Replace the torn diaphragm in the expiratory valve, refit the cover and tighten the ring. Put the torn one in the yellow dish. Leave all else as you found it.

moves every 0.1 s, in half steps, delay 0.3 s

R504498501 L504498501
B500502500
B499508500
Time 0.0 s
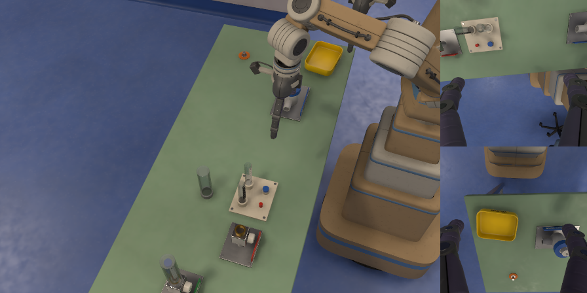C555 R586745522500600500461500408126t500426646i500574647e616662567 L523725432500600500539500592126t500575646i500426647e573654409

B498517500
B498526500
B497535500
L501498496 B496542500
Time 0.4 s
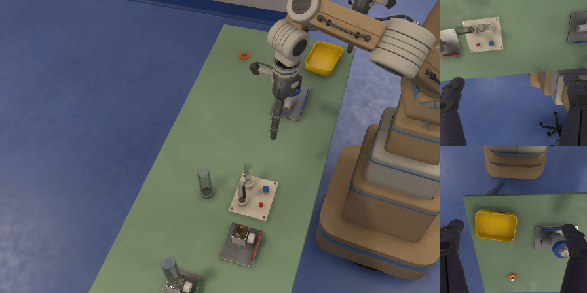C555 R585745521500600500461500408126t500426646i500574647e616662566 L522725430500600500539500592126t500575646i500426647e573654408

B496547500
B495553500
R502498500 B495557500
B494561500
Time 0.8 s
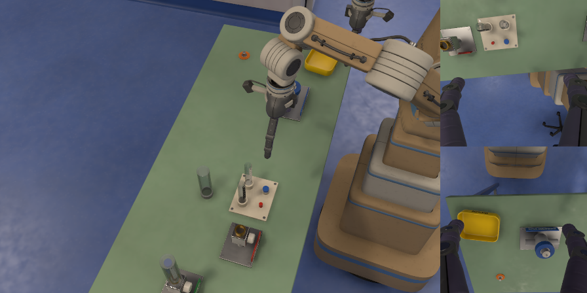C555 R580745506500600500461500408126t500426646i500574647e611662553 L517725415500600500539500592126t500575646i500426647e569654395

B494563501
B494563501
B495563500
B495561500
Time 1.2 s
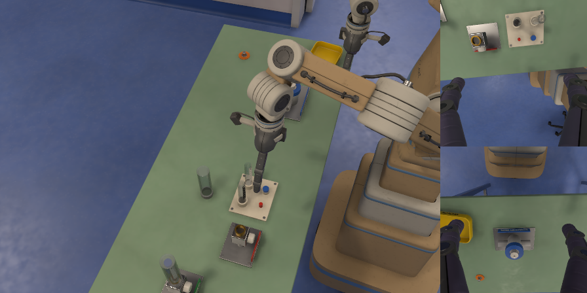C555 R573745482500600500461500408126t500426646i500574647e604662530 L510725392500600500539500592126t500575646i500426647e561654372

B495557500
B495552500
B495548500
B496543500
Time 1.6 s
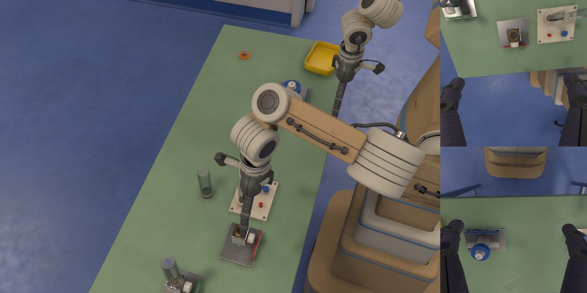C555 R564745457500600500461500408126t500426646i500574647e596662505 L501725366500600500539500592126t500575646i500426647e553654347

B497534500
B498526500
B498517500
B499509500
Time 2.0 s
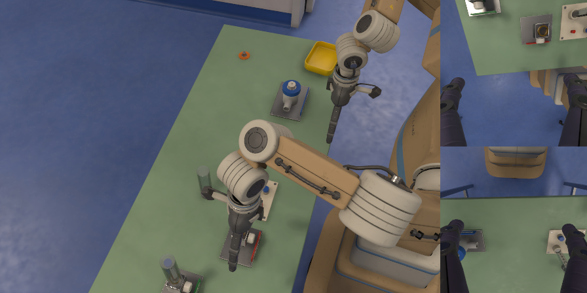C555 R559745439500600500461500408126t500426646i500574647e590662486 L496725348500600500539500592126t500575646i500426647e547654327

hold
hold
hold
hold
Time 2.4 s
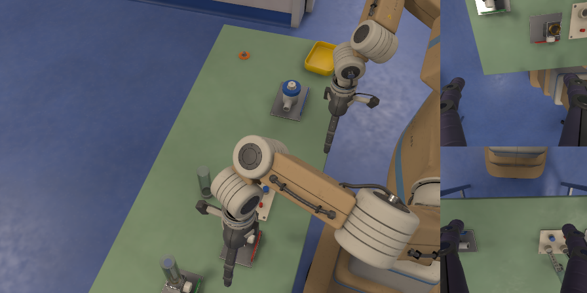C555 R557745433500600500461500408126t500426646i500574647e587662479 L494725342500600500539500592126t500575646i500426647e545654320

R495502523500508500500t500502500i500498500
R485506552500514502500t500512500i500488500
R477512581500518502500
R472518596500518500500t500510499i500490499
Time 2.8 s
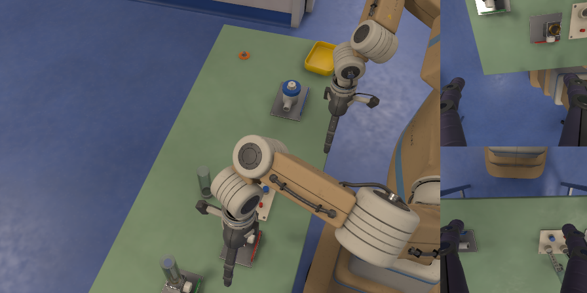C555 R557745433500600500460500408126t500426646i500574647e587662478 L494725342500600500539500592126t500575646i500426647e545654320

R468522604500518500500t500507499i500490499
R468526606502518500500t500506500i500489500
R468526604502518500500t500505500i500495500
R471528602502518500500t500506500i500495500
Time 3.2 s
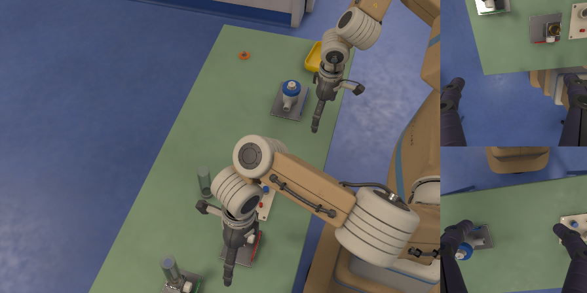C555 R551748450500600500449500414104t500439646i500560647e587665488 L494725342500600500539500592126t500575646i500426647e545654320

R469532602502518502500t500503500i500499500e504522538
R469534602500516502500t500503501i500487500
R469536600500516502500t500501500i500498500
R471540598502518500500t500503500
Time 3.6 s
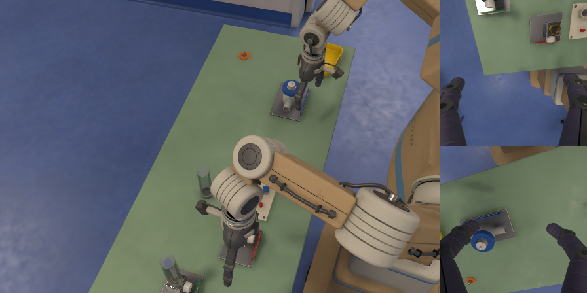C555 R544754472501600500438500421088t500447646i500551646e588670500 L494725342500600500539500592126t500575646i500426647e545654319

R477536579502518500500
R484528558502516502500
R492516531502510502500
hold
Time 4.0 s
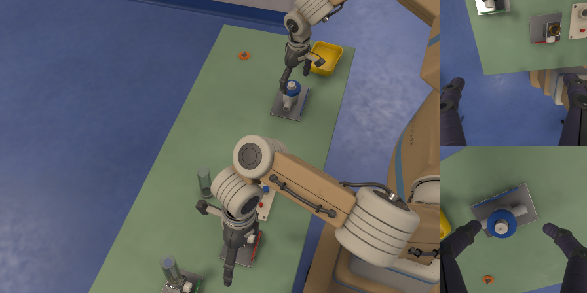C555 R537763493501600500429500430082t500449646i500548647e588676506 L494725342500600500539500592126t500575646i500426647e545654319

hold
hold
hold
R504498501
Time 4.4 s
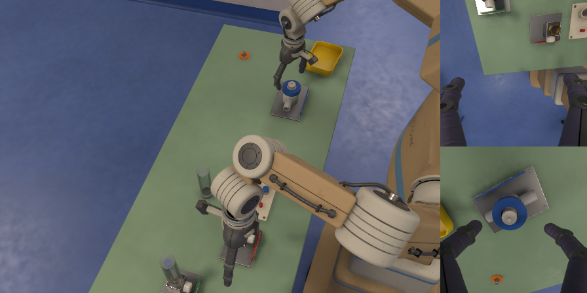C555 R535766498500600500425500434082t500450646i500549647e587679508 L494725342500600500539500592126t500575646i500426647e545654319

R506496499
hold
hold
hold
R506514501500516500500t500504500i500495500
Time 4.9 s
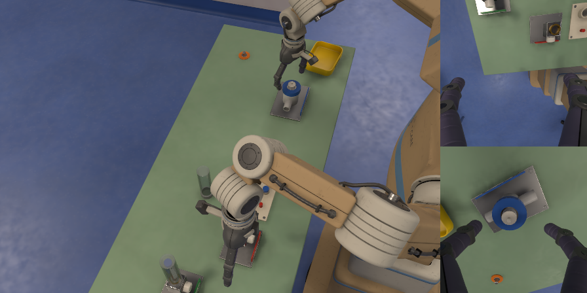C555 R535766498500600500425500434082t500450646i500549647e588679508 L494725342500600500539500592126t500575646i500426647e545654319

R509530504500532500500
R509538506500538500500i500495500
R509534506500538500500t500502500i500495500
R507526504500538500500t500502500i500495500
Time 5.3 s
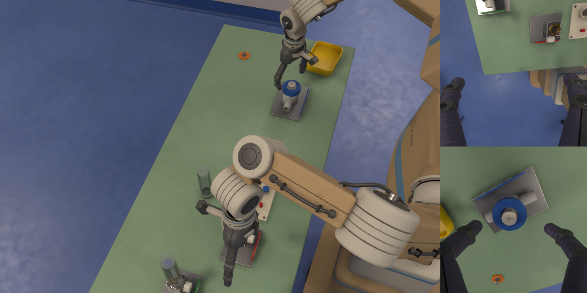C555 R535767498500600500422500437080t500451646i500548646e588680509 L494725342500600500539500592126t500575646i500426647e545654319

R508518502500538502500t500497500i500495500e497516505
R506512501500538502500i500495500e496512501
R504506501500534500500i500495500
R502502500500522500500i500495500
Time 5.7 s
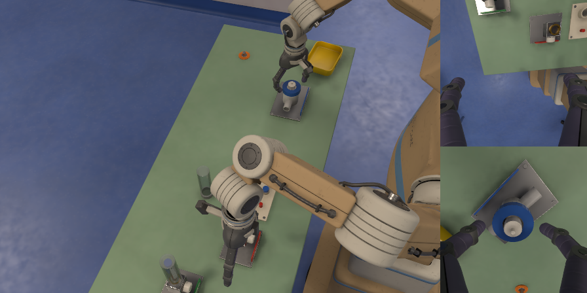C555 R537774499500600500408500461070t500455646i500542646e587686511 L494725342500600500539500592126t500575646i500426647e545654319

Ri500495500
R504498501t500504500
R504498501500494500500t500513499i500484497
R504498501500486500500t500523497i500470491
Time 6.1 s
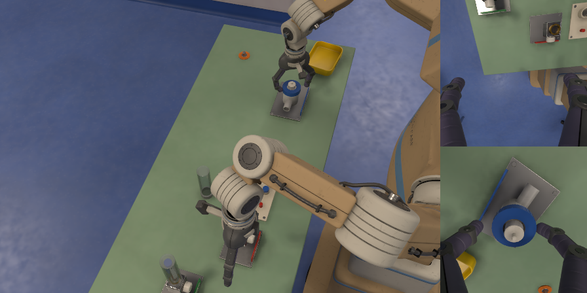C555 R537776499500600500401500483069t500451646i500537647e587688512 L494725342500600500539500592126t500575646i500426647e545654319

R506498501500470500500t500527494i500461485
R508496502500436500500t500521495
R508496502500400500500t500526493i500457483
R508496502500380500500
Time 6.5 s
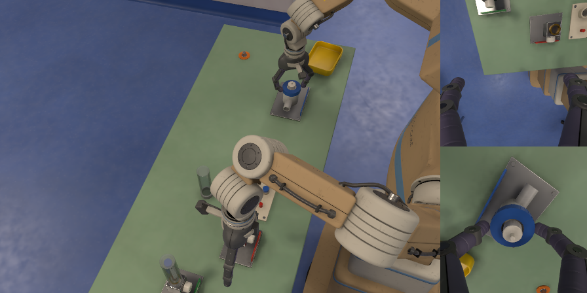C555 R536777499500600500402500480053t500463645i500532646e586687512 L494725342500600500539500592126t500575646i500426647e545654319

R508496502500378500500
R506496501500376500500i500457482e495498493
R505496503500378498500e495504495
R505496503500378500500
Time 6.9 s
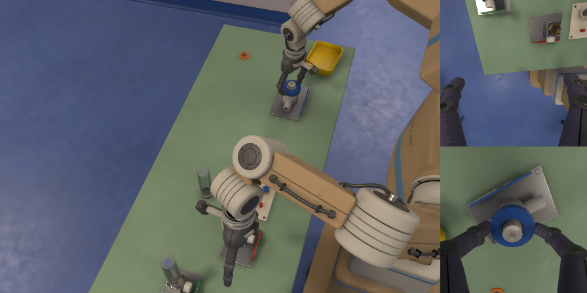C555 R536776499500600500432500427051t500465645i500532646e587685511 L494725342500600500539500592126t500575646i500426647e545654319

R505496503502376500500e497500495
R504496503502376500500
R504496503500376500500e495502495
R504494503500376500500e498504500
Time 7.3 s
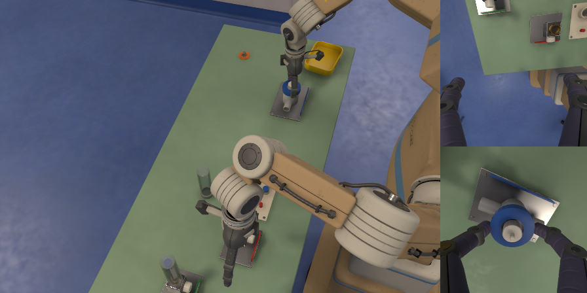C555 R537776499500600499512499401051t500464645i500532646e587684511 L494725342500600500539500592126t500575646i500426647e545654319

R504496503500376500500e498506500
R502496502502378502500e497500495
R502494500502378502500e496502497
R502494500500380500500
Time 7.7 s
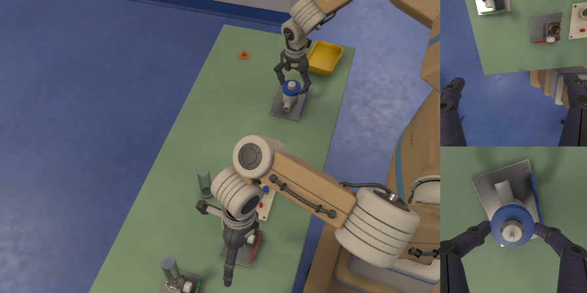C555 R537776499500600500585500447050t500464645i500531646e587684511 L494725342500600500539500592126t500575646i500426647e545654319

R500494500500380500500e495500493
R500494500500378500500e496504497
R502494498500380500500e498504500
R502494498500380500500e498500498
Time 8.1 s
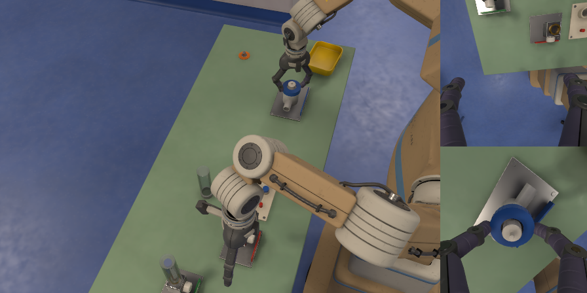C555 R537776499500600500595500531050t500464645i500531646e587684510 L494725342500600500539500592126t500575646i500426647e545654319

R502494498498376500500e498502498
R503494496498378500500
R503494496500388500500
R505494497500428500500
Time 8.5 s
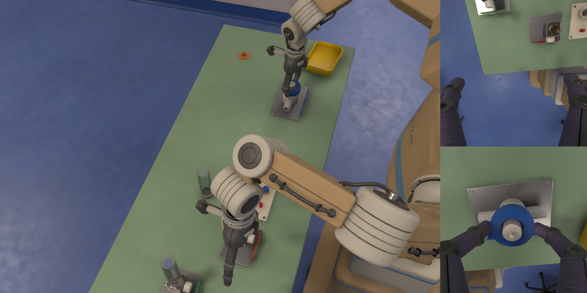C555 R537776500500600501537499593050t500464645i500531646e587684510 L494725343500600500539500592126t500575646i500426647e545654319

hold
hold
hold
R505496497t500513498i500477494
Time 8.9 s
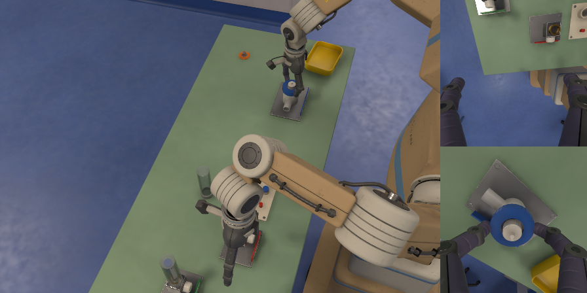C555 R537776500500600501465499594050t500464645i500531646e587682509 L494725342500600500539500592126t500575646i500426647e545654319

R505498497500506500500t500501500i500499500
R505500497500520500500t500498500i500502500
R505500497498538500500t500496500i500503500
R504498499498570500500t500495500i500502500
R504498501500600500500t500498500
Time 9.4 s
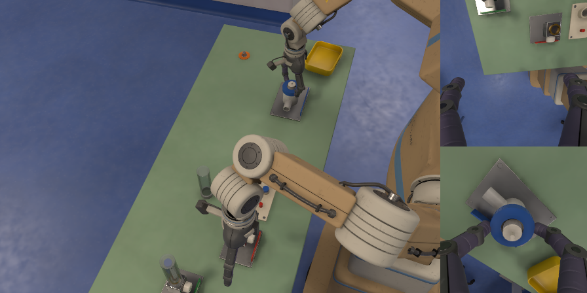C555 R537776499500600501464499593053t500464645i500533647e587682509 L494725342500600500539500592126t500575646i500426647e545654319

R504498501500616500500t500501500
R504498501500618500500i500503500
R504498501500618500500t500501500
R504498501500618500500e496514501
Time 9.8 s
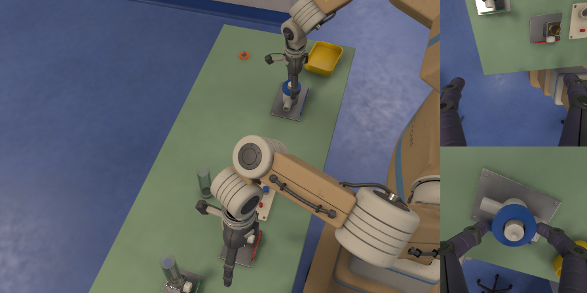C555 R537776499500600500510500600061t500459645i500537647e587684511 L494725342500600500539500592126t500575646i500426647e545654319

R504498501500618500500
R504498501500618500500t500499501e495502495
R504498501500618500500
R502498498500620500500e495498493
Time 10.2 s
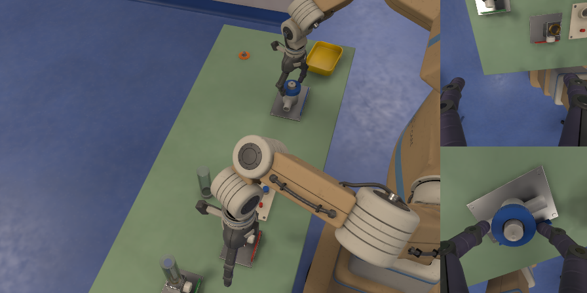C555 R537776499500600500581500559062t500461645i500539647e587688513 L494725342500600500539500592126t500575646i500426647e545654319

R502498498500618500500
R502498500500616500500e497500495
R504498501500620500500e497498495
R504498501500616500500
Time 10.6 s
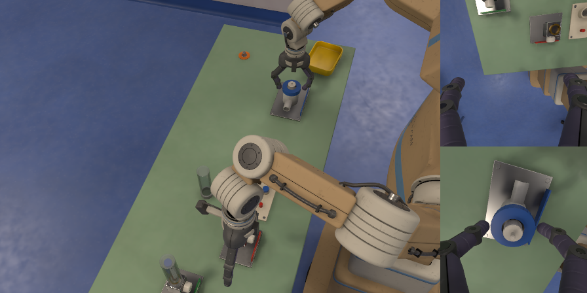C555 R537776499500600500597500477063t500460646i500539647e587689513 L494725342500600500539500592126t500575646i500426647e545654319

R504498501500618500500e496504497
R504498501500618500500e497500495
R502496500500618500500e497500495
R504498499500616500500e497500495
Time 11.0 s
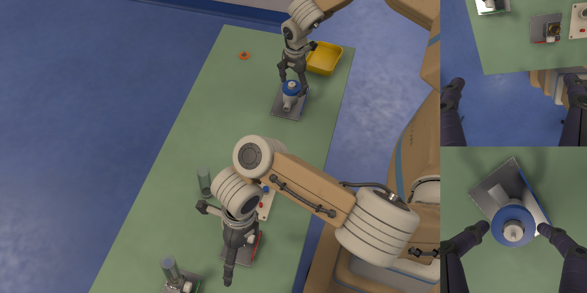C555 R537776499500600500548500412063t500460646i500539647e587689513 L494725342500600500539500592126t500575646i500426647e545654319

R504498501500618500500e497500495
R504498501500616500500e497500495
R502498500500616500500e497500495
R502496498500616502500
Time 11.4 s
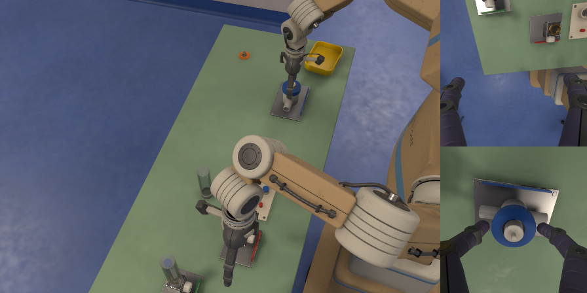C555 R537776499500600500465500406063t500460646i500539647e587689513 L494725342500600500539500592126t500575646i500426647e545654319

R504496501500620502500e498502500
R504498501500618500500
R502498500500618500500e495510497
R504500501500612500500e496506497
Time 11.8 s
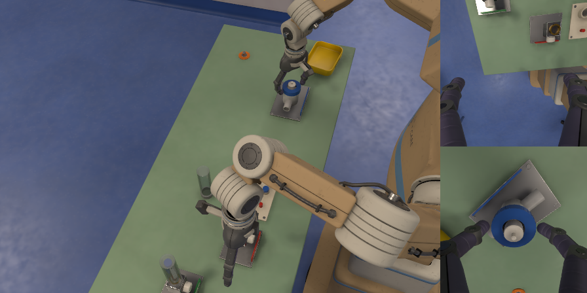C555 R537776499500600500407500464063t500460646i500539647e587689513 L494725342500600500539500592126t500575646i500426647e545654319

R504498501500572502500
R504496501500528502500
hold
hold
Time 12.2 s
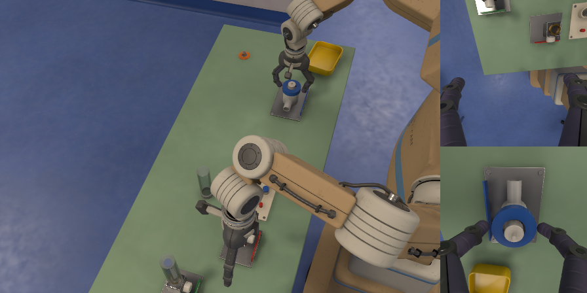C555 R537776499500600500411500545063t500460646i500539647e586690513 L494725342500600500539500592126t500575646i500426647e545654319

R502498500500496500500t500505500i500495500
R502498498500492500500
R504498499500480500500t500505500i500495500
R504498501500464500500t500505500i500495500
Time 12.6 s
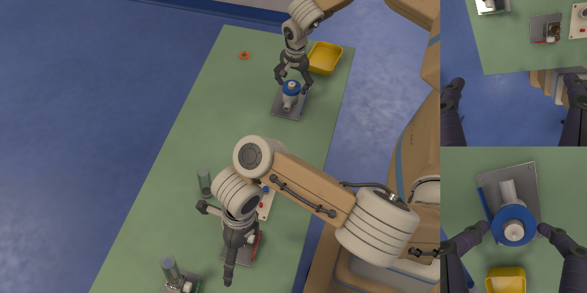C555 R537776499500600500417500556063t500460646i500539647e587690513 L494725342500600500539500592126t500575646i500426647e545654319

R504496501500430500500t500505500i500499500e496486489
R502496498500400500500t500503499i500495499
R502496498500386500500t500509498i500485497
R502498500500382500500t500515496i500475494
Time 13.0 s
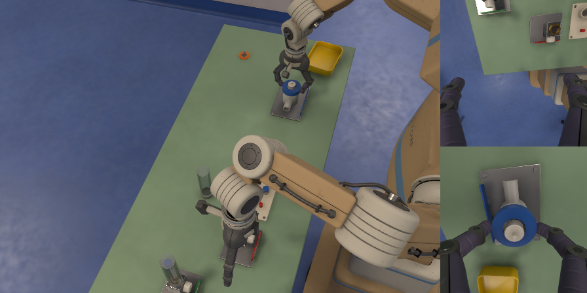C555 R537776499500600500410500543054t500465646i500535647e587689513 L494725342500600500539500592126t500575646i500426647e545654319

R504496501500382500500t500518495i500474493
R504496501500382500500t500519495i500474493e496496491
R504496501500382500500
R504496499500380500500e495502495
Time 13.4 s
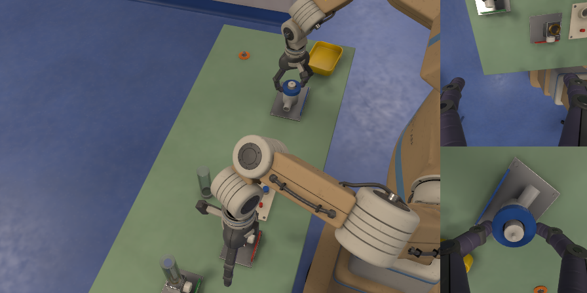C555 R537776499500600500406500467051t500466646i500534647e587685511 L494725342500600500539500592126t500575646i500426647e545654319

R504496499500380500500e495502495
R504496499500382500500e495504495
R504494499500382500500e495504495
R504494499500380500500
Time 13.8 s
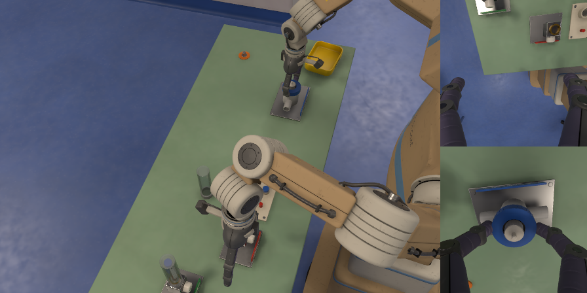C555 R537776499500600500463500407050t500467646i500534647e587684511 L494725342500600500539500592126t500575646i500426647e545654319

R504496499500382500500e495502495
R504494499502382500500e496504497
R504494499500380500500e496504497
R504494499500382500500e497500495
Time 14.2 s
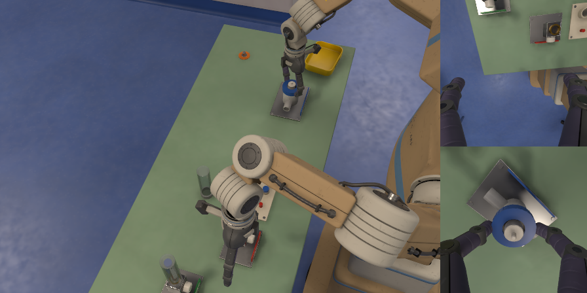C555 R537776499500600500546500411050t500467646i500533647e587683510 L494725342500600500539500592126t500575646i500426647e545654319

R504494499500380500500e496504497
R504494499500380500500
R504494501500380500500e497500495
R504494499500382500500e498506500
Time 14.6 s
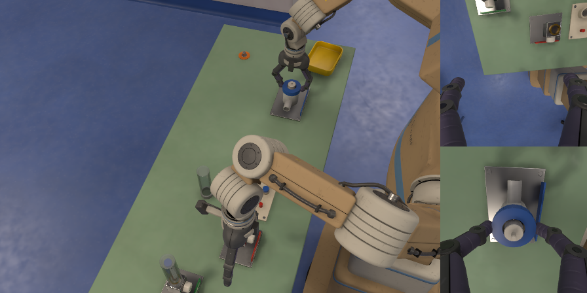C555 R537776499500600500597500476050t500467646i500533647e587684510 L494725342500600500539500592126t500575646i500426647e545654319

R504494501500384500500
R504494501500384500500e498500498
R504494501500380500500e498504500
R504494501500382500500
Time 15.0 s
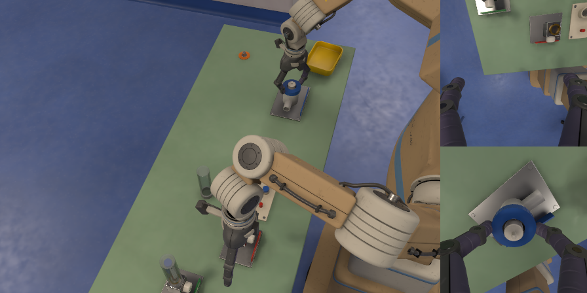C555 R537776499500600500581500559050t500467646i500533647e587684510 L494725342500600500539500592126t500575646i500426647e545654319

R504494501500380500500
R504494501500388500500
R504494501500430500500
R504494501500472500500
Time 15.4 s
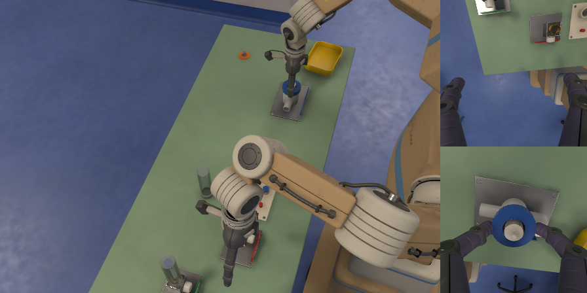C555 R537776499500600500509500600050t500467646i500533647e587683510 L494725342500600500539500592126t500575646i500426647e545654319

hold
hold
R504496501500502500500t500514497i500480495
R504498501500506500500t500505499i500493499
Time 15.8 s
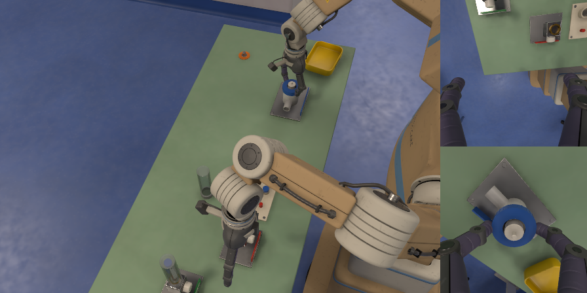C555 R537776499500600501457500590050t500467646i500534647e587680508 L494725342500600500539500592126t500575646i500426647e545654319

R504498501500520500500t500499500i500501500
R504498501500538500500t500497500i500503500
R504498501498570502500t500495500i500505500
R504500501500600502500t500494500i500505500
R504500501500614500500t500496500i500503500
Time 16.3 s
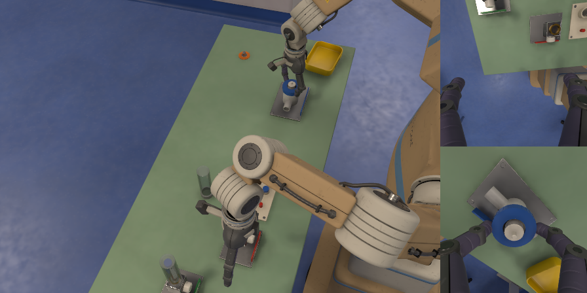C555 R537776499500600501463499593053t500466646i500535647e587681508 L494725342500600500539500592126t500575646i500426647e545654319

R502498500500618500500t500499500
R502498500500620500500
R504498501500620500500
R504498501500620500500e496514501
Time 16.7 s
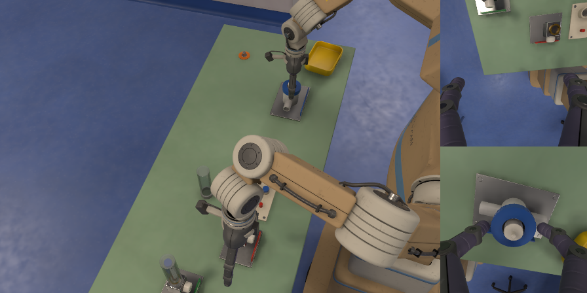C555 R537776499500600500525500597063t500460646i500540647e587684511 L494725342500600500539500592126t500575646i500426647e545654319

R504498501500618500500e496504497
R502498498500618500500e495504495
R502498498500616500500e497500495
R504498499500616500500
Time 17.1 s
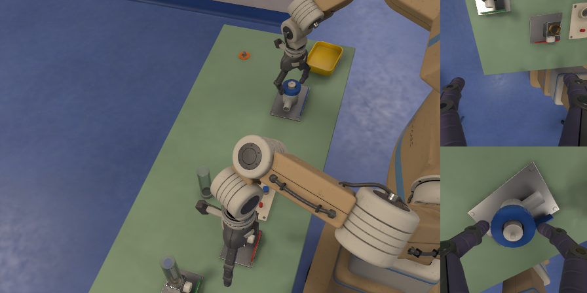C555 R537776499500600500590500544063t500460646i500540647e587688513 L494725342500600500539500592126t500575646i500426647e545654319

R504496501500620500500e497500495
R504498501500620500500e497500495
R502498500500620500500e497500495
R502498498500618500500e497500495
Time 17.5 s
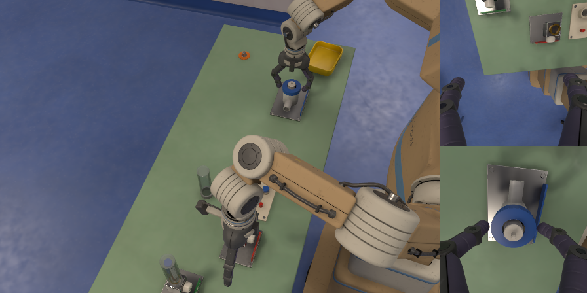C555 R537776499500600500593500462063t500460646i500540647e587689513 L494725342500600500539500592126t500575646i500426647e545654319

R504498501500618500500
R504496501500620500500e496504497
R504498501500620500500e498500498
R504498501500618500500e497498495
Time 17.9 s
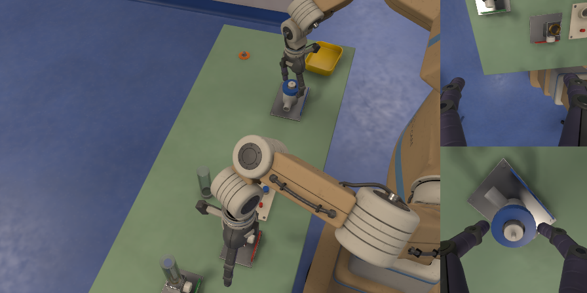C555 R537776499500600500532500405063t500460646i500540647e587688512 L494725342500600500539500592126t500575646i500426647e545654319

R504498501500618500500e497498495
R502498500500618500500
R502498498500616502500e496504497
R504498501500620502500e498500498
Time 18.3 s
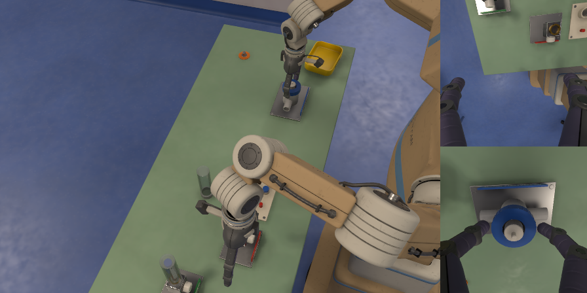C555 R537776499500600500449500414063t500460646i500540647e587688512 L494725342500600500539500592126t500575646i500426647e545654319

R504496501500620500500e497500495
R504496501500618500500
R504498499500612500500
R504498501500574500500
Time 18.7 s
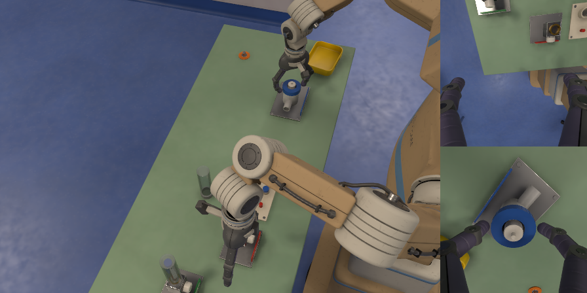C555 R537776499500600500402500482063t500460646i500540647e587688513 L494725342500600500539500592126t500575646i500426647e545654319

hold
hold
hold
R504498501500498502500t500505500i500495500
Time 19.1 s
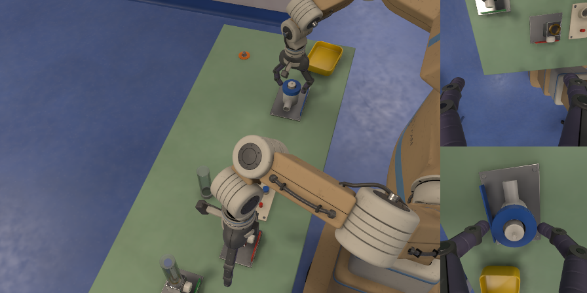C555 R537776499500600500414500552063t500460646i500540647e586691513 L494725342500600500539500592126t500575646i500426647e545654319

R504498501500494502500
R504498501500480500500t500505500i500495500
R502498500500462500500t500505500i500495500e496492491
R502498500500430500500t500503499i500495499
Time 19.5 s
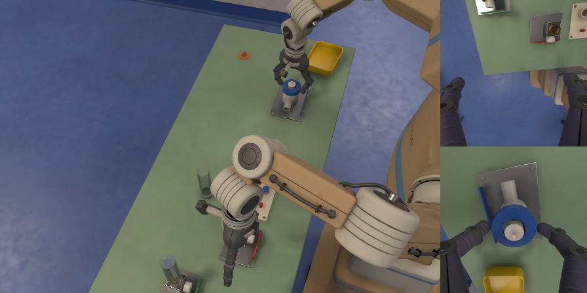C555 R537776499500600500415500553059t500462646i500538647e587691514 L494725342500600500539500592126t500575646i500426647e545654319

R502498498500402500500t500509498i500486497
R502496498500386500500t500516496i500477494e499480487
R504496499500384500500t500518496i500475493
R504496501500382500500t500518496i500474493
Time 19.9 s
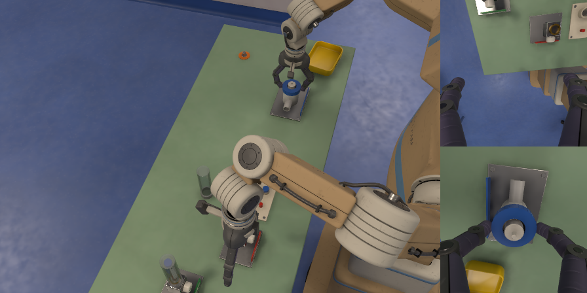C555 R537776499500600500402500518054t500465646i500535647e587689513 L494725342500600500539500592126t500575646i500426647e545654319

R504496499500384500500t500518496
R504496499500384500500
R504496499500382500500e497496493
R504496499500382500500e496504497
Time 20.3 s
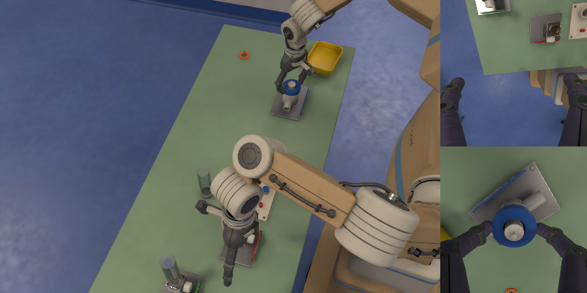C555 R537776499500600500421500439051t500466646i500534646e587685511 L494725342500600500539500592126t500575646i500426647e545654319

R504496499500382500500
R504494499500382500500e496504497
R504494499500382500500
R504496501500382500500e498504500
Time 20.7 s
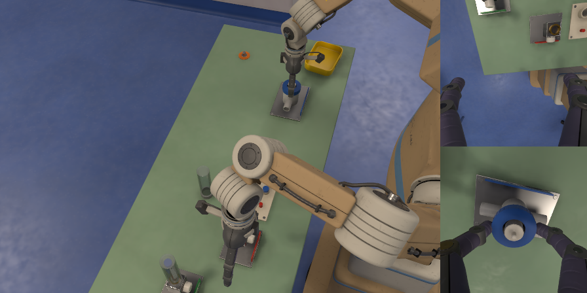C555 R537776499500600500493500400051t500466646i500534646e587684511 L494725342500600500539500592126t500575646i500426647e545654319

R504494501500382500500e495506497
R504494501500384500500
R504494501500382500500e497500495
R504494501500380500500e496504497
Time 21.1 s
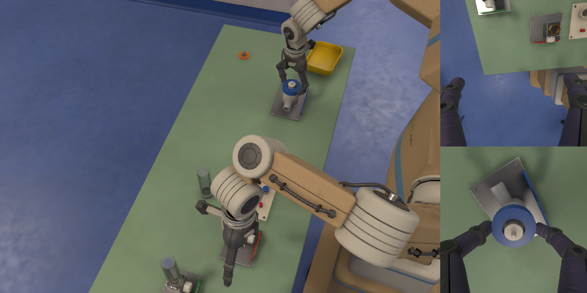C555 R537776499500600500571500430051t500466646i500534646e587683510 L494725342500600500539500592126t500575646i500426647e545654319

R504494501500384500500
R504494501500382500500e497500495
R504494501500382500500e498504500
R504494501500382500500
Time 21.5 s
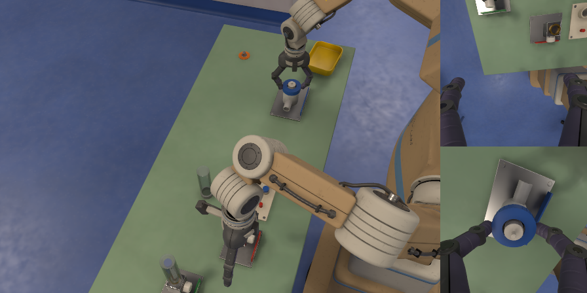C555 R537776499500600500600500507051t500466646i500534646e587684510 L494725342500600500539500592126t500575646i500426647e545654319

R504494501500382500500e496504497
R504494501500382500500
R504494501500384500500e498500498
R504494501500380502500
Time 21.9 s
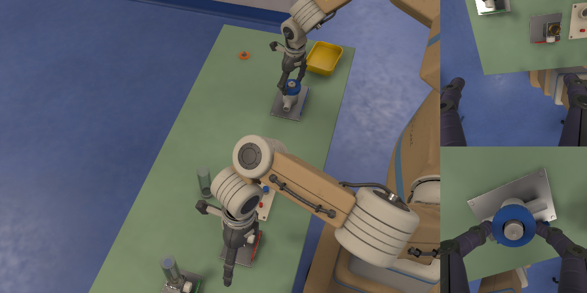C555 R537775499500600500560500580051t500466646i500534646e587683510 L494725342500600500539500592126t500575646i500426647e545654319

R504494501500392500500
R504494501500430500500
hold
hold
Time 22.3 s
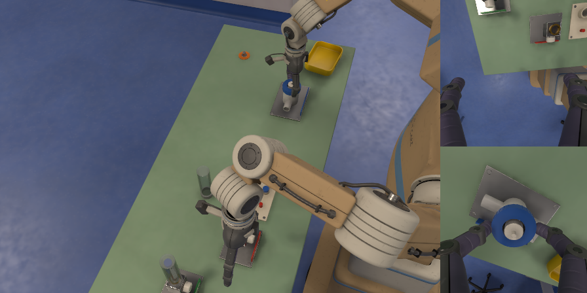C555 R537775499500600500481500598051t500466646i500534646e587683510 L494725342500600500539500592126t500575646i500426647e545654319

hold
R504496501500502500500t500509498i500487497
R504498501500506500500t500501500i500500501
R502498500500518500500t500498500i500502500
R502498500500536500500t500496500i500504500
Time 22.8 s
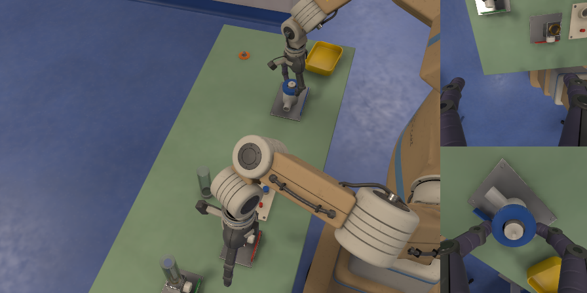C555 R537775499500600500461500592051t500466646i500534646e587681509 L494725342500600500539500592126t500575646i500426647e545654319

R504500501500570500500t500496500i500504500
R504498501500602500500i500503500
R502498500500616500500
R502498500500618500500t500499500
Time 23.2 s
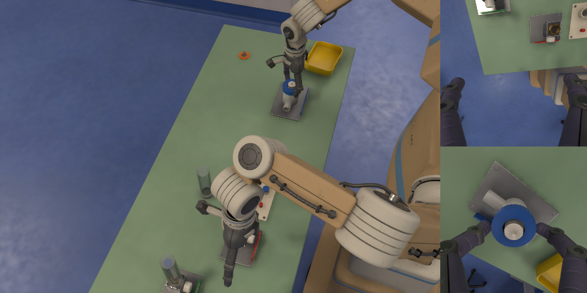C555 R537775499500600500480500598058t500463646i500537647e587682509 L494725342500600500539500592126t500575646i500426647e545654319

R504498501502620500500
R504498501502620500500e497516504
R504498499500620500500e496510499
R502498498500618500500e497502495
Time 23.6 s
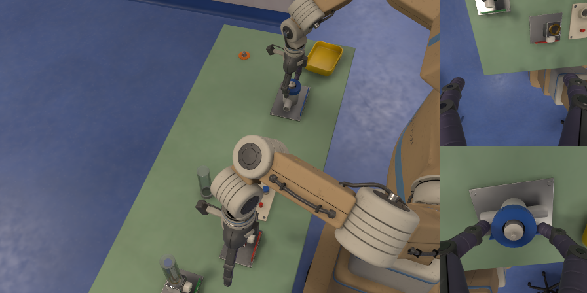C555 R537775499500600500558500581062t500460646i500539647e587686512 L494725342500600500539500592126t500575646i500426647e545654319

R504498501500620500500e497500495
R504498501500620500500e497500495
R502496500500620500500e496504497
R502498498500620500500e496504497
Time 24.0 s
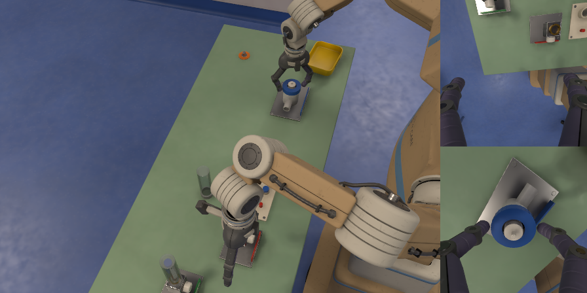C555 R537776499500600500600500508063t500460646i500539647e587688512 L494725342500600500539500592126t500575646i500426647e545654319

R504498499500618500500e497500495
R504498501500618500500
R502496500500618500500e497500495
R504498501500620500500
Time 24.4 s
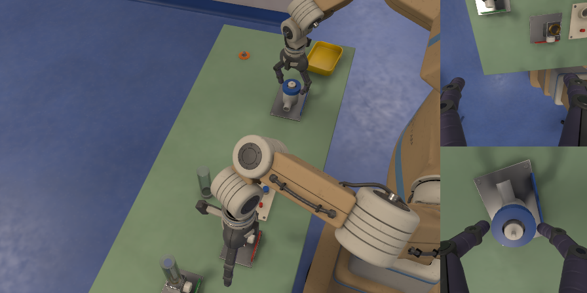C555 R537776499500600500571500429063t500460646i500539647e587688512 L494725342500600500539500592126t500575646i500426647e545654319

R504498501500622500500e498500498
R504498501500620500500e497500495
R504496501500620500500e497498495
R504498501500612500500e497500495
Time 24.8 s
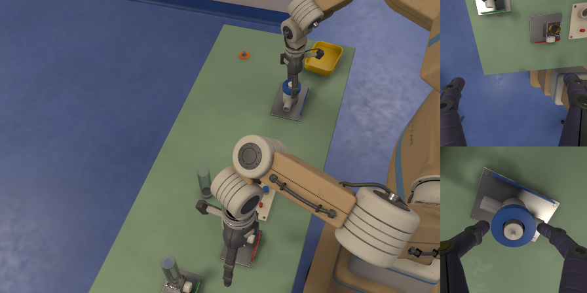C555 R537775499500600500493500400063t500460646i500539647e587688512 L494725342500600500539500592126t500575646i500426647e545654319

R504498501500572502500
R502498498500528502500
hold
hold
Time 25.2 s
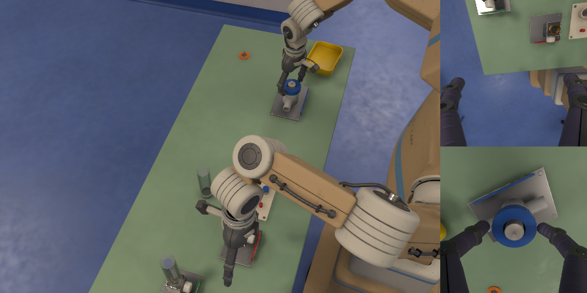C555 R537776499500600500423500436063t500460646i500539647e587688512 L494725342500600500539500592126t500575646i500426647e545654319

R504498501500496500500t500505500i500495500
R504498501500492500500
R504498501500482500500t500505500i500495500
R502498500500464500500t500505500i500495500
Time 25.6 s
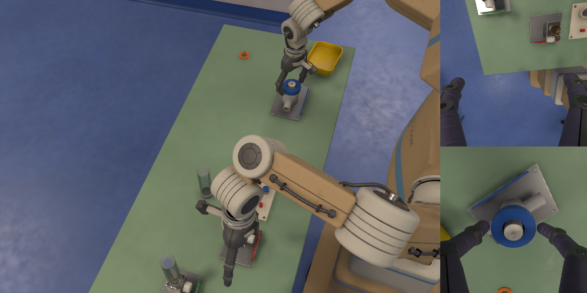C555 R537775499500600500420500440062t500460646i500539647e587688513 L494725342500600500539500592126t500575646i500426647e545654319

R502496500500428500500t500501500i500499500
R504496501500398500500t500508498i500487497e497480485
R504496501500382500500t500517496i500475493
R504496501500376500500t500523493i500466489
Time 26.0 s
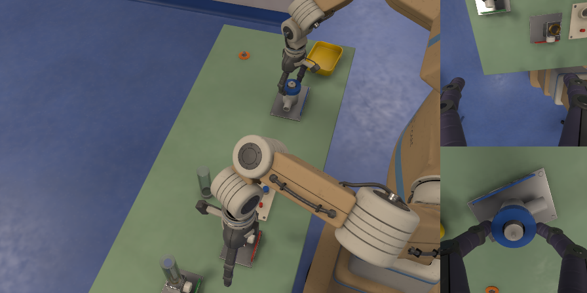C555 R537776499500600500434500425053t500465646i500535647e587688512 L494725342500600500539500592126t500575646i500426647e545654319

R502494500500378500500i500467489e497496493
R502494500500378500500t500524493i500466488
R504494501500378500500e498504500
R504494499500376502500e498506502
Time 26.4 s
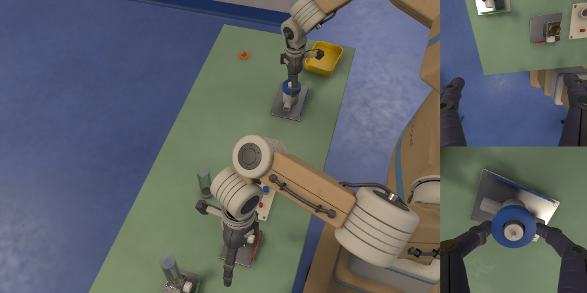C555 R537776499500600500512500401050t500467646i500533646e587683510 L494725342500600500539500592126t500575646i500426647e545654319

R504494501500376500500
R504492501500378500500e497500495
R504492499500378500500e496504497
R504492499500378500500e498500498
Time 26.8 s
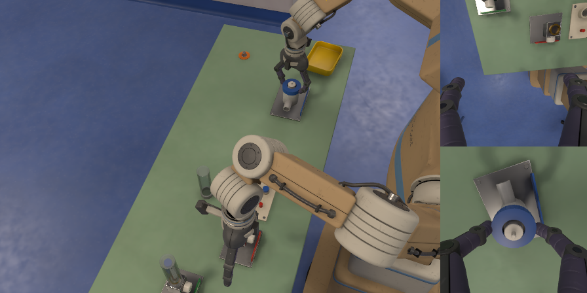C555 R537775499500600500584500446050t500467646i500533646e587684511 L494725342500600500539500592126t500575646i500426647e545654319

R504492499500376500500e497500495
R504492501500378500500e496504497
R504492501500376500500e497500495
R504494501500376500500e497500495
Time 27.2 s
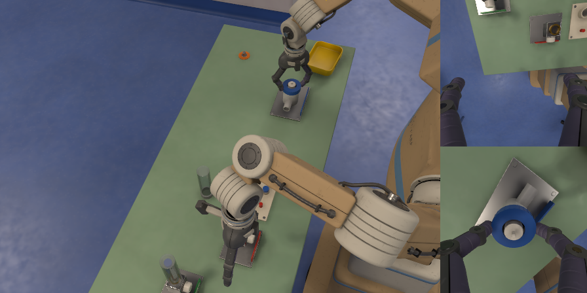C555 R537775499500600500595500531050t500467646i500533646e587683510 L494725342500600500539500592126t500575646i500426647e545654319

R504498501500378500500e496504497
R502500500500388500500
R504500501500426500500
hold
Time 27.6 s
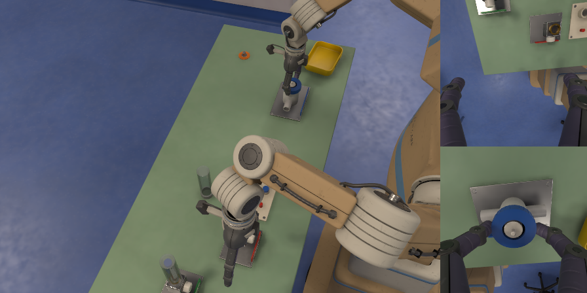C555 R537774499500600500536500593050t500467646i500533646e587683510 L494725342500600500539500592126t500575646i500426647e545654319

hold
hold
R502486500
R502476500498502500500
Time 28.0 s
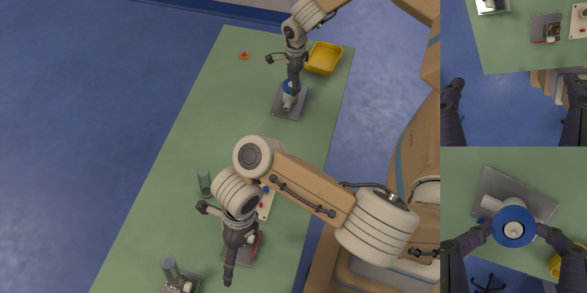C555 R537775499500600501493500600050t500467646i500533646e587682510 L494725342500600500539500592126t500575646i500426647e545654319

R502464500498516500500
R503458496500530500500
R502462472500538500500
R504478444500538500500
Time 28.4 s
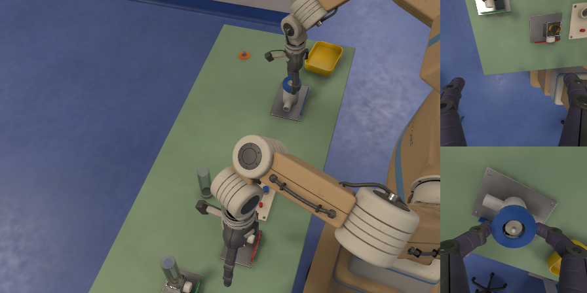C555 R537772499500600500495500600050t500467646i500533646e588681509 L494725342500600500539500592126t500575646i500426647e545654319

R503496419500538500500
R501512406500538500500
R500528404500538500500
R501544408500540500500
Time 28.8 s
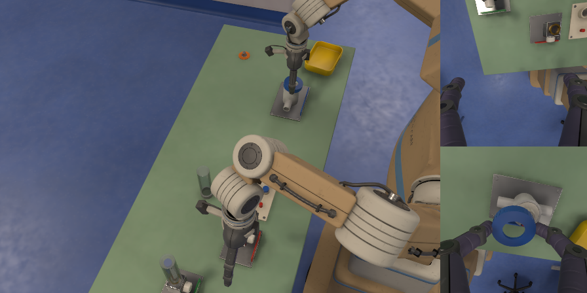C555 R536766491500600500522500598050t500467646i500533646e588678507 L494725342500600500539500592126t500575646i500426647e545654319

R503562427500538500500
R502574443498538500500
R501574464498538502500
R503564484500538502500
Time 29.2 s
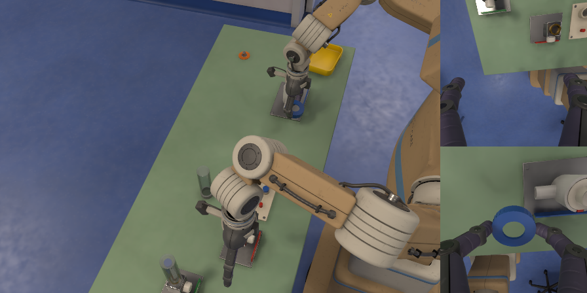C555 R536773472500600500548499588050t500467646i500533646e581683499 L494725342500600500539500592126t500575646i500426647e545654319

R503544495500538502500
R502526498500536502500
R504512501500522502500
R504506501500508500500
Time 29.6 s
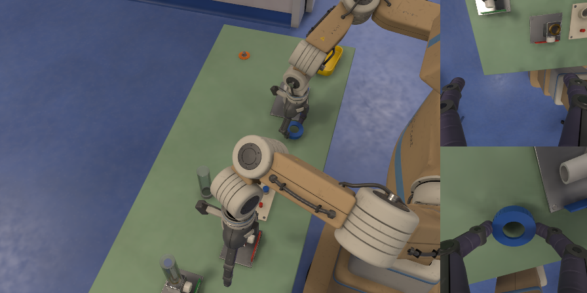C555 R536788465501600500570500571050t500467646i500533646e576695495 L494725342500600500539500592126t500575646i500426647e545654319

hold
hold
R504502501t500518496i500474493
Rt500506499i500491499
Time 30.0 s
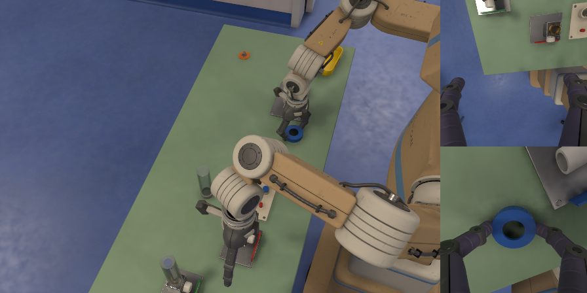C555 R536791465500600500580500561049t500467646i500533646e575699495 L494725342500600500539500592126t500575646i500426647e545654319

R504500501t500499500i500501500
R504496501500502500500t500497500i500503500
R504482501500512500500t500495500i500504500
R502464502500524500500t500495500i500505500
R503444507500538500500e507464504
R505430515500548500500i500502500e513446505
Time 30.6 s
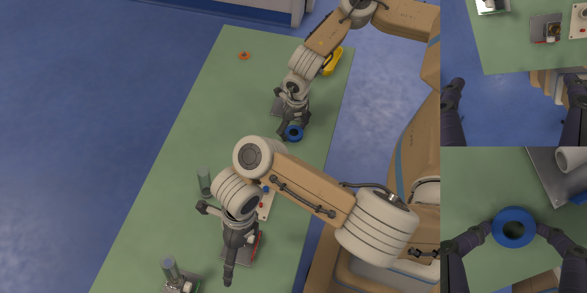C555 R536791465500600500581500559055t500464646i500536646e575699495 L494725342500600500539500592126t500575646i500426647e545654319

R505420536500552500500e522436513
R504420558500552500500e530434521
R504430578500552500500e532450531
R506448589500550500500e531466535
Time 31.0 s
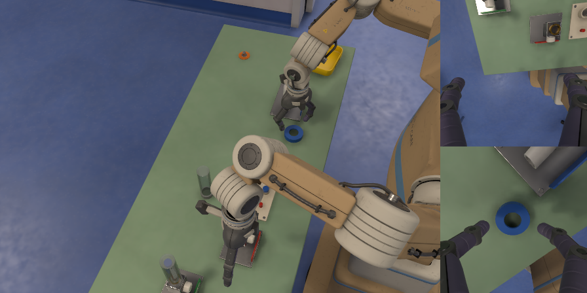C555 R536779467500600500594500534063t500460646i500539646e577692496 L494725342500600500539500592126t500575646i500426647e545654319

R506466599500552500500e530478535
R506482599500550500500e524492534
R506500581500544498500
R504510560500534498500
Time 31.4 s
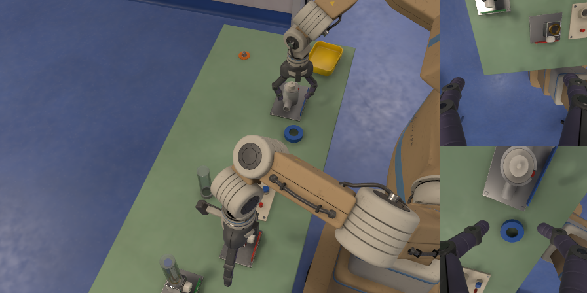C555 R536766484499600500600501497063t500460646i500539646e584680503 L494725342500600500539500592126t500575646i500426647e545654319

R504510531502518500500
R504504511502506500500
hold
hold
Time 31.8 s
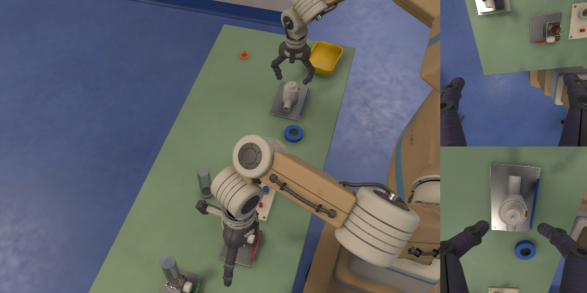C555 R537767499500600499595499468063t500460646i500539646e588680510 L494725342500600500539500592126t500575646i500426647e545654319

R504506499t500505500i500495500
R504516499
R504520499t500505500i500495500
R502516500500500502500t500505500i500495500
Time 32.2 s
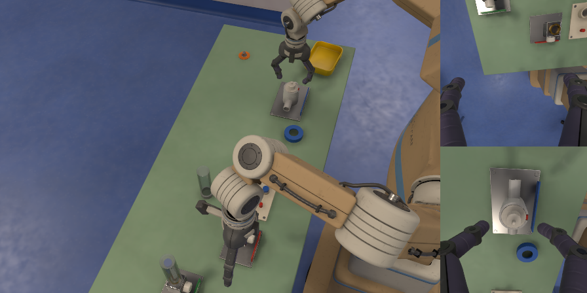C555 R537767499500600500594500467063t500460646i500539646e588681510 L494725342500600500539500592126t500575646i500426647e545654319

R502514500t500505500i500495500
R504512501t500505500i500495500
R504508501t500505500i500495500
R504504501t500505500i500495500
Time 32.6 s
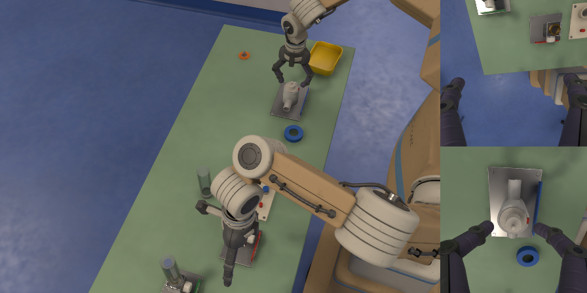C555 R537771499500600500595500467050t500467646i500533646e588683511 L494725342500600500539500592126t500575646i500426647e545654319

R502502500t500505500i500495500
R504502499t500505500i500495500
R504500499t500505500i500495500
Rt500505500i500496500
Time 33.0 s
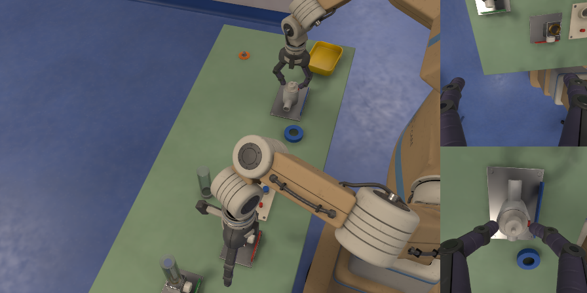C555 R537773499500600500595500467038t500473646i500527646e587685512 L494725342500600500539500592126t500575646i500426647e545654319

Rt500505500i500495500
Rt500505500i500496500
Rt500505500i500496500
Rt500499500i500495500
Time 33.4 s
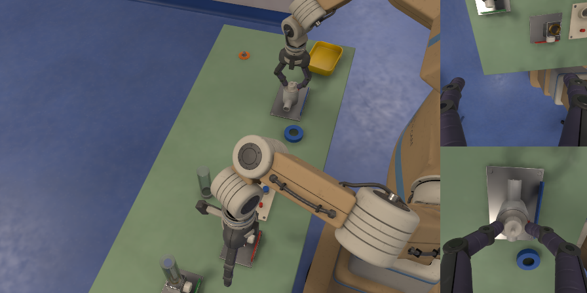C555 R537774499500600500595500467026t500479646i500522646e587685512 L494725342500600500539500592126t500575646i500426647e545654319

R504494501t500504498i500495498
R504488501t500510496i500486495
R502476500t500517493i500479490
R503470505t500517493i500478490
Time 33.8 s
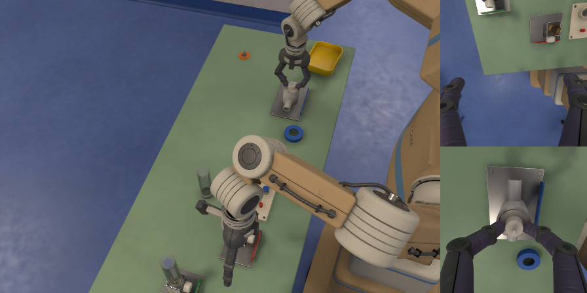C555 R537773499500600500595500467021t500481646i500519647e587685512 L494725342500600500539500592126t500575646i500426647e545654319

R506470530i500477490
R510480561t500514495i500481492
R514496589t500509497i500488496
R517516604t500507498i500490497
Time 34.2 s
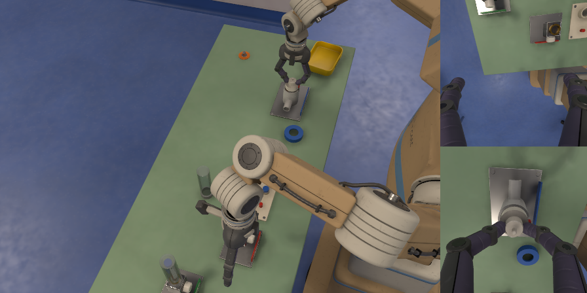C555 R537769500500600500595500467018t500483645i500518646e588683511 L494725342500600500539500592126t500575646i500426647e545654319

R516538601
R512556588t500508497i500489496
R511568564t500510496i500486495
R507566534t500512496i500484494e490558510
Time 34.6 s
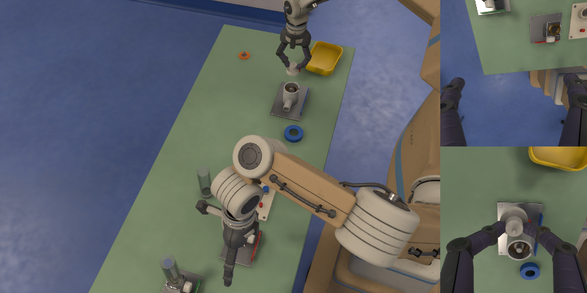C555 R539770518500600499595500467019t500483646i500518646e592683517 L494725342500600500539500592126t500575646i500426647e545654319

R505550513t500513495i500481493e491552506
R504530503t500511496i500484494
R504514499t500507498i500490497
R502506498
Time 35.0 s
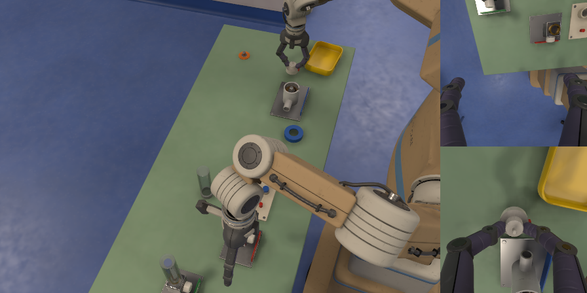C555 R541784530500600500595500467019t500483646i500518646e592693520 L494725342500600500539500592126t500575646i500426647e545654319

hold
Ri500489496
hold
R504498499
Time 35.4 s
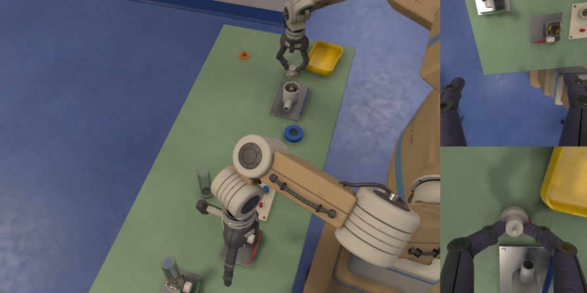C555 R541787530500600500595500467019t500483646i500519646e592697521 L494725342500600500539500592126t500575646i500426647e545654319

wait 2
R502500498t500506498i500492498
Rt500502499i500497499
R504498499t500499500i500501500
R504492499t500497500i500503500
R504472501t500495500i500505500
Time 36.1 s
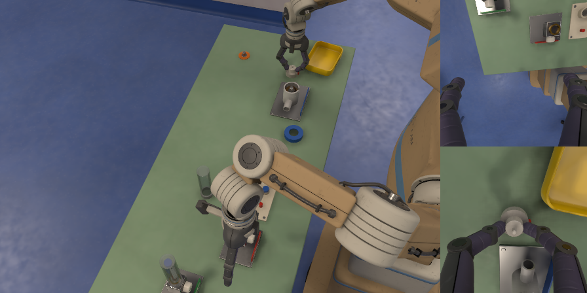C555 R540787530500600500595500467019t500483646i500519646e592697521 L494725342500600500539500592126t500575646i500426647e545654319

R504454501
R504462499t500497500i500502500
Rt500498500
R502496498
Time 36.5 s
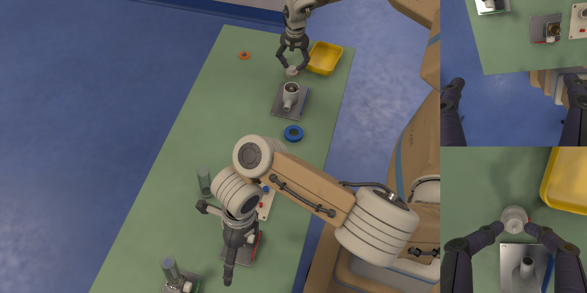C555 R541784530500600500595500467028t500478646i500522647e592696521 L494725343500600500539500592126t500575646i500426647e545654319

hold
R502496498t500506500i500495500
R504482493t500506500
R502468482t500506500i500495500
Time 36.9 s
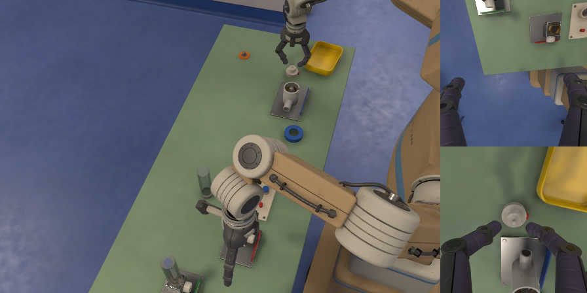C555 R541781530500600500595500467031t500476646i500524647e592693521 L494725342500600500539500592126t500575646i500426647e545654319

R500464461t500505500i500495500
R497464438i500495500
R494472423t500505498i500494498
R493478415t500501500i500498500e481482472
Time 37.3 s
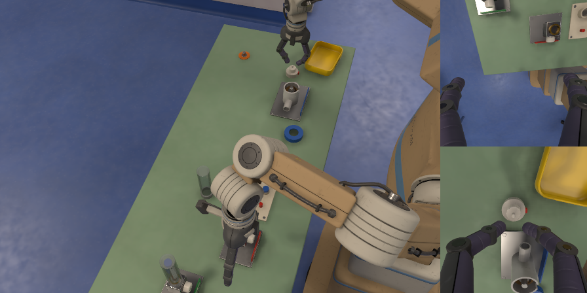C555 R540777528500600500595500467020t500482646i500519647e593691521 L494725342500600500539500592126t500575646i500426647e545654319

R495488417e478482467
R494494419
R497502434498502500500
R500506453
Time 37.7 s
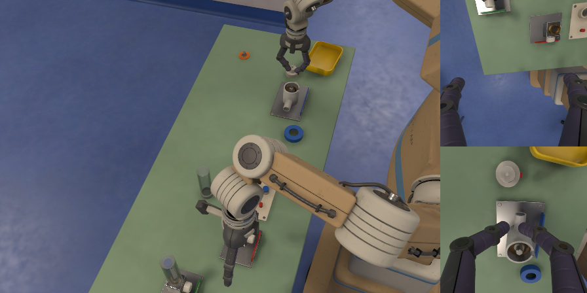C555 R538772512500600500595501467011t500486646i500514646e591687518 L494725342500600500539500592126t500575646i500426647e545654319

R501512476
R502518492
R502518500
R504514501
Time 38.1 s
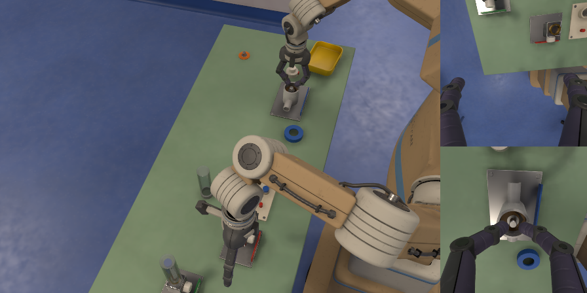C555 R537773499500600500594500467012t500485646i500515647e588686513 L494725342500600500539500592126t500575646i500426647e545654319

R504508501
R504504501
Rt500499500
hold
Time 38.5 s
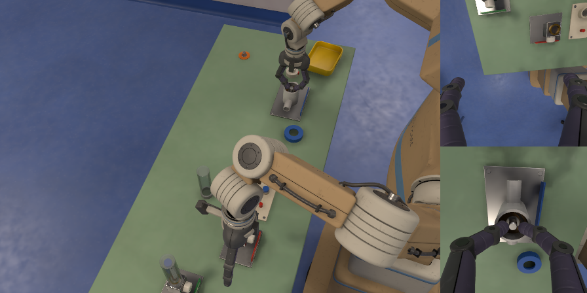C555 R537776499500600500594500466011t500486646i500514646e587688513 L494725342500600500539500592126t500575646i500426647e545654319

Rt500498500i500502501
hold
R504502499i500497501
hold
Rt500500501i500500499
Rt500504499i500496498
Rt500507497i500492496
Rt500507497i500490496
Rt500507497i500489495
R504496501i500489496
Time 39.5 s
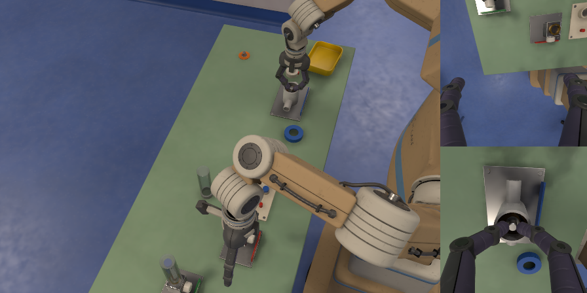C555 R537777499500600500594500467008t500487645i500511646e587689513 L494725342500600500539500592126t500575646i500426647e545654319

R504490501
R504484501t500505498i500491497
R504478501t500503499i500495498
R504472501t500502500i500497499
R505468503
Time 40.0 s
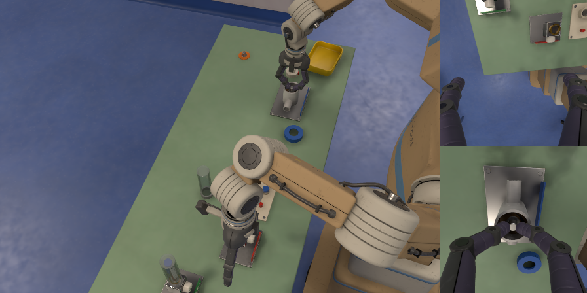C555 R537776499500600500594500467007t500487645i500511646e587688513 L494725342500600500539500592126t500575646i500426647e545654319

R521472525t500503499
R538480551t500504499i500496499
R554492573
R562498584
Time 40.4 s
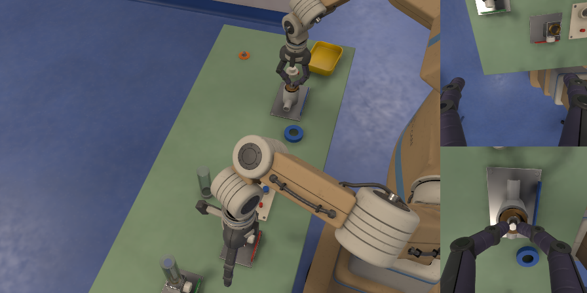C555 R538770500500600500594500467008t500486646i500511646e588685513 L494725342500600500539500592126t500575646i500426647e545654319

R566504587i500494498
R566508585e558502545
R564516585
R562522582
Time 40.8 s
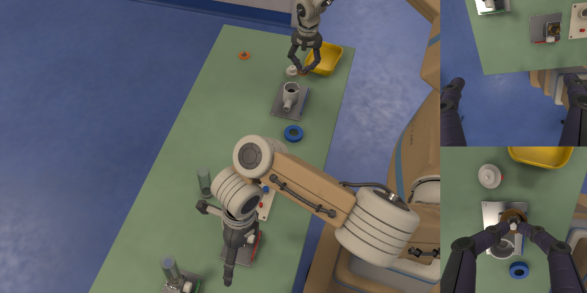C555 R548769515500600499594500467008t500487646i500512646e598684523 L494725342500600500539500592126t500575646i500426647e545654319

R561532580
R556542573
R540552553
R526554532
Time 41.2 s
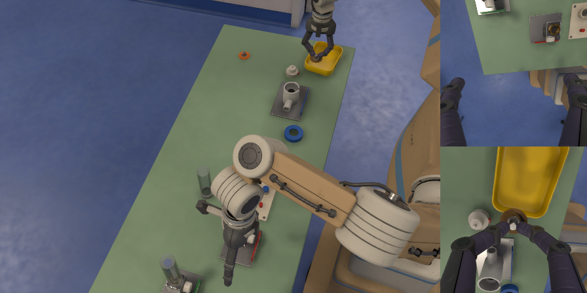C555 R562774533500600499594500467008t500487646i500511646e612686533 L494725342500600500539500592126t500575646i500426647e545654319

R514544513
R506526501t500504498i500495498
R500512498
R500506498e494516501
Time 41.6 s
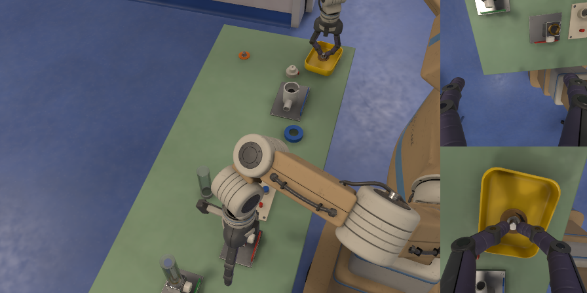C555 R569785543500600499594500467008t500487646i500511646e618692538 L494725343500600500539500592126t500575646i500426647e545654319

Re496514501
hold
hold
R502498498t500503499i500496498
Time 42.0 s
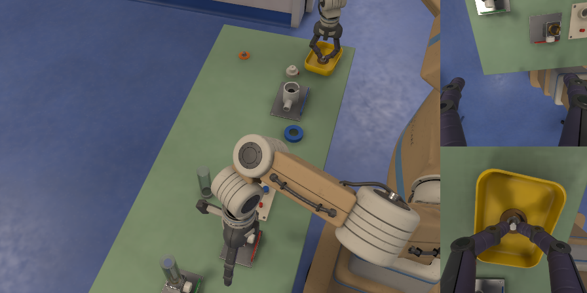C555 R569788543500600499594500467007t500487646i500511646e618695538 L494725343500600500539500592126t500575646i500426647e545654319

Rt500501500i500499500
Rt500499500i500501500
R502492498t500497500i500503500
R502478498t500495500i500505500
R502460498t500488500i500512500
R499444496t500491500
R496436491t500494500
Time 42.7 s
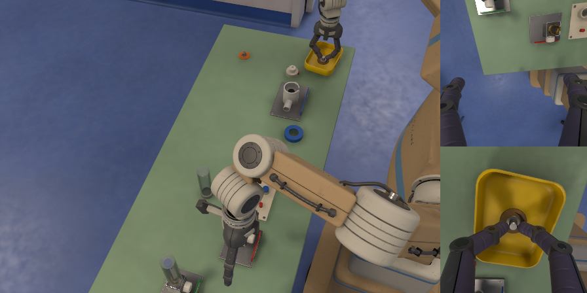C555 R569787543500600500594500467012t500485646i500513646e619696538 L494725343500600500539500592126t500575646i500426647e545654319

R488426479e485458483
R479424465e473444472
R467434450
R459450440e456462464
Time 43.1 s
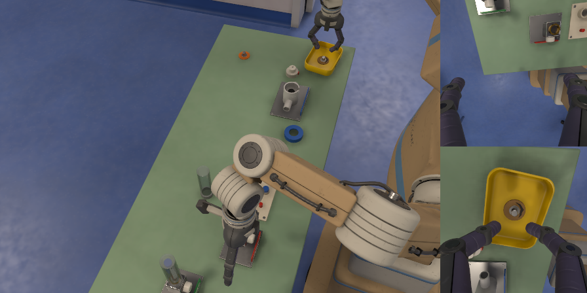C555 R568776542500600500594500466033t500475646i500524647e620691538 L494725343500600500539500592126t500575646i500426647e545654319

R463474443e456472466
R474492458
R487498475500500500500
hold
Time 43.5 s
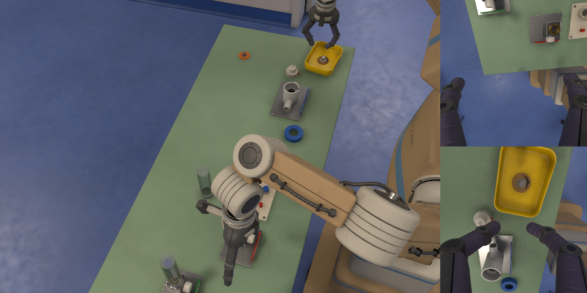C555 R561764532500600500594500466034t500475646i500525647e614681532 L494725342500600500539500592126t500575646i500426647e545654319

hold
hold
B502497503
B509489512
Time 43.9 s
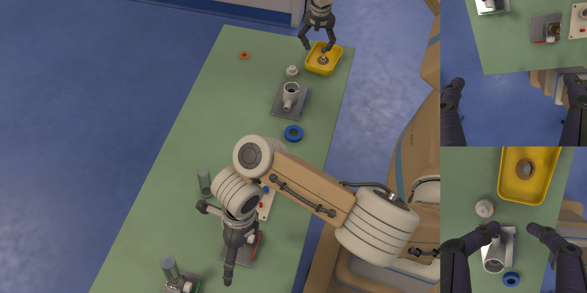C555 R558763528500600500594500466034t500475646i500525647e610679529 L494725342500600500539500592126t500575646i500426647e545654319

B519477524
B529467535
B535460543
B538456546
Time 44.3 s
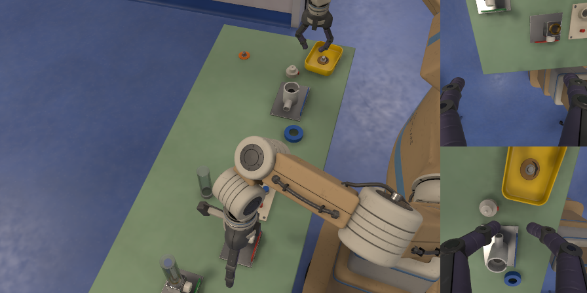C555 R554763529500600500595500469034t500475646i500525647e608679531 L495725342500600500537500593126t500575646i500426647e545654321

B538456546
B535460542
B527469533
B517480521
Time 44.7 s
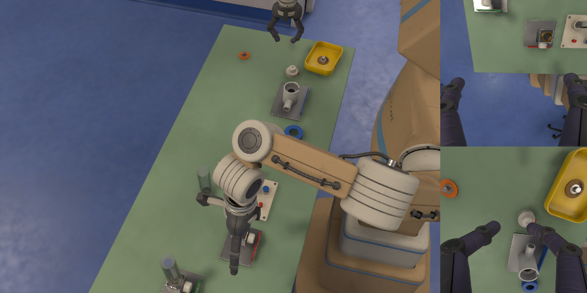C555 R531764542500600500598500481034t500475646i500525647e586679548 L495725350500600500525500597126t500575646i500426647e548654332

hold
hold
hold
hold
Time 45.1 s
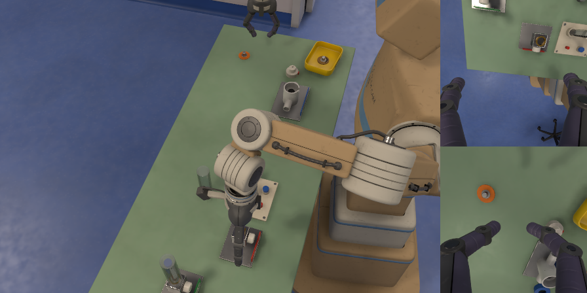C555 R515764549500600500599500489034t500475646i500525647e567679561 L495725354500600500517500599126t500575646i500426647e551654341

hold
hold
hold
hold
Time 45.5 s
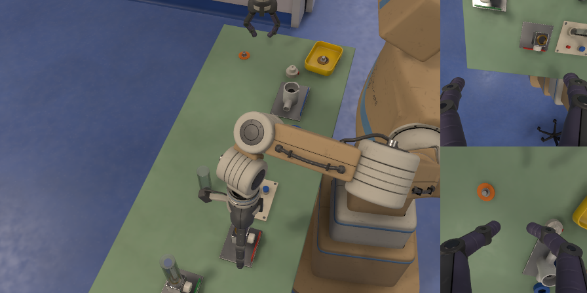C555 R516763548500600500599500489034t500475646i500525647e566679561 L496725353500600500517500599126t500575646i500426647e550654342

R486496507500506500500
R467502520500512500500
R451522529500516500500
R446542532500518502500
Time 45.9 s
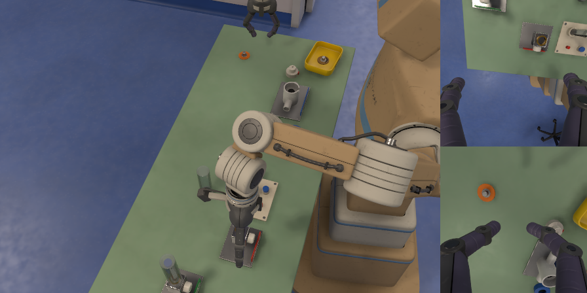C555 R515763548500600500599500489034t500475646i500525647e566679561 L496725353500600500517500599126t500575646i500426647e550654342

R454562525502516502500
R470574518502516502500
R485568511502516502500
R495552505502514502500
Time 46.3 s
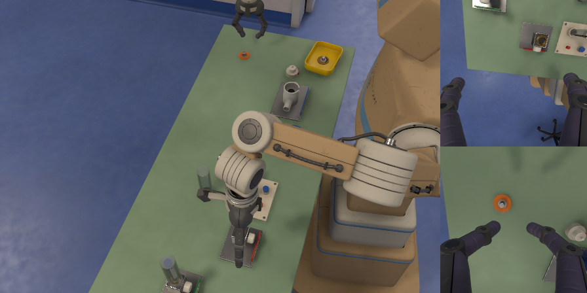C555 R505770554500600499597499477034t500475646i500525647e559683556 L496725353500600500517500599126t500575646i500426647e550654342

R500528502500510502500
R502508500500504500500
hold
hold
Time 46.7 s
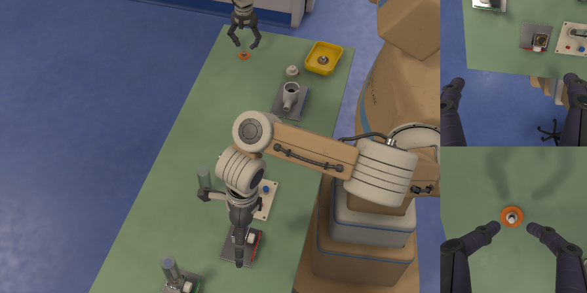C555 R501783556500600500594500467034t500475646i500525647e554693554 L496725353500600500517500599126t500575646i500426647e550654342

R501510496t500505500i500495500
R499522494
R499524496t500505500i500495500
R500518498t500505500i500495500
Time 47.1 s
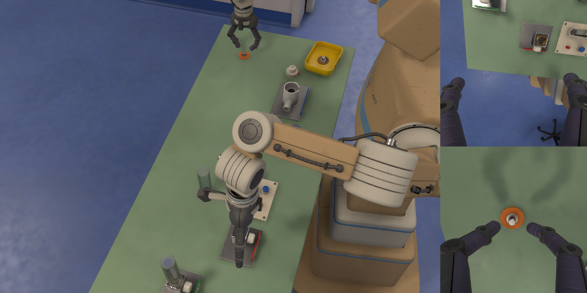C555 R501784556500600500594500466033t500475646i500525647e553694554 L496725353500600500517500599126t500575646i500426647e550654342

R502510498t500504500i500495500
R502506498t500504500i500495500
Rt500504500i500495500
Rt500504500i500495500
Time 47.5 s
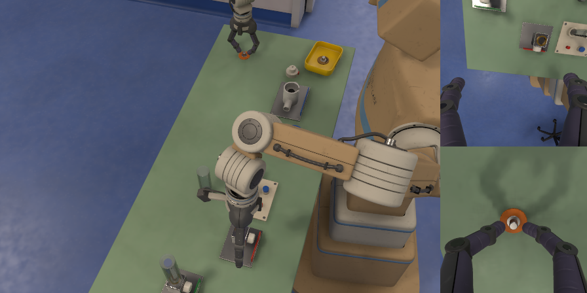C555 R500789555500600500594500466020t500482646i500518647e552697553 L496725353500600500517500599126t500575646i500426647e550654342

Rt500505500i500495500
Rt500505500i500495500
R504490499t500502499i500496498
R505480497t500504497i500491495
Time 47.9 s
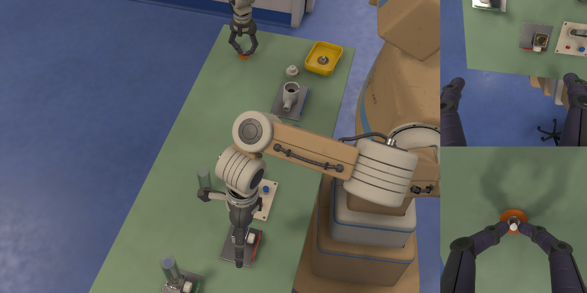C555 R500789555500600500594500466010t500486646i500513647e552698553 L496725353500600500517500599126t500575646i500426647e550654342

R510462492t500508496i500486493
R519446479i500488495
R534438454
R549442431
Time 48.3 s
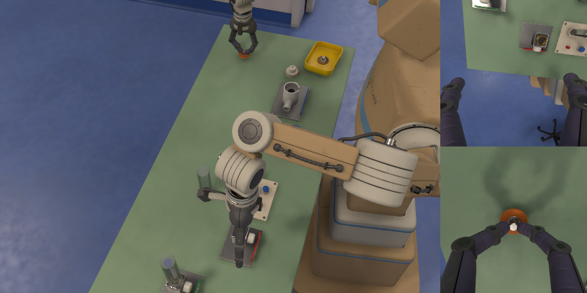C555 R501787555500600500594500466008t500487646i500511646e552697553 L496725353500600500517500599126t500575646i500426647e550654342

R558452416500500500500
R564462409e518466504 L502498500
R564474407e509466494
R567480406
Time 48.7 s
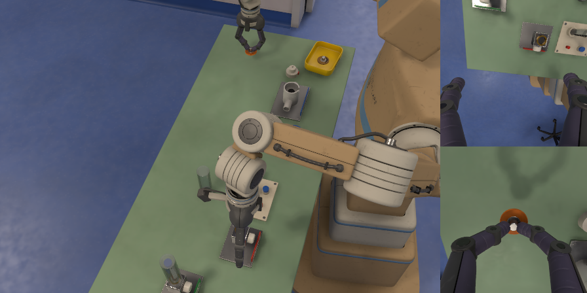C555 R508775544499600501594501466007t500488646i500511646e557689557 L496725353500600500517500599126t500575646i500426647e550654342

R565486405
R565490405e488474469
R567496406e482474459
R564500409
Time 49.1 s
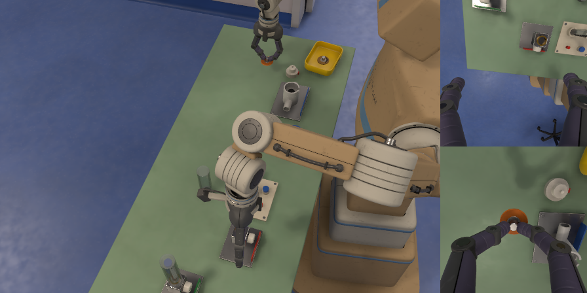C555 R521770525499600501594501466007t500488646i500511646e560682557 L496725353500600500517500599126t500575646i500426647e550654342

R555506422
R541510441
R525506468
R510502490
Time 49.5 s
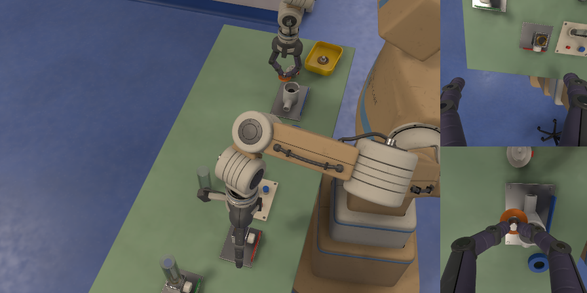C555 R533770506499600501594501466007t500488646i500511646e557678550 L496725353500600500517500599126t500575646i500426647e550654342

hold
hold
hold
hold
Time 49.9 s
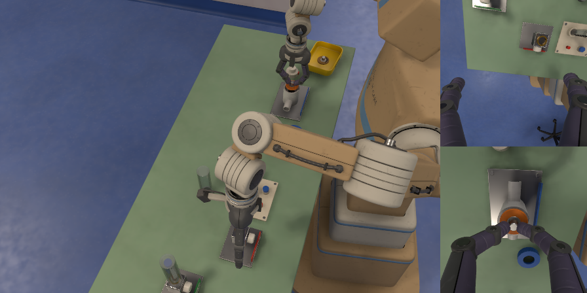C555 R537771500500600501594501466007t500488646i500511646e554678545 L496725353500600500517500599126t500575646i500426647e550654342

hold
R502498502
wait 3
R502498500
R501500496
R501504494
R503508496
R502510500
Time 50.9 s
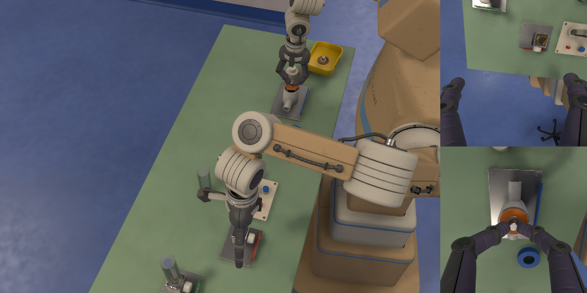C555 R537771500500600500594500466007t500488646i500511646e554678545 L496725353500600500517500599126t500575646i500426647e550654342

R502510502
R502508502
R504510503
R504510501
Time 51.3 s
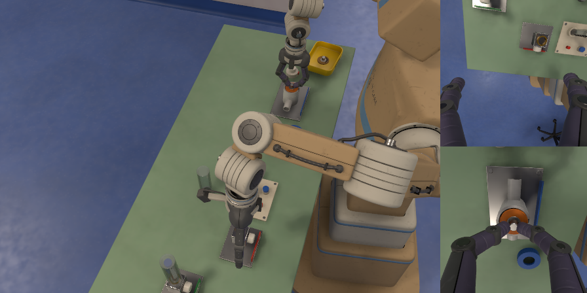C555 R537773499500600500594500466007t500488646i500511646e553680544 L496725353500600500517500599126t500575646i500426647e550654342

R504508501
R502506500
hold
hold
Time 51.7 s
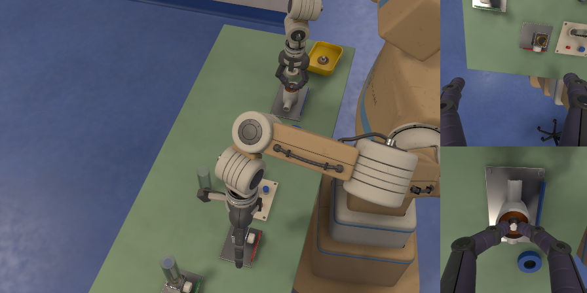C555 R537776499500600500594500466007t500488646i500511646e552682544 L496725353500600500517500599126t500575646i500426647e550654342

Ri500490496
Rt500504498i500495498
R502496500t500499500i500501500
R502492500t500497500i500502500
R502490500t500495500i500504500
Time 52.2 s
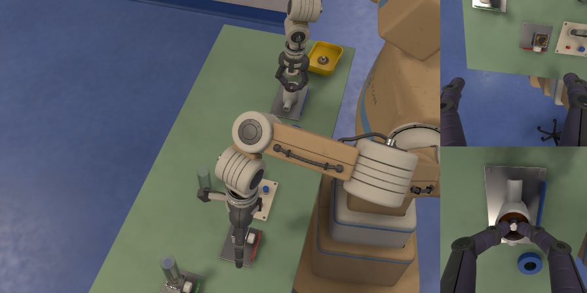C555 R537777499500600500594500466007t500488646i500511646e551682544 L496725353500600500517500599126t500575646i500426647e550654342

R504488503i500504500
R502482502t500496500
R502476502
R504474501i500502500
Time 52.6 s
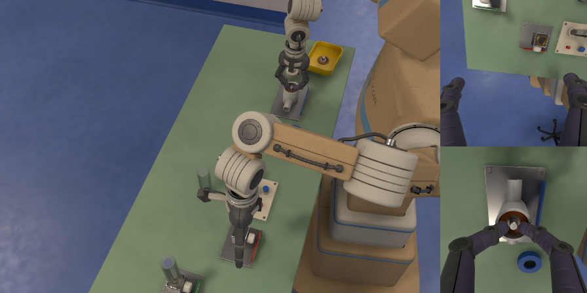C555 R537776499500600500594500466013t500485645i500514646e552682544 L496725353500600500517500599126t500575646i500426647e550654342

R504482501
Rt500499501
hold
hold
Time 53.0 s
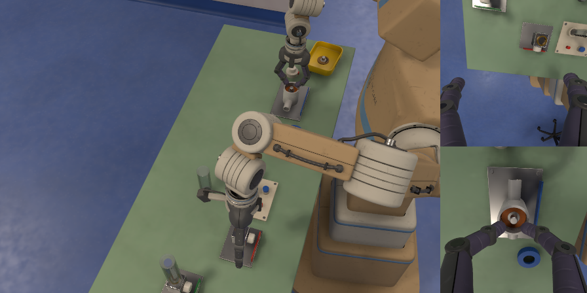C555 R537771499500600500594500466019t500482645i500517646e553679545 L496725353500600500517500599126t500575646i500426647e550654342

R505494524500520500500t500489500i500512500
R510490551500544500500e528498543
R513494582498566500500e545504567
R514504599500578500500t500497500e555514581
R515516605500584500500e555530577
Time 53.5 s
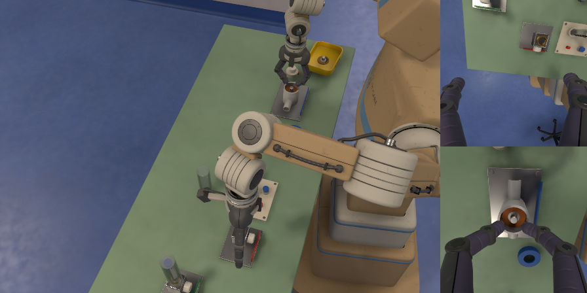C555 R537771500500600500592500462026t500478646i500520646e554679546 L496725353500600500517500599126t500575646i500426647e550654342

R516528601500584500500e555536569
R513538574502572500500e537532549
R511540547502558500500
R506526520502532500500
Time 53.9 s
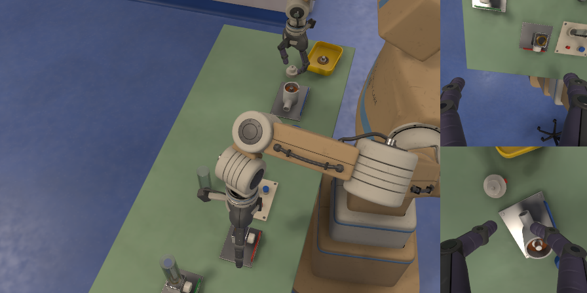C555 R539772519500600499560500420043t500470646i500530646e565681562 L496725353500600500517500599126t500575646i500426647e550654342

hold
hold
R502496498500500500500
R502500500t500505500i500495500
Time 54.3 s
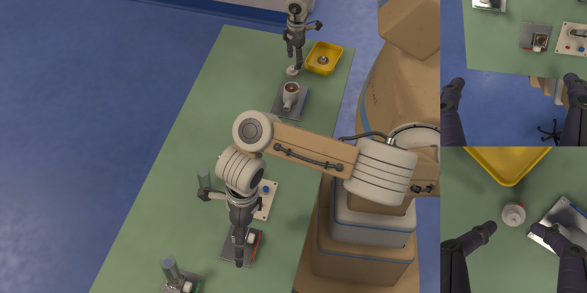C555 R541779531500600500523500403043t500470646i500530646e571688569 L496725353500600500517500599126t500575646i500426647e550654342

R500514500
R500528498500498500500t500505500
R500532498t500505500i500495500
R502524498500498500500t500505500
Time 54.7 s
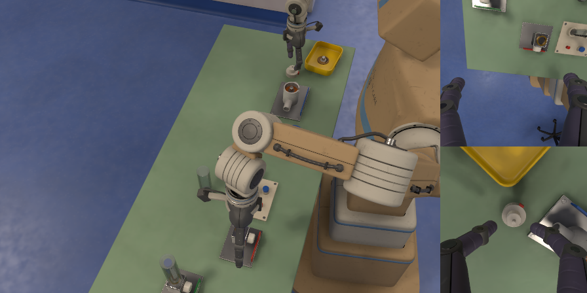C555 R541780531500600500522500402042t500471646i500529646e571688569 L496725353500600500517500599126t500575646i500426647e550654342

R502516498t500505500i500496500
R502508498500498502500t500505500i500496500
Rt500505500i500496500
R502498500t500505500i500496500
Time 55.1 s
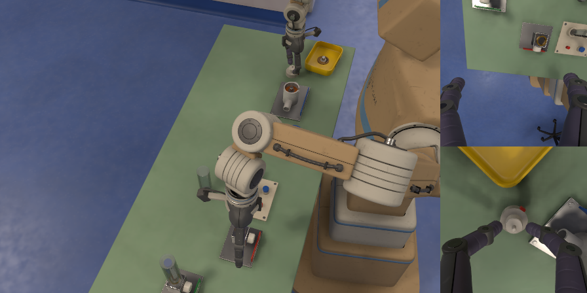C555 R541786530500600500523500403028t500478646i500523646e569691569 L496725353500600500517500599126t500575646i500426647e550654342

Rt500503499i500495499
Rt500509496i500486495
R502490500t500514493i500477490
R502480498t500515493i500476490
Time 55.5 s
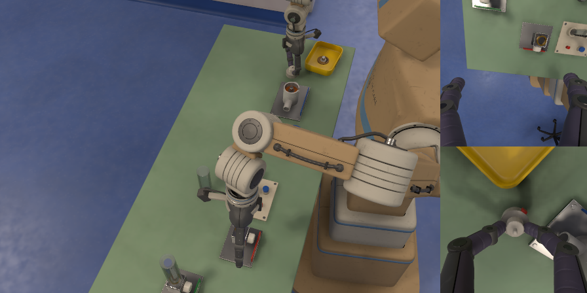C555 R541787530500600500524500403021t500483647i500521647e569692569 L496725353500600500517500599126t500575646i500426647e550654342

R501464496t500516494i500476490
R502452490t500515494
R498438471
R496434448
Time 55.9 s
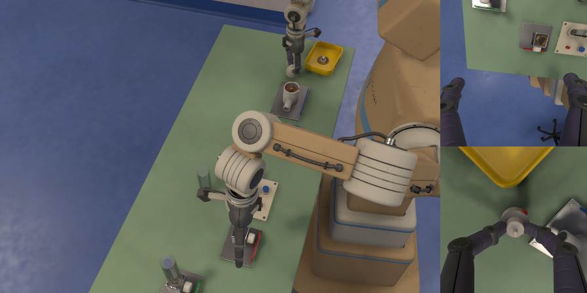C555 R541785530499600500524500403018t500484645i500519646e569691569 L496725353500600500517500599126t500575646i500426647e550654342

R493440427500502498500e464452448
R491456416e455458433
R489472408
R492486412
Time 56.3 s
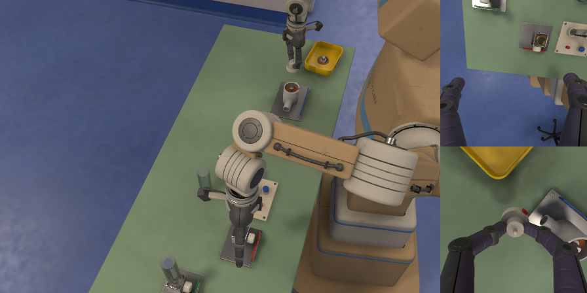C555 R540774524499600500524500403018t500484646i500519646e568684566 L496725353500600500517500599126t500575646i500426647e550654342

R495500425
R496508448
R499508475
R502502492
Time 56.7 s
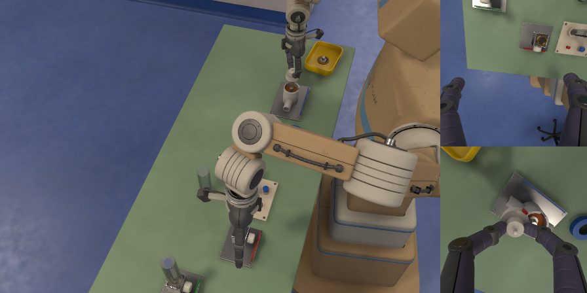C555 R538768506500600501523500403018t500485646i500519646e558678551 L496725353500600500517500599126t500575646i500426647e550654342

hold
hold
hold
R502500502500496500500
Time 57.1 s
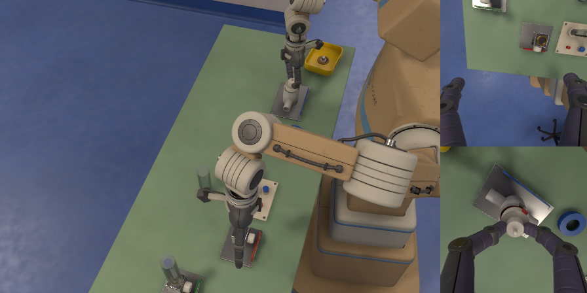C555 R537769499500600500523500403018t500485646i500519646e554678545 L496725353500600500517500599126t500575646i500426647e550654342

R501502504500492500500
R501504504500492502500
R502506502
R502508502
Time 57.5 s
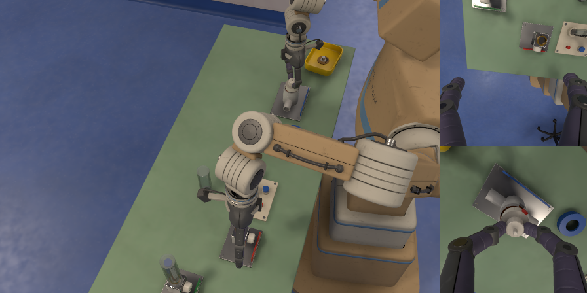C555 R537769499500600500524500403018t500485646i500519646e554679546 L496725353500600500517500599126t500575646i500426647e550654342

R502508502500500500500
R502508500
R504508501
R504508501
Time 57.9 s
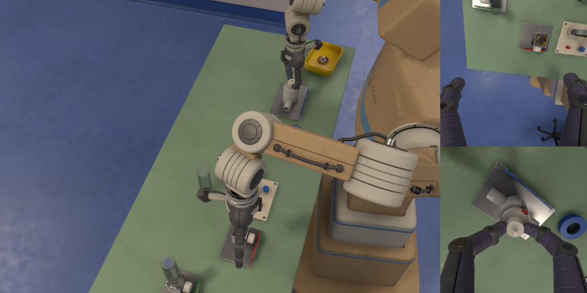C555 R536771499500600500528500404018t500485646i500519646e554680546 L496725353500600500517500599126t500575646i500426647e550654342

R502506500
R502502500
hold
hold
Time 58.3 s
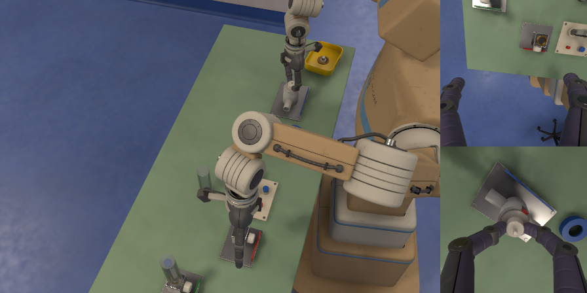C555 R537773499500600500528500404018t500485646i500519646e553681546 L496725353500600500517500599126t500575646i500426647e550654342

R502500502t500508497i500487496
Rt500499500i500499500
R504498501t500498500i500502500
R504492501500498500500t500496500i500504500
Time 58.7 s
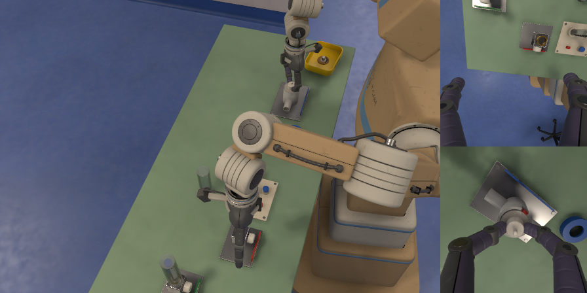C555 R536774499500600500528500404018t500484646i500519646e552682546 L496725353500600500517500599126t500575646i500426647e550654342

R502476502500482500500t500488500i500510500
R502462498500462500500t500476500i500522500
R503458474500444500500t500473500i500525500e505466477
R503466447500432500500i500518500e492468451
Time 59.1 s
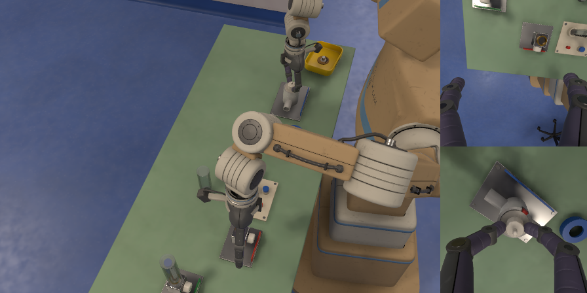C555 R537773499500600500528500404023t500482646i500521646e553681546 L496725353500600500517500599126t500575646i500426647e550654342

R500482422500426500500e477482426
R501500406500426500500t500498500e469494412
R502518402500424500500
R501532406500424500500
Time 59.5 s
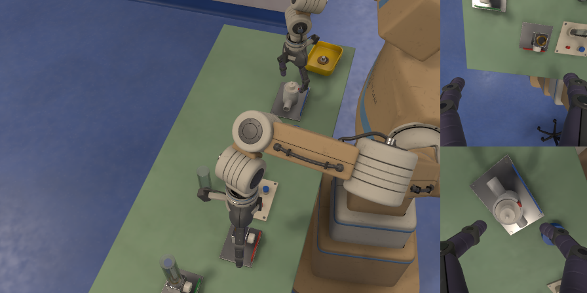C555 R537766494500600500561500421075t500454646i500545647e553675541 L496725353500600500517500599126t500575646i500426647e550654342

R502552421498426502500
R503566437498428502500
R502568462498436502500
R501554484498452502500
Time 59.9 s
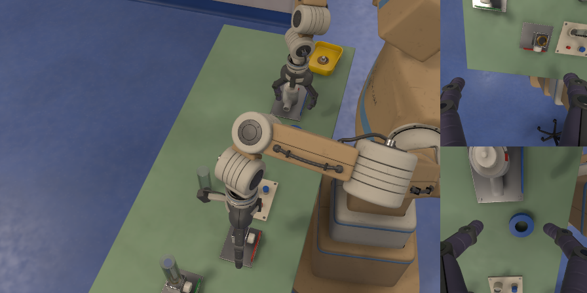C555 R536769474501600501594500465080t500452646i500548647e547676521 L496725353500600500517500599126t500575646i500426647e550654342

R503532496498472502500
hold
hold
R502498502500500500500
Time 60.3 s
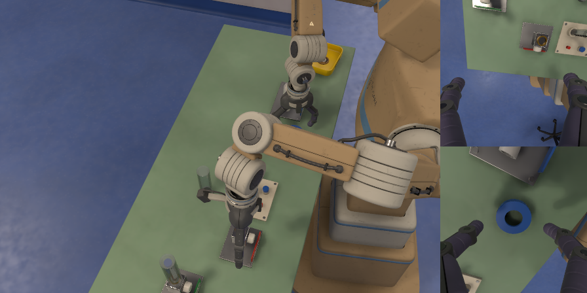C555 R536783464500600500600500509080t500452646i500548647e543684510 L496725353500600500517500599126t500575646i500426647e550654342

hold
hold
R504510501500486500500t500506500i500495500
R504524501500472500500
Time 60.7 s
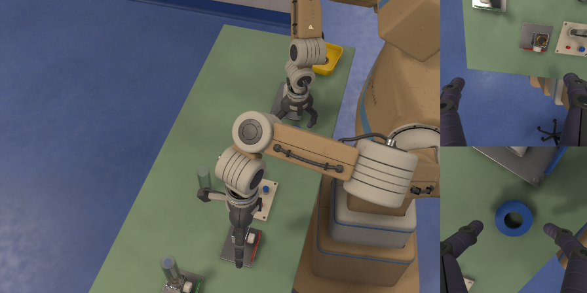C555 R536784464500600500599500514080t500452646i500548647e542685510 L496725353500600500517500599126t500575646i500426647e550654342

R504528501500464502500i500495500e497512487
R502522500500464502500t500504500i500495500e499506487
R502514502500462500500t500504500i500495500
R502506502500466500500t500504500i500495500
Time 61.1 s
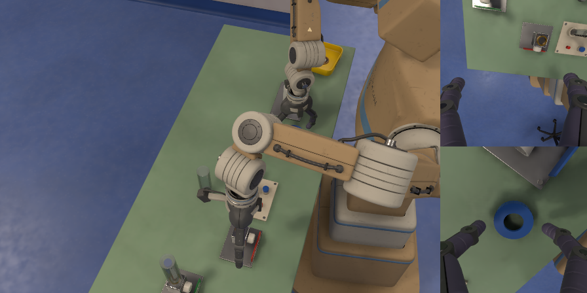C555 R536787464500600500597500524072t500456646i500545647e542686509 L496725353500600500517500599126t500575646i500426647e550654342

R502500502500478500500t500505500i500495500
Rt500505500i500495500
Rt500505500i500495500
R504496501500498502500t500505500i500495500
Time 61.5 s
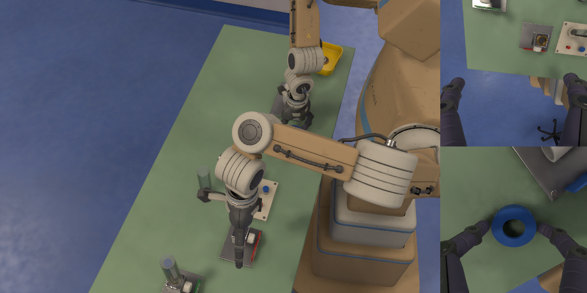C555 R536791464500600500588500548062t500461646i500539647e542687507 L496725353500600500517500599126t500575646i500426647e550654342

R504490501500482502500t500503499
R504480503500462500500t500509498i500486497
R503460505500442500500t500515496i500476494
R501440513500428500500t500517496i500474493
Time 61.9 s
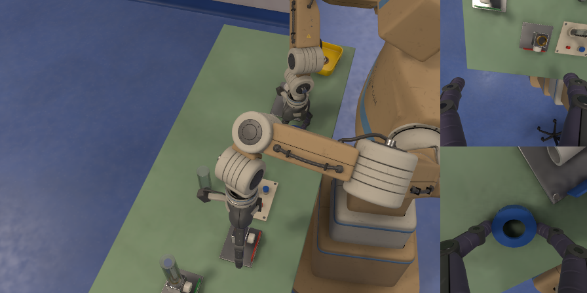C555 R536791464500600500585500552053t500465646i500536647e542687507 L496725353500600500517500599126t500575646i500426647e550654342

R502420531500422500500t500518496i500474493
R504412552500420500500e540422551
R505422575500420498500e545430567
R503440593500422498500e545446579
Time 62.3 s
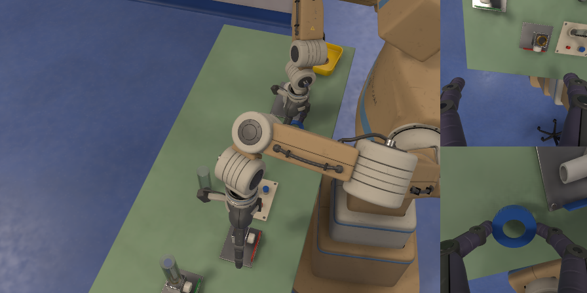C555 R536783465499600500560500580050t500467646i500534646e544680508 L496725353500600500517500599126t500575646i500426647e550654342

R503458605500420498500
R504474607500422500500
R504494587502434500500
R505506566502446500500
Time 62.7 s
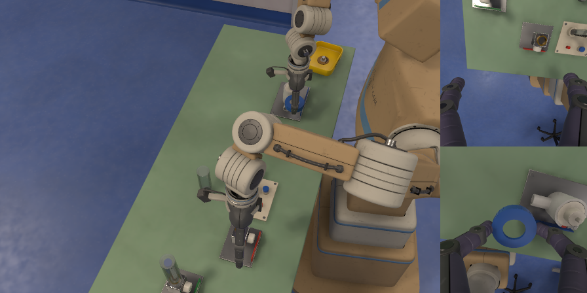C555 R536768479500600500507500600050t500467646i500534646e554665522 L496725353500600500517500599126t500575646i500426647e550654342

R502508537502468498500
hold
hold
hold
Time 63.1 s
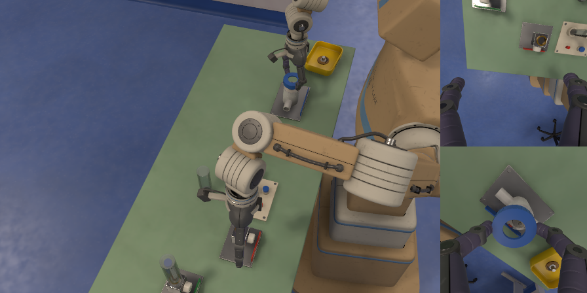C555 R537766498499600499459500591050t500467646i500534646e560662537 L496725353500600500517500599126t500575646i500426647e550654342

R502508500500486502500
R502520500500470502500e482526507
R502530500500462500500
R502532500500464500500
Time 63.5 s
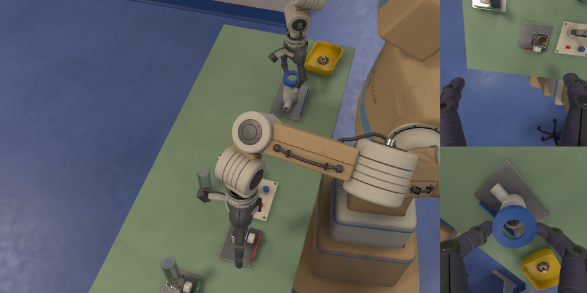C555 R537766499500600500455500589050t500467646i500534646e560663537 L496725353500600500517500599126t500575646i500426647e550654342

R504526501500478500500
R504516501
R504510501
R502506500
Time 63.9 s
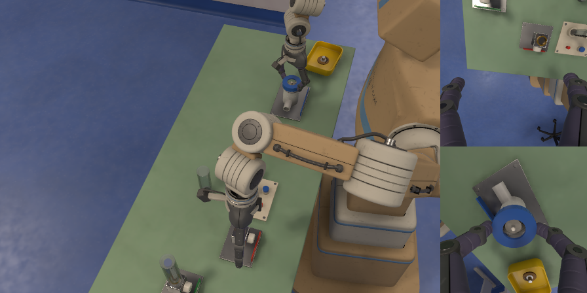C555 R537772499500600500435500576050t500467646i500534646e557668538 L496725353500600500517500599126t500575646i500426647e550654342

R502502502500510502500
R502498502500526502500
R502498502500560500500
R502500500498590500500
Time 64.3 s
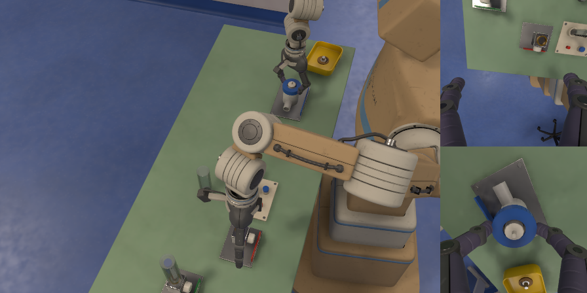C555 R537775499500600500432500574050t500467646i500534646e555670537 L496725353500600500517500599126t500575646i500426647e550654342

R502500500498606500500e497508505
R504498503500606500500
R504498501500608500500
R504500501500610500500
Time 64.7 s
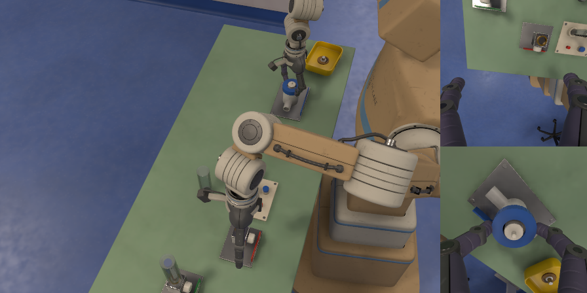C555 R537775499500600500466500594050t500467646i500534646e555671539 L496725353500600500517500599126t500575646i500426647e550654342

R504498501500608500500
R504498501500610500500e497506504
R504500501500608500500
R504498501500610500500
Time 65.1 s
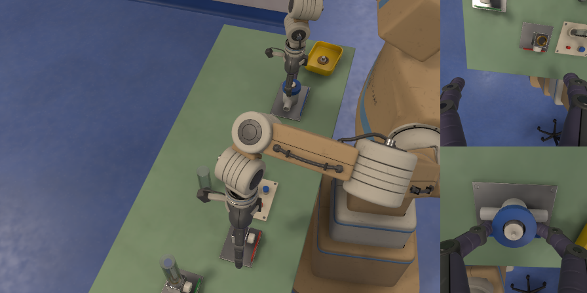C555 R537775499500600500542500591050t500467646i500534646e554673540 L495725353500600500517500599126t500575646i500426647e550654342

R504498501498608500500
R504500501498606500500e497508504
R504498501500606500500
R504498499500608500500
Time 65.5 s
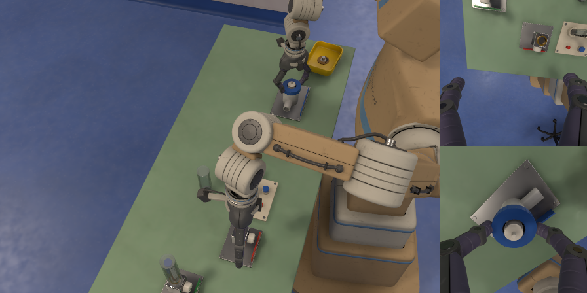C555 R537775499500600500594500533050t500467646i500534646e554674541 L496725353500600500517500599126t500575646i500426647e550654342

R502500498500610500500
R502498498500610500500e496510501
R502498500500610500500
R502498498500610500500
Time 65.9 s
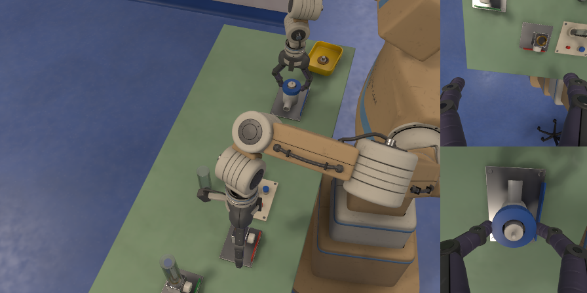C555 R537776499500600500591500458050t500467646i500533646e553676542 L496725353500600500517500598126t500575646i500426647e550654342

R502498498500610500500e497508504
R502498500500610502500
R502498500500610502500
R502498500498608500500e497508504
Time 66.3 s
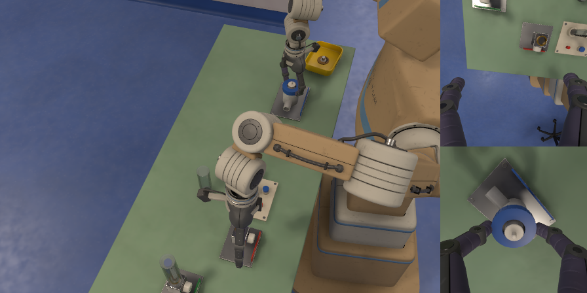C555 R537776499500600500534500406050t500467646i500533646e553678543 L496725353500600500517500599126t500575646i500426647e550654342

R502498500498610500500
R502498500500610500500
R502498500500608500500
R502498500500600500500e498506500
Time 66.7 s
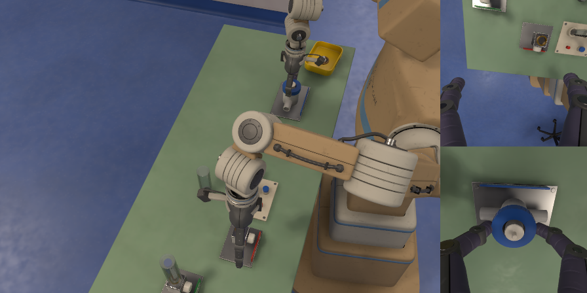C555 R537776499500600500458500409050t500467646i500533646e552679544 L496725353500600500517500599126t500575646i500426647e550654342

R502498500500564502500
R502498500500526502500
hold
hold
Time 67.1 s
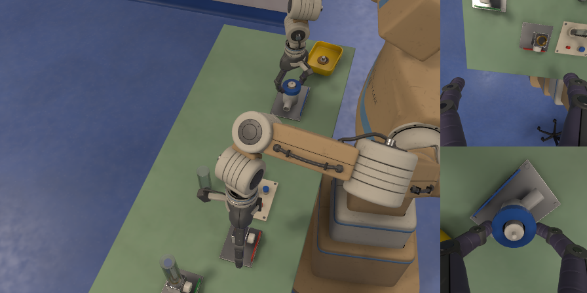C555 R537776499500600500407500464050t500467646i500533646e552681544 L496725353500600500517500599126t500575646i500426647e550654342

R502498500500496500500t500514497i500481496
R502496502500492500500t500505499i500493499
R502496502500482500500t500499500i500501500
R502498502500464500500t500497500i500503500
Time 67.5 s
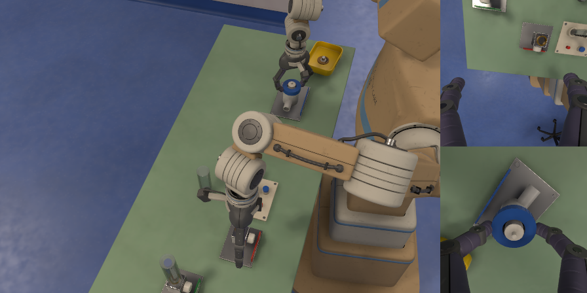C555 R537776499500600500403500475050t500467646i500533646e552681544 L496725353500600500517500599126t500575646i500426647e550654342

R502498500500430500500t500495500i500505500
R502498500500398500500t500495500i500505500e501492496
R504498501500384500500i500503500
R504498503500380500500t500499500
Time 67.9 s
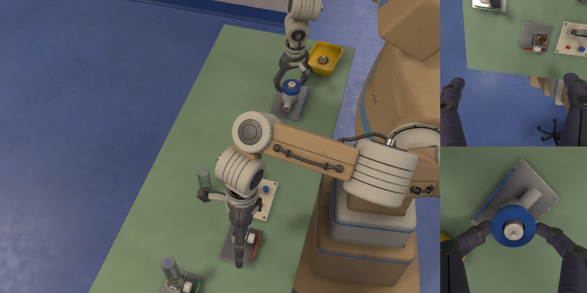C555 R537776499500600500408500461055t500464646i500535647e552681545 L496725353500600500517500599126t500575646i500426647e550654342

R502498500500380500500e503488496
R502498500500378500500
R504498501500376500500
R504496503500378500500
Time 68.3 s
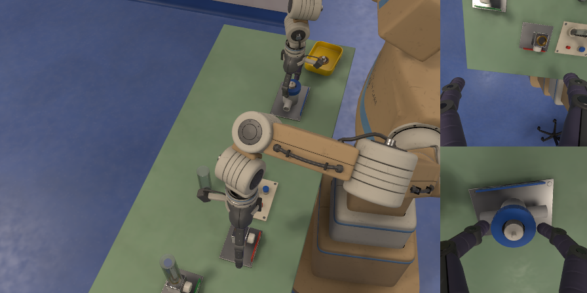C555 R537776499500600500462500408063t500460646i500539647e552680544 L496725353500600500517500599126t500575646i500426647e550654342

R502496502500380500500e501490494
R502498500500380500500
R502498500500378502500
R504498503500376502500e503490495
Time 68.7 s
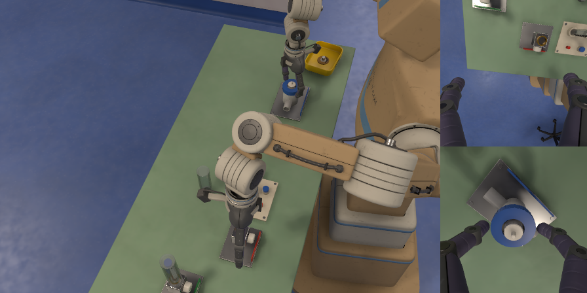C555 R537775499500600500547500411063t500460646i500539647e553678543 L496725353500600500517500599126t500575646i500426647e550654342

R504498503500378500500
R502498500500378500500
R502498500500380500500
R502498500500380502500e502492490
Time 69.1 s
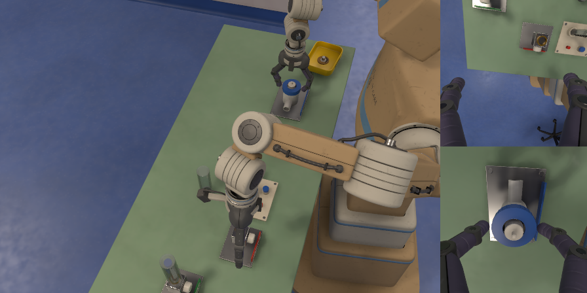C555 R537776499500600500598500478063t500460646i500539647e553676542 L496725353500600500517500598126t500575646i500426647e550654342

R504498501500382502500
R504498501500378500500
R502498502500380500500e502490492
R502498502500378500500
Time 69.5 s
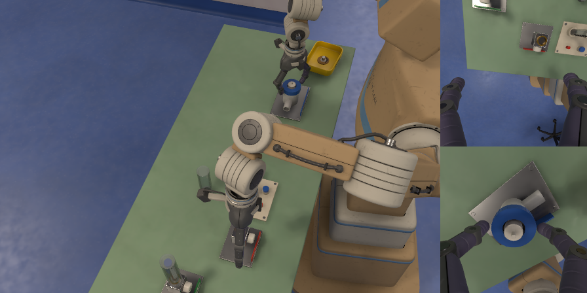C555 R537776499500600500579500561063t500460646i500539647e554674541 L496725353500600500517500599126t500575646i500426647e550654342

R502498500500380500500
R502498500500378500500
R502498502500380500500e504490493
R504498503500380500500
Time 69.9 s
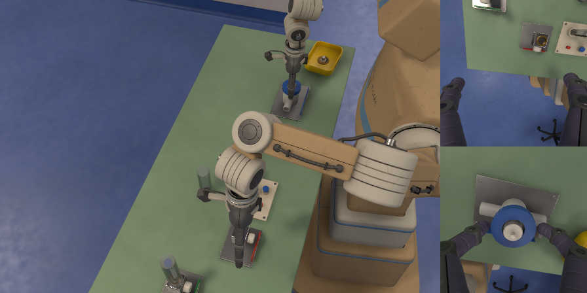C555 R537776499500600500505500600063t500460646i500539647e554672539 L496725353500600500517500599126t500575646i500426647e550654342

R504496501500378500500
R504496501500386500500
R502498500498428500500
R502498500498472500500e501496496
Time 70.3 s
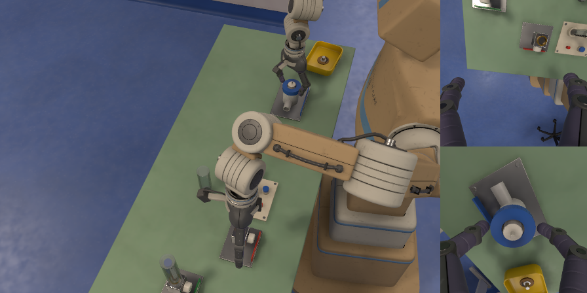C555 R537776499500600500426500568063t500460646i500539647e555670537 L496725353500600500517500599126t500575646i500426647e550654342

hold
R504498503
Rt500505500i500495500
R502498502500504500500
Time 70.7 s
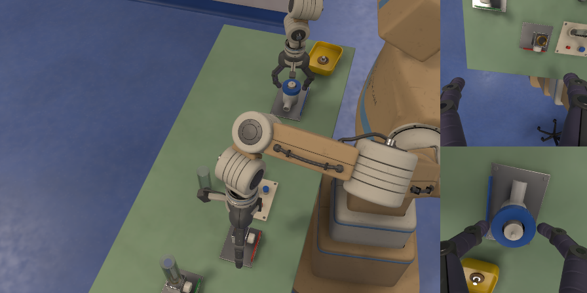C555 R537775499500600500402500519063t500460646i500539647e555669537 L496725353500600500517500599126t500575646i500426647e550654342

R502498500500508500500t500505500i500495500
R502498500500520500500t500505500i500495500
R502498500500536500500t500501500i500499500
R502498502500566500500t500506499i500490498
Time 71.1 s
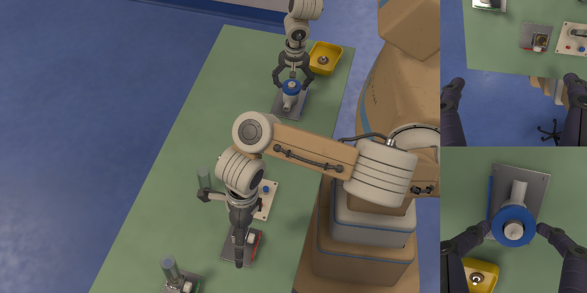C555 R537775499500600500402500520056t500463646i500536647e556668537 L496725353500600500517500599126t500575646i500426647e550654342

R502498502500594500500t500513497i500480495
R502498500500610502500t500518495i500474493e497508504
R504498501500612502500
R504498501500614500500t500518495i500475493
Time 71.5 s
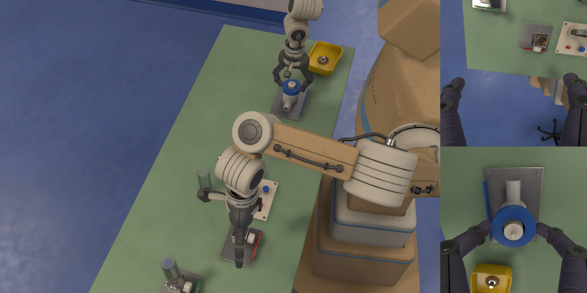C555 R537775499500600500411500546053t500465646i500534647e555669537 L496725353500600500517500599126t500575646i500426647e550654342

R502498500500614500500t500518496
R502498500500614500500i500474493e495508503
R502496500500612500500
R502496500500612500500
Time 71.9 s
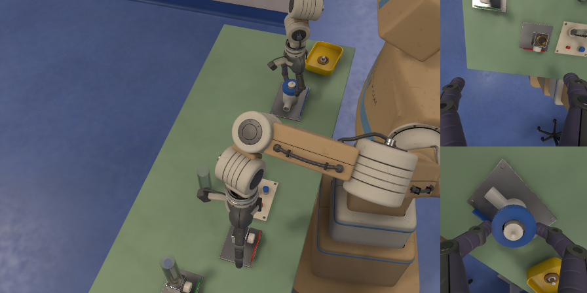C555 R537776499500600500470500595050t500466646i500533646e555671539 L496725353500600500517500599126t500575646i500426647e550654342

R502498500500614500500
R502498500500612500500e499504506
R504496501500612500500
R504496501500612500500
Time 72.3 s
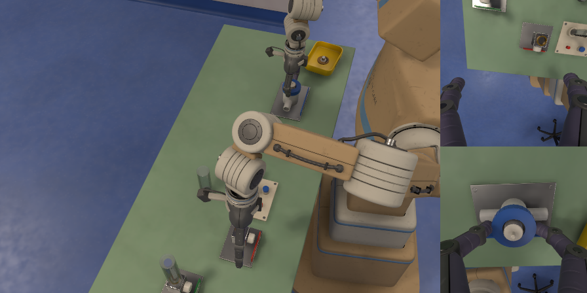C555 R537776499500600500549500587050t500466646i500533646e554673540 L496725353500600500517500598126t500575646i500426647e550654342

R502498500500614500500
R502498500500610500500e497508504
R502496500500610500500
R502496500500614500500
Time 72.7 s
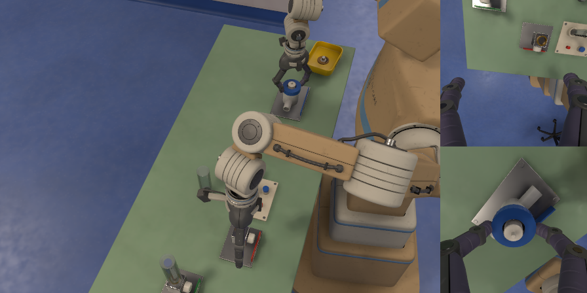C555 R537776499500600500597500524050t500466646i500533646e554675541 L496725353500600500517500599126t500575646i500426647e550654342

R502498500500614500500e497508505
R502498500500612500500
R502498500500612500500
R502496500500612500500e497508504
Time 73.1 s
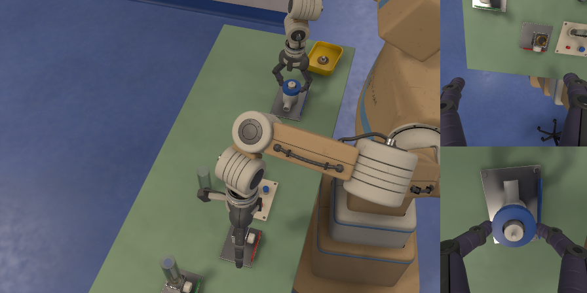C555 R537776499500600500585500447050t500466646i500533646e553677542 L496725353500600500517500599126t500575646i500426647e550654342

R502496500500614500500
R502498500500614500500
R502498500500614500500e497508504
R502496500500612500500
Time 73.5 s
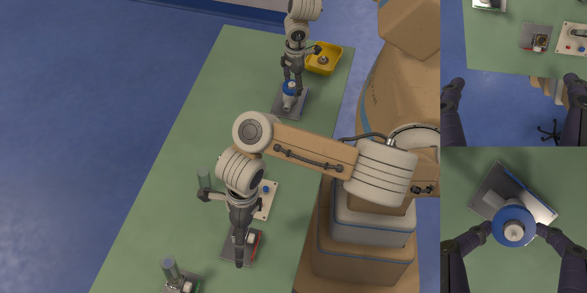C555 R537776499500600500520500402050t500466646i500533646e553678543 L496725353500600500517500599126t500575646i500426647e550654342

R502496500500614502500
R502498500500610502500e499508506
R502498502500602500500
R502496500500566500500
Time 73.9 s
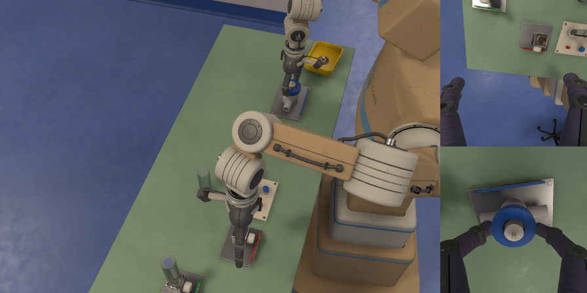C555 R537776499500600500442500419050t500466646i500533646e552680544 L496725353500600500517500599126t500575646i500426647e550654342

R502496500500528500500
hold
hold
R502496502500496502500t500514497i500481495
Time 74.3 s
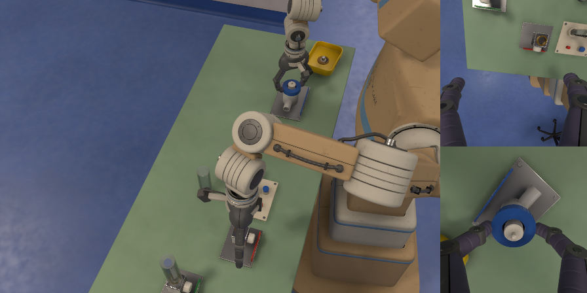C555 R537776499500600500404500473050t500466646i500533646e552682544 L496725353500600500517500599126t500575646i500426647e550654342

R504494503500492502500t500505499i500493499
R504496503500480500500t500499500i500501500
R502498500500464500500t500497500i500503500
R502498500500430500500t500495500i500504500e501492496
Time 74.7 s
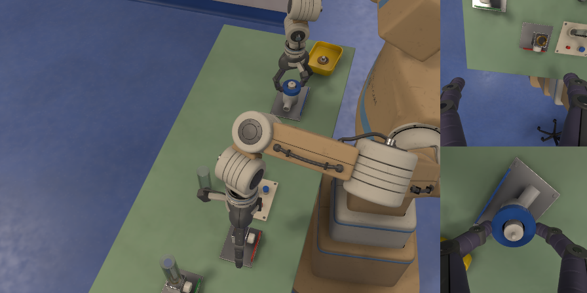C555 R537776499500600500403500475051t500466646i500533646e552682544 L496725353500600500517500599126t500575646i500426647e550654342

R502498500500398500500t500495500i500504500
R504498503500384500500t500497500
R504498501500378500500e501492494
R502498500500378500500
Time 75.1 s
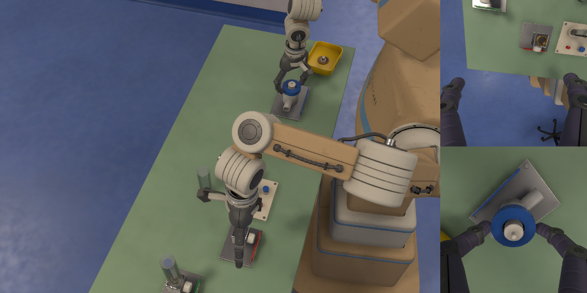C555 R537776499500600500414500448057t500463646i500536647e552681544 L496725353500600500517500599126t500575646i500426647e550654342

R502498500500378500500
R504498501500380500500e501492494
R504498501500378500500
R502498502500380500500
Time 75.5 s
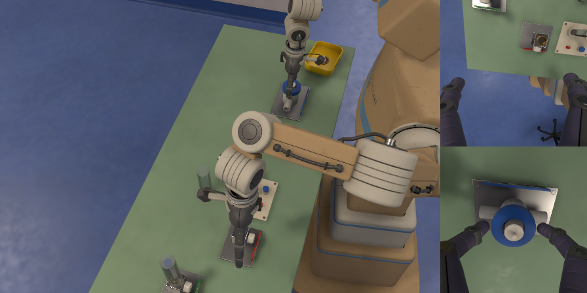C555 R537776499500600500483500401063t500460646i500539647e552679543 L496725353500600500517500599126t500575646i500426647e550654342

R502498502500380500500e502490492
R502498500500382500500
R504498501500378500500
R504498501500380502500
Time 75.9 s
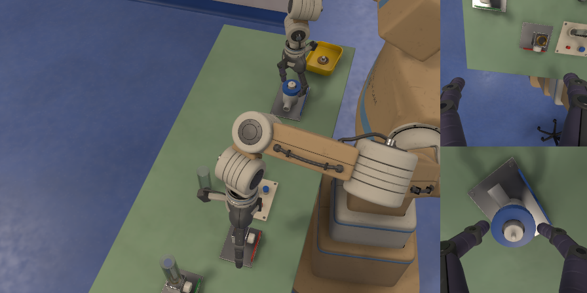C555 R537776499500600500565500424063t500460646i500539647e553678543 L496725353500600500517500599126t500575646i500426647e550654342

R504496503500380502500e503490495
R502496502500378500500
R502498500500378500500
R502498500500380500500e502492492
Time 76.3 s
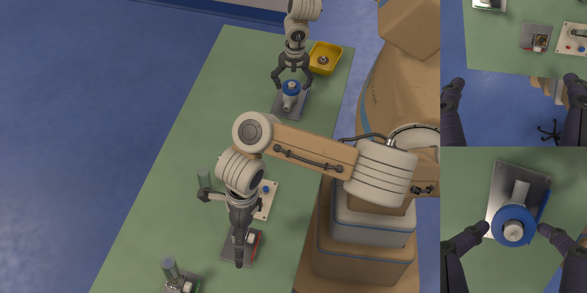C555 R537776499500600500600500499063t500460646i500539647e553676542 L496725353500600500517500599126t500575646i500426647e550654342

R502498502500378502500
R502498502500378502500
R504498501500378500500e502490492
R504498501500378500500
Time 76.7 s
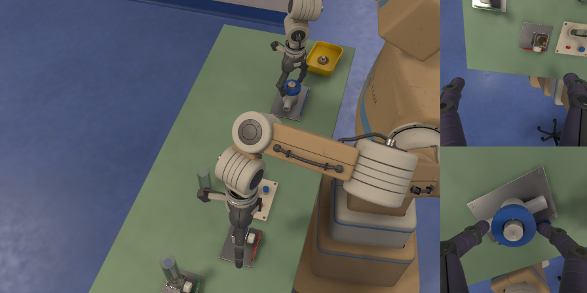C555 R537776499500600500565500576063t500460646i500539647e554674540 L496725353500600500517500599126t500575646i500426647e550654342

R502498500500378500500
R502498502500378500500e502492492
R502498502500378500500
R504498501500378500500
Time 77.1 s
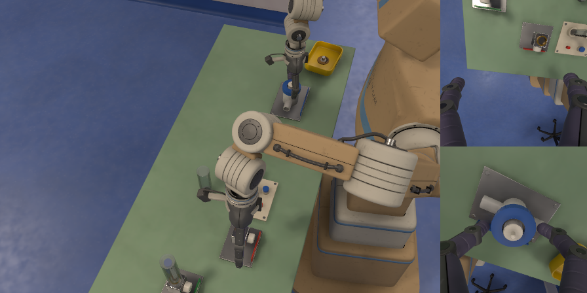C555 R537776499500600500483500599063t500460646i500539647e554671539 L496725353500600500517500599126t500575646i500426647e550654342

R504498501500388500500
R502498502500426500500
hold
hold
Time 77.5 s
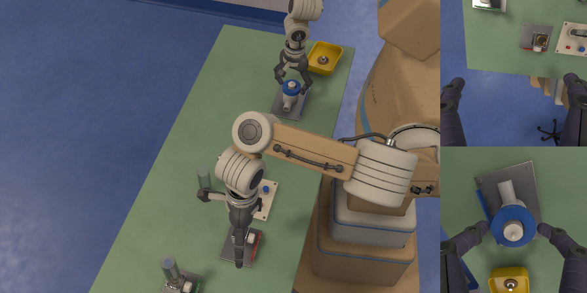C555 R537776499500600500414500550063t500460646i500539647e555670537 L496725353500600500517500599126t500575646i500426647e550654342

hold
Rt500505500i500495500
R504498501500506500500e501496496
R504498501500520500500t500505500i500495500
R502496500500536500500t500505500i500495500
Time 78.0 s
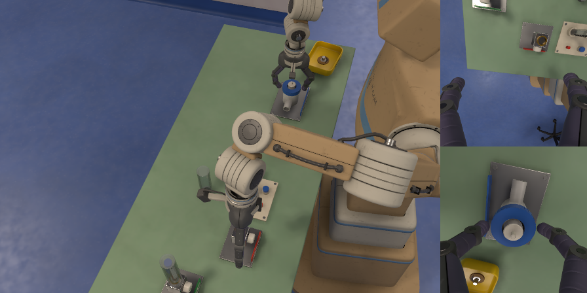C555 R537776499500600500402500520063t500460646i500539647e555670537 L496725353500600500517500599126t500575646i500426647e550654342

R502498502500566502500t500502500
R502498502500596502500t500509498i500486497
R504498501498608500500t500515496i500478494e498508510
R502498500498612500500t500518496i500475493
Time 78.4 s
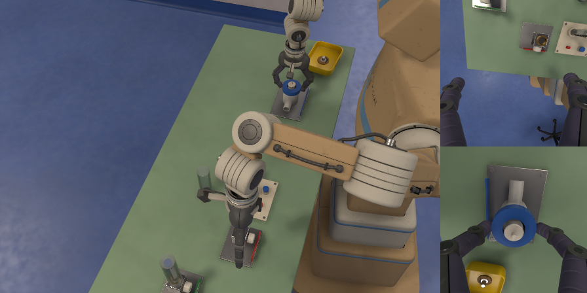C555 R537776499500600500406500533054t500465646i500535647e555669537 L496725353500600500517500599126t500575646i500426647e550654342

R502498500500614500500t500518496i500474493
R502496500500612500500
R502496502500612500500e497506504
R502498502500612500500
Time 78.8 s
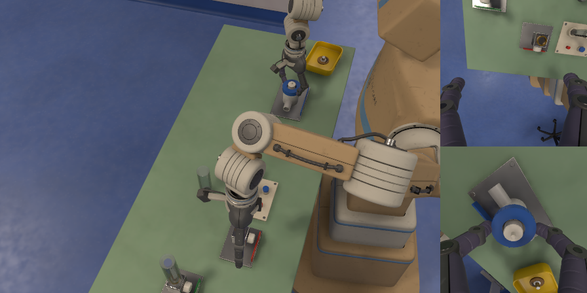C555 R537776499500600500452500588051t500466646i500533646e555671539 L496725353500600500517500599126t500575646i500426647e550654342

R502496500500612500500
R502496500500612500500
R502498502500614500500e499506504
R504498503500614500500
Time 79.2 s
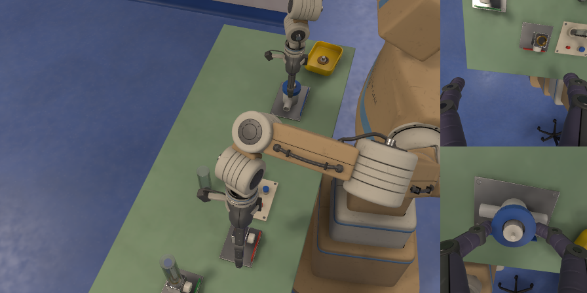C555 R537776499500600500530500595051t500466646i500533646e554673540 L496725353500600500517500598126t500575646i500426647e550654342

R504496501500614500500
R502496500500612500500
R502498502500610500500e498506502
R504496503500612500500
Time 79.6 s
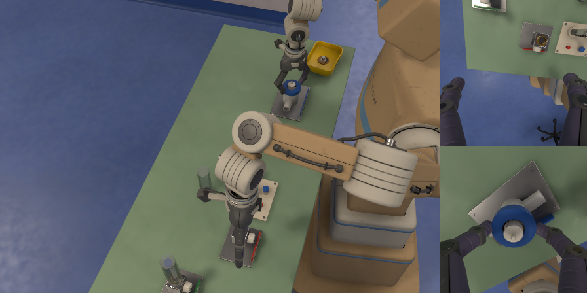C555 R537776499500600500590500543051t500466646i500533646e554675541 L496725353500600500517500599126t500575646i500426647e550654342

R504496501500612500500
R502498500500614500500
R502498500500612500500e495510503
R504496501500610500500
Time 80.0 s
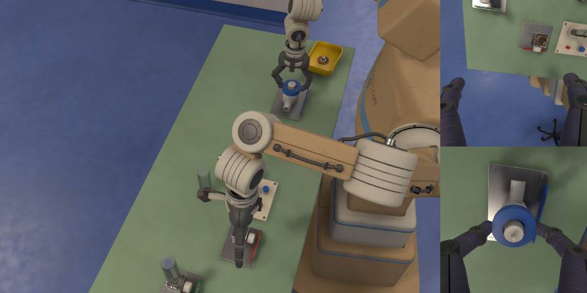C555 R537776499500600500594500465051t500466646i500534646e553676542 L496725353500600500517500599126t500575646i500426647e550654342

R502496500500612500500e497506504
R502498502498612500500
R502496500500612500500
R502496500500612500500e498506502
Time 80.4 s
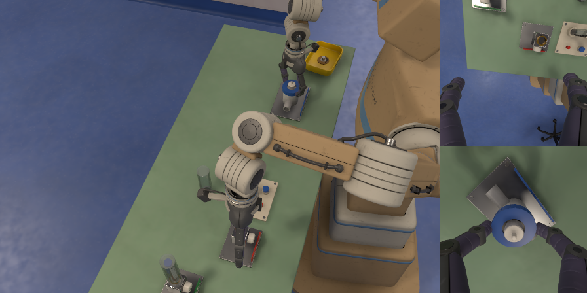C555 R537776499500600500539500408051t500466646i500533646e553678543 L496725353500600500517500599126t500575646i500426647e550654342

R502498500500614500500
R504496501500610500500
R504496501500610500500e499506504
R502498502500604502500
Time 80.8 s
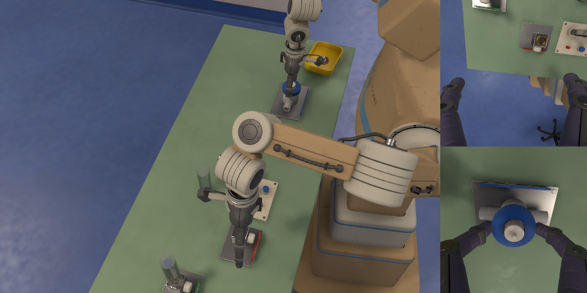C555 R537776499500600500460500408051t500466646i500533646e552680544 L496725353500600500517500599126t500575646i500426647e550654342

R502496500500568502500
R502496500498528500500
hold
hold
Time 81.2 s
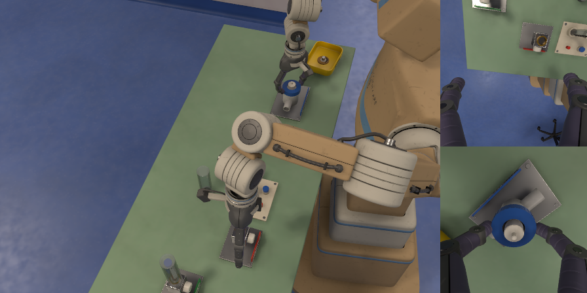C555 R537776499500600500407500463051t500466646i500533646e552682544 L496725353500600500517500599126t500575646i500426647e550654342

hold
hold
hold
R502494500
hold
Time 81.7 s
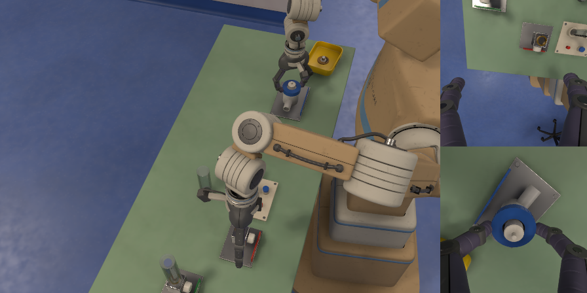C555 R537776499500600500403500475051t500466646i500533646e552682545 L496725353500600500517500599126t500575646i500426647e550654342

hold
R502494500502498502500t500513497i500480495
R502494500502494502500t500505499i500493499
R502494500500480500500t500499500i500501500
R502496500500462500500t500497500i500503500
R502498500500430500500t500496500i500505500e501492496
R504498501500400500500t500496500i500505500
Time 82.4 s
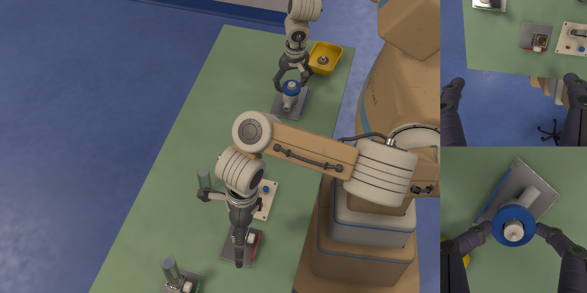C555 R537776499500600500404500471052t500465646i500534647e552682545 L496725353500600500517500599126t500575646i500426647e550654342

R504498503500384500500i500503500
R504498503500382500500e502492498
R502498500500380500500
R502498500500380500500
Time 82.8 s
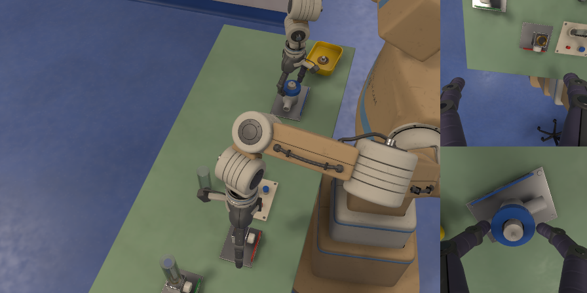C555 R537776499500600500435500424062t500461646i500539647e552680544 L496725353500600500517500599126t500575646i500426647e550654342

R502498500500378500500e501492494
R504498501500380500500
R504498501502380500500
R504498503500378502500e502492492
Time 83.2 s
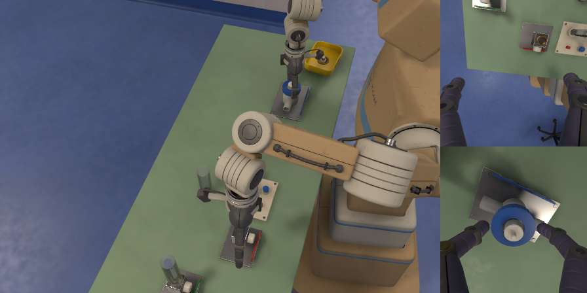C555 R537776499500600500515500401063t500460646i500539647e552679544 L496725353500600500517500599126t500575646i500426647e550654342

R502498502500378500500
R502498502500380500500
R502498500500378500500e502492492
R504498501500378500500
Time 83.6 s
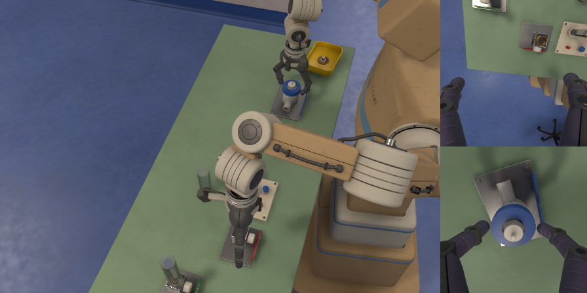C555 R537776499500600500585500447063t500460646i500539647e553677542 L496725353500600500517500599126t500575646i500426647e550654342

R504498501500380500500
R502498500500380502500e501490494
R502498502500382502500
R502496502500386500500
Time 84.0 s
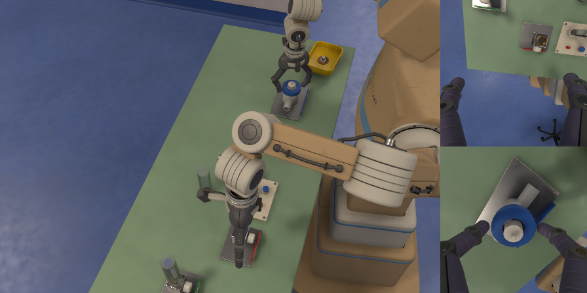C555 R537776499500600500595500532063t500460646i500539647e553675541 L496725353500600500517500599126t500575646i500426647e550654342

R504498501500428500500
R502498500500474500500
hold
R502498502500500500500
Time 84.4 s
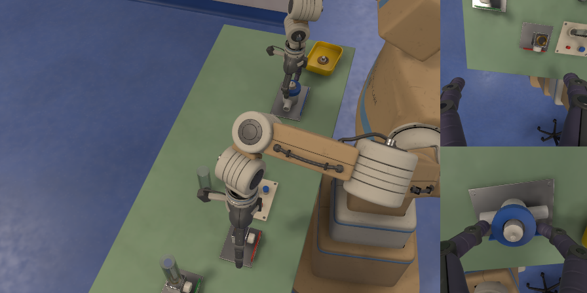C555 R537776499500600500542500591063t500460646i500539647e554673540 L496725353500600500517500598126t500575646i500426647e550654342

hold
Rt500505500i500495500
R504498501500502500500
R504498501500506500500t500505500i500495500
R504498501500518500500t500505500i500499500
R502498500500536502500t500510498i500485497
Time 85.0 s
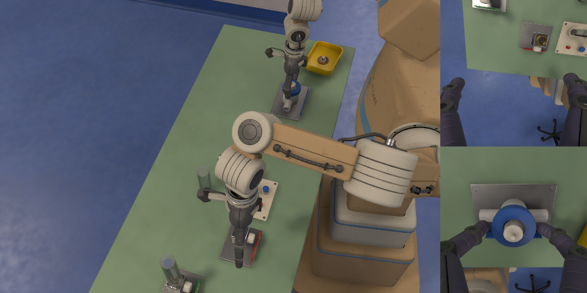C555 R537776499500600500537500593061t500461646i500538647e554673540 L496725353500600500517500599126t500575646i500426647e550654342

R502498502500566502500t500520495i500470491e500502502
R502496502500592500500t500527491i500459484
R502496502498606500500i500461485
R502496502498610500500t500529490i500459484
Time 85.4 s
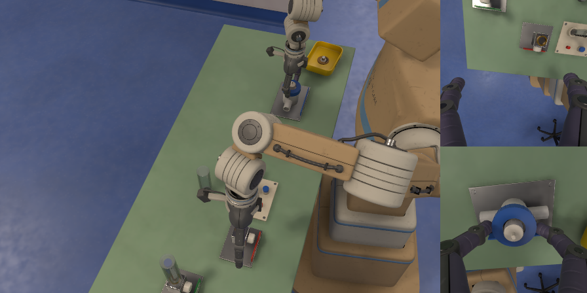C555 R537776499500600500549500587053t500466646i500535647e554674540 L496725353500600500517500599126t500575646i500426647e550654342

R502496502500610500500t500528491e499504504
R502496500500610500500
R504496501500612500500
R504496501500610500500
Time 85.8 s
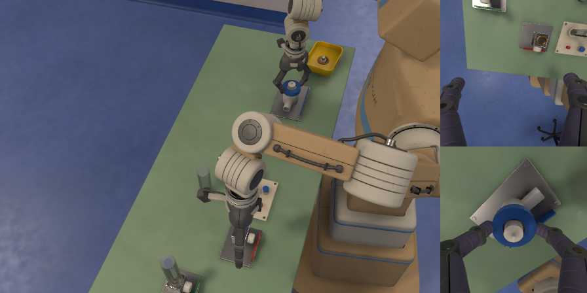C555 R537776499500600499594500533050t500467646i500533646e553676542 L496725353500600500517500599126t500575646i500426647e550654342

R504496501500608500500e498506502
R504496501500608500500
R504496501500610500500
R502496500500608500500e497508504
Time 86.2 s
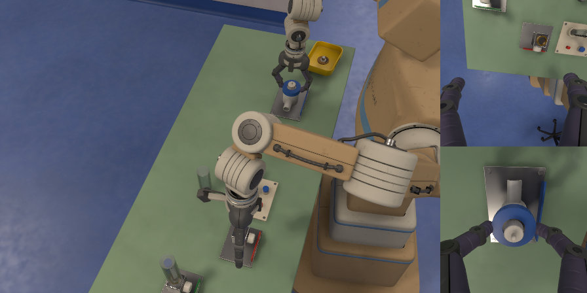C555 R537776499500600500590500456050t500467646i500533646e553677542 L496725353500600500517500599126t500575646i500426647e550654342

R502496500498610500500
R504496501498606500500
R504496501500588500500e498504502
R502496500500566500500
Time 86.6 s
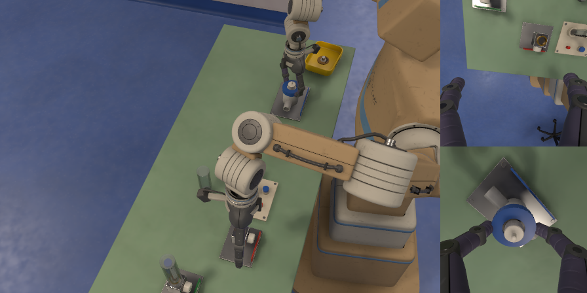C555 R537777499500600500533500406050t500467646i500533646e552679543 L496725353500600500517500599126t500575646i500426647e550654342

R502496500500558500500
R502496500500552500500
R502496500500542500500
R502498500500492500500
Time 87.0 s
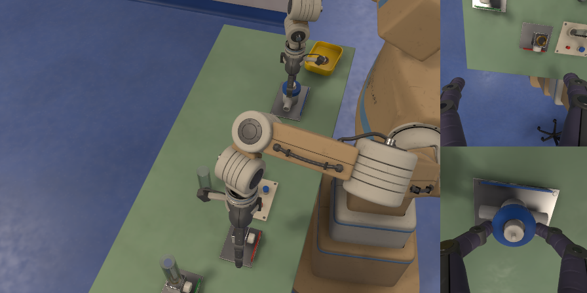C555 R537777499500600500470500405049t500467646i500533646e552680543 L496725353500600500517500599126t500575646i500426647e550654342

hold
hold
hold
hold
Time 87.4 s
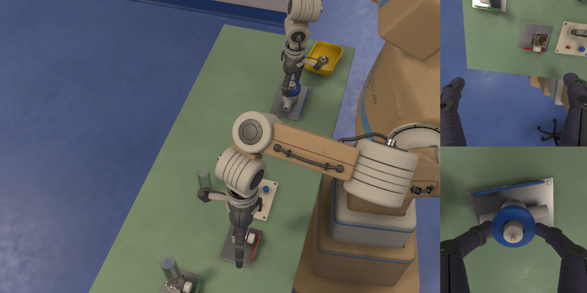C555 R537777499500600500452500412049t500467646i500533646e552681544 L496725353500600500517500599126t500575646i500426647e550654342

R502496502t500522494i500469490
R502494502498500502500t500508499i500489498
Rt500499500i500501500
R502490500t500497500i500503500
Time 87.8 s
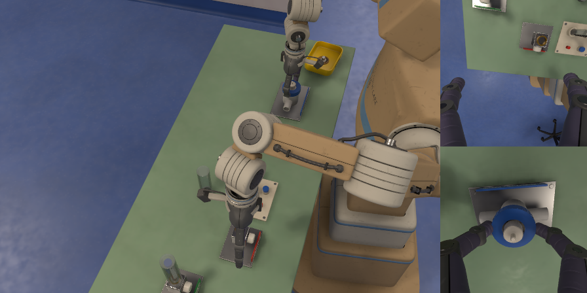C555 R537777499500600500456500410049t500467646i500533646e552681544 L496725353500600500517500599126t500575646i500426647e550654342

R502478500t500495500i500504500
R504464501t500488500i500512500
R507448497i500510500
R508436489t500494500i500506500
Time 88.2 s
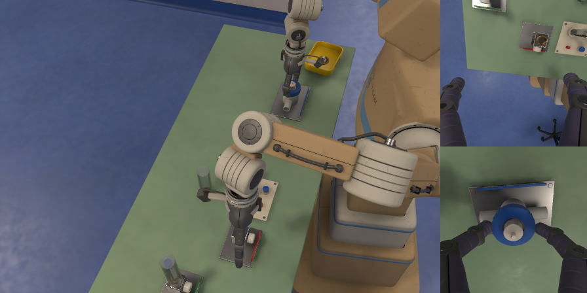C555 R537775499500600499456499410055t500464646i500536646e552680544 L496725353500600500517500599126t500575646i500426647e550654342

R515432475t500499500e519452479
R523434460
R523452458
R520468463
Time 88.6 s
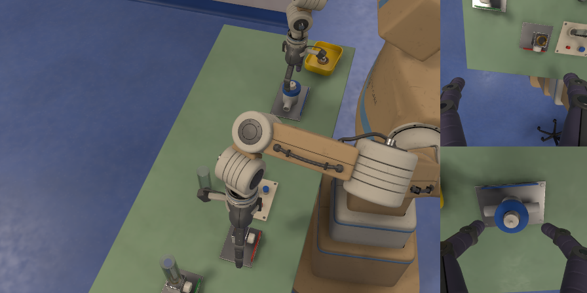C555 R537764497499600499456499410075t500453646i500545647e556674545 L496725353500600500517500599126t500575646i500426647e550654342

R512484480
hold
hold
hold
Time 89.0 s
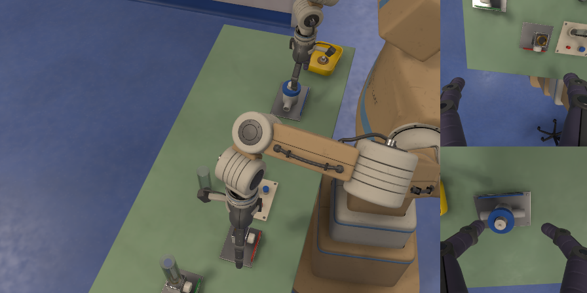C555 R541755489499600500456499410075t500454646i500545647e558667539 L496725353500600500517500599126t500575646i500426647e550654342

hold
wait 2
R502500502
hold
hold
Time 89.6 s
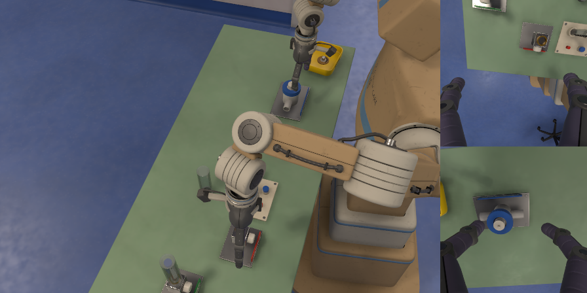C555 R542755489500600499456499410075t500454646i500545647e558666538 L496725353500600500517500599126t500575646i500426647e550654342

hold
hold
hold
hold
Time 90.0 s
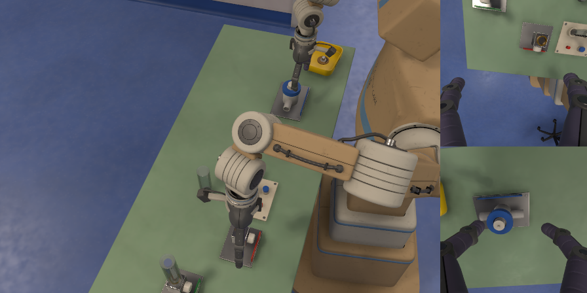C555 R541755489500600499456499410075t500454646i500545647e558666538 L496725353500600500517500599126t500575646i500426647e550654342

hold
hold
hold
hold
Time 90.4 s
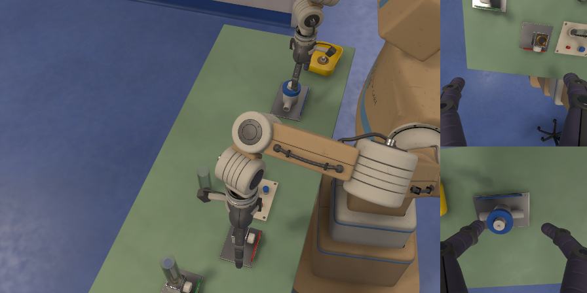C555 R541755489500600499456499410075t500454646i500545647e558666538 L496725353500600500517500599126t500575646i500426647e550654342

hold
hold
hold
hold
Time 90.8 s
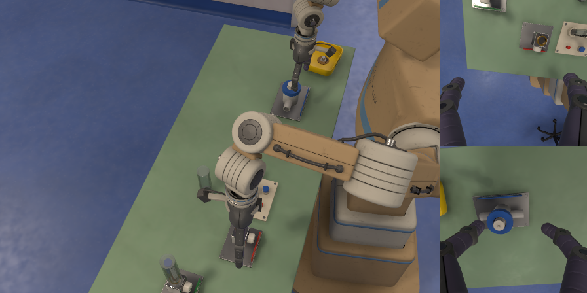C555 R541755489500600499456499410075t500454646i500545647e558666538 L496725353500600500517500599126t500575646i500426647e550654342

done
